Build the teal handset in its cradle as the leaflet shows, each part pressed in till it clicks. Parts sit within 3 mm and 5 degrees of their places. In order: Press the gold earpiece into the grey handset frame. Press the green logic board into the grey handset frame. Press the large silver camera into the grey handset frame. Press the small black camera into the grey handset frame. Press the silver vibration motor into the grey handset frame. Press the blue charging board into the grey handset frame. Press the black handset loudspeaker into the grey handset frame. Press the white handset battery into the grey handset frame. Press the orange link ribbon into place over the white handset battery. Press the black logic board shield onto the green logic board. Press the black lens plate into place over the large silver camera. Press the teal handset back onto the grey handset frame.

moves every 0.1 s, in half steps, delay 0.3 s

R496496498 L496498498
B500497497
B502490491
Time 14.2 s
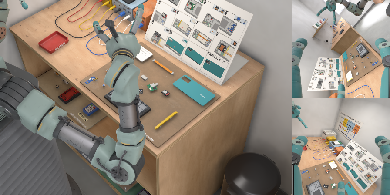C549 R477709499498516599599517500142t500418647i571541647m429541647e477765416 L398732583572515432432536436142t500582647i571459647m429459647e337780585

R499498497 B503480482
B505469472
B505459462
B507450454
B507444448
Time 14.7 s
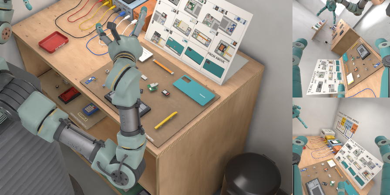C549 R481709493501516599599516496142t500418647i571541647m429541647e478765412 L404732580570515430430536438142t500582647i571459647m429459647e343780584

B508438443
B507434439
B508432437
B507432436
L496496498 B508433438
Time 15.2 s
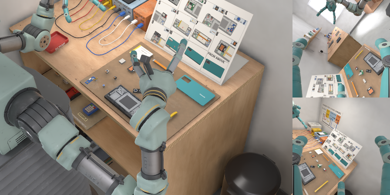C549 R508709458518516597597517480142t500418647i571541647m429541647e489765381 L446732556557515419421536451142t500582647i571459647m429459647e383780573

B507436441
B507441446
B506448452
B506456459
B505466468
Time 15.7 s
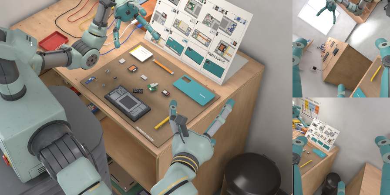C549 R530710408538516591590517460142t500418647i571541647m429541647e496765338 L491732518538515409412536469142t500582647i571459647m429459647e433780547

B504476477
B502486488
hold
hold
hold
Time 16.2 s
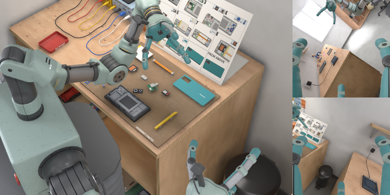C549 R538710379548515586585517450142t500418647i571541647m429541647e495765310 L512732493527515405409536480142t500582647i571459647m429459647e460780527

hold
hold
hold
hold
hold
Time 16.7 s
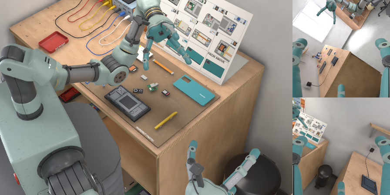C549 R538709380548516586585516450142t500418647i571541647m429541647e495765309 L512732493527515405409536480142t500582647i571459647m429459647e461780525

hold
L497498501
hold
R498498499
hold
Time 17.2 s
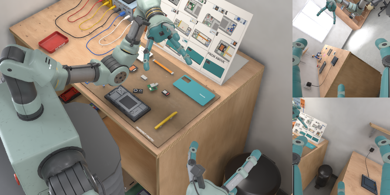C549 R538709379548516586585517450142t500418647i571541647m429541647e495765309 L512732492527515405409536480142t500582647i571459647m429459647e461780525

hold
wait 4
L484510510507500499500t500492500i493504500m507504500
L469524521517502497500t500488500i489506500m511506500
L445550539531504494500t500489500i490506500m510506500
L424572555545506492500t500491500i491505500m509505500
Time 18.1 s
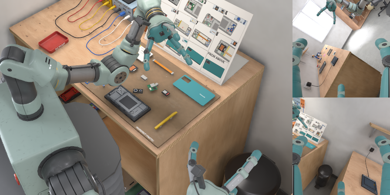C549 R538709379548516586585517450142t500418647i571541647m429541647e495765309 L512732492527515405409536480142t500582647i571459647m429459647e462780525

L405592569557508491500t500494500i490506500m510506500
L394604579564512490500t500495500i490506500m510506500
L386610582569516490500t500495500i491505500m509505500
L385614584570518492500t500493500i490506500m510506500
L383614583569520494500t500492500i490506500m510506500
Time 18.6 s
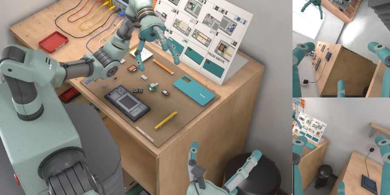C549 R538709379548516586585517450142t500418647i571541647m429541647e495765309 L503742499526533409410543489115t500566647i556467647m444467647e451780537

L384616581568522496500t500492499i490506499m510506499e346464572
L384616581568526496500t500492500i490506495m510506495e347460560
L384616581569528498500t500491500i490506490m510506490e350456548
L384616581568528500500t500491500i489506487m511506487e351454537
L384616581566528504500t500489495i490506490m510506490e356452527
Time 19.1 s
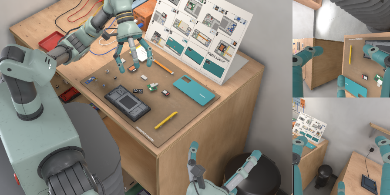C549 R538709379548516586585517450142t500418647i571541647m429541647e495766309 L482765515521568430413546519085t500556647i541476647m459476647e421776556

L386616582566530506500t500488491i490505495m510505495e363452516
L386616580565532508500t500488488i491505498m509505498e371452507
L391612575561532510500t500487491i495503500m505503500
L400602569557528511500t500491494i496503500m504503500
L418582555546524510500t500493497i496502500m504502500
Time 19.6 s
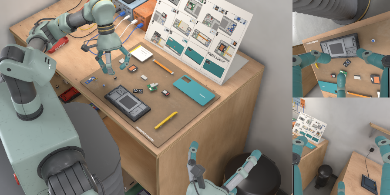C549 R538709379548516586585517450142t500418647i571541647m429541647e495766309 L460788532511592462420531551050t500540642i525485633m475485633e393768563

L440560541533518509500t500495499
L462534525522510506500t500495500
Lt500495500i499501500m501501500
Lt500497499i497502498m503502498
L496500500t500492496i490506494m510506494
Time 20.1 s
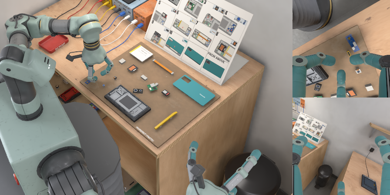C549 R538709379548516586585517450142t500418647i571541647m429541647e495765309 L442807545501600495430505571029t500526632i518490633m482490633e374760563

Lt500499499i498501499m502501499
Lt500494498i493504496m507504496
L497500501t500501503i506497504m494497504
L501510503t500501502i505497503m495497503
L502522505
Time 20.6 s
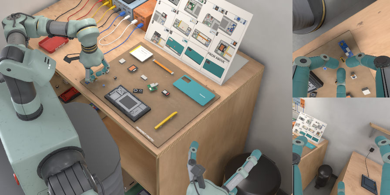C549 R538709379548516586585517450142t500418647i571541647m429541647e495765309 L440810547500600500431500573013t500518630i511494629m489494629e372759562

L504528506500502500500
L500524504
L499514502
L497506501500500500500
hold
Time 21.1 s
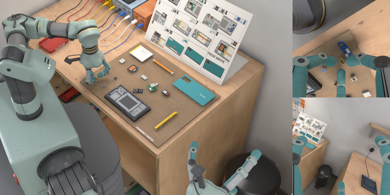C549 R538709379548516586585517450142t500418647i571541647m429541647e495765309 L441812547500600500431500573021t500519632i516491632m484491632e372760562

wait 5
L496496498
hold
hold
hold
hold
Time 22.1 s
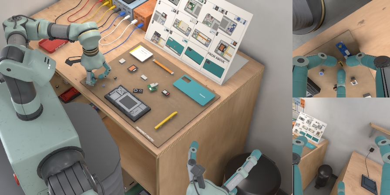C549 R538709379548516586585517450142t500418647i571541647m429541647e495765309 L441814548500600500432500573022t500519632i516491632m484491632e372761562

Lt500494500i496502500m504502500
hold
Li496502500m504502500
Lt500496500i496503500m504503500
Lt500496500i496503500m504503500
Lt500496500i496503500m504503500
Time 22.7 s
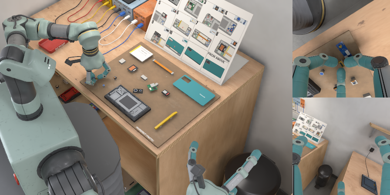C549 R538709379548516586585517450142t500418647i571541647m429541647e495765309 L440814548500600500432500573014t500514632i513492632m487492632e372761562

Lt500496500i496502500m504502500
Lt500496500i496502500m504502500
Lt500495500i496502500m504502500
Lt500499499i499501499m501501499
Lt500497498i496502497m504502497
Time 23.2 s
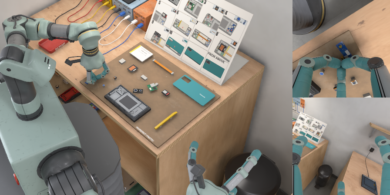C549 R538709379548516586585517450142t500418647i571541647m429541647e495765309 L440814548500600500432500573002t500508632i508496633m492496633e372761562

Li496503497m504503497
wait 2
L498478499t500499499i498501498m502501498
L498460499t500509500i507496499m493496499
L497442501t500520500i517490500m483490500
L497440501t500522501i520489500m480489500
L498456499t500516501
L498474499
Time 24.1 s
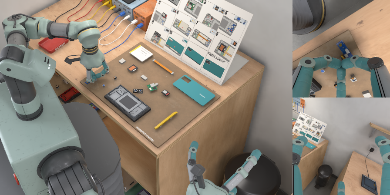C549 R538709379548516586585517450142t500418647i571541647m429541647e495765309 L441811548500600500431500573007t500512633i509495632m491495632e372760562

Li503498500m497498500
Lt500501499
hold
hold
L502496505502506496500t500503505i508495510m492495510
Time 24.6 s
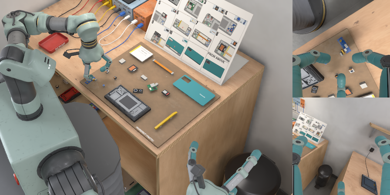C549 R538709379548516586585517450142t500418647i571541647m429541647e495765309 L440805548500600500432500573047t500532633i527484633m473484633e373757563

L507496514504512495500t500513512i513492513m487492513
L513494524508524493500t500521512i520488511m480488511
L519494535513532491500t500527508i522487506m478487506
L526492545518544489500t500527503i524486502m476486502
L530492551521550488500t500527501i524486500m476486500
L530492551521550488500
L526494545520544489500
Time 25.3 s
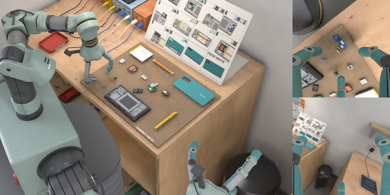C549 R538709379548516586585517450142t500418647i571541647m429541647e495765309 L442804551503600503439500579092t500552646i547473646m453473646e373756563

L518502532517532492500t500506499
L511508520511520494500t500503499
L504510511
hold
hold
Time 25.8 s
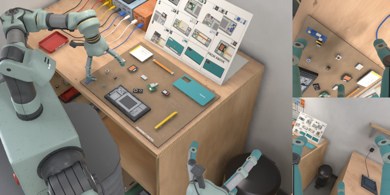C549 R538709379548516586585517450142t500418647i571541647m429541647e495765309 L448803560512598513464492593142t500580647i571459646m429459646e372754564

hold
hold
L498504499
L498510499
L497516501
L499516502
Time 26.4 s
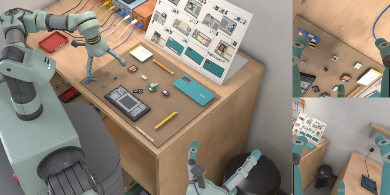C549 R538709379548516586585517450142t500418647i571541647m429541647e495765309 L449805561514598515468490594142t500582647i571459646m429459646e371754563

L502512505
L507506508
L511502509
L515498511
L514498513
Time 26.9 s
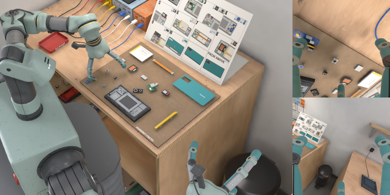C549 R538709379548516586585517450142t500418647i571541647m429541647e495765309 L449808562514598515468490594142t500582647i571459646m429459646e371755563

L514498513
hold
hold
L501498503500500500500
hold
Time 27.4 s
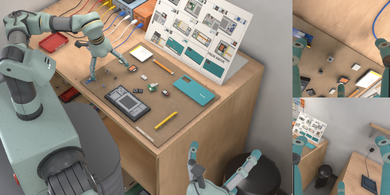C549 R538709379548516586585517450142t500418647i571541647m429541647e495765309 L452808564514598515468490594142t500582647i571459646m429459646e374757563

Li499501501
L498498499
hold
L497498503
L497496507502500501500
L496498514
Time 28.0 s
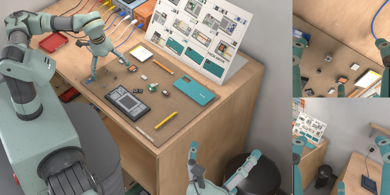C549 R538709379548516586585517450142t500418647i571541647m429541647e495765309 L452808565514598515468490594142t500582646i571459647m429459646e375758563

L498498514
L499502513
L499504506
L497504501
L495502496
L490500493
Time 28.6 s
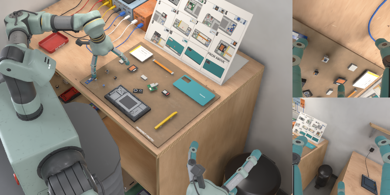C549 R538709379548516586585517450142t500418647i571541647m429541647e495765309 L452808567514598516468489594142t500582646i571460647m429459646e375757564

L487498490i500499499
L486498487i501499499
L484498486
L486498487
L485498489
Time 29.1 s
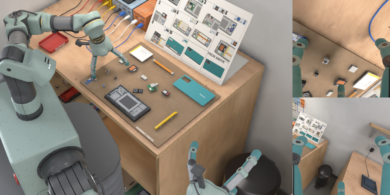C549 R538709379548516586585517450142t500418647i571541647m429541647e495765309 L452809566513598516468489594142t500582646i570460647m429459646e374757563

hold
L494498495
L498498495
L502498495
L505498494
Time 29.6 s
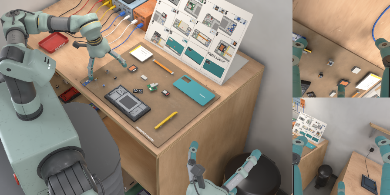C549 R538709379548516586585517450142t500418647i571541647m429541647e495765309 L449809564514598516468489594142t500582646i571459646m429459646e372756563

L505498494
L504498495
L505498498
L505498502
L507498508
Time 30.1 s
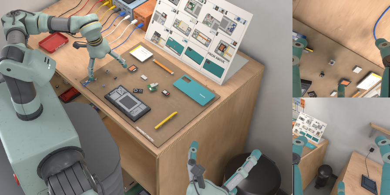C549 R538709379548516586585517450142t500418647i571541647m429541647e495765309 L450809563514598516468489594142t500582646i571459646m429459646e372756563

L507498510
L508498510
L507498508
L506498507
L503498503
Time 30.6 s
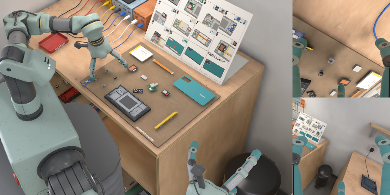C549 R538709379548516586585517450142t500418647i571541647m429541647e495765309 L451809564514598516468489594142t500582646i571459646m429459646e374757563

hold
hold
hold
hold
hold
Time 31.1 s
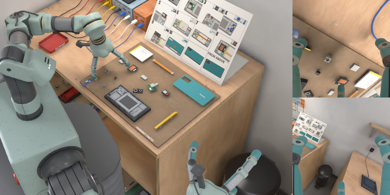C549 R538709379548516586585517450142t500418647i571541647m429541647e495765309 L453809565514598516468489594142t500582646i571459646m429459646e375758563

L498498504
L499498511498500499500
L502498514
L504498515
L507498510
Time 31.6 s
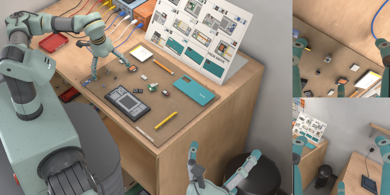C549 R538709379548516586585517450142t500418647i571541647m429541647e495765309 L453809565514598516468489594142t500582646i571459646m429459646e375758563

L507498503
L510498498
L510496493
L511496490
L512498488
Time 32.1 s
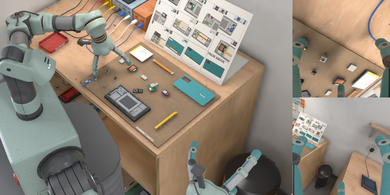C549 R538709379548516586585517450142t500418647i571541647m429541647e495765309 L454809567514598515468490594142t500582646i571459646m429459646e376759564

L513498486
L513498486
L512498488
L512498488
L509498491
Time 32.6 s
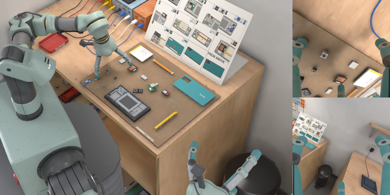C549 R538709379548516586585517450142t500418647i571541647m429541647e495765309 L456809566514598515468490594142t500582646i571459646m429459646e379760564

L506496492
L502492496
L498486499
L494478499
L492470498
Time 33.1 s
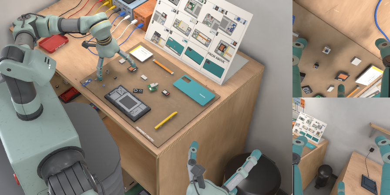C549 R538709379548516586585517450142t500418647i571541647m429541647e495765309 L459809564514598515468490594142t500582646i571459646m429459646e382762564

L493474497
hold
hold
L498496499
hold
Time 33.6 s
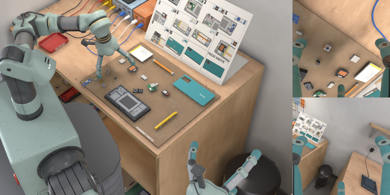C549 R538709379548516586585517450142t500418647i571541647m429541647e495765309 L458805563514598515468490594142t500582646i571459646m429459646e381760564

hold
L498488499t500491500i492505500m508505500
L495480496500498500500t500487500i489507500m511507500
L485484480494492504500t500488500i490506500m510506500
L473498463489482506500t500492500i490506500m510506500
L461516445482472510500t500494500i490506500m510506500
L453528435479466512500t500495500i490506500m510506500
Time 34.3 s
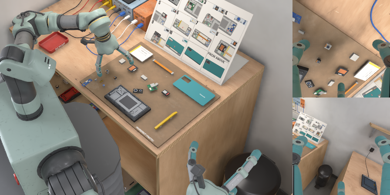C549 R538709379548516586585517450142t500418647i571541647m429541647e495765309 L458803563514598515468490594128t500572647i562464647m438464647e381759565

L452530432480466515500t500495500i490506500m510506500
L456530438483470514500t500494500i490506500m510506500
L463524450486476511500t500492500i489506500m510506500
L473516463490482508500t500491500i489506497m510506497
Lt500491500i489506493m510506493
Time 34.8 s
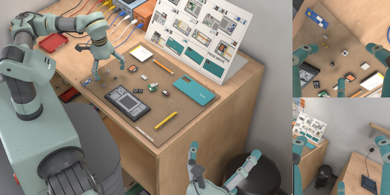C549 R538709379548516586585517450142t500418647i571541647m429541647e495765309 L451806554506600507454497589102t500563647i550472647m450472647e380760564

Lt500491500i490506489m510506490
L495500496t500492500i490506489m511506489
Lt500489493i490505492m510506492
Lt500488490i491505496m510505496
Lt500489488i492505499m508505499
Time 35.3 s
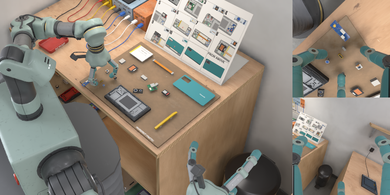C549 R538709379548516586585517450142t500418647i571541647m429541647e495765309 L446809547500600501444500583068t500550647i532481640m467481640e379762563

Lt500488492i495503500m505503500
Lt500490495i496503500m505503500
Lt500492498i497502500
L498498499t500495499
Lt500496500
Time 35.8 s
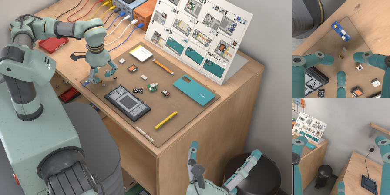C549 R538709379548516586585517450142t500418647i571541647m429541647e495765309 L446810546500600500443500582037t500533635i520489633m480489633e379762563

hold
Lt500494498i493503496m507504496
Lt500496500i499500500m501500500
Lt500495497i493504496m506503496
Lt500499501i503499502m497498502
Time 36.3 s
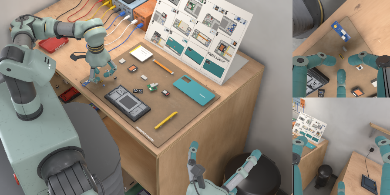C549 R538709379548516586585517450142t500418647i571541647m429541647e495765309 L446810546500600500443500582025t500523633i517491633m483491633e379762563

Lt500500501
Lm496498502
L498502499
L498518499
L498534499498502499500
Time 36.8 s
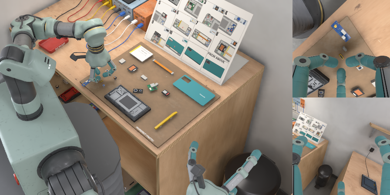C549 R538709379548516586585517450142t500418647i571541647m429541647e495765309 L446810546500600500443500582019t500518632i515492632m485491632e379762563

L496540498
L496534498
L496520498500502500500
L498510499
hold
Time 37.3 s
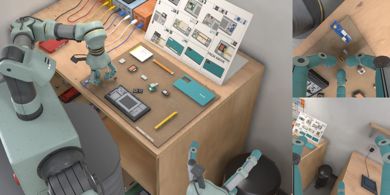C549 R538709379548516586585517450142t500418647i571541647m429541647e495765309 L446813546500600500444500583022t500519633i516491633m484491633e379764563

hold
hold
Lt500498500i499500500m501500500
Lt500494500i495502500m504502500
hold
Lt500495500i495503500m504503500
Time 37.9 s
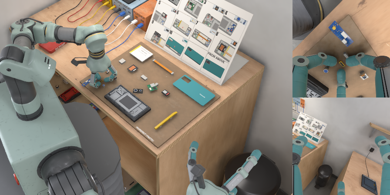C549 R538709379548516586585517450142t500418647i571541647m429541647e495765309 L446816546500600500445500583022t500519633i516491633m484491633e378765562

Lt500496500i495503500m504503500
Lt500496500i496503500m504503500
L497498501t500496500i495503500m505502500
Lt500500499i499501499m501500499
Lt500498498i497502497m503502497
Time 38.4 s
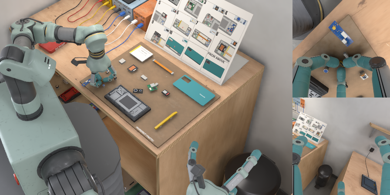C549 R538709379548516586585517450142t500418647i571541647m429541647e495765309 L446816546500600500445500583008t500511633i510494633m489494633e378765562

hold
hold
L498494499
L498480499
L502462495
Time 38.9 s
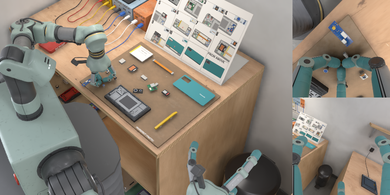C549 R538709379548516586585517450142t500418647i571541647m429541647e495765309 L446816546500600500445500583007t500511633i510495633m489494633e378765562

L520448472500498500500
L540446441500496500500e578498512
L560458411e611500513
L571476398500496500500e627496510
L560498413500496500500e606500504
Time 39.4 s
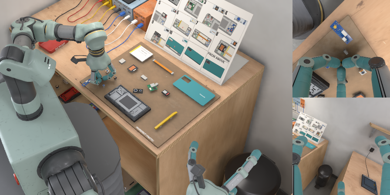C549 R538709379548516586585517450142t500418647i571541647m429541647e495765309 L447812546500600500445500583007t500511633i510495633m489494633e379764563

L542512438e575504499
L520514465e539508496
hold
hold
hold
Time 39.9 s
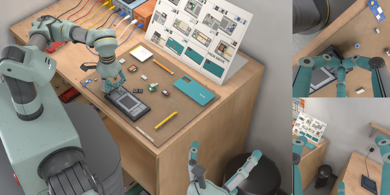C549 R538709379548516586585517449142t500418647i571541647m429541647e495765309 L458809530500600500442500582007t500511633i510495633m489494633e399764564

L497500501
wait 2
L497502501
L498506499i496500498
L498508499
L498508499
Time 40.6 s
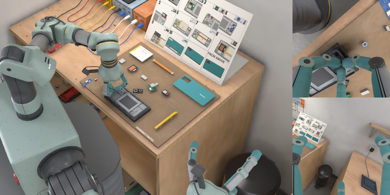C549 R538709379548516586585517450142t500418647i571541647m429541647e495765309 L459810528500600500442500581007t500511633i510495633m489494633e401765564

hold
hold
hold
L497498501t500499499i498502498m503502498
L497496501i499501500m501501500
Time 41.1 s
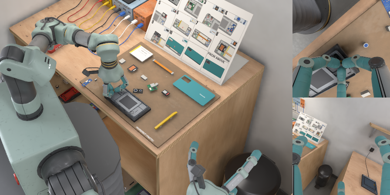C549 R538709379548516586585517450142t500418647i571541647m429541647e495765309 L459811528500600500442500581007t500511633i509494633m489494633e400766564

L497490501t500501500i501500500m499500500
L498486499t500502500i502498500m498499500
L498486499t500504500i503498500m496498500
Lt500509500i508495500m492495500
Lt500509500i508496500m494496500
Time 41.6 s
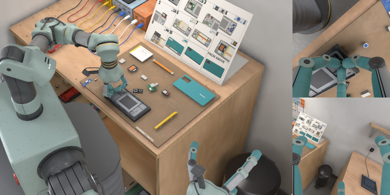C549 R538709379548516586585517450142t500418647i571541647m429541647e495765309 L459811528500600500442500581007t500511633i509494633m488494633e400766564

Lt500506500
hold
hold
L498498499500528500500t500494500i496503499m505502499
L500498500500558500500
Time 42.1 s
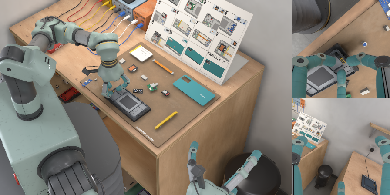C549 R538709379548516586585517450142t500418647i571541647m429541647e495765309 L459810528500600500442500581026t500521633i517489633m481490633e401765564

L500498500500596500500i495503500m505502500
L500498500500618500500t500496500i496502500m504502500
L501498498500624500500t500497500i496502500m504503500
L501500498500616500500t500496500i496503500m504503500
L501506498501584498500t500496500i496503500m504503500
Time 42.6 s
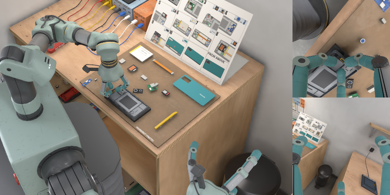C549 R538709379548516586585517450142t500418647i571541647m429541647e495765309 L460810528500600500461500592017t500516633i515491632m485491632e401763565

L500512500t500496500i496503500m505502500
L498514499t500495500i495502500m505502500
L497512501500506500500t500495500i495502500m505502500
L497510501t500497500i498501500m502501500
L497510501t500493495i491506493m509506493
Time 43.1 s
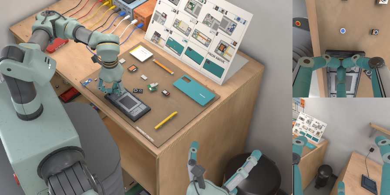C549 R538709379548516586585517450142t500418647i571541647m429541647e495765309 L460811527500600500527499596005t500510633i509495633m491495633e402759566

Lt500485488i481512482m520512481
L498506499t500479481i474516470m526516469
L497494501m526515470
L497480501
L497460501
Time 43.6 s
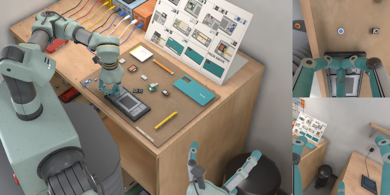C549 R538709379548516586585517450142t500418647i571541647m429541647e495765309 L460812527500600501530499595000t500506632i505496632m494496633e401759566

L498444499
L498450499
hold
hold
hold
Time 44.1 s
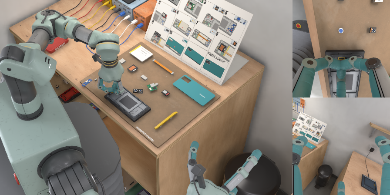C549 R538709379548516586585517450142t500418647i571541647m429541647e495765309 L460808527500600500530500595000t500505632i505496632m495497632e402757566

hold
hold
L514500504500492500500i476515472m525515471
L532502506500482500500t500490490i484510483m516509482
L564506514500466500500t500508499i504498496m497498496
L591510517500452500500t500521501i519490500m481489500
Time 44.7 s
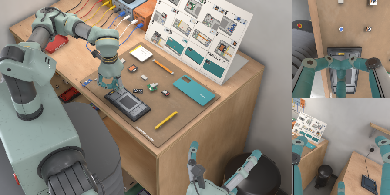C549 R538709379548516586585517450142t500418647i571541647m429541647e495765309 L460805527500600500530500596000t500505632i505496632m495497632e403756566

L618514525500436500500t500522503i521488502m480488501
L634516528500426500500t500518504m483490503
L636516529498426499500t500508501e605518469
L624514526501432498500e598508468
L600512522501446498500e578498474
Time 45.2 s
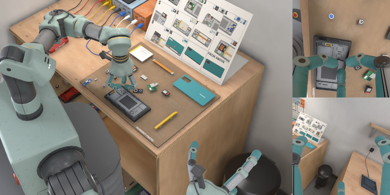C549 R538709379548516586585517449142t500418647i571541647m429541647e495765309 L475807530499600500504500600033t500525633i521488632m479488632e416759564

L572508515501460498500t500500499e559490481
L542504508501476498500e534492489
L520500505e518492495
L505498502501494498500
hold
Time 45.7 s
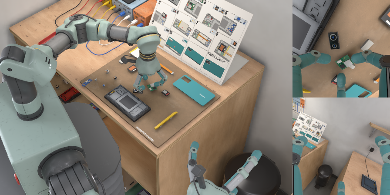C549 R538709379548516586585517449142t500418647i571541647m429541647e495765309 L495809535499600499467500594045t500530633i526485632m474485633e430760559

hold
hold
L498512499
L498526499500502500500
L498532499
L497526501
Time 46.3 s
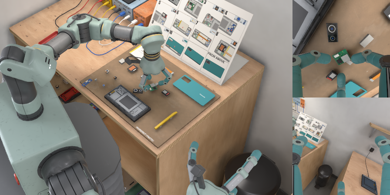C549 R538709379548516586585517450142t500418647i571541647m429541647e495765309 L498810535500600500461500592045t500530633i526485632m474485633e432759559

L497516501
hold
hold
hold
hold
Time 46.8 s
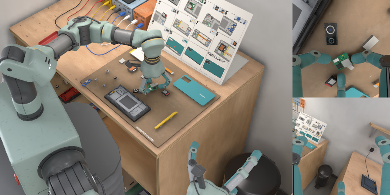C549 R538709379548516586585517450142t500418647i571541647m429541647e495766309 L498814535500600500462500593045t500530633i526485633m474485633e431761558

Lt500494500i496502500m504502500
hold
Lt500494500i496502500m504502500
Lt500496500i496503500m504503500
Li496503500m504503500
Lt500497500i496503500m504502500
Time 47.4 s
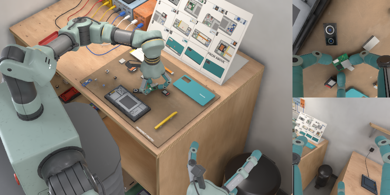C549 R538709379548516586585517450142t500418647i571541647m429541647e495766309 L498815535500600500462500593037t500525633i523486633m477487633e431762558

Lt500501499i498501499m502501499
Lt500499498i496501497m504502497
hold
Lt500498499i495502498m505502498
hold
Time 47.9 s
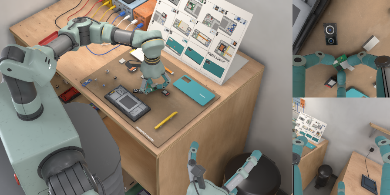C549 R538709379548516586585517450142t500418647i571541647m429541647e495766309 L498815535500600500462500593030t500522632i521489633m479489633e431762558

hold
L496480500
L496464500501506498500
L488454497501532498500
L479456493501562498500
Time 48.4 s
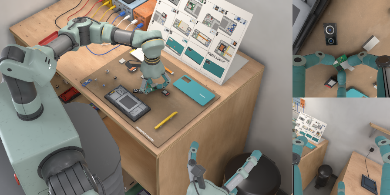C549 R538709379548516586585517450142t500418647i571541647m429541647e495766309 L498815535500600500462500593030t500522632i521489633m479490633e431761558

L469470490500594500500
L465482490500614500500
L461492489500626500500
L459496488500630500500
L459496488500632500500
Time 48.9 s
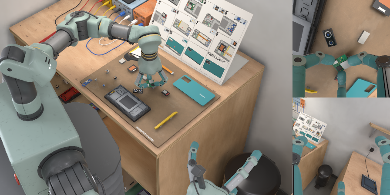C549 R538709379548516586585517450142t500418647i571541647m429541647e495766309 L495808534501600500493500600030t500522632i521489633m479490633e430756560

L459498488500632500500
L461498489500634500500
L461498489500634500500
L459498488500634500500
L459498488500632500500
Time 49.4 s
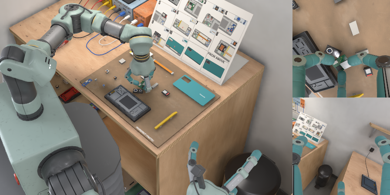C549 R538709379548516586585517450142t500418647i571541647m429541647e495766309 L488808532501600500570499571030t500522632i521489633m479490633e425750563

L459498488500632500500
L460498486500632500500
L459498488500632500500
L459498488500632500500
L461498489500634500500
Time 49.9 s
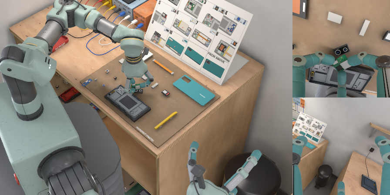C549 R538709379548516586585517450142t500418647i571541647m429541647e495766309 L481808529501600500600499492030t500522632i521489633m479490633e420744565

L459498488500634500500
L460498486500634500500
L460498486500632500500
L461498489500632500500
L461498489500632500500
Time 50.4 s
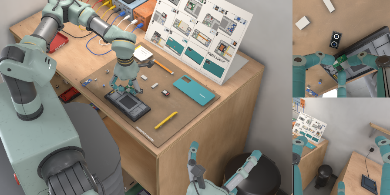C549 R538709379548516586585517450142t500418647i571541647m429541647e495766309 L473808527501600500551500414030t500522632i521489633m479490633e415739567

L459498488500634500500
L459498488500632500500
L461498489500626500500
L466500489500614500500
L475508493500588500500
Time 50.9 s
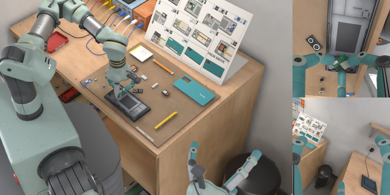C549 R538709379548516586585517450142t500418647i571541647m429541647e495765309 L467808525501600500476500403030t500522632i521489633m479490633e412735567

L481516494500560500500
L488516497500532500500
Lt500499500i496501498m505501498
Lm505500498
hold
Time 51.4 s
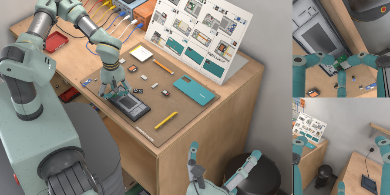C549 R538709379548516586585517450142t500418647i571541647m429541647e495765309 L461809523500600500423500436030t500522632i521489633m479490633e410733568

hold
L500504500502498501500
L502508501
L502508501
hold
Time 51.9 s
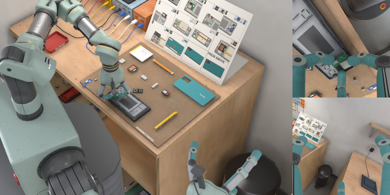C549 R538709379548516586585517450142t500418647i571541647m429541647e495765309 L461810523500600500420500439030t500522632i521489633m480489633e410733568

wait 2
Li497501499m503501499
L498496499i499500500m501500500
L498490499t500501500i501500500m499500500
L498486499t500503500i502499500m498499500
Lt500504500i504498500m497498500
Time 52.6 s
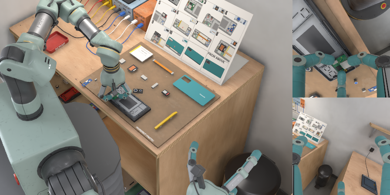C549 R538709379548516586585517450142t500418647i571541647m429541647e495765309 L461812523500600500421500439030t500522632i521489633m480489633e411734568

Lt500505500i504497500m495497500
Lt500507500i505496500m494496500
L497496501
hold
hold
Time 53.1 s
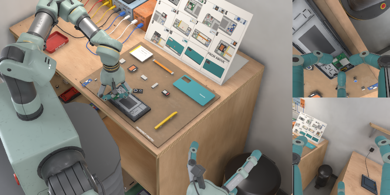C549 R538709379548516586585517450142t500418647i571541647m429541647e495765309 L461810523500600500421500439039t500527632i524487633m476487633e411733568

L499498502500498500500t500497501i496502500m505502500
L501498503500494500500t500496500m504501499
L500498504500490500500i495502499m505502499
L502498505499488502500t500494500i495503500m505502500
L502498505499488502500i495503500m504502500
L502500505500488500500t500496500m504502500
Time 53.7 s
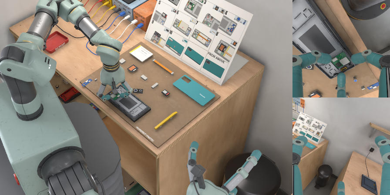C549 R538709379548516586585517450142t500418647i571541647m429541647e495765309 L462810523500600500421500438041t500529633i525486633m475486633e411733568

L500506504500490500500t500497500i495503500m504503500
L498512504t500497500i495503500m504503500
L499514502t500497500i495503500m504503500
L497512501t500496500i495503500m504502500
L498510499t500496500i495503500m504502500
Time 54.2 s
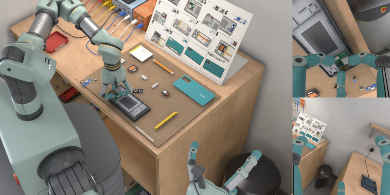C549 R538709379548516586585517450142t500418647i571541647m429541647e495765309 L462810524499600500426500432028t500523633i518489633m481489633e411733568

L496510500t500496500m504502500
L496510500t500496500i496502501m504502500
L495508502t500496500i497502501m504503500
L497494503t500497501i496502500m504503500
L495480502t500497501i496502500m504503500
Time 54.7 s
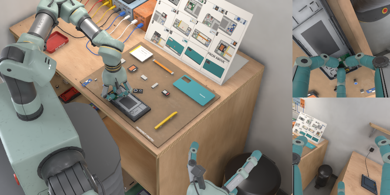C549 R538709379548516586585517450142t500418647i571541647m429541647e495765309 L463812524500600500427500431015t500517633i511493631m487492633e411734568

L496460500t500496501i496502501m505502500
L498444499t500495500i496502500m505502500
L498452499t500495500m504502500
L498468499t500495500m504502499
Lt500495496i492504494m508504494
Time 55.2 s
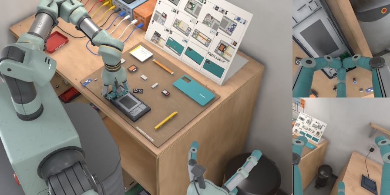C549 R538709379548516586585517450142t500418647i571541647m429541647e495766309 L462811524499600500427499431003t500511633i506496633m492496633e411734568

Lt500487489i482511483m519510483
Lt500480482i474516471m526515470
Lt500479481i473516468m527515468
L497498503t500480482i474515469m526515469
L493500515t500487488i481511479m519511479
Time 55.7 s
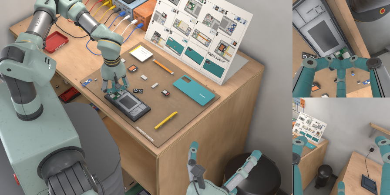C549 R538709379548516586585517450142t500418647i571541647m429541647e495765309 L462805524499600500427499431000t500507632i505497633m494497633e410730568

L488504532t500502497i498501493m503501493
L480508559t500512501i511494499m490493499
L472512586t500513502i512493501m488492501
L463514610499500497500t500511503
L459518629
L457518628t500501500i502498501
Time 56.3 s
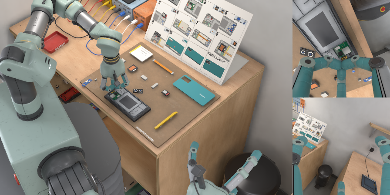C549 R538709379548516586585517450142t500418647i571541647m429541647e495765309 L461805529499600500427499431006t500513631i509495630m491495630e406731568

L461516619
L468512593
L477508569
L485504542
hold
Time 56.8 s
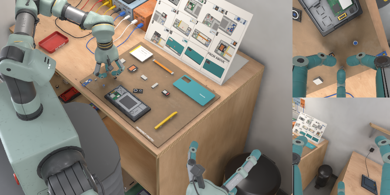C549 R538709379548516586585517450142t500418647i571541647m429541647e495766309 L454809551500600499427500431024t500520633i517490633m483490633e389733568

hold
L497498501
hold
hold
L499510497500502500500
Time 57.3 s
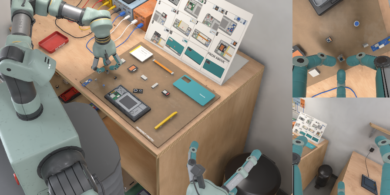C549 R538709379548516586585517450142t500418647i571541647m429541647e495765309 L452810558500600500427500431024t500520633i517490633m483490633e384734568

L499520497
L499524497502502501500
L499522497
hold
hold
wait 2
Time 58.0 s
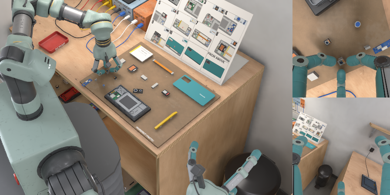C549 R538709379548516586585517450142t500418647i571541647m429541647e495765309 L452813558500600500427500432024t500520633i517490633m483490633e385735568

Lt500495500i496502500m504502500
Lt500494500i496503500m504503500
Li496503500m505503500
Lt500496500i496503500m505503500
Lt500496500i495503500m505503500
Lt500496500m505503500
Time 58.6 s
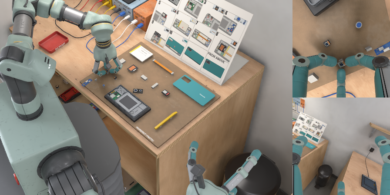C549 R538709379548516586585517450142t500418647i571541647m429541647e495765309 L452814558500600500427500432018t500516633i514491633m485491633e385735568

Lt500499499i498501499m502501499
Lt500497497i496502496m505502496
Li495503495m506503495
hold
Lm505503496
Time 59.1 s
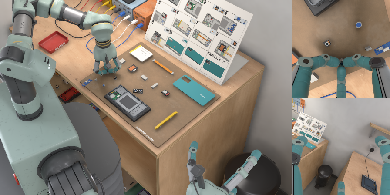C549 R538709379548516586585517450142t500418647i571541647m429541647e495765309 L452814558500600500427500432010t500513634i511494634m489494634e385735568

hold
hold
L498482499
L500468496
L512456475498500499500e515478500
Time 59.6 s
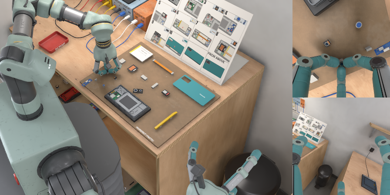C549 R538709379548516586585517450142t500418647i571541647m429541647e495765309 L452814558500600500427500432010t500513633i512494633m489494633e385735568

L527456446
L543468410
L556480387
L559490380500498500500
L553498388
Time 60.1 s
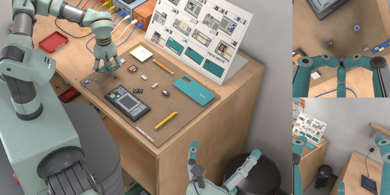C549 R538709379548516586585517450142t500418647i571541647m429541647e495765309 L453809555500600500427500432010t500513633i512494633m488494633e386733568

L538508416
L523516445
L511516472
hold
hold
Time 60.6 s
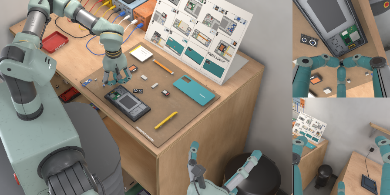C549 R538709379548516586585517449142t500418647i571541647m429541647e495765309 L464807535500600500427500431010t500513633i512494633m488494633e404731568

hold
hold
L499504502
L499508502500502500500
L498512504
L499510502
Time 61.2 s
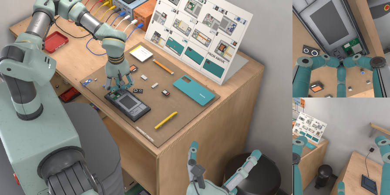C549 R538709379548516586585517450142t500418647i571541647m429541647e495765309 L465810532500600500427500431010t500513633i512494633m488494633e408732568

hold
hold
hold
L497500501
hold
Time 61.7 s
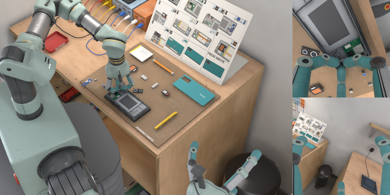C549 R538709379548516586585517450142t500418647i571541647m429541647e495765309 L466811532500600500427500432010t500513633i512494633m488494633e408733568

Lt500498498i497501498m503501498
L497498501t500499500i499500500m500500501
L497494501t500502500i501499500m499499500
L497490501t500503500i503498500m497498500
L498488499t500505500i504498500m496498500
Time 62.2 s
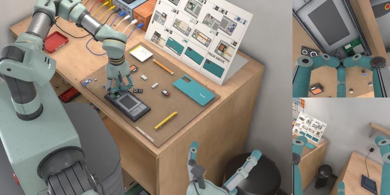C549 R538709379548516586585517450142t500418647i571541647m429541647e495765309 L466811532500600500427500432011t500513633i512494633m488494633e408733568

L498488499t500508500i507496500m493496500
hold
hold
hold
hold
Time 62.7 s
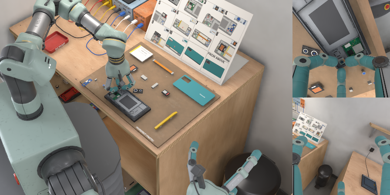C549 R538709379548516586585517450142t500418647i571541647m429541647e495765309 L465810532500600500427500432020t500518633i515492633m485492633e408733568

hold
L498498499500514500500t500494500i495502500m505502500
L497498497500526500500
L496498494500542500500t500494500i495502500m505502500
L496500494500546500500t500496500i495503500m505503500
L496506494500538500500t500496500i495503500m505503500
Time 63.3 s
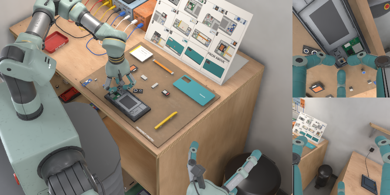C549 R538709379548516586585517450142t500418647i571541647m429541647e495765309 L466810532500600500425500434024t500520633i517490633m483490633e408733568

L497512497t500496500i495503500m505503500
L498514499t500495499i495503499m505503499
L497512501t500495499i495503499m505503499
L497510501t500495500i495503500m505503500
L496508500t500495500i496503500
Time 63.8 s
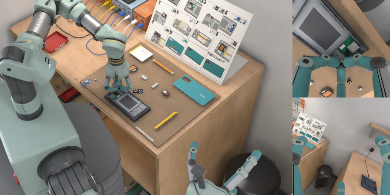C549 R538709379548516586585517450142t500418647i571541647m429541647e495765309 L465811531500600500412500453009t500513633i510494633m490494633e409732568

Lt500500499i499501499m500500501
L496506498t500492493i489506490m510506491
L498496499t500485486i480512479m519511480
L496482498t500479481i475515470m524514472
L497460501t500480483m523513474
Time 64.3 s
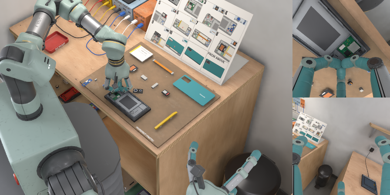C549 R538709379548516586585517450142t500418647i571541647m429541647e495765309 L465812531500600500411500454001t500509633i507496633m493496632e409732568

L497446501t500484487i478513477m522512478
L497452501t500482485i476514474m524513475
Lm524513474
Lt500481484i476514473
hold
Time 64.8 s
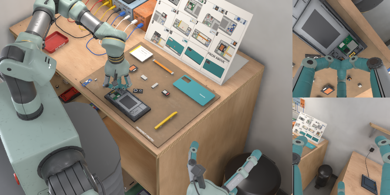C549 R538709379548516586585517450142t500418647i571541647m429541647e495765309 L465807531500600500411500454000t500507631i505497631m494498631e408731568

Lm525513473
L498498499
L497498503m524513474
L493504516500492500500t500488489i482510481m518509482
L487510538500484500500t500501497i497501494m503501495
L479518570500470500500t500511502i509495501m491494501
L472524590500462500500t500512502i511494502m490493502
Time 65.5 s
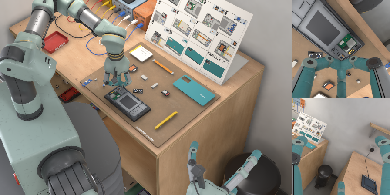C549 R538709379548516586585517450142t500418647i571541647m429541647e495765309 L465805531500600500411500454000t500506631i505497631m494498631e408729568

L471522592501462498500
L475520579501468498500t500504501
L483512552
L490506526500488500500
hold
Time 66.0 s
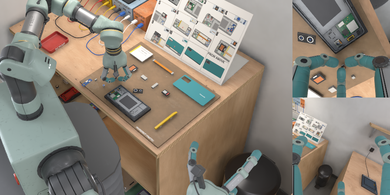C549 R538709379548516586585517450142t500418647i571541647m429541647e495766309 L462808543499600500421499439017t500518633i514492632m486492632e399731569

hold
hold
hold
L497510501
L498520499
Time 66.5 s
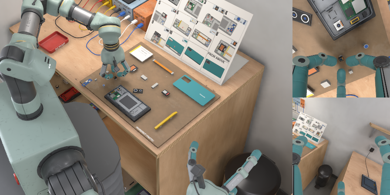C549 R538709379548516586585517450142t500418647i571541647m429541647e495765309 L460810549500600500427500432021t500519633i516491633m484491633e395733569

L498524499
L500520500
L500512500
hold
hold
hold
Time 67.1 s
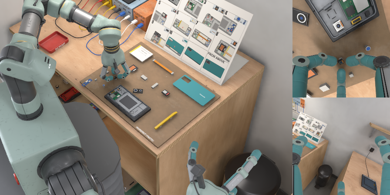C549 R538709379548516586585517450142t500418647i571541647m429541647e495765309 L460813549500600500427500432021t500519633i516491633m484491633e396734569

hold
Lt500494500i495502500m504502500
hold
Li495503500m504502500
Lt500495500i495503500m504503500
Lt500495500i495503500m504503500
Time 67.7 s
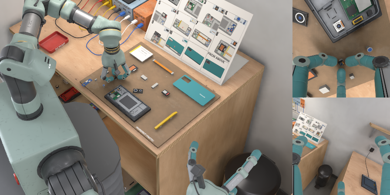C549 R538709379548516586585517450142t500418647i571541647m429541647e495765309 L460814549500600500427500432017t500516633i514492633m486492633e396734569

Lt500495500i495503500m504503500
Lt500499499i498501498m501501499
Lt500497497i495503496m504502496
Lt500496496i494503494m506503495
Lt500496497i494503495
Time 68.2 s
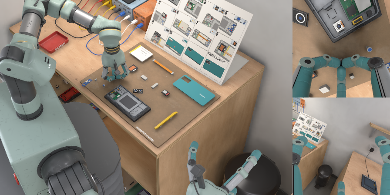C549 R538709379548516586585517450142t500418647i571541647m429541647e495765309 L460814549500600500427500432006t500510634i509495635m489494634e396734569

hold
hold
L498482499502500501500
L501464494502498501500
L512456464503496499500
L526458428501492498500e554474496
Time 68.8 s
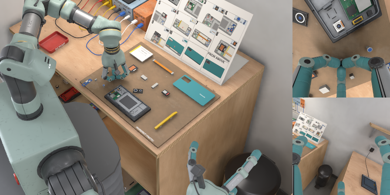C549 R538709379548516586585517450142t500418647i571541647m429541647e495765309 L460814549500600500427500432007t500511633i509495633m489494633e396734569

L538472397500490500500e587482493
L543486388500490500500
L535504404500492500500
L524516434500494500500
L510516463
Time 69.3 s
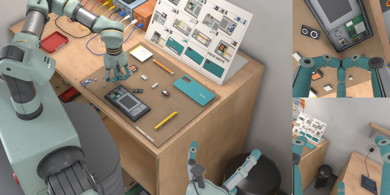C549 R538709379548516586585517449142t500418647i571541647m429541647e495766309 L465807537500600501430500429007t500511633i509495633m489494633e405730568

hold
hold
L498500499
hold
hold
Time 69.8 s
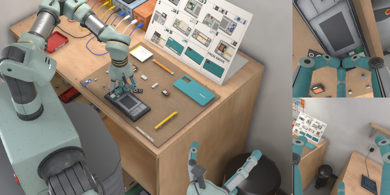C549 R538709379548516586585517450142t500418647i571541647m429541647e495765309 L469810528499600501432500427007t500511633i509495633m489494633e413732567

L499502502498500499500
L499506502498502499500
L499510502
L497508501
L497506501
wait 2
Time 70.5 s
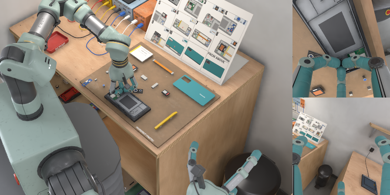C549 R538709379548516586585517450142t500418647i571541647m429541647e495765309 L469811528500600500431500427007t500511633i509495633m489494633e413733567

hold
L498498499t500498498i497502498m503501498
L498496499t500501500i499500500m501500500
L498492499t500502500i501499500m499499500
L498488499t500503500i503498500m497498500
L497488501t500505500i505497500m495497500
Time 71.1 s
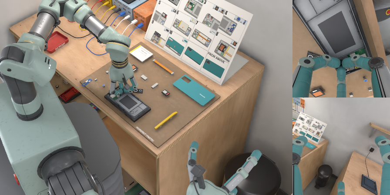C549 R538709379548516586585517450142t500418647i571541647m429541647e495765309 L469812528500600500431500427007t500511633i509495633m489494633e413733567

L497490501t500509500i509495500m492496500
Lm494497500
hold
hold
hold
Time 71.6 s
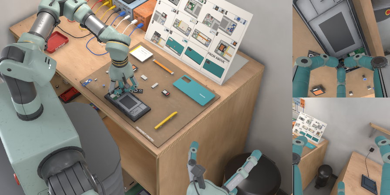C549 R538709379548516586585517450142t500418647i571541647m429541647e495765309 L469810528500600500431500427017t500516633i514492633m485491633e413732567

L496498500500490500500t500494499i496503499m504502499
L494498499500480500500i495503499m505502499
L491496500500468500500m505502500
L491498500500464500500t500496500i496502500m504502500
L493502501500472500500i496502500m504502500
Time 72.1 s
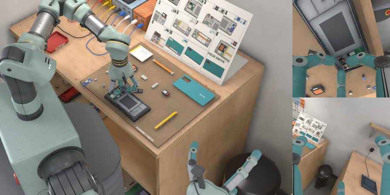C549 R538709379548516586585517450142t500418647i571541647m429541647e495765309 L469810528500600500432500426023t500518633i517490633m483490633e413732567

L494510499500482500500t500497500i496502500m504503500
L496512500t500496500i496503500m504503500
L498512499t500496500i496503500m504503500
L498510499t500496500i496503500m505503500
L498508499t500496500i495502500m505502500
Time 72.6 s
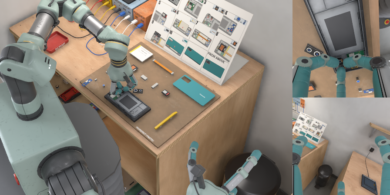C549 R538709379548516586585517450142t500418647i571541647m429541647e495765309 L468811528500600500447500415010t500513632i511493633m489494633e412734567

Lt500495500i496502500m504502500
L496504500t500499500i499500500m501501499
L496494500t500495495i493504494m508505493
L496482500t500488489i484510485m518510483
L496462500t500481482i476514473m525515471
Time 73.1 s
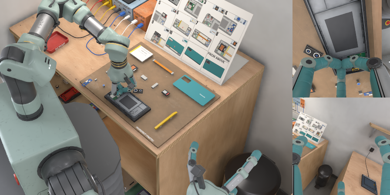C549 R538709379548516586585517450142t500418647i571541647m429541647e495765309 L468812528500600500447500415000t500508633i507496633m493496634e412735567

L497446501t500481483i476514473m525514471
L497454501m525514472
L497470501
hold
hold
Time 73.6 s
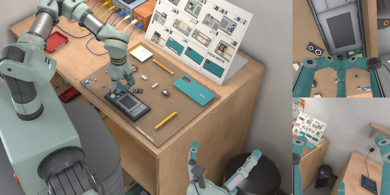C549 R538709379548516586585517450142t500418647i571541647m429541647e495766309 L468807528500600500447500415000t500506631i506497631m495497631e412733567

hold
hold
L489500506500486500500i476513474m524514473
L474504513500470500500t500488489i483509482m518510481
L451512526500442500500t500501497i497501495m503501494
L432518537498420499500t500511502i509494501m491494501
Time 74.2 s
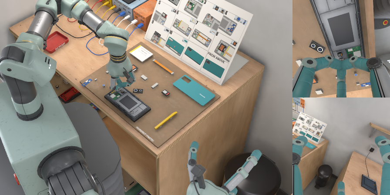C549 R538709379548516586585517450142t500418647i571541647m429541647e495765309 L468805529500600500447500415000t500506631i506497631m495497631e411731567

L418520544498404499500t500512502i510493502m489493502
L417520546500402500500t500509503
L427518539500414500500
L445514530502434501500
L466508517500460500500
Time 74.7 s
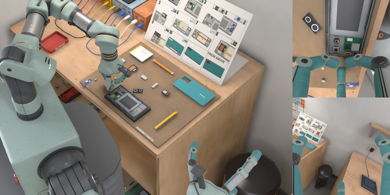C549 R538709379548516586585517450142t500418647i571541647m429541647e495766309 L458807534500600499487499401015t500516632i513492631m487493632e400734569

hold
hold
L497498501500498500500
hold
hold
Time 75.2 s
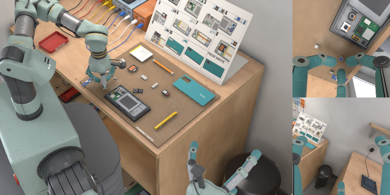C549 R538709379548516586585517450142t500418647i571541647m429541647e495765309 L449810539500600499523499403021t500518633i516491632m484491633e387737568

L498510499
L498520499502500501500
L498526499
L499522502
hold
L497506501
hold
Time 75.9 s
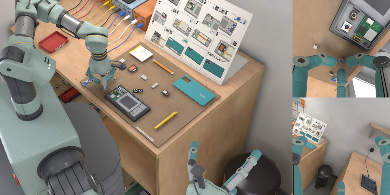C549 R538709379548516586585517450142t500418647i571541647m429541647e495765309 L449812539500600500523500403021t500518633i516491632m484491633e387738568

hold
hold
Lt500494500i496503500m505503500
hold
Li496503500
Lt500496500i496502500m505503500
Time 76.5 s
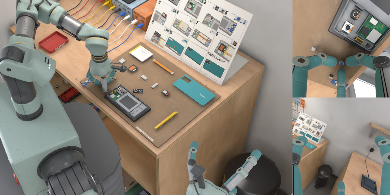C549 R538709379548516586585517450142t500418647i571541647m429541647e495765309 L449814539500600500523500403021t500518633i516491632m484491633e388739568

Lt500496500i496502500m505503500
Lt500496500i496502500m505503500
Lt500495500i496502500m505503499
Lt500499500i499500500m501501499
Lt500498497i496502497m504502496
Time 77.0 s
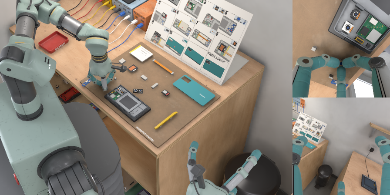C549 R538709379548516586585517450142t500418647i571541647m429541647e495765309 L449814539500600500523500403006t500511633i510494633m491495633e388739568

Lt500497496i495503495m506504494
Lm506503495
Li495503496
hold
hold
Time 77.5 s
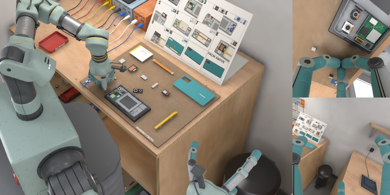C549 R538709379548516586585517450142t500418647i571541647m429541647e495765309 L449814539500600500523500403004t500509633i509495633m492495633e388739568

L498480499
L502464495
L522454471
L545458439
L571470407e629488502
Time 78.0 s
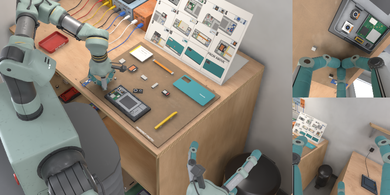C549 R538709379548516586585517450142t500418647i571541647m429541647e495765309 L449812539500600500523500403004t500509633i509495633m492495633e388738568

L587484386e661494494
L597492375
L598496371
L592498375
L582500388
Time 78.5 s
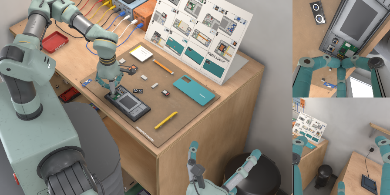C549 R538709379548516586585517449142t500418647i571541647m429541647e495765309 L460807526500600500523500403004t500509633i509495633m492495633e402736569

L561508414499502497500t500498499i496502497m504502497
L541516444
L520516470
hold
hold
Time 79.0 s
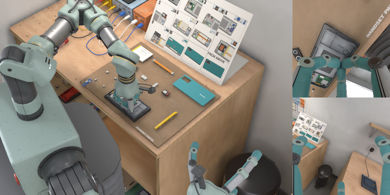C549 R538710379548516586585517449142t500418647i571541647m429541647e495765309 L476808505499600500523501403004t500509633i509495633m492496633e434738561

hold
hold
L497502501500500500500
L497506501
L497510503
L498510504
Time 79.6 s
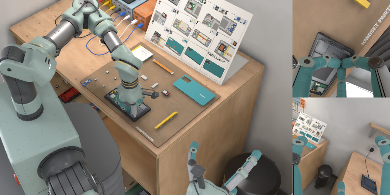C549 R538709379548516586585517450142t500418647i571541647m429541647e495765309 L478810502500600500522500403004t500510633i509495633m492496633e438740559

hold
L497502501
hold
hold
hold
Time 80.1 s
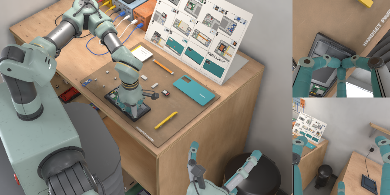C549 R538709379548516586585517450142t500418647i571541647m429541647e495765309 L478812502500600500522500403004t500510633i509495633m492496633e438741559

hold
L497496501t500499499i498501499m502501499
L497494501t500499500i499500500m500501500
L497490501t500502500i501499500m499499500
L497486501t500503500i503498500m497498500
Lt500505500i504498500m496497500
Lt500510500i509495500m490494500
Lt500509500i507496500
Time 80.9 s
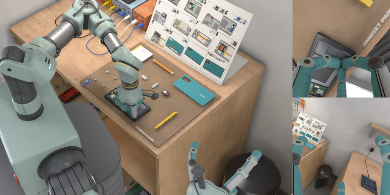C549 R538709379548516586585517450142t500418647i571541647m429541647e495765309 L478811502500600500522500403004t500510633i509495633m491496633e438741559

L498496499
hold
hold
L499498502t500494500i496502500m505503500
hold
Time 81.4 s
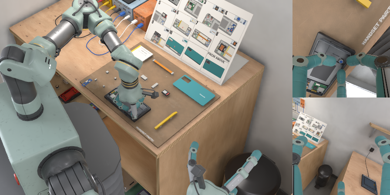C549 R538709379548516586585517450142t500418647i571541647m429541647e495765309 L478810502500600500522500403025t500521633i518490633m482490633e438740559

L500498504500498500500t500494500i495503500
Lt500496500i495503500m505503499
L499504502t500496500i495503500m505503499
L499510502t500496500i495503500m505503500
L497514501t500495500i495503500m505502500
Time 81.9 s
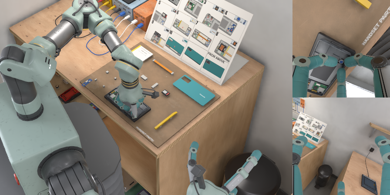C549 R538709379548516586585517450142t500418647i571541647m429541647e495765309 L479810502500600500523500403015t500515633i513492633m486492633e438740559

L497514501t500495500i495503500m505502500
L497510501t500495500i495503500m505503500
L497508501t500499499i499501499m501501499
L497506501t500491494i488507490m512507491
L497504501t500483486i479512478m521512479
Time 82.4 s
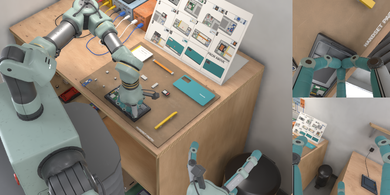C549 R538709379548516586585517450142t500418647i571541647m429541647e495765309 L479812503500600500523500403001t500508633i507496633m493495633e438741559

L497492501t500479481i473515469m526516470
L496478498t500480482i474515470m525515471
L496458498t500481483i475515471m524515472
L498444499
L497452501
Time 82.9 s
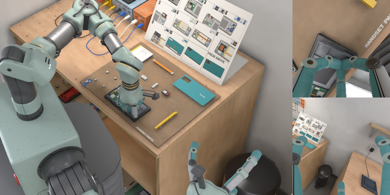C549 R538709379548516586585517450142t500418647i571541647m429541647e495765309 L479812503500600500523500403000t500505632i506497632m495496632e438742559

L497470501
hold
hold
hold
hold
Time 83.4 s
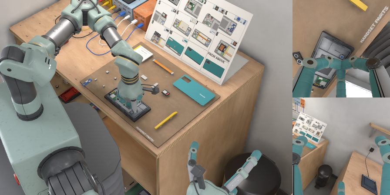C549 R538709379548516586585517450142t500418647i571541647m429541647e495765309 L479805502500600500523500403000t500505632i506497632m495496632e438737559

L489498510500488500500t500484485i477513475m522513476
L477500522500472500500t500496494i490506489m509506489
L457502542500444500500t500511501i507496498m493496499
L440504558500420500500t500516501i513492501m486492501
L424506575500398500500i513492502
L412508587500382500500
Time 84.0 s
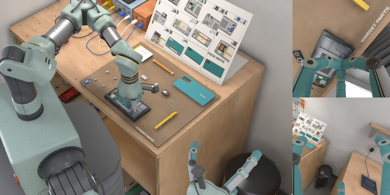C549 R538709379548516586585517450142t500418647i571541647m429541647e495765309 L478805503500600500527500404000t500506631i506497632m495497631e437737560

L405510593500374500500m496498501
L403508596502368501500
L401508596502368501500
L401508596502366501500
L401510596502368501500
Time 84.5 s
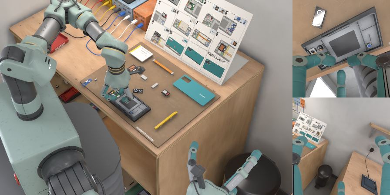C549 R538709379548516586585517450142t500418647i571541647m429541647e495765309 L465806517500600500579500439027t500522632i519490633m481489632e415741567

L401508596502368501500
L408508590502376501500
L417506581502388501500
L434504562500412500500
L452504546500436500500
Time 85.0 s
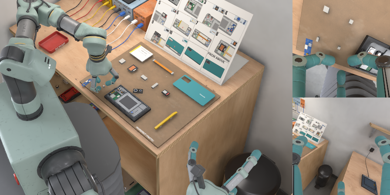C549 R538709379548516586585517450142t500418647i571541647m429541647e495766309 L447808535500600500598500521028t500522632i519489633m481489632e385743568

L470502528500462500500
L484500515
hold
hold
hold
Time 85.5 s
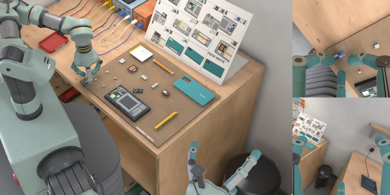C549 R538709379548516586585517450142t500418647i571541647m429541647e495765309 L434810547500600499571501571028t500522632i519489633m481489632e367740564

L498516499503498499500
L499534497
L499542497
L501538498
L500524500
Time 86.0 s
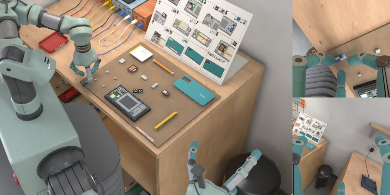C549 R538709379548516586585517450142t500418647i571541647m429541647e495765309 L434811548500600500568500573028t500522632i519489633m481489632e366740564

hold
hold
hold
hold
hold
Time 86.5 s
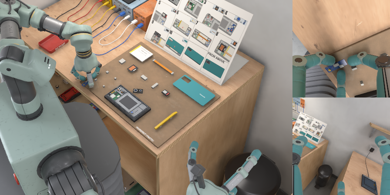C549 R538709379548516586585517450142t500418647i571541647m429541647e495765309 L434817548500600501568500574028t500522632i519489633m481489632e368742564

L498500499
L498502499
L498504499
L498504499
hold
L498504499
Li499499501
Lt500500501m499500501
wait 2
Lt500495501i496502501m504502501
Lt500495500
L498504499i496502500
Lt500496500i495502500m504503500
Lt500497500i495502500m504503500
Lt500497500i496502500m504503500
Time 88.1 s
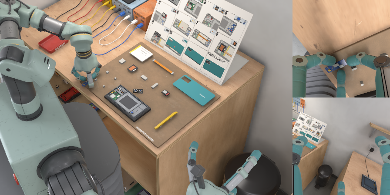C549 R538709379548516586585517450142t500418647i571541647m429541647e495765309 L434817548500600501568499574024t500519633i518490633m483490633e368742564

Lt500496500i496503500m504503500
Lt500500499i498501499m502501499
Lt500499498i497502498m503502498
L497492501
L497476501
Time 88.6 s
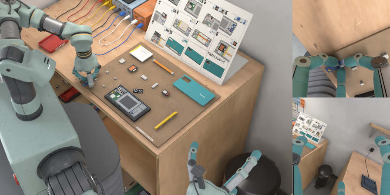C549 R538709379548516586585517450142t500418647i571541647m429541647e495765309 L434817548500600501568499573016t500515633i514492633m486492633e368742564

L510460492
L530446472497500501500
L560450446497502501500
L588464424
L608482409500504500500
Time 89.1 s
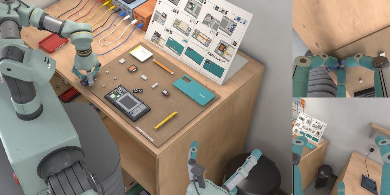C549 R538709379548516586585517450142t500418647i571541647m429541647e495765309 L435813547500600500568500574016t500516632i514492633m485492633e368741564

L616492399500504500500
L620496396500504500500
L619496394500504500500e688530489
L619498394500504500500e684524477
L619498394500504500500
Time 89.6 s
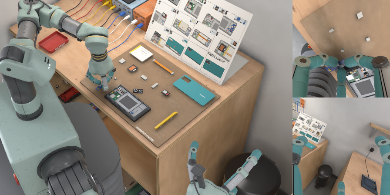C549 R538709379548516586585517449142t500418647i571541647m429541647e495765309 L454808531499600500569501572016t500516632i514492633m485492633e395747568

L616498399498504499500
L609498405499504497500
L589502422499504497500
L561512444
L535518467
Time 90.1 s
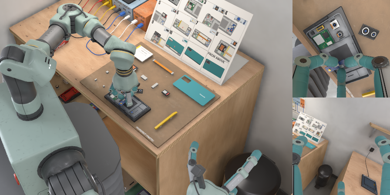C549 R538709379548516586585517449142t500418647i571541647m429541647e495765309 L475808513499600500571501570016t500516632i514492633m485492633e423750564

Lt500499500i497501498m504501498
hold
hold
hold
hold
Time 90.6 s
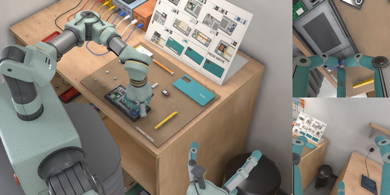C549 R538709379548516586585517450142t500418647i571541647m429541647e495765309 L486811504499600499572501569016t500516632i514492633m486492633e439753557

L496500500
L494504499500502500500
hold
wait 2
L497498501t500499500m503500499
L497496501t500499500i499500500m501500500
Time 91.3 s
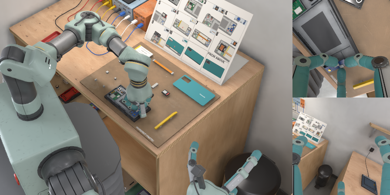C549 R538709379548516586585517450142t500418647i571541647m429541647e495765309 L485812504500600499572501569016t500516632i514492633m486492632e439754557

L497492501t500501500i501500500m499500500
L497486501t500503500i502499500m498499500
Lt500504500i503498500m496498500
Lt500508500i506496500m494496500
hold
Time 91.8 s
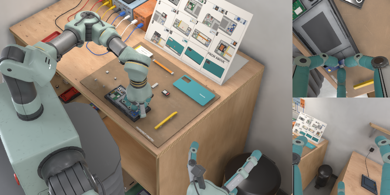C549 R538709379548516586585517450142t500418647i571541647m429541647e495765309 L485811504499600499573501569016t500516633i514492633m486492632e439754557

Li504497500
hold
hold
L494498499502526501500t500494500i496502500m503502500
L488498497503554499500m504502500
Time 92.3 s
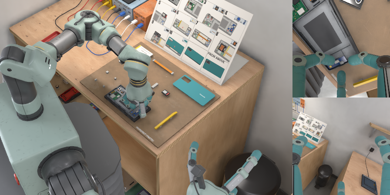C549 R538709379548516586585517450142t500418647i571541647m429541647e495765309 L485810504500600499573501569032t500524633i521488633m479488632e439753557

L482498496501584498500i496503500
L480498495500594500500t500496500i496503500m504502500
L484504497500574500500t500497500i496503500m504502500
L489510499t500497500i495502500m504502500
L494512499t500496500i495502500m504502500
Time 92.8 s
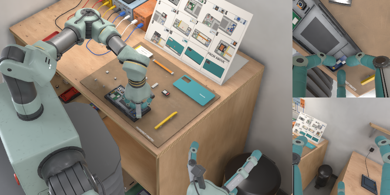C549 R538709379548516586585517450142t500418647i571541647m429541647e495765309 L484810503500600500588500547023t500519633i517490633m483490632e439751557

L496512500t500496500i495502500m504502500
L497510501t500496500i495503500m504502500
L497508501t500496500i495503500m504502500
Lt500496500i495503499m504502500
L497504501t500496500i495503499m499500500
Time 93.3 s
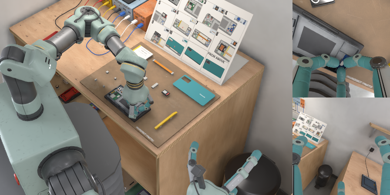C549 R538709379548516586585517450142t500418647i571541647m429541647e495765309 L483812503500600501597500523010t500513633i510494633m488493632e439749558

L497494501500500500500t500496501
L497480501t500496501i500500499
L497460501t500498498i495503496m504503498
L497444501t500489491i484510485m516509488
L497452501t500483484i475516473m524514477
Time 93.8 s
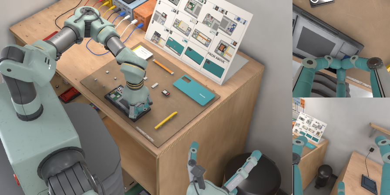C549 R538709379548516586585517450142t500418647i571541647m429541647e495765309 L483812503500600501597500523002t500507633i506496634m490494632e439750558

L496468500t500481483i474516470m524514474
Li475516471
L497494501
hold
hold
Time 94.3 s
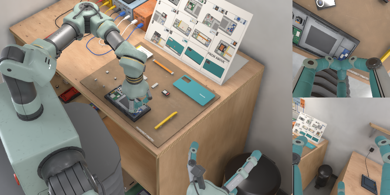C549 R538709379548516586585517450142t500418647i571541647m429541647e495765309 L482805503500600501597500523000t500505631i504496631m493497631e439745558

L511500509500512500500t500482484i475515472m523512475
L523504522500528500500t500490490i484511482m516508484
L546508543500552500500t500506498i502500495m499498496
L565512560497574501500t500518502i516492501m487491502
L587514579498596499500t500519503i518490502m485490503
L600518590498610499500
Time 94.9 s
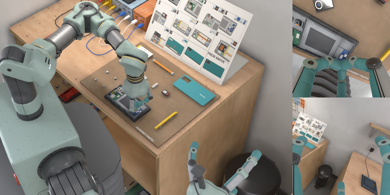C549 R538709379548516586585517450142t500418647i571541647m429541647e495765309 L484805504500600501598500519000t500506631i504497631m493497631e439744558

L602516590498612499500
L592516584498604499500
L573510566499584497500m499499500
L553508548499562497500
L531502529501538498500
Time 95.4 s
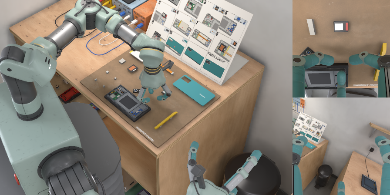C549 R538709379548516586585517449142t500418647i571541647m429541647e495765309 L499808518499600500592501461034t500525633i521488632m479488633e442740557

L515500516501520498500
hold
hold
hold
hold
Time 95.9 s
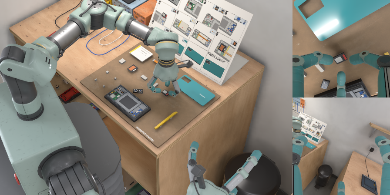C549 R538709379548516586585517450142t500418647i571541647m429541647e495765309 L510810527499600499569500427036t500526633i522487633m478487633e447737554

hold
L496510500
L496520500
L496526500501498498500
L497522501
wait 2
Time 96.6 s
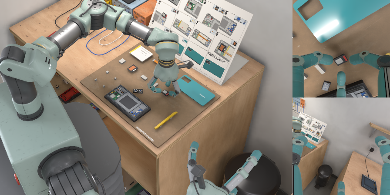C549 R538709379548516586585517450142t500418647i571541647m429541647e495765309 L510812527499600499568500427036t500526633i522487633m478487633e446739554

hold
hold
L497498501t500495500i496502500m504502500
Lt500494500i496503500m504503500
Li496503500m504503500
Lt500496500i496503500m505503500
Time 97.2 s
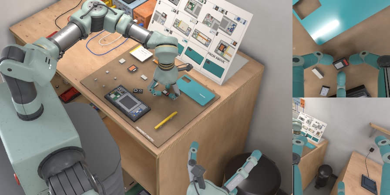C549 R538709379548516586585517450142t500418647i571541647m429541647e495765309 L510814527500600500569500428036t500526633i522487633m478487633e446740554

Lt500497500i496502500m505502500
Lt500497500i495502500m505502500
Lt500496500i499500500m501500500
Lt500500498i498501498m503501498
Lt500498497i495503496m506503496
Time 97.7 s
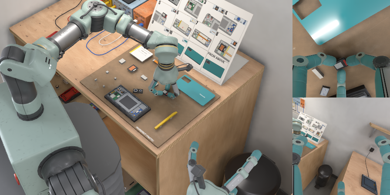C549 R538709379548516586585517450142t500418647i571541647m429541647e495765309 L510814527500600500569500428022t500519633i517491633m484491633e446740554

Li494503496
hold
hold
L497482501
L495468498t500499500i494501497
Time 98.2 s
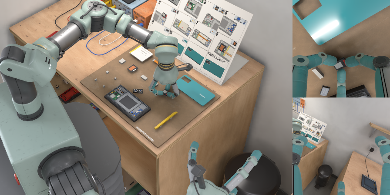C549 R538709379548516586585517450142t500418647i571541647m429541647e495765309 L510814527500600500569500428021t500517632i517492633m484491633e446740554

L477456483
L453456463
L424466439m507502496
L404478421499502502500
L398490416
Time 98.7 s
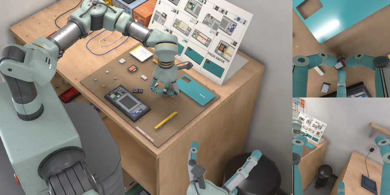C549 R538709379548516586585517450142t500418647i571541647m429541647e495765309 L510811527500600500569500428020t500517632i516492632m484492633e446738554

L406496422
L429506443
L453516463i494500497
L473516481500500500500
L486512492
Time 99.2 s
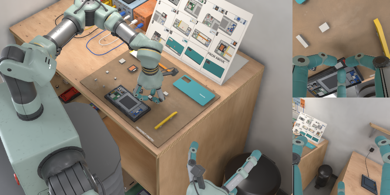C549 R538709379548516586585517450142t500418647i571541647m429541647e495765309 L494807513500600500568500427020t500517632i517492632m484492633e441736558

hold
hold
hold
L499502502500502500500
L500506500500506500500i493500497
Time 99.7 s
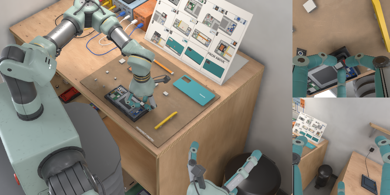C549 R538709379548516586585517450142t500418647i571541647m429541647e495765309 L488810509500600500568500427020t500517632i517492632m484492633e440738558

L500510500
L500510500m507502495
hold
hold
hold
Lt500500501
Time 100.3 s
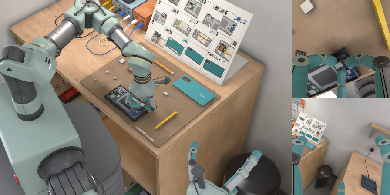C549 R538709379548516586585517450142t500418647i571541647m429541647e495765309 L489811509500600500567500425020t500517632i517492633m484492633e440739558

Lm508502496
L496500500
hold
hold
Li495500498m506501497
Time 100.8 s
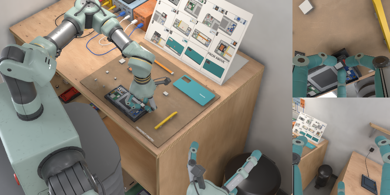C549 R538709379548516586585517450142t500418647i571541647m429541647e495765309 L489811509500600500566500425021t500517632i517492632m483492633e440739558

L497496501i498500499m502500499
L497492501t500501500i501500500m499500500
L497488501t500503500i502499500m498499500
L497488501t500504500i503498500m497498500
Lt500509500i507495500m493495500
hold
Li504497500
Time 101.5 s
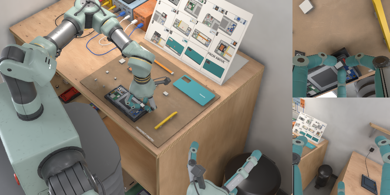C549 R538709379548516586585517450142t500418647i571541647m429541647e495765309 L489811509500600500566500425022t500518633i517491632m483491633e440739558

hold
hold
hold
hold
L497496503500472500500t500494500i496502500m505502500
L497496503500444500500
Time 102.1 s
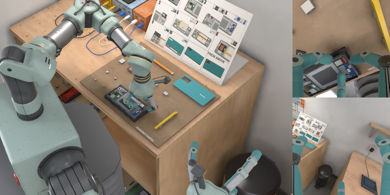C549 R538709379548516586585517450142t500418647i571541647m429541647e495765309 L489810509500600500566500425039t500527633i524487632m476487633e440738558

L497496503500416500500i496502500m505502500
L497498503500406500500t500497500i496502500m505503500
L497504503500426500500t500498500i496502500m504503500
L497510503t500497500i496502500m504503500
L496512500t500497500i496502500m505503500
L497510501t500496500i496502500m505503500
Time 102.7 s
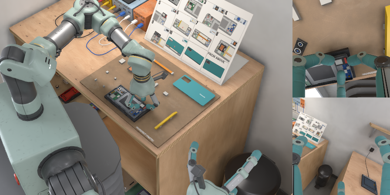C549 R538709379548516586585517450142t500418647i571541647m429541647e495765309 L488810509499600500587500451028t500521633i519489633m481489633e439741558

L497508501t500496500i496502500m505503500
L497508501t500496500i496503500m505503500
L496508500500500500500t500496500i496503500m505503499
L496506500t500497501i496502501m505503500
L496494500t500497501i496502501m504502500
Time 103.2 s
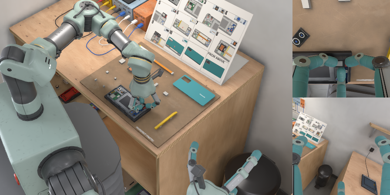C549 R538709379548516586585517450142t500418647i571541647m429541647e495765309 L488812509500600500595500470015t500516632i514492632m488493633e439743558

L496482500t500497501i496502501m504502500
L496464500t500496501i496502501
L497448501t500495500i495502500
L497454501t500495500i496502499
Lt500495496i493504494m508504494
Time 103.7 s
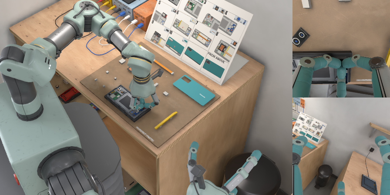C549 R538709379548516586585517450142t500418647i571541647m429541647e495765309 L488811509500600500595500470002t500511633i508496633m494497633e439743558

L497486501t500487489i482511483m519510483
Lt500480482i474515471m526515471
Lt500479481i473515468m527516468
Li473515469m526515469
Lt500480482
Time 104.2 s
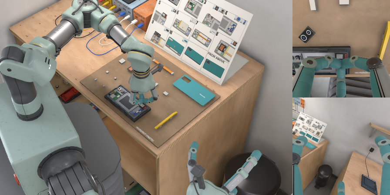C549 R538709379548516586585517450142t500418647i571541647m429541647e495765309 L488805509500600500595500470000t500507632i506497633m495497633e439739559

hold
L498496499498500499500t500483487i476513476m523513476
L500492496496500498500t500502503i495502498m505503498
L505490489493500497500t500527513i523486512m476486512
L512492479486500496500t500534514i534480513m465480513
L518496471480500495500t500532510i532481511
L522500466477500496500t500518503
L522500466478500494500m492495501
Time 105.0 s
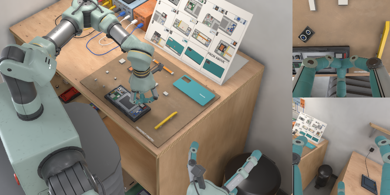C549 R538709379548516586585517450142t500418647i571541647m429541647e495765309 L489804508500600499595499470003t500512636i508496636m493496636e438739559

L517502473482500496500t500503499
L511500481486500496500t500503500
Lt500502500
hold
hold
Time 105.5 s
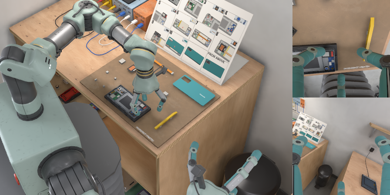C549 R538709379548516586585517450142t500418647i571541647m429541647e495765309 L493804502503599486595493470075t500545647i540477647m460477646e439743558

hold
L497502501
L497506501
L497508501
L497510501
L494506499
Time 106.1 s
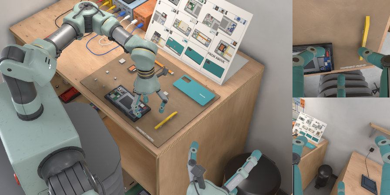C549 R538709379548516586585517450142t500418647i571541647m429541647e495765309 L494804501504598483595491470077t500547647i540477647m460477647e439745558

L493504497
hold
hold
L495498498500498500500
Li498498499
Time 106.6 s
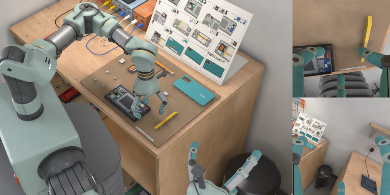C549 R538709379548516586585517450142t500418647i571541647m429541647e495765309 L493806501504598483595491470077t500547647i541478647m460477647e439746558

hold
hold
Li496497500
hold
L497496501i495496500
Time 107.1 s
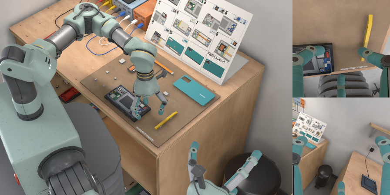C549 R538709379548516586585517450142t500418647i571541647m429541647e495765309 L493806500504598483595491471078t500547647i543478646m460477647e439746558

L495486502502500501500
L492476507504500500500
L482476525514500502500i495496500
L472484542524500505500i495496500
L469492549528500506500
L473498545525500507500i501502500
L484498530518500504500i503503500
hold
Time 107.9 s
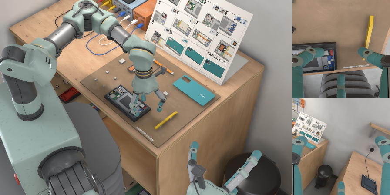C549 R538709379548516586585517450142t500418647i571541647m429541647e495765309 L491803503503599488595493470077t500547647i538474646m460477647e438742559

L495498506
hold
hold
Lt500496498i497502498m504502498
Lt500495497i496503497m504503497
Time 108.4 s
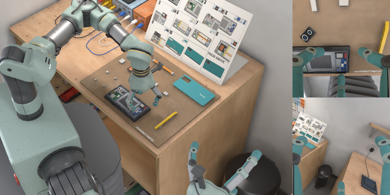C549 R538709379548516586585517450142t500418647i571541647m429541647e495765309 L488803509500600500595500470077t500547647i540476646m460477647e438738559

L498498499t500495497i496503497m504503497
L498498499499500502500t500494494i495503494m505503494
Lt500495494i496503494m504502494
Lt500495494i496502494m504502494
Lt500497496i496502494m504502494
L496500498i496502494m504502494
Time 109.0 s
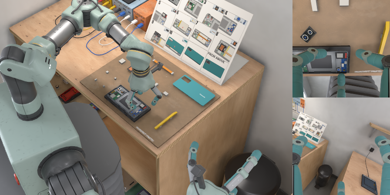C549 R538709379548516586585517450142t500418647i571541647m429541647e495765309 L488803509500600500595500470064t500540643i535480643m465480643e438738559

L496506498t500499498i496502496m504502496
L496512498t500498498i496502498m504502498
L497518501t500497497i496502500m504502500
L497522501t500496498i496503500m505503500
L497524501t500496499i496503500m505503500
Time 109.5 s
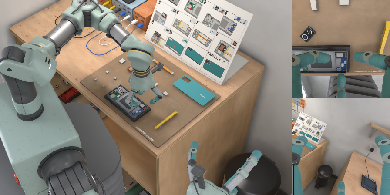C549 R538709379548516586585517450142t500418647i571541647m429541647e495765309 L488804509499600500595501470050t500535636i528484633m472484633e439738559

L497524501i495503500m505503500
L497524501t500497500i495503500m505503500
L497522501t500496500i495502500m505503500
L497520501t500494500i495503500m505503500
L497514501i495503500m505503500
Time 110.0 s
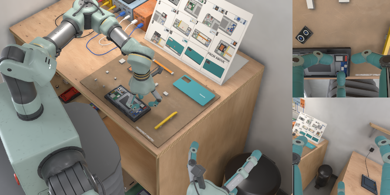C549 R538709379548516586585517450142t500418647i571541647m429541647e495765309 L488808509499600500595501470037t500530633i522487633m479488633e439741558

L497512501t500495500i495503500m505503500
L497510501t500495500i495503500m505503500
L496510500t500500499i496502500m505503499
L496512500i497502501m505503500
Li497502501m501501499
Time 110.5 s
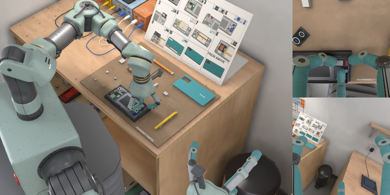C549 R538709379548516586585517450142t500418647i571541647m429541647e495765309 L488812509500600500595500469022t500523633i515492632m486492633e439743558

L495508502i497501502
L497496501i497501502
L497482501i497501501
L497462501i497502501
L497446501i496502500
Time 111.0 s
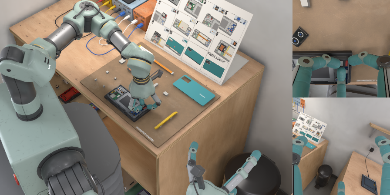C549 R538709379548516586585517450142t500418647i571541647m429541647e495765309 L488812509500600500595500469016t500524632i509495631m488493633e439744558

L497450501t500493498i495503496m506504496
Lt500484492i486508486m517510486
Lt500493501i499500501m504502501
L497494501t500497503i500498503m502500503
Lt500498504m503499503
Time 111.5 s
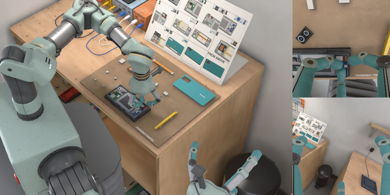C549 R538709379548516586585517450142t500418647i571541647m429541647e495765309 L488806509500600500595500470007t500520631i503498631m490495631e439739559

Lt500496501m505502500
Lt500494500
Lt500494499
Lt500498502i501498502m501500501
Lt500512509i511493508m486492510
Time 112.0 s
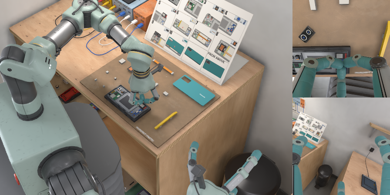C549 R538709379548516586585517450142t500418647i571541647m429541647e495765309 L488805509499600500595501470002t500512633i505498633m493496634e439739559

Lt500540517i537478517m467481516
Lt500555514i554469514m450471513
Lt500555504i553469504m450471503
Lt500537496m465479496
Lt500520496i517490495m481489495
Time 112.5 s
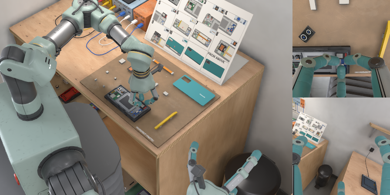C549 R538709379548516586585517450142t500418647i571541647m429541647e495765309 L488805509499600500595501470047t500533648i526485648m473485648e439739559

hold
Lt500504499
hold
L498498510500502500500t500488500i493504500m507504500
L497498530500506500500t500487500i490506500m510506500
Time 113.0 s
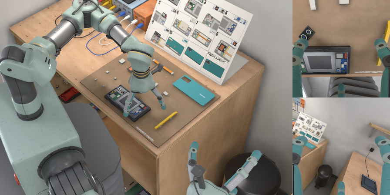C549 R538709379548516586585517450142t500418647i571541647m429541647e495765309 L488805509499600500595501470142t500582647i570459647m430460647e439739559

L496500562500512500500t500489499i491505499m509505499
L494500599500518500500t500493499i492505499m508505499
L494502634500524500500t500494500i491505500m509505500
L493500660501530498500t500494500i490506500m510506500
L493500675501534498500t500494500i490506500m510506500
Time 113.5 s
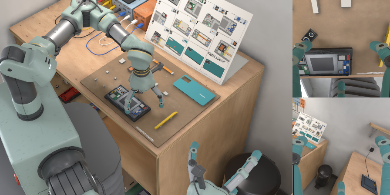C549 R538709379548516586585517450142t500418647i571541647m429541647e495765309 L488805512499600500594501467126t500570647i562464647m439465647e437739560

L492502681501536498500t500493500i490506500m510505500
L493502684500536500500t500493500i496502500m504502500
L492502686500536500500t500493500i496502500m504502500
L492502681500536500500t500492500i497502500m503502500
L493500670501534498500t500501500i495503500m505503500
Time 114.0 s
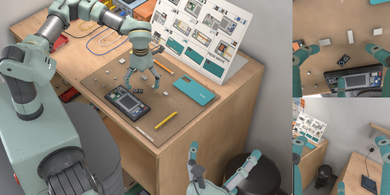C549 R538709379548516586585517450142t500418647i571541647m429541647e495765309 L487806540499600500587500450099t500561647i548472647m452472647e422736565

L493500646501530498500t500488499i479512496m521512496
L494498614501524498500t500497500i499500500m501501500
L495498574t500499500i502499500m498499500
L497498540t500502500i510494501m490494501
L497498516503504499500i505497500
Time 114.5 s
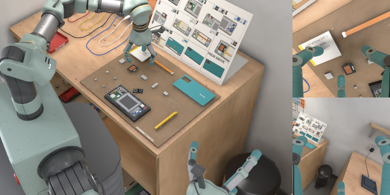C549 R538709379548516586585517450142t500418647i571541647m429541647e495766309 L487806574499600499574500432080t500553647i539477646m461477646e418734566

hold
hold
hold
hold
hold
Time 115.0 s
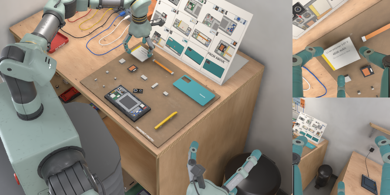C549 R538709379548516586585517450142t500418647i571541647m429541647e495766309 L486806583500600500569500427083t500549646i542475646m458475646e419734566

hold
L499496497
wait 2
L501514498
L503528499
L503536499
L501532498
L498520499
hold
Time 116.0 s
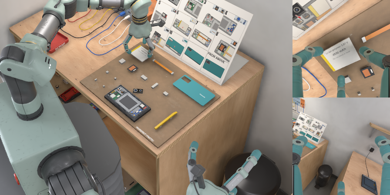C549 R538709379548516586585517450142t500418647i571541647m429541647e495766309 L486808583500600500569500427083t500549646i543475646m457475646e419735566

hold
hold
Lt500496500i496502500m504502500
Lt500495500i496503500m504503500
L498498499t500495500i496503500m504503500
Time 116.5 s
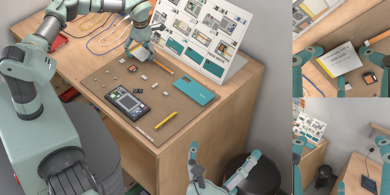C549 R538709379548516586585517450142t500418647i571541647m429541647e495766309 L487812583500600500569500427083t500549646i543475646m457475646e420737566

Lt500495500i496503500m504503500
Lt500495500i496502500m504502500
Lt500500501i499500500m501500500
Lt500497500i495502500m505502500
Lt500496499i494503499m506503499
Lt500495499i493504499m507504499
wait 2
L498480499
L498464495499502502500
L493450468
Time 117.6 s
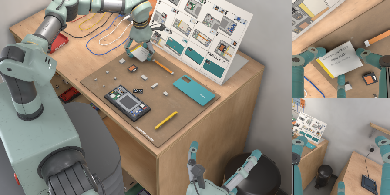C549 R538709379548516586585517450142t500418647i571541647m429541647e495766309 L487812583500600500569500427071t500542647i538479646m462478646e420738566

L486448434
L478460393
L474474365
L468488349
L467494342
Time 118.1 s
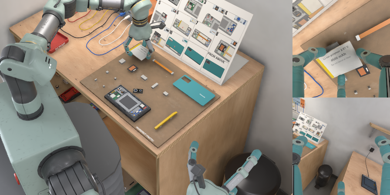C549 R538709379548516586585517450142t500418647i571541647m429541647e495766309 L486805576499600500568500427071t500542647i538479646m462478646e417733566

L468496340498502499500
L468496340
L468496338
L468496340
L468498349
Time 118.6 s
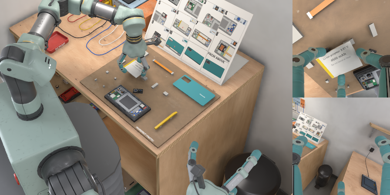C549 R538709379548516586585517450142t500418647i571541647m429541647e495766309 L481804549499600500568501426071t500542647i538479646m462478646e414733567

L472498364
L477508397
L482516433
L490516465i493502499m507502499
hold
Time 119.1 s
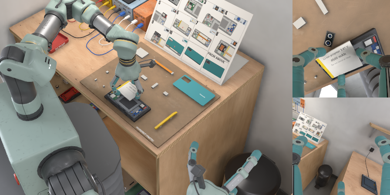C549 R538709379548516586585517450142t500418647i571541647m429541647e495765309 L475804519500600500567500426071t500542647i538479646m462479646e423735565

hold
hold
hold
L497506501
L499512502
hold
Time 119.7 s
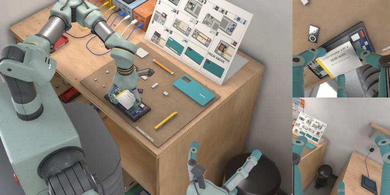C549 R538709379548516586585517450142t500418647i571541647m429541647e495765309 L474806514500600500567500426071t500542647i538478646m462478646e426737564

hold
hold
Lt500497500i495502500m505502500
L499498502t500499500i498501500m502501500
L499494502t500501500i501500500m499500500
L497488501t500502500i502499500m499499500
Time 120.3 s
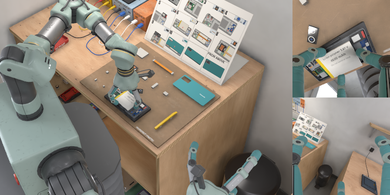C549 R538709379548516586585517450142t500418647i571541647m429541647e495765309 L474808514500600500567500426071t500542647i538478646m462478646e426738564

Lt500504500i503498500m498498500
Lt500505500i504498500m497497500
Lt500508500i505497500m495497500
Lt500506500
hold
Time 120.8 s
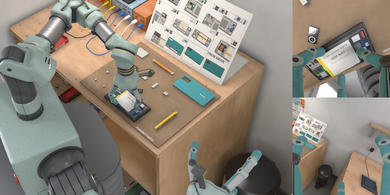C549 R538709379548516586585517450142t500418647i571541647m429541647e495766309 L475807514500600500567500426075t500544647i539477646m460477647e426737564

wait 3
L497498501
hold
hold
L497498503t500492500i492504500m507504500
L498498505501500498500t500488500i489506501m510506500
L497498507t500488500i490506500m510506500
L496500509t500488500i490506500m511506500
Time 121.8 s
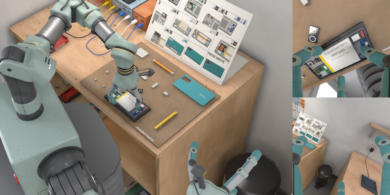C549 R538709379548516586585517450142t500418647i571541647m429541647e495765309 L474806514499600500567500426087t500552647i544475646m455474647e426737564

L495506506t500489500i491506500m510506500
L496512505t500490498i488507497m512507497
L497514501t500497500i498501500m503501500
L497512501t500492498i491505497m510505497
L500510500t500482494i480511491m521512491
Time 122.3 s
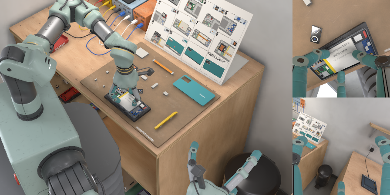C549 R538709379548516586585517450142t500418647i571541647m429541647e495765309 L474807516500600500567500426047t500531647i527484646m472484646e424738564

L497510501t500479492i476514488m525514488
Lt500507502i507496503m492496503
L497500501
L497480501t500517506
L498468499t500514505i511494504m489493504
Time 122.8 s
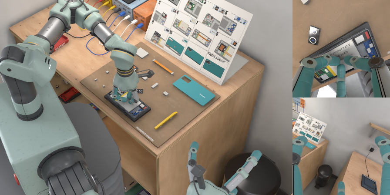C549 R538709379548516586585517450142t500418647i571541647m429541647e495766309 L474809516500600500567500426003t500513640i507496637m493496638e425739564

L498468499t500510503i508496503m492495503
Lt500503501i503498501m497498501
Lt500498499i500500499m500501500
Lt500496499i499501499m501501499
hold
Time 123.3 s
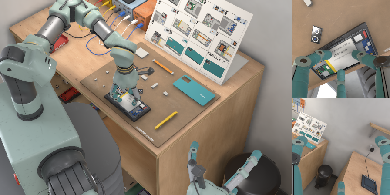C549 R538709379548516586585517450142t500418647i571541647m429541647e495766309 L474806516500600500567500426049t500534648i527485647m473484647e424737565

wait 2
L497498501t500507502i506496502m494496502
Lt500524505i520488505m480488505
Lt500540503i535479503m465480503
Lt500540498i537478498m463478498
Lt500529495i526485495m473485495
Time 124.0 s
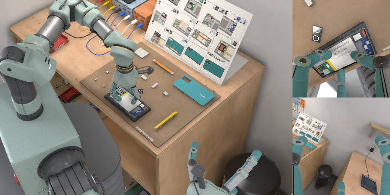C549 R538709379548516586585517450142t500418647i571541647m429541647e495765309 L474805516500600500567500426047t500531647i528485647m473484647e424736565

hold
hold
hold
hold
L509500515500486500500t500495500i496502500m504502500
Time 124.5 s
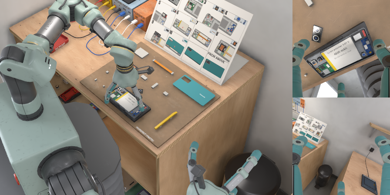C549 R538709379548516586585517450142t500418647i571541647m429541647e495765309 L474805516500600500567500426142t500580647i569460647m431460647e424736565

L522502534500468500500t500487500i489506500m511506500
L543504566500438500500
L563508593500412500500t500491500i490506500m510505500
L580510618500388500500t500494500i490506500m510505500
L591512634501374498500t500495500i490506500m510506500
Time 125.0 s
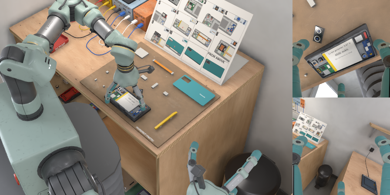C549 R538709379548516586585517450142t500418647i571541647m429541647e495765309 L476805518500600500573500432130t500573647i563464647m437464647e424737565

L597512643503364499500t500495500i490506500m510506500
L597512643503362499500t500494500i490506500m510506500
L593512637503368499500t500492500i490506500m510506500
L585512627501378498500t500492499i490506498m510506499
L568508601501402498500t500491500i490506494m510506495
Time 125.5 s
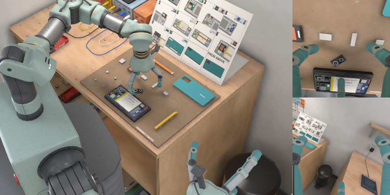C549 R538709379548516586585517449142t500418647i571541647m429541647e495765309 L490807538500600500600500490104t500564647i550471647m450471647e425740564

L549506575501426498500t500491500i490506490m510506491
L528502544503456499500t500491500i489506488m511507487
Lt500489495i490506491m510506490
L505498509t500488491i491505495m510505494
Lt500488488i493504498m508504498
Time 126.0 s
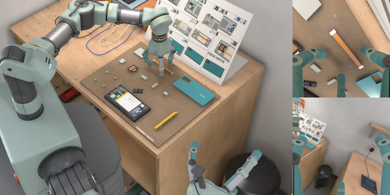C549 R538709379548516586585517449142t500418647i571541647m429541647e495765309 L506810560500600499579501561071t500551647i534481641m465480642e435744560

Lt500487490m505503500
Lt500490494m503502500
Lt500493498
Lt500495500
Lt500498501
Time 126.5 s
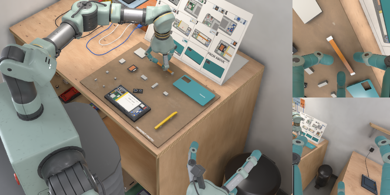C549 R538709379548516586585517450142t500418647i571541647m429541647e495766309 L508810563500600500573500569039t500533635i521488632m479488633e437744559

Lt500500499i492504497m507504496
Lt500498499i499500500m501500500
Lm499499501
Lt500498500
Li502499501m498499501
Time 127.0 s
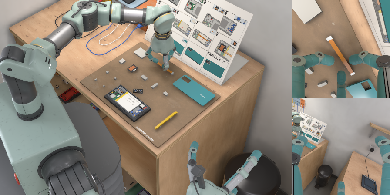C549 R538709379548516586585517450142t500418647i571541647m429541647e495766309 L508810563500600501573500569030t500525633i519489632m481489632e437744559

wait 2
L496512500
L496524498498500499500
L496530498
L498526499
L498516499
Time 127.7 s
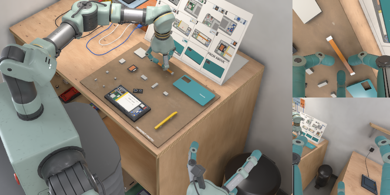C549 R538709379548516586585517450142t500418647i571541647m429541647e495766309 L508810563500600501573500569030t500523633i520488632m481489633e437744559

hold
hold
hold
Lt500495500i497502500m504502500
Li496503500m504503500
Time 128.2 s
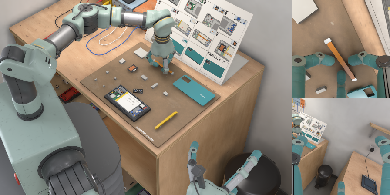C549 R538709379548516586585517450142t500418647i571541647m429541647e495766309 L508815563500600500573500569030t500523633i520488632m481489633e438747559

Lt500495500m504503500
Lt500496500i496502500m505503500
Lt500497500i496502500m505502500
Lt500497500i496502500m505502500
Lt500496500i496502500m505503500
Lt500496500i496502500m505503500
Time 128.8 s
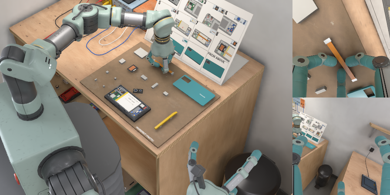C549 R538709379548516586585517450142t500418647i571541647m429541647e495766309 L508815563500600500573500569019t500517633i516491632m485492633e437747559

Lt500496500i496503500m505503500
Lt500501500i496503500m505504499
Li496503500m505504499
Li495503500
Lt500499499i499500499m501501499
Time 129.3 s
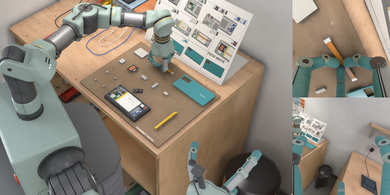C549 R538709379548516586585517450142t500418647i571541647m429541647e495766309 L508815563500600500573500569007t500513633i510494633m492494633e438747559

Lt500496498i497501497m503502497
Li496501496m504502496
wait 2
L498482499
L494464495499500502500
L476454467
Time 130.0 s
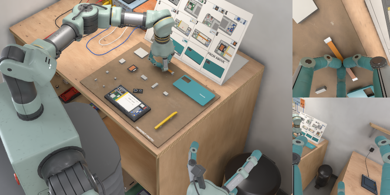C549 R538709379548516586585517450142t500418647i571541647m429541647e495766309 L508815563500600500573500569003t500513632i508496632m494497632e438747559

L453454435499502502500
L428470399
L413482379500502500500
L405490366
L400496362
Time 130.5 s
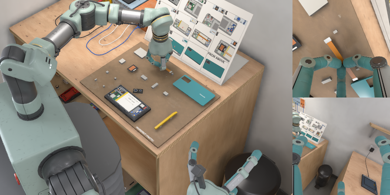C549 R538709379548516586585517450142t500418647i571541647m429541647e495766309 L503808556499600500573501568003t500513632i508496632m494497632e433743561

L401496360
L401498360499502502500
L405498366
L413498379
L431506405497502501500
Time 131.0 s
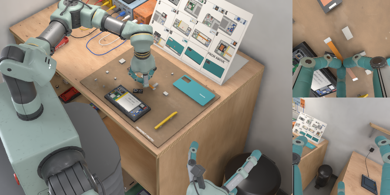C549 R538709379548516586585517450142t500418647i571541647m429541647e495766309 L487807533500600500574500568003t500513632i508496632m494497632e425745564

L453512435
L474514466
hold
L494504495
hold
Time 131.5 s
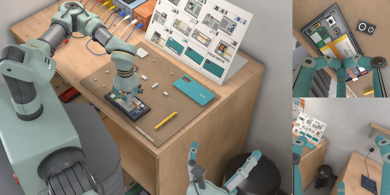C549 R538709379548516586585517450142t500418647i571541647m429541647e495765309 L474809513499600500574500567003t500513632i508496632m494497632e425748564

hold
hold
L499504502501502498500
L498510504501504498500
L498512504
L497512503
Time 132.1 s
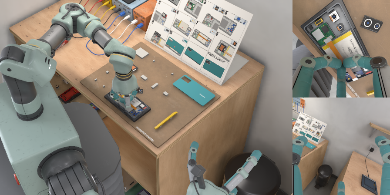C549 R538709379548516586585517450142t500418647i571541647m429541647e495765309 L473810512499600500575501567003t500513632i508496632m494497632e425749563

hold
L497504501
hold
hold
L497500501
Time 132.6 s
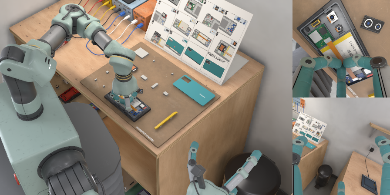C549 R538709379548516586585517450142t500418647i571541647m429541647e495765309 L473812512500600500576500565003t500513632i508496632m494497632e425750563

L497502501
hold
hold
L497502501
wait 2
Lt500499499i498501498m502501498
Lt500504500i504497500m495497500
Lt500511502i511493501m487492501
Lt500512501i514492501m484491501
Lt500512501i514492501m484491501
Lt500509501i511493501m488493501
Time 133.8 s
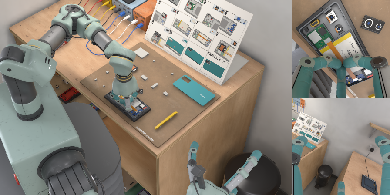C549 R538709379548516586585517450142t500418647i571541647m429541647e495765309 L473812512500600500576500565005t500514631i508496631m493496631e425751563

Lt500507502i508495501m491495501
Lt500508502i500500499m500500499
Lt500496498i484509492m516509492
Lt500485493i474515482m526515482
Lt500481490i474515479m526515479
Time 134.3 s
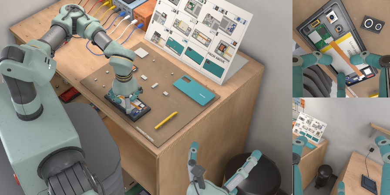C549 R538709379548516586585517450142t500418647i571541647m429541647e495765309 L473812512500600500576500565039t500527632i524486632m476486632e425751563

Lt500502503i511494508m490494508
Lm486489512
Li515489511m485489511
Lt500505503
Lt500504502i504497501m496497501
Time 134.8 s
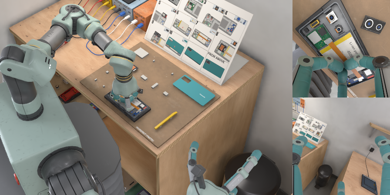C549 R538709379548516586585517450142t500418647i571541647m429541647e495765309 L473813512500600500576500565010t500518628i510496626m490496625e425751563

L497496501t500503502
L497488501t500503502i503497501m498498501
L497484501m498499501
Li500500501m500500501
L497490501t500499499i499501500
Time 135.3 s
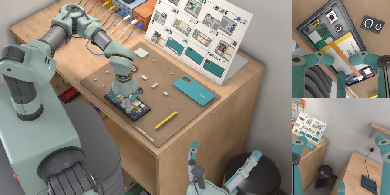C549 R538709379548516586585517450142t500418647i571541647m429541647e495765309 L473812512500600500576500565034t500525632i522488632m479487632e425751563

Lm501501500
hold
hold
L497484501t500504500i504498500m496498500
L502472501499500497500t500509504i511494507m489493507
L515460500499500493500t500514511i514492512m485491512
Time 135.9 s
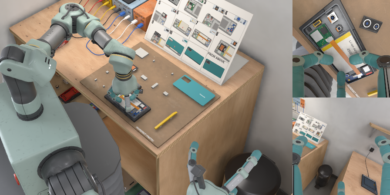C549 R538709379548516586585517450142t500418647i571541647m429541647e495765309 L473810512500600500576500565035t500526633i522487633m478487633e425750563

L533456500497500488500t500516513i513492512m486492512
L557468500494500480500i509494507m491495507
L572482500491500476500
L570496501491500476500i502499501
L555500501493500481500
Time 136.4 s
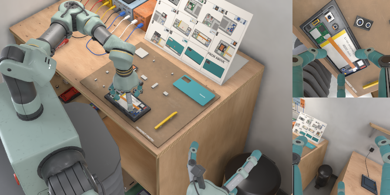C549 R538709379548516586585517450142t500418647i571541647m429541647e495765309 L476805512503600499576498565070t500542645i537479645m462478645e425747564

L532500502495500487500t500502499
hold
Lt500501500
hold
hold
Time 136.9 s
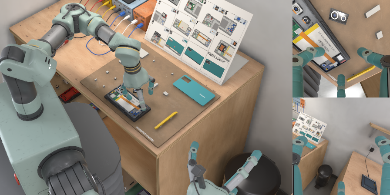C549 R538709379548516586585517450142t500418647i571541647m429541647e495765309 L487804512516599495575492566076t500546646i540477646m460477646e426749563

L497504501
L498508499
L498512499
L496512498
L493508497
L489504495
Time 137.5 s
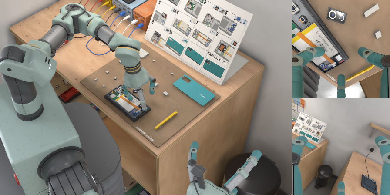C549 R538709379548516586585517450142t500418647i571541647m429541647e495765309 L488805512517598494575491566077t500546646i540477646m460477646e426750563

L486500492
L486500492
hold
Li501498500
L495500498
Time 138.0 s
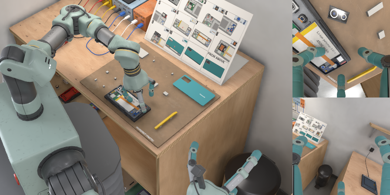C549 R538709379548516586585517450142t500418647i571541647m429541647e495765309 L487806511517598494575491566076t500546646i540478646m460477646e426751563

Li501497501
Li502497501
hold
Li502496501
hold
L497498501
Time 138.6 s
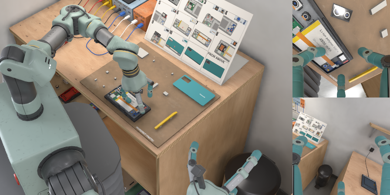C549 R538709379548516586585517450142t500418647i571541647m429541647e495766309 L486806510516598494575491566076t500546646i539478646m460477646e426751563

L493488501500500500500i503495501
L485478504502500505500
L463478509505500513500
L441484515509500524500i500501499
L433494516510500527500i499503499
L439498514509500524500
L460500510
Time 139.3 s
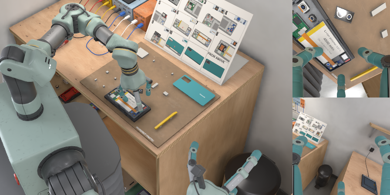C549 R538709379548516586585517450142t500418647i571541647m429541647e495766309 L483804511513599496575493565079t500546646i542474647m460477646e426749563

Li499501500
hold
L496498500
L496498500499500502500
hold
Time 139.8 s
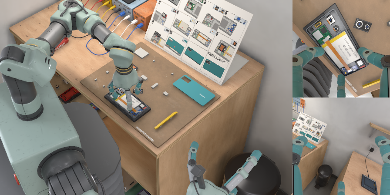C549 R538709379548516586585517450142t500418647i571541647m429541647e495765309 L474804513501600500576499565077t500546647i541477647m460477646e425746564

hold
L506496492499500497500
L516494483498500495500
L534496469496500489500
L546498457494500484500
L555502448494500480500
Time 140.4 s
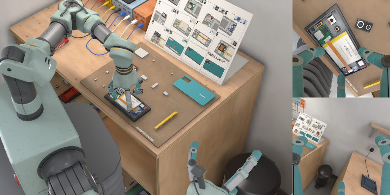C549 R538709379548516586585517450142t500418647i571541647m429541647e495765309 L474804513500600500576500565077t500546647i540477647m460477646e425746564

L558502445492500479500
L548502452493500481500
L539500463494500484500
L521500479
hold
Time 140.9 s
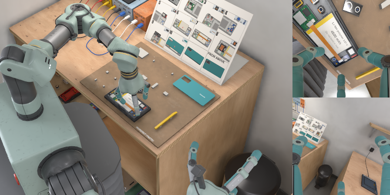C549 R538709379548516586585517450142t500418647i571541647m429541647e495765309 L482804505509600497576495565077t500546647i540477647m460477646e432749561

L502498496
hold
hold
hold
L497502501
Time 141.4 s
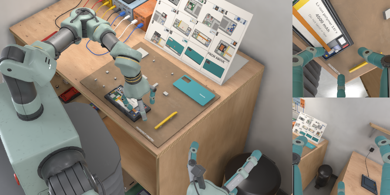C549 R538709379548516586585517450142t500418647i571541647m429541647e495765309 L488804500516599494575492565077t500546647i540477647m460477646e435752559

L497508503
L497510503
L499510506
L503506508
L505504509
hold
L502500505
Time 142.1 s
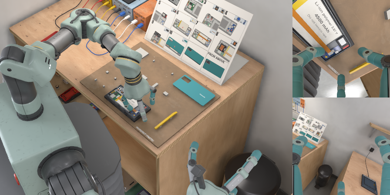C549 R538709379548516586585517450142t500418647i571541647m429541647e495765309 L488806500516599494575492565077t500546647i540477647m460477646e435752559

hold
hold
hold
L491488509500500500500i501502501
L478480519503500503500
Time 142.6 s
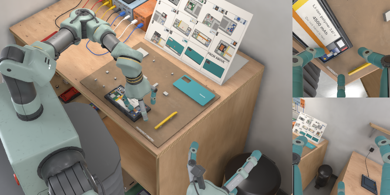C549 R538709379548516586585517450142t500418647i571541647m429541647e495765309 L489806502516599494575492565077t500546647i540476646m460477646e435752559

L450480541505500513500
L425486558508500521500i500500499
L417496561508500526500i500499499
L428500553508500521500i500499500
L452500533506500516500
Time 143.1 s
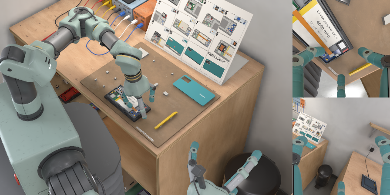C549 R538709379548516586585517450142t500418647i571541647m429541647e495765309 L487804504514599495575492565077t500546647i541478647m460477646e433751560

L474500519
hold
hold
hold
hold
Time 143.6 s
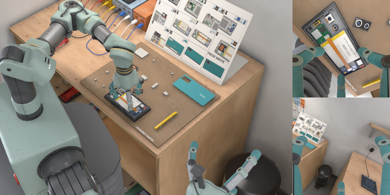C549 R538709379548516586585517450142t500418647i571541647m429541647e495765309 L474804513501600500576499565077t500546647i541477647m460477646e425747564

L499500522t500493494i493504493m507504493
L501504547t500489490i489506489m510506489
L504508588500498500500t500488488i489506487m511507487
L505512623500496500500t500489494i496502499m504502499
L508516655t500489497i487508496m513507496
L508518675500494500500t500502502i498501497m502501498
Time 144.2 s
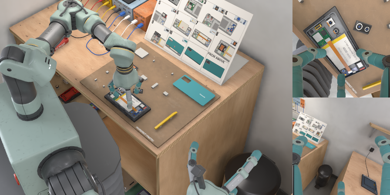C549 R538709379548516586585517450142t500418647i571541647m429541647e495766309 L474805515500600500576500565063t500540641i534481641m467481641e423746564

L507518677t500504499
L507516668500496500500t500503497m496498498
L504514636501496498500t500499497
L504510603
L500506562
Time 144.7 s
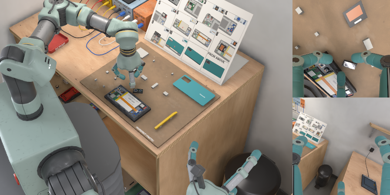C549 R538709379548516586585517450142t500418647i571541647m429541647e495766309 L476808546500600499574501568045t500533635i525485633m475485633e409744568

hold
hold
hold
hold
L501510498
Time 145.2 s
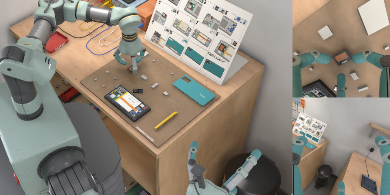C549 R538709379548516586585517450142t500418647i571541647m429541647e495766309 L477810562500600499573500569046t500531633i527484633m474485633e407744568

L501522498499500502500
L502528496
L501524498
L499514497502500501500
hold
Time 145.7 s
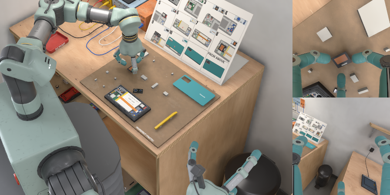C549 R538709379548516586585517450142t500418647i571541647m429541647e495766309 L477812562500600500573500569046t500531633i527484633m474485633e407745568

hold
hold
hold
Lt500497500i496502500m504502500
Lt500496500i496503500
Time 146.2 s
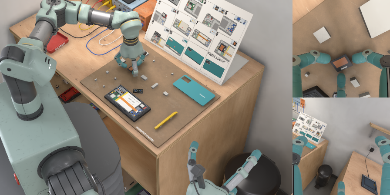C549 R538709379548516586585517450142t500418647i571541647m429541647e495765309 L477815562499600500573500569046t500531633i527484633m474485633e408746568

Li496503500m504502500
Lt500494500i496503500m504503500
Li496502500m504503500
Lt500496500i495502500m504503500
Lt500500499i499500500m500499500
Lt500499499i497501499m503501499
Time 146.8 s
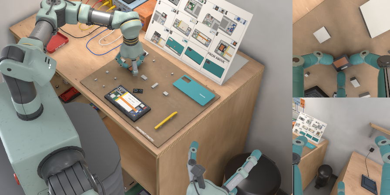C549 R538709379548516586585517450142t500418647i571541647m429541647e495765309 L477815562499600500573500569034t500524633i522488633m478488633e408746568

Lt500498498i495503497m505502497
hold
Lt500497499i495503497m506503497
Lm505502498
Lt500498500i497501499
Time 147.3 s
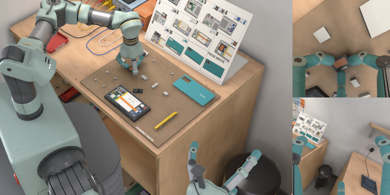C549 R538709379548516586585517450142t500418647i571541647m429541647e495766309 L477815562499600500573500569028t500522631i519490632m481490632e408746568

Lt500498500m502501500
Li498501500
L498496499t500498500m502501500
L498482499
L497468497498500499500i499501501m502501500
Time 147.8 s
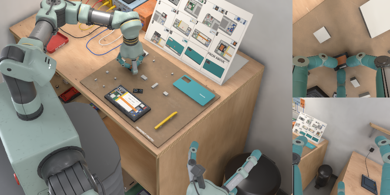C549 R538709379548516586585517450142t500418647i571541647m429541647e495766309 L477815562499600500573500569019t500519631i514492630m486492630e408746568

L486458472498498499500t500499500i499500501
L476456443498494499500
L462466406498490499500t500498501i499500502m500500502
L499498502500500500500t500496501i498501502m502501502
Lt500496501i497502501
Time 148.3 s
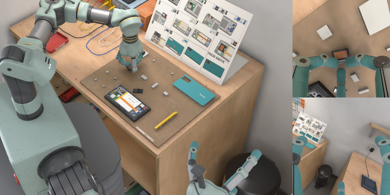C549 R538709379548516586585517450142t500418647i571541647m429541647e495766309 L476810559500600500572501569015t500517631i513493631m488493630e407744568

Lt500496501i496503501m504502501
Lt500496500i496503500m504503500
Lt500496500i496503500m504503500
Lt500495500i495503500m505503500
Lt500496500
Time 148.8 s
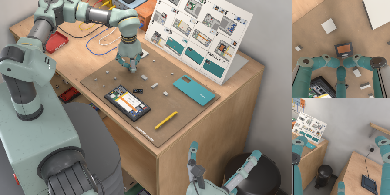C549 R538709379548516586585517450142t500418647i571541647m429541647e495766309 L476810559499600500572501569007t500512633i510495633m490494633e407744568

L494492493t500495500
L492484483501498498500t500498498i496502497m504502497
L480480453501496498500t500496497i493504495m507504495
L466484421501492498500t500496496i492504494
L451490385500488500500t500495497m507504495
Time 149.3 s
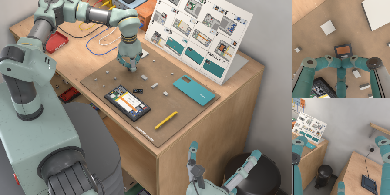C549 R538709379548516586585517450142t500418647i571541647m429541647e495765309 L476810559499600500572501569000t500508634i507496635m493496634e407744568

L442496363500486500500
L440498356500486500500
L442498362500486500500
L453504386500488500500
L466510416
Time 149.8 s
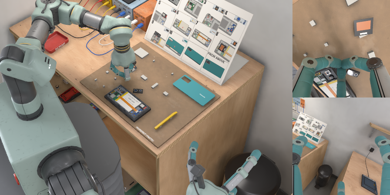C549 R538709379548516586585517450142t500418647i571541647m429541647e495766309 L469808542500600501568499573000t500507633i507497634m494497634e404745568

L477512450497494501500
hold
hold
hold
L498500499500500500500
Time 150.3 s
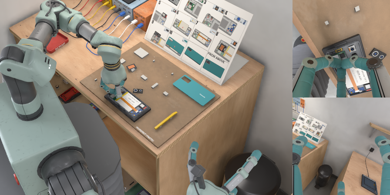C549 R538709379548516586585517450142t500418647i571541647m429541647e495765309 L462809523500600501563499578000t500507633i507497634m494497634e408748567

hold
hold
L497488501
L497478501t500500498i497501496m503501496
L497470501t500511501i508494499m492495499
L497470501t500521500i518488499m482489499
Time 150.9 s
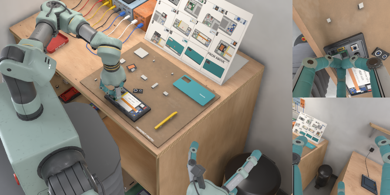C549 R538709379548516586585517450142t500418647i571541647m429541647e495765309 L462810522500600500563500578000t500507633i507497634m494497634e408749567

L498476499t500522502i520488500m480488500
hold
hold
Lt500502500
Lt500501499
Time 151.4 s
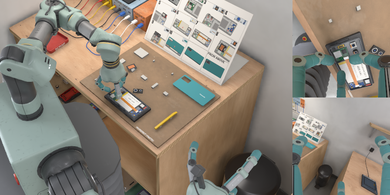C549 R538709379548516586585517450142t500418647i571541647m429541647e495765309 L462805522500600500562500578038t500528634i523487633m478487633e408747567

Lt500500498
L498498504
L503500517500506500500
L511504538500512500500
L522508572500522500500
L533512601500532500500
L542514629500542500500
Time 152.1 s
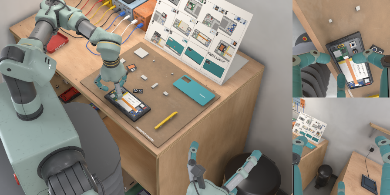C549 R538709379548516586585517450142t500418647i571541647m429541647e495765309 L462805523500600500563500578047t500532632i527484633m473484633e408746568

L547516647500548500500
L548516650500548500500
L545516642501544498500
L536510613501536498500
L525508584501528498500
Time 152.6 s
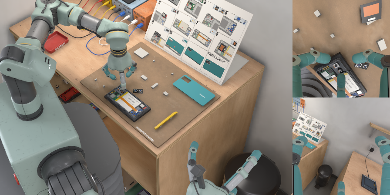C549 R538709379548516586585517450142t500418647i571541647m429541647e495765309 L468807541499600500577501563047t500532632i527484633m473484633e404744568

L515502549
L506500525
hold
hold
hold
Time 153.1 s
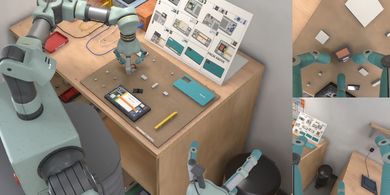C549 R538709379548516586585517450142t500418647i571541647m429541647e495765309 L475810562499600499590501544047t500532632i527484633m473484633e406743568

L498512499
L498524499
L498530499
L498526499501502498500
L498516499
hold
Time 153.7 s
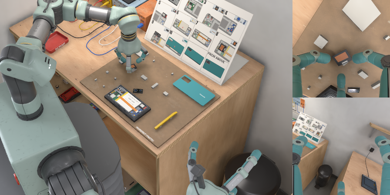C549 R538709379548516586585517450142t500418647i571541647m429541647e495766309 L476811563500600500590500543047t500532632i527484633m473484633e406744568

L497502501500500500500
hold
hold
hold
Lt500497500i496502500m504502500
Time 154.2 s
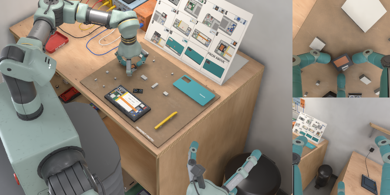C549 R538709379548516586585517450142t500418647i571541647m429541647e495766309 L476815563500600500591500542047t500532632i527484633m473484633e406745568

Lt500496500
Li496503500m504502500
Lt500497500i496503500m504503500
Lt500494500i496503500m504503500
Li495502500m504503500
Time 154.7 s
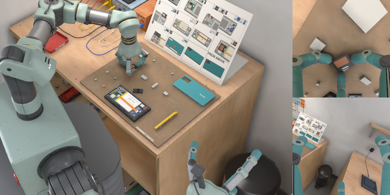C549 R538709379548516586585517450142t500418647i571541647m429541647e495766309 L476815563500600500591500542041t500529632i524486633m476486633e406745568

Li495502500m504502500
Lt500501500i498501499m502501499
Lt500500499i496502498m505502497
Li496502497m505503497
Lt500497498i495502497m506503497
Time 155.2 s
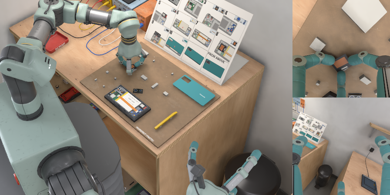C549 R538709379548516586585517450142t500418647i571541647m429541647e495765309 L476815563500600500591500542031t500524633i520489633m479488633e406745568

L498498499t500497499
hold
hold
L498482499
L495468496
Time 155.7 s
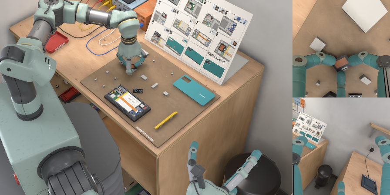C549 R538709379548516586585517450142t500418647i571541647m429541647e495766309 L476815563500600500591500542030t500524632i519490632m480488632e406745568

L488454473500494500500
L477454444500488500500
L464464406500478500500
L454480380500474500500
L448490364500470500500
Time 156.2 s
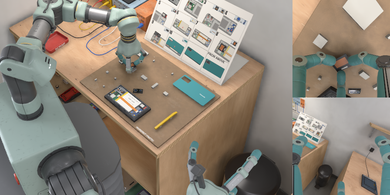C549 R538709379548516586585517450142t500418647i571541647m429541647e495765309 L475810560500600500590500544029t500523632i519491632m481489632e405743568

L446498359500470500500
L449498367500470500500e517514497
L454500380500474500500e526512496
L463506408499478502500
L474512437497486501500
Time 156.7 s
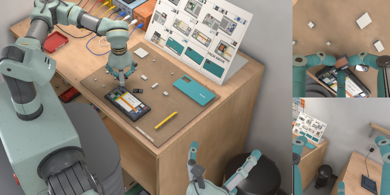C549 R538709379548516586585517450142t500418647i571541647m429541647e495766309 L467808539501600501582499558029t500523632i519491632m481489632e403744568

L485510467
L492506483
hold
hold
hold
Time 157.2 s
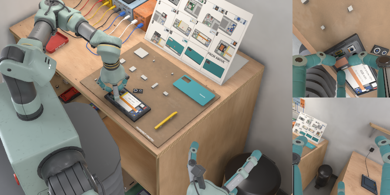C549 R538709379548516586585517450142t500418647i571541647m429541647e495766309 L461809524500600501574500567029t500523632i519491632m481489632e407747568

hold
L497506501500498500500
L497512501
L498516499
L498514499
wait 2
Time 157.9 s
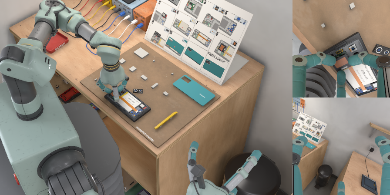C549 R538709379548516586585517450142t500418647i571541647m429541647e495765309 L461810523500600500574500568029t500523632i519491632m481489632e407748568

L497502501
hold
hold
L497500501i496501498m504502498
L497498501t500502500i501498500m499500500
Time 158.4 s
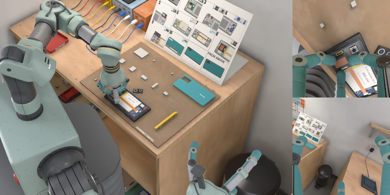C549 R538709379548516586585517450142t500418647i571541647m429541647e495765309 L461812523500600500573500568029t500523632i519491632m481489632e407749567

Lt500507501i507495501m494497501
L497496501t500508501i509494501m492495501
L497484501t500510501i510493501m491494501
L497472501i509494501m493495501
L496460500t500502500i507496501
L498456499t500499500i501499500m499500500
L498466499i498501500m501501500
hold
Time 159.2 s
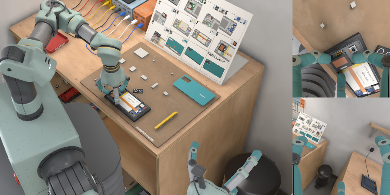C549 R538709379548516586585517450142t500418647i571541647m429541647e495765309 L461811523500600500573500568048t500533632i527484632m473484632e407748567

L498490499
hold
hold
hold
Lt500497500i497502500m504502500
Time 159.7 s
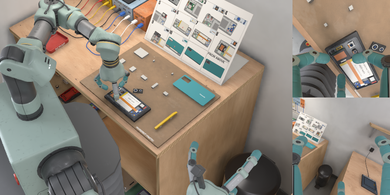C549 R538709379548516586585517450142t500418647i571541647m429541647e495765309 L461805523500600500574500568048t500531632i528484632m472484633e407745568

Li496503500
Lt500497500m504503500
L497498501i496502500m504503500
L497498501500498500500t500494500i496502500m504503500
Li496502500m505502500
L497506501i496502500m505502500
L497514501t500497500i496502500m505502500
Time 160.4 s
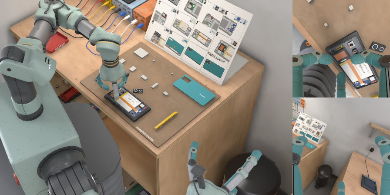C549 R538709379548516586585517450142t500418647i571541647m429541647e495765309 L461805523500600500574500568038t500528632i523487632m477487633e407745568

L497520501t500497500i496502500m504503500
L497524501t500497500i496502500m504503500
L498524499t500496500i496502500m504503500
L498524499t500496500i496502500m505502500
L498520499t500496500i496503500m505502500
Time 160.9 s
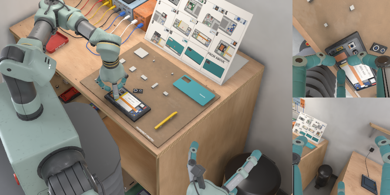C549 R538709379548516586585517450142t500418647i571541647m429541647e495765309 L461807523500600500573500568025t500522632i518490632m483490633e407746568

L497514501t500496500i496503500m505502500
L497510501t500496500i496503500m505503500
L497508501t500496500i496502500m504503500
Lt500496500i496502500m504503500
L497504501t500496500i496502500m504503500
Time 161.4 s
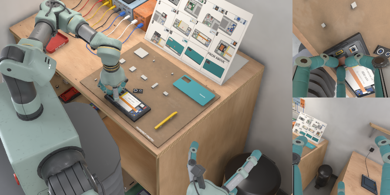C549 R538709379548516586585517450142t500418647i571541647m429541647e495765309 L461811523500600500573500568011t500515632i512493632m491494633e407749567

L497494501t500496500i496502500
L497482501t500496500i496502500
L499464502t500495500i496502500
L497450501t500495500
L497456501t500495497i493504495m508504495
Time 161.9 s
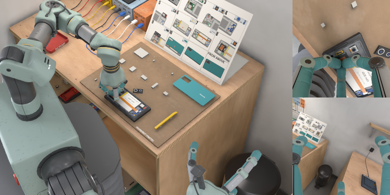C549 R538709379548516586585517450142t500418647i571541647m429541647e495766309 L461811523500600500573500568000t500510633i508496633m494497633e407749567

Lt500487489i482510483m518510483
Lt500480482i474515471m526515471
L498494499t500479480i472516467m528515466
Lt500480481i473515469m527515468
Lt500480482m526515469
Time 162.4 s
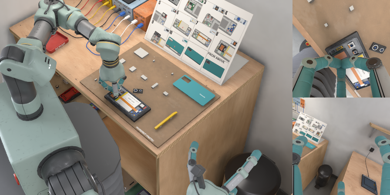C549 R538709379548516586585517450142t500418647i571541647m429541647e495765309 L461805523500600500573500568000t500507633i507497634m494497634e407745568

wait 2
L507496503500496496500t500485489i477513479m523513478
L520494509502490492500t500514512i504497510m496498510
L539492516503480484500t500553519i549471519m451471519
L556488521504472477500t500572513i561464513m438464512
L577484529503464469500i554469503m446468503
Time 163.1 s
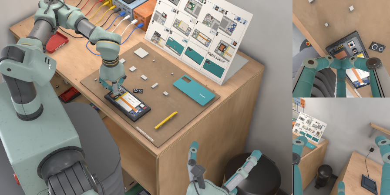C549 R538709379548516586585517450142t500418647i571541647m429541647e495765309 L461805523500600500573500569000t500506632i505497633m495497633e407745568

L594480534502458461500t500531495i531482494m468482494
L603480538499452458500
L605478539498452457500
L597480538497456459500m498499499
L584482532497462463500
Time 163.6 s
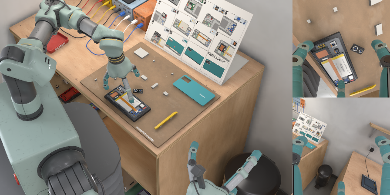C549 R538709379548516586585517450142t500418647i571541647m429541647e495765309 L473803527514599503559489580136t500578648i565463649m435463649e408747567

L564486525495472472500
L544490518497480479500
L525492512
L511496505499494493500
L504496502
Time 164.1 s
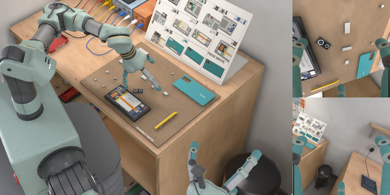C549 R538709379548516586585517450142t500418647i571541647m429541647e495765309 L493799534538592509529479594142t500582647i571459647m429459647e411752566

hold
hold
hold
L498508499
L498520499
L498530499
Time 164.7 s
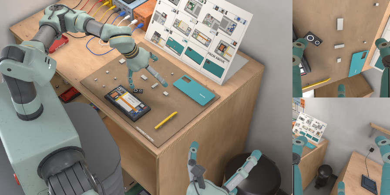C549 R538709379548516586585517450142t500418647i571541647m429541647e495765309 L496799535541591509524479595142t500582647i571459647m429459647e411752566

L498530499e504512495
L498522499e503506497
L498512499502500501500
hold
hold
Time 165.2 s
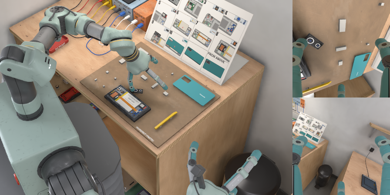C549 R538709379548516586585517450142t500418647i571541647m429541647e495765309 L496803535541591509524479595142t500582647i571459647m429459647e411754566

L497498501
hold
L501498503
L513498506499498497500
L529498509
L543498513
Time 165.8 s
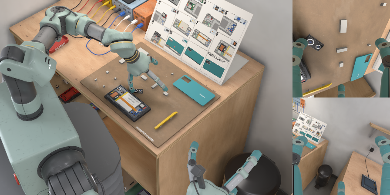C549 R538709379548516586585517450142t500418647i571541647m429541647e495766309 L496804535541591510524479595142t500582647i571459647m429459647e412754566

L547498513
L535490510
L517484506
L504484502i498502501
Li499501500
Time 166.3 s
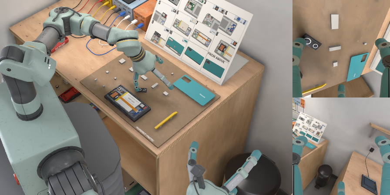C549 R538709379548516586585517450142t500418647i571541647m429541647e495766309 L503804537541591510524479595142t500582647i573458646m429459647e416755565

hold
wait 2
L497480501502504501500
L494466504508512506500
L487462514526534516500
L480474524546558530500
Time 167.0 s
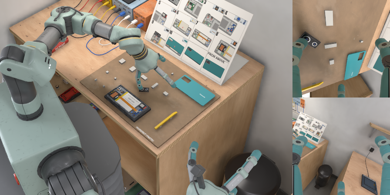C549 R538709379548516586585517450142t500418647i571541647m429541647e495766309 L503802537541590510523479595142t500582647i571459646m429459647e417754565

L473488534561584545500
L470498541568598558500
L469502543566602563500
L470502541559596564500
L473502534546578554500
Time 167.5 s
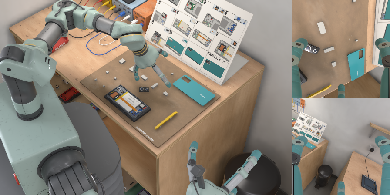C549 R538709379548516586585517450142t500418647i571541647m429541647e495766309 L501798540534592518548467581142t500582647i571459646m429459647e420746565

L479500526531558543500
L486500516519534526500
hold
hold
hold
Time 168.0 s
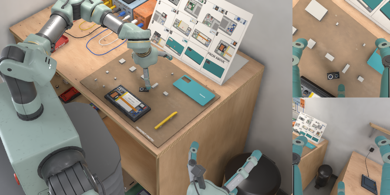C549 R538709379548516586585517450142t500418647i571541647m429541647e495766309 L496798548515591538593474526142t500582647i571459646m429459647e428733563

hold
L494508499
L489518499
L487528499
L489530499
L491522500
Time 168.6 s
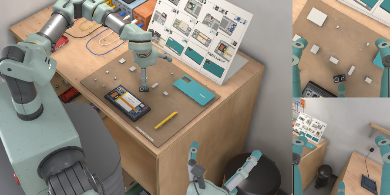C549 R538709379548516586585517450142t500418647i571541647m429541647e495766309 L495799549512591540596479519142t500582647i571459646m429459647e429732563

hold
hold
L497500501
hold
hold
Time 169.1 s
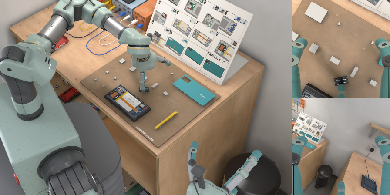C549 R538709379548516586585517450142t500418647i571541647m429541647e495766309 L493803549512591540596479519142t500582647i571459646m429459647e429735563

L500500509
L501500516
L500494513
L498486508
hold
L498488499
hold
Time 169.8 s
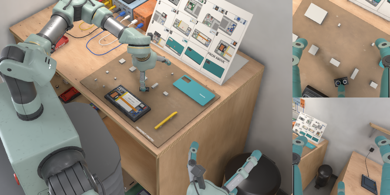C549 R538709379548516586585517450142t500418647i571541647m429541647e495766309 L494804550512591540596479519142t500582647i571459646m428459646e428735563

hold
hold
L497498501
L497494501
L498480495496504500500
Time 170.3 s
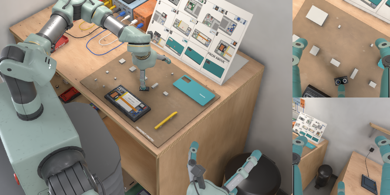C549 R538709379548516586585517450142t500418647i571541647m429541647e495766309 L494802550512591540596479519142t500582647i571459646m428459646e428734563

L499464484486508502500
L499466449457522502500
L500476414426538503500
L501492386403552500500
L503500378395556494500
L503500392407548488500
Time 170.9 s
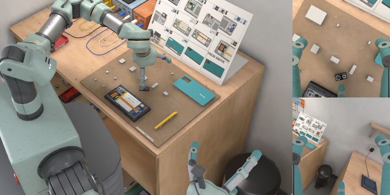C549 R538709379548516586585517450142t500418647i571541647m429541647e495766309 L494798546513594530597482515142t500582647i571459646m429459646e425733564

L503500416427536486500
L502498448452522489500
hold
hold
hold
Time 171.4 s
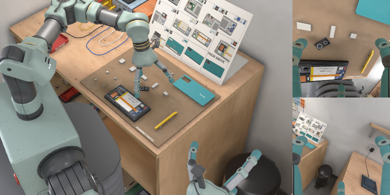C549 R538709379548516586585517450142t500418647i571541647m429541647e495766309 L495799526516595472598482495142t500582647i571459646m429459646e419743566

hold
hold
L498510499
L497520497
L497530497
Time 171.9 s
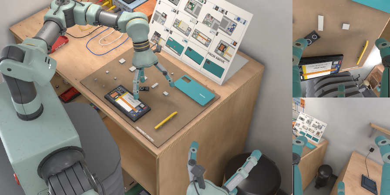C549 R538709379548516586585517450142t500418647i571541647m429541647e495766309 L495799522517591461597479493142t500582647i571459646m429459646e418745566

L497530497
L499522497
hold
hold
hold
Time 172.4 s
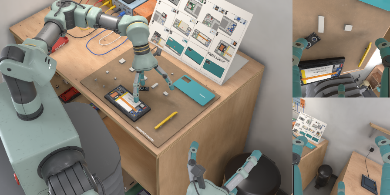C549 R538709379548516586585517450142t500418647i571541647m429541647e495766309 L495803522517591461598479493142t500582647i571459646m429459646e418747566

hold
L499498493
L502498486i500499500
L501490487
L500484491
L498484499
L497488501
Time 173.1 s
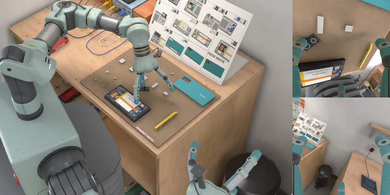C549 R538709379548516586585517450142t500418647i571541647m429541647e495766309 L496804520517591461597479493142t500582647i571459646m429459646e419748565

hold
Li500501500
hold
hold
L498480505504500500500
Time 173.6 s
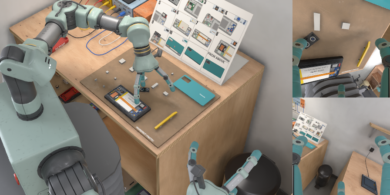C549 R538709379548516586585517450142t500418647i571541647m429541647e495766309 L496802520517591461597479493142t500582647i571458646m429459646e419747565

L497466516513496500500
L499464550541488501500
L499476583572476502500
L502490611597468500500
L503498622605466495500
L504500607594470492500
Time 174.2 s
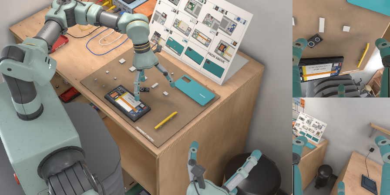C549 R538709379548516586585517450142t500418647i571541647m429541647e495766309 L496799524517594471598480493142t500582647i571459646m429459646e419744566

L504500583572478491500
L503498552546486495500
hold
hold
hold
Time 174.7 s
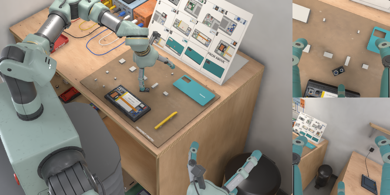C549 R538709379548516586585517450142t500418647i571541647m429541647e495766309 L497799545519593531598479501142t500582647i571459646m429459646e425734564

hold
hold
L495508502
L493520501
L491530500
L491530500
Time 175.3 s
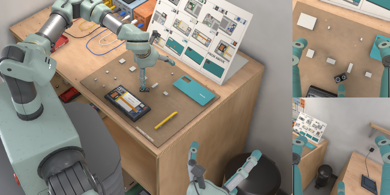C549 R538709379548516586585517450142t500418647i571541647m429541647e495766309 L497798547519591538598479501142t500582647i571459646m429459646e428732563

L494522499
hold
hold
hold
hold
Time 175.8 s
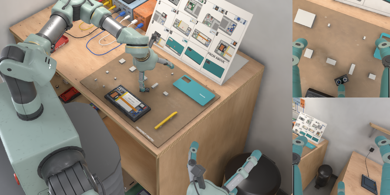C549 R538709379548516586585517450142t500418647i571541647m429541647e495766309 L496803547519591538598479501142t500582647i571459646m429459646e427735563

L503500508500498500500e503496499
L506500516e505496498
L507492514
L502486510
L499484502m502500501
Lm501500500
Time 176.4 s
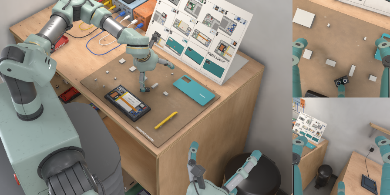C549 R538709379548516586585517450142t500418647i571541647m429541647e495765309 L497804549518591538598479502142t500582647i571459646m428459646e428735563

hold
hold
L497498501
hold
L497496501
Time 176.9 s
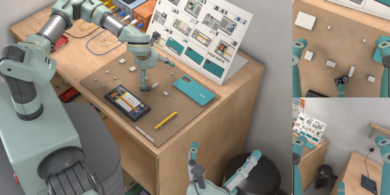C549 R538709379548516586585517450142t500418647i571541647m429541647e495766309 L497802549519591538598479502142t500582647i571459646m429459646e428734563

L496482498498500499500
L495468491493504501500
L493466468473518510500
L485474441452536518500
L480486414430554523500
L477496397415566523500
L476500394411568517500
L478502400414562509500
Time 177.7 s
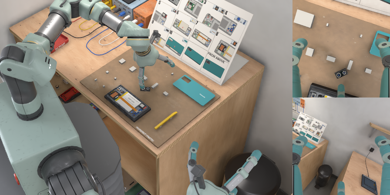C549 R538709379548516586585517450142t500418647i571541647m429541647e495766309 L496798545517594528598483497142t500582647i571459646m429459646e426732564

L482500419430550503500
L485500441447536500500
L492500465468522498500
L495500482
hold
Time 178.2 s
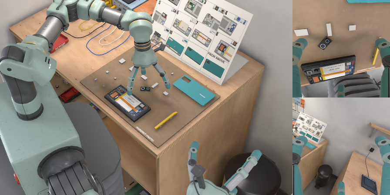C549 R538709379548516586585517450142t500418647i571541647m429541647e495766309 L492799525506596472593484466142t500582647i571459646m429459646e422738565

L497498497
L496498498498500499500
hold
hold
L498508499
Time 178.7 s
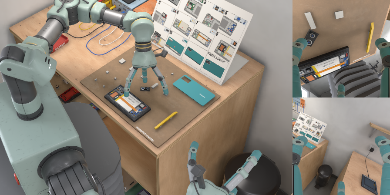C549 R538709379548516586585517450142t500418647i571541647m429541647e495766309 L491799520503591458589478459142t500582647i571459646m429459646e422741565

L498520499499498502500
L499528497
L498530499
L498520499
hold
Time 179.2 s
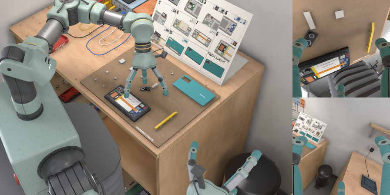C549 R538709379548516586585517450142t500418647i571541647m429541647e495766309 L491800520503590457589478460142t500582647i571459646m429459646e422742565

hold
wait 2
L498500490500502500500
L499498484i500499500
L499492484
L497484492i499500501
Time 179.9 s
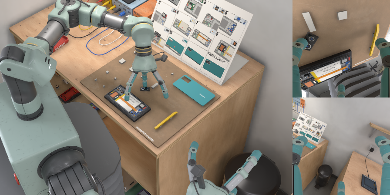C549 R538709379548516586585517450142t500418647i571541647m429541647e495766309 L491804520503590457589479460142t500582647i571459646m429459646e422744565

L498484499
hold
hold
hold
hold
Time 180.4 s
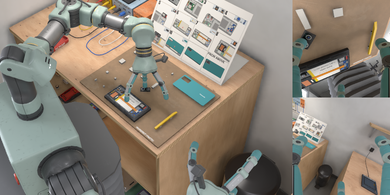C549 R538709379548516586585517450142t500418647i571541647m429541647e495766309 L491803518502591458589479460142t500582647i571459647m429459646e423744565

L498480504504496500500
L499464513512490503500
L498462539533468509500
L499472565557442515500
L498488591577418513500
L502496606591402508500
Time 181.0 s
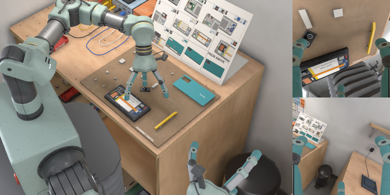C549 R538709379548516586585517450142t500418647i571541647m429541647e495766309 L491800518502591459590480461142t500582647i571459647m429459646e423742565

L502500611592400496500
L503500605588404485500
L502500587573422480500
L501500564557444482500
L500500539534466487500
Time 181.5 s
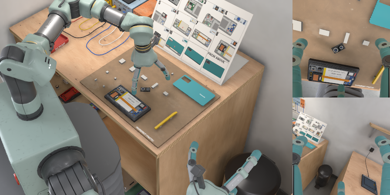C549 R538709379548516586585517450142t500418647i571541647m429541647e495766309 L492798535504600505600496503142t500582647i571459647m429459646e426732564

hold
hold
L497498503
hold
hold
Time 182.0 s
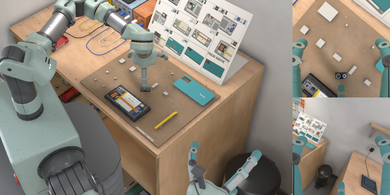C549 R538709379548516586585517450142t500418647i571541647m429541647e495766309 L492798548505591541591479535142t500582647i571459647m429459646e432729562

L497510503
L495522506
L495532506
L495532506
L497522503500500500500
hold
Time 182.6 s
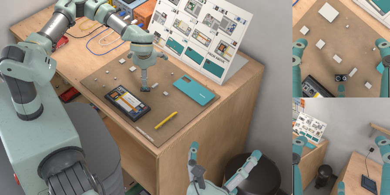C549 R538709379548516586585517450142t500418647i571541647m429541647e495766309 L492800549505591542591479536142t500582647i571459647m429459646e432730562

L497504501
hold
hold
L500500509
L500498515
L500492515m499500501
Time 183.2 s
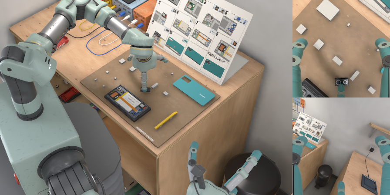C549 R538709379548516586585517450142t500418647i571541647m429541647e495766309 L492804550504591542591479536142t500582647i571459647m429459646e432732562

L498484508m500501501
hold
L498488499m502501501
Lm501500500
hold
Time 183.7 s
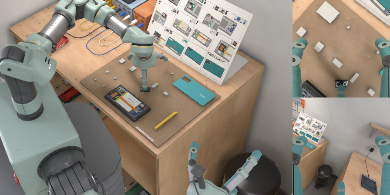C549 R538709379548516586585517450142t500418647i571541647m429541647e495766309 L492803551504591542591479536142t500582647i571459647m428458647e431732562

hold
L498480499499496497500t500496500i497502500m503502500
L496468498496488494500t500488500i490506500m510506500
L495468491490460482500t500488500m510506500
L493484486485430471500t500490499i492505499m509505499
L492502479480400462500t500494499i492505499m509505499
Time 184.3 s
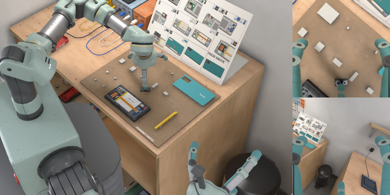C549 R538709379548516586585517450142t500418647i571541647m429541647e495766309 L492801551504591542591479536142t500580647i569460647m431460647e431731562

L492514474475382458500t500495500i491505500m509505500
L493518473473370457500t500495500i490506500m510506500
L493520473473366459500t500494500i490506500m511506500
L491522472473362463500t500492500i490506500m510506500
L491522472473362468500t500492500i490506500m510506500
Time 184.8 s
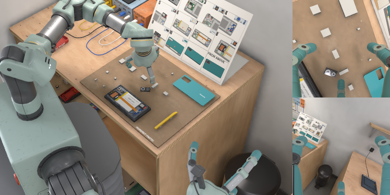C549 R538709379548516586585517450142t500418647i571541647m429541647e495766309 L491800547503594534555470578110t500565646i554469647m447469647e429734563

L491522472475360473500t500492500i490506497m510506496
L491522472476360476500t500492500i490506493m510506492
L491522472476358480500t500491500i490506489m511506488
L493522473476358485500t500490499i489506489m510506490e493554492
L493520473476364489500t500488493i490506492m510506493e493548492
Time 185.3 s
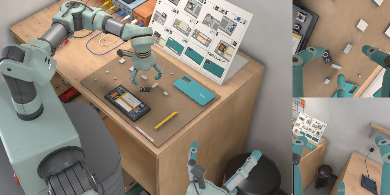C549 R538709379548516586585517450142t500418647i571541647m429541647e495766309 L490805541501598517458485589075t500553646i537479644m464479643e426749563

L492518474479376493500t500488490i496502496m503502497
L494514480484400497500t500488488i498501499m503501499
L494512484487426499500t500489492i497501500m502501500
L495506491492454498500t500492496
Lt500499502i496502498m504503498
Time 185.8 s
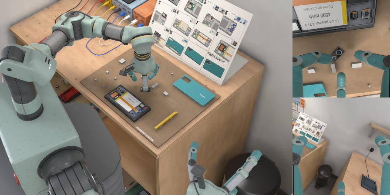C549 R538709379548516586585517450142t500418647i571541647m429541647e495766309 L489809535500600503404499527045t500534637i525486633m475486633e425759561

Lt500496499i487508492m514508492
L497498501500498500500t500501499i500501500m500500501
Lt500497498i502499502m498499502
Lt500499500i506496504m493496504
L497500501
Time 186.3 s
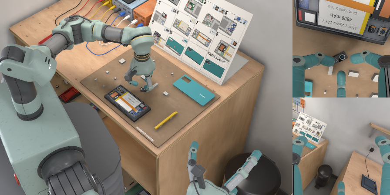C549 R538709379548516586585517450142t500418647i571541647m429541647e495765309 L489810534500600500400500507028t500527634i517490629m484491629e424762561

L498516499
L500532500
L500538500
L499534502
L497520501500502500500
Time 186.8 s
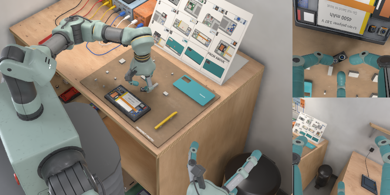C549 R538709379548516586585517450142t500418647i571541647m429541647e495765309 L489811534500600500400500508035t500526633i522487632m478487633e424762561

L497510501
hold
hold
hold
Lt500494500i496503500m504503500
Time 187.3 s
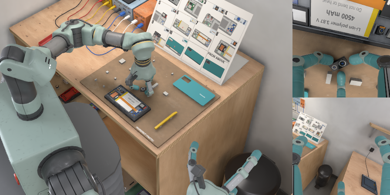C549 R538709379548516586585517450142t500418647i571541647m429541647e495766309 L489816534500600500400500508035t500525633i522487632m478487633e424765560

hold
Li496503500m504503500
Lt500496500i496502500m505502500
Li496502500m505502500
Lt500497500i496502500m505502500
Lt500496500i499500500m501500500
Lt500499499i497501498m503502498
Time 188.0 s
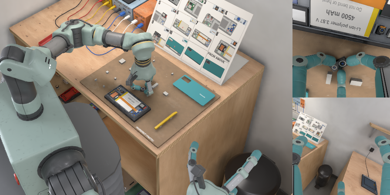C549 R538709379548516586585517450142t500418647i571541647m429541647e495766309 L489816534500600500400500508022t500519633i517490633m483491633e424765560

Lt500498497i495503496m505503496
Li494503496m506503496
hold
Lt500498499
hold
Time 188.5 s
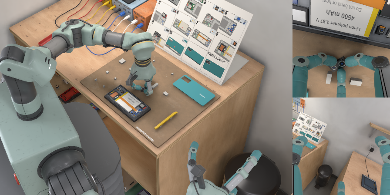C549 R538709379548516586585517450142t500418647i571541647m429541647e495766309 L489816534500600500400500508020t500517633i516491633m484491633e424765560

hold
L498484499
L496470500500502500500
L479452497500518500500
L456444495500538500500
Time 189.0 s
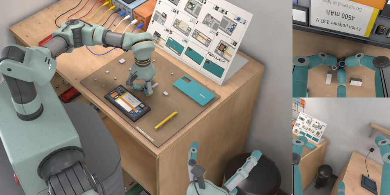C549 R538709379548516586585517450142t500418647i571541647m429541647e495766309 L489816534500600500400500508020t500517632i516491633m484492633e424765560

L425454490500566500500
L400468487498588499500
L392486486498596499500
L396494488497592501500
L419504489499572502500
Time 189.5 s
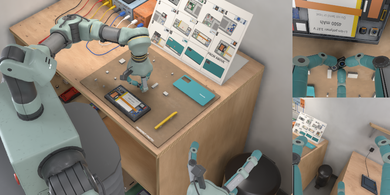C549 R538709379548516586585517450142t500418647i571541647m429541647e495766309 L483808533500600500404500528020t500517632i516491633m484492633e418759563

L444510492499550502500
L469510495500528500500
hold
hold
L496498500
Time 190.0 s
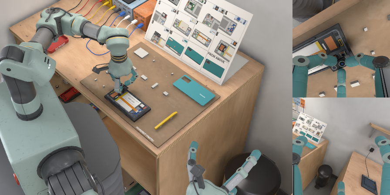C549 R538709379548516586585517450142t500418647i571541647m429541647e495766309 L467808531500600500429500570020t500517632i516491633m484492633e407756566

hold
hold
L496504500t500499499m507501496
L496510500499500502500
L495514502t500499500i494501497
L496514500
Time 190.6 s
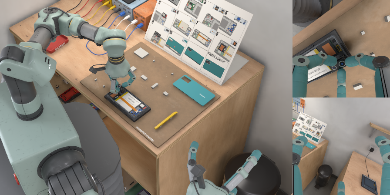C549 R538709379548516586585517450142t500418647i571541647m429541647e495765309 L466809531500600500433500574020t500517632i516492633m484492633e405756566

L497510501
hold
hold
hold
L497500501i495501497m505501497
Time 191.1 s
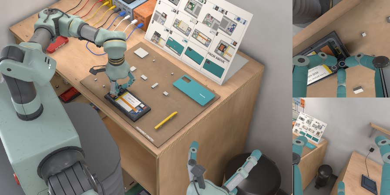C549 R538709379548516586585517450142t500418647i571541647m429541647e495765309 L465811531499600500433500574020t500517632i517492633m484492633e405757566

Lt500499500i498500499m502500499
L496498500t500501500i501500500m499500500
L496496498t500503500i502499500m498499500
L496486498t500504500i504498500m497498500
L498476499t500505500i505497500m496498500
L498464499t500507500i506496500m494496500
L497462501t500506500
L497468501
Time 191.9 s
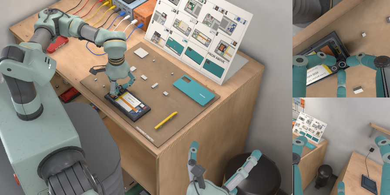C549 R538709379548516586585517450142t500418647i571541647m429541647e495766309 L465811531499600500433500574026t500520632i519490632m482490633e405757566

Li501499500
hold
hold
hold
hold
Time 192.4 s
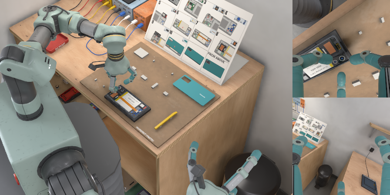C549 R538709379548516586585517450142t500418647i571541647m429541647e495765309 L465805531499600500433500574039t500527632i524487632m476487633e405754567

Lt500507506i505496506m495496506
Lt500523514i520488514m480488514
Lt500537515i532481515m468481515
Lt500544508i537479508m463479508
Li527485501m473484501
Lt500519498i518490498m482490498
hold
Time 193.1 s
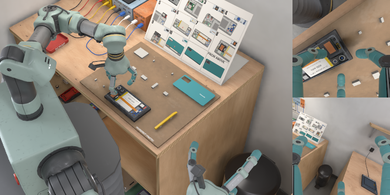C549 R538709379548516586585517450142t500418647i571541647m429541647e495765309 L465805531499600500433500574080t500548646i541476646m459476646e405754567

Lm496498499
hold
L500498500t500494500i496502500m504502500
L515498500t500487500i489506500m510506500
L536500503t500488500i490506500m510506500
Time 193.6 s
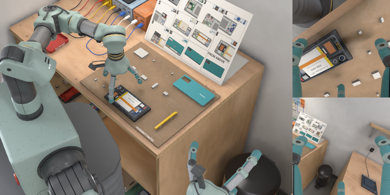C549 R538709379548516586585517450142t500418647i571541647m429541647e495765309 L465805531499600500433500574142t500582647i571459647m429459647e405754567

L568500505501498498500t500491499i491505499m509505499
L599500510t500494500i491505500m509505500
L629500511t500495500i496502500m503502500
L650500514t500495500i496503500m504502500
L662500512t500502501i494504501m506503501
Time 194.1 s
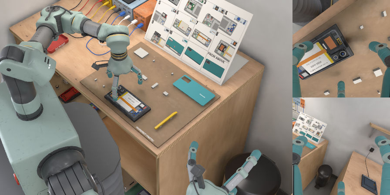C549 R538709379548516586585517450142t500418647i571541647m429541647e495765309 L469805532499600500433500574122t500569647i560465647m440465647e409754566

L665500514501498498500t500489501i477514499m523513499
L666500512t500498500i499500500m501501500
L665500514t500488499i490506499m511506499
L654500513t500503499i511493500m489494500
L639500513m492496499
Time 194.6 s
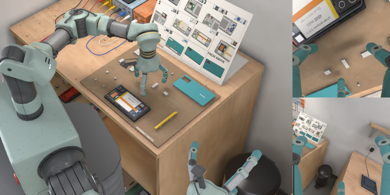C549 R538709379548516586585517449142t500418647i571541647m429541647e495765309 L497806534499600499432500573101t500563648i548472647m451472648e432754560

L610498510503498497500
L580498508
L546498506t500501500
L521498503
hold
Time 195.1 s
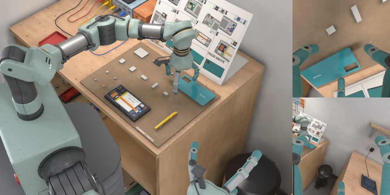C549 R538710379548516586585517449142t500418647i571541647m429541647e495765309 L526806536499600499431500573104t500560647i551470647m448470647e456751546

hold
hold
hold
L498512499498502499500
L498526499
L498532499
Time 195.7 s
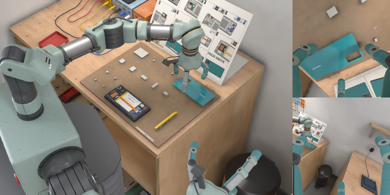C549 R538709379548516586585517450142t500418647i571541647m429541647e495765309 L532806537500600501431500572106t500561647i553469647m447470646e461749541

L499528497
hold
L498506499
hold
hold
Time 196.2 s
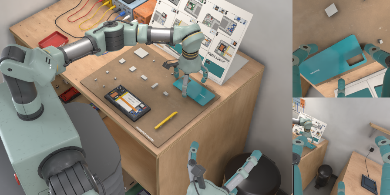C549 R538709379548516586585517450142t500418647i571541647m429541647e495765309 L532811536500600500432500573106t500561647i553469647m447470646e461752540

L496498500
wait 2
Lt500495500i498502500m504502500
Lt500494500i497502500m505502500
Lm505502500
Li497502500m505503500
Li497502500m505503500
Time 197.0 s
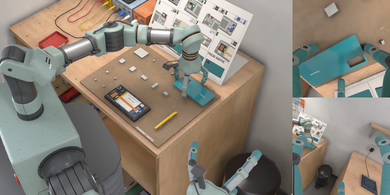C549 R538709379548516586585517450142t500418647i571541647m429541647e495765309 L532812536500600500432500573103t500559647i552470647m448471646e461753540

Lt500499500i497502500m505503500
Lt500498500i496502500m505503500
Lt500497500i496502500m504503500
Lt500497500i496502500m504503500
Lt500496500i496502500m504503500
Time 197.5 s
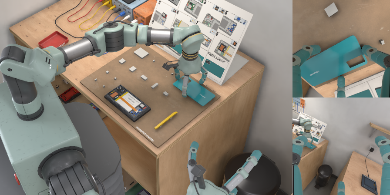C549 R538709379548516586585517450142t500418647i571541647m429541647e495765309 L532812536500600500432500573092t500555647i548473647m456474646e461753540

Lt500496500i496502500m504502500
Lt500501500i496502500m500499500
Lt500498500m503501500
Lt500494499i493504499m508504499
hold
Lt500493500i492504499m508504499
Lt500494500i492504499m509505499
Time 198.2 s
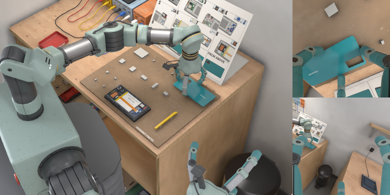C549 R538709379548516586585517450142t500418647i571541647m429541647e495765309 L532811536500600500432500573082t500551647i543476647m460477646e461753540

L497498501t500494500i491505499m510505499
L497486501t500495499i490505498m511505498
L491470500499500502500
L467458496
L435454488
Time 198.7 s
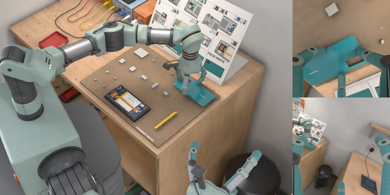C549 R538709379548516586585517450142t500418647i571541647m429541647e495765309 L532811536500600500432500573073t500544646i540478646m462480647e461752540

L397464479
L369478473
L353490470
L347496470
L345496469
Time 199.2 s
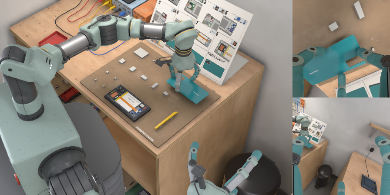C549 R538709379548516586585517450142t500418647i571541647m429541647e495765309 L521804534500600500432500573073t500544646i540479646m462480647e452750549

L343498468
L343496468
L346498467
L356498469
L369498473
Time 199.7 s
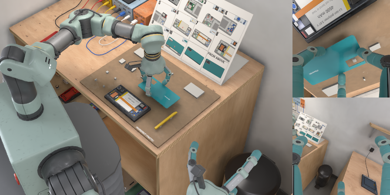C549 R538709379548516586585517450142t500418647i571541647m429541647e495766309 L495804529500600500432500573073t500544646i540479646m462480647e434753559

L399504480
L430510485
L462512491
L482506496
hold
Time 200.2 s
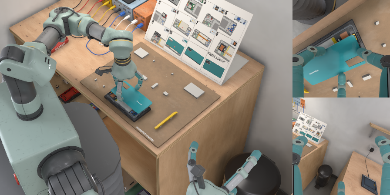C549 R538709379548516586585517450142t500418647i571541647m429541647e495766309 L469805523500600500432500573073t500544646i540479646m462480647e414755565

hold
hold
L498502499
L500504500
hold
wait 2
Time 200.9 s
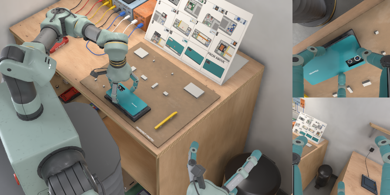C549 R538709379548516586585517450142t500418647i571541647m429541647e495765309 L467806523499600500432500573073t500544646i540479646m462480647e412756565

hold
L498504499501500498500
L497508497
L497510497503500499500
L498510499
hold
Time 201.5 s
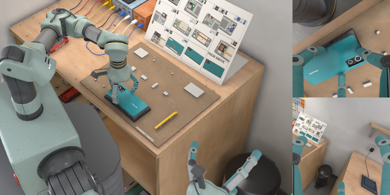C549 R538709379548516586585517450142t500418647i571541647m429541647e495765309 L468807523500600500432500573073t500544646i540479646m462480647e412756565

hold
hold
hold
Lt500499501i493502501m507502500
L496498498t500514504i508493504m492493504
L496488498t500529502i525483502m473482502
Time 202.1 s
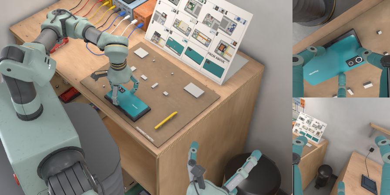C549 R538709379548516586585517450142t500418647i571541647m429541647e495765309 L468808523500600501432499573073t500545646i540479646m462481646e413757565

L497472501t500535499i527482500m471481500
L497444512503502497500t500523497i524485496m473484496
L496418529510506493500t500513497i512493497m487492497
L491410564524514487500
L487412600538520480500i501499500
L485422629549526474500t500499500
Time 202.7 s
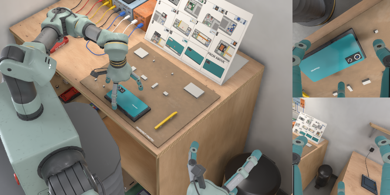C549 R538709379548516586585517450142t500418647i571541647m429541647e495766309 L468804523500600501432499573142t500579647i568461647m432461648e413755565

L483432644556528473500t500499500
L484438651560528475500
L484442651561528477500
L485446638557524480500
L486452623553520485500e413484493
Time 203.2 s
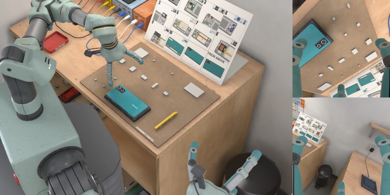C549 R538709379548516586585517450142t500418647i571541647m429541647e495766309 L466788544516595526442488581142t500582646i571459647m429459647e402742568

Re500500500 L488462598543516487500e432472491
L492470575535512492500e447460491
L495480548523508493500e468466494
L495488526e480476495
hold
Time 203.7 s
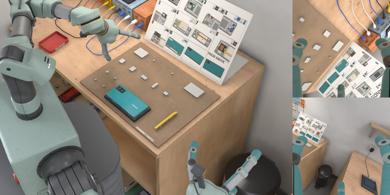C549 R538709379548516586585517450142t500418647i571541647m429541647e495766309 L465778570533577554452464580142t500582646i571459647m429459647e381735567

hold
hold
hold
hold
hold
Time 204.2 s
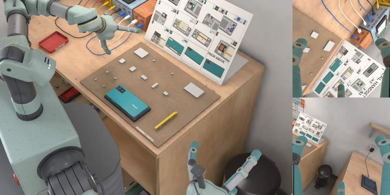C549 R538709379548516586585517450142t500418647i571541647m429541647e495766309 L464777574535574558453461579142t500582646i571459647m429459647e379733567

hold
hold
hold
hold
hold
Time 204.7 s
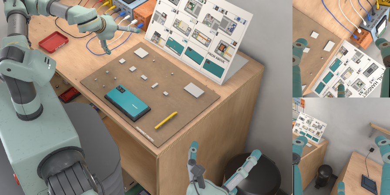C549 R538709379548516586585517450142t500418647i571541647m429541647e495765309 L464777574535574558453461579142t500582646i571459647m429459647e379732567

hold
hold
hold
hold
hold
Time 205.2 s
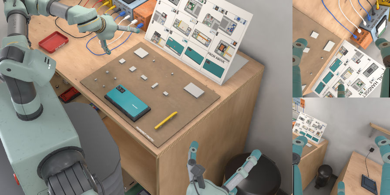C549 R538709379548516586585517450142t500418647i571541647m429541647e495765309 L464777574535574558453461579142t500582646i571459647m429459647e379732567

done
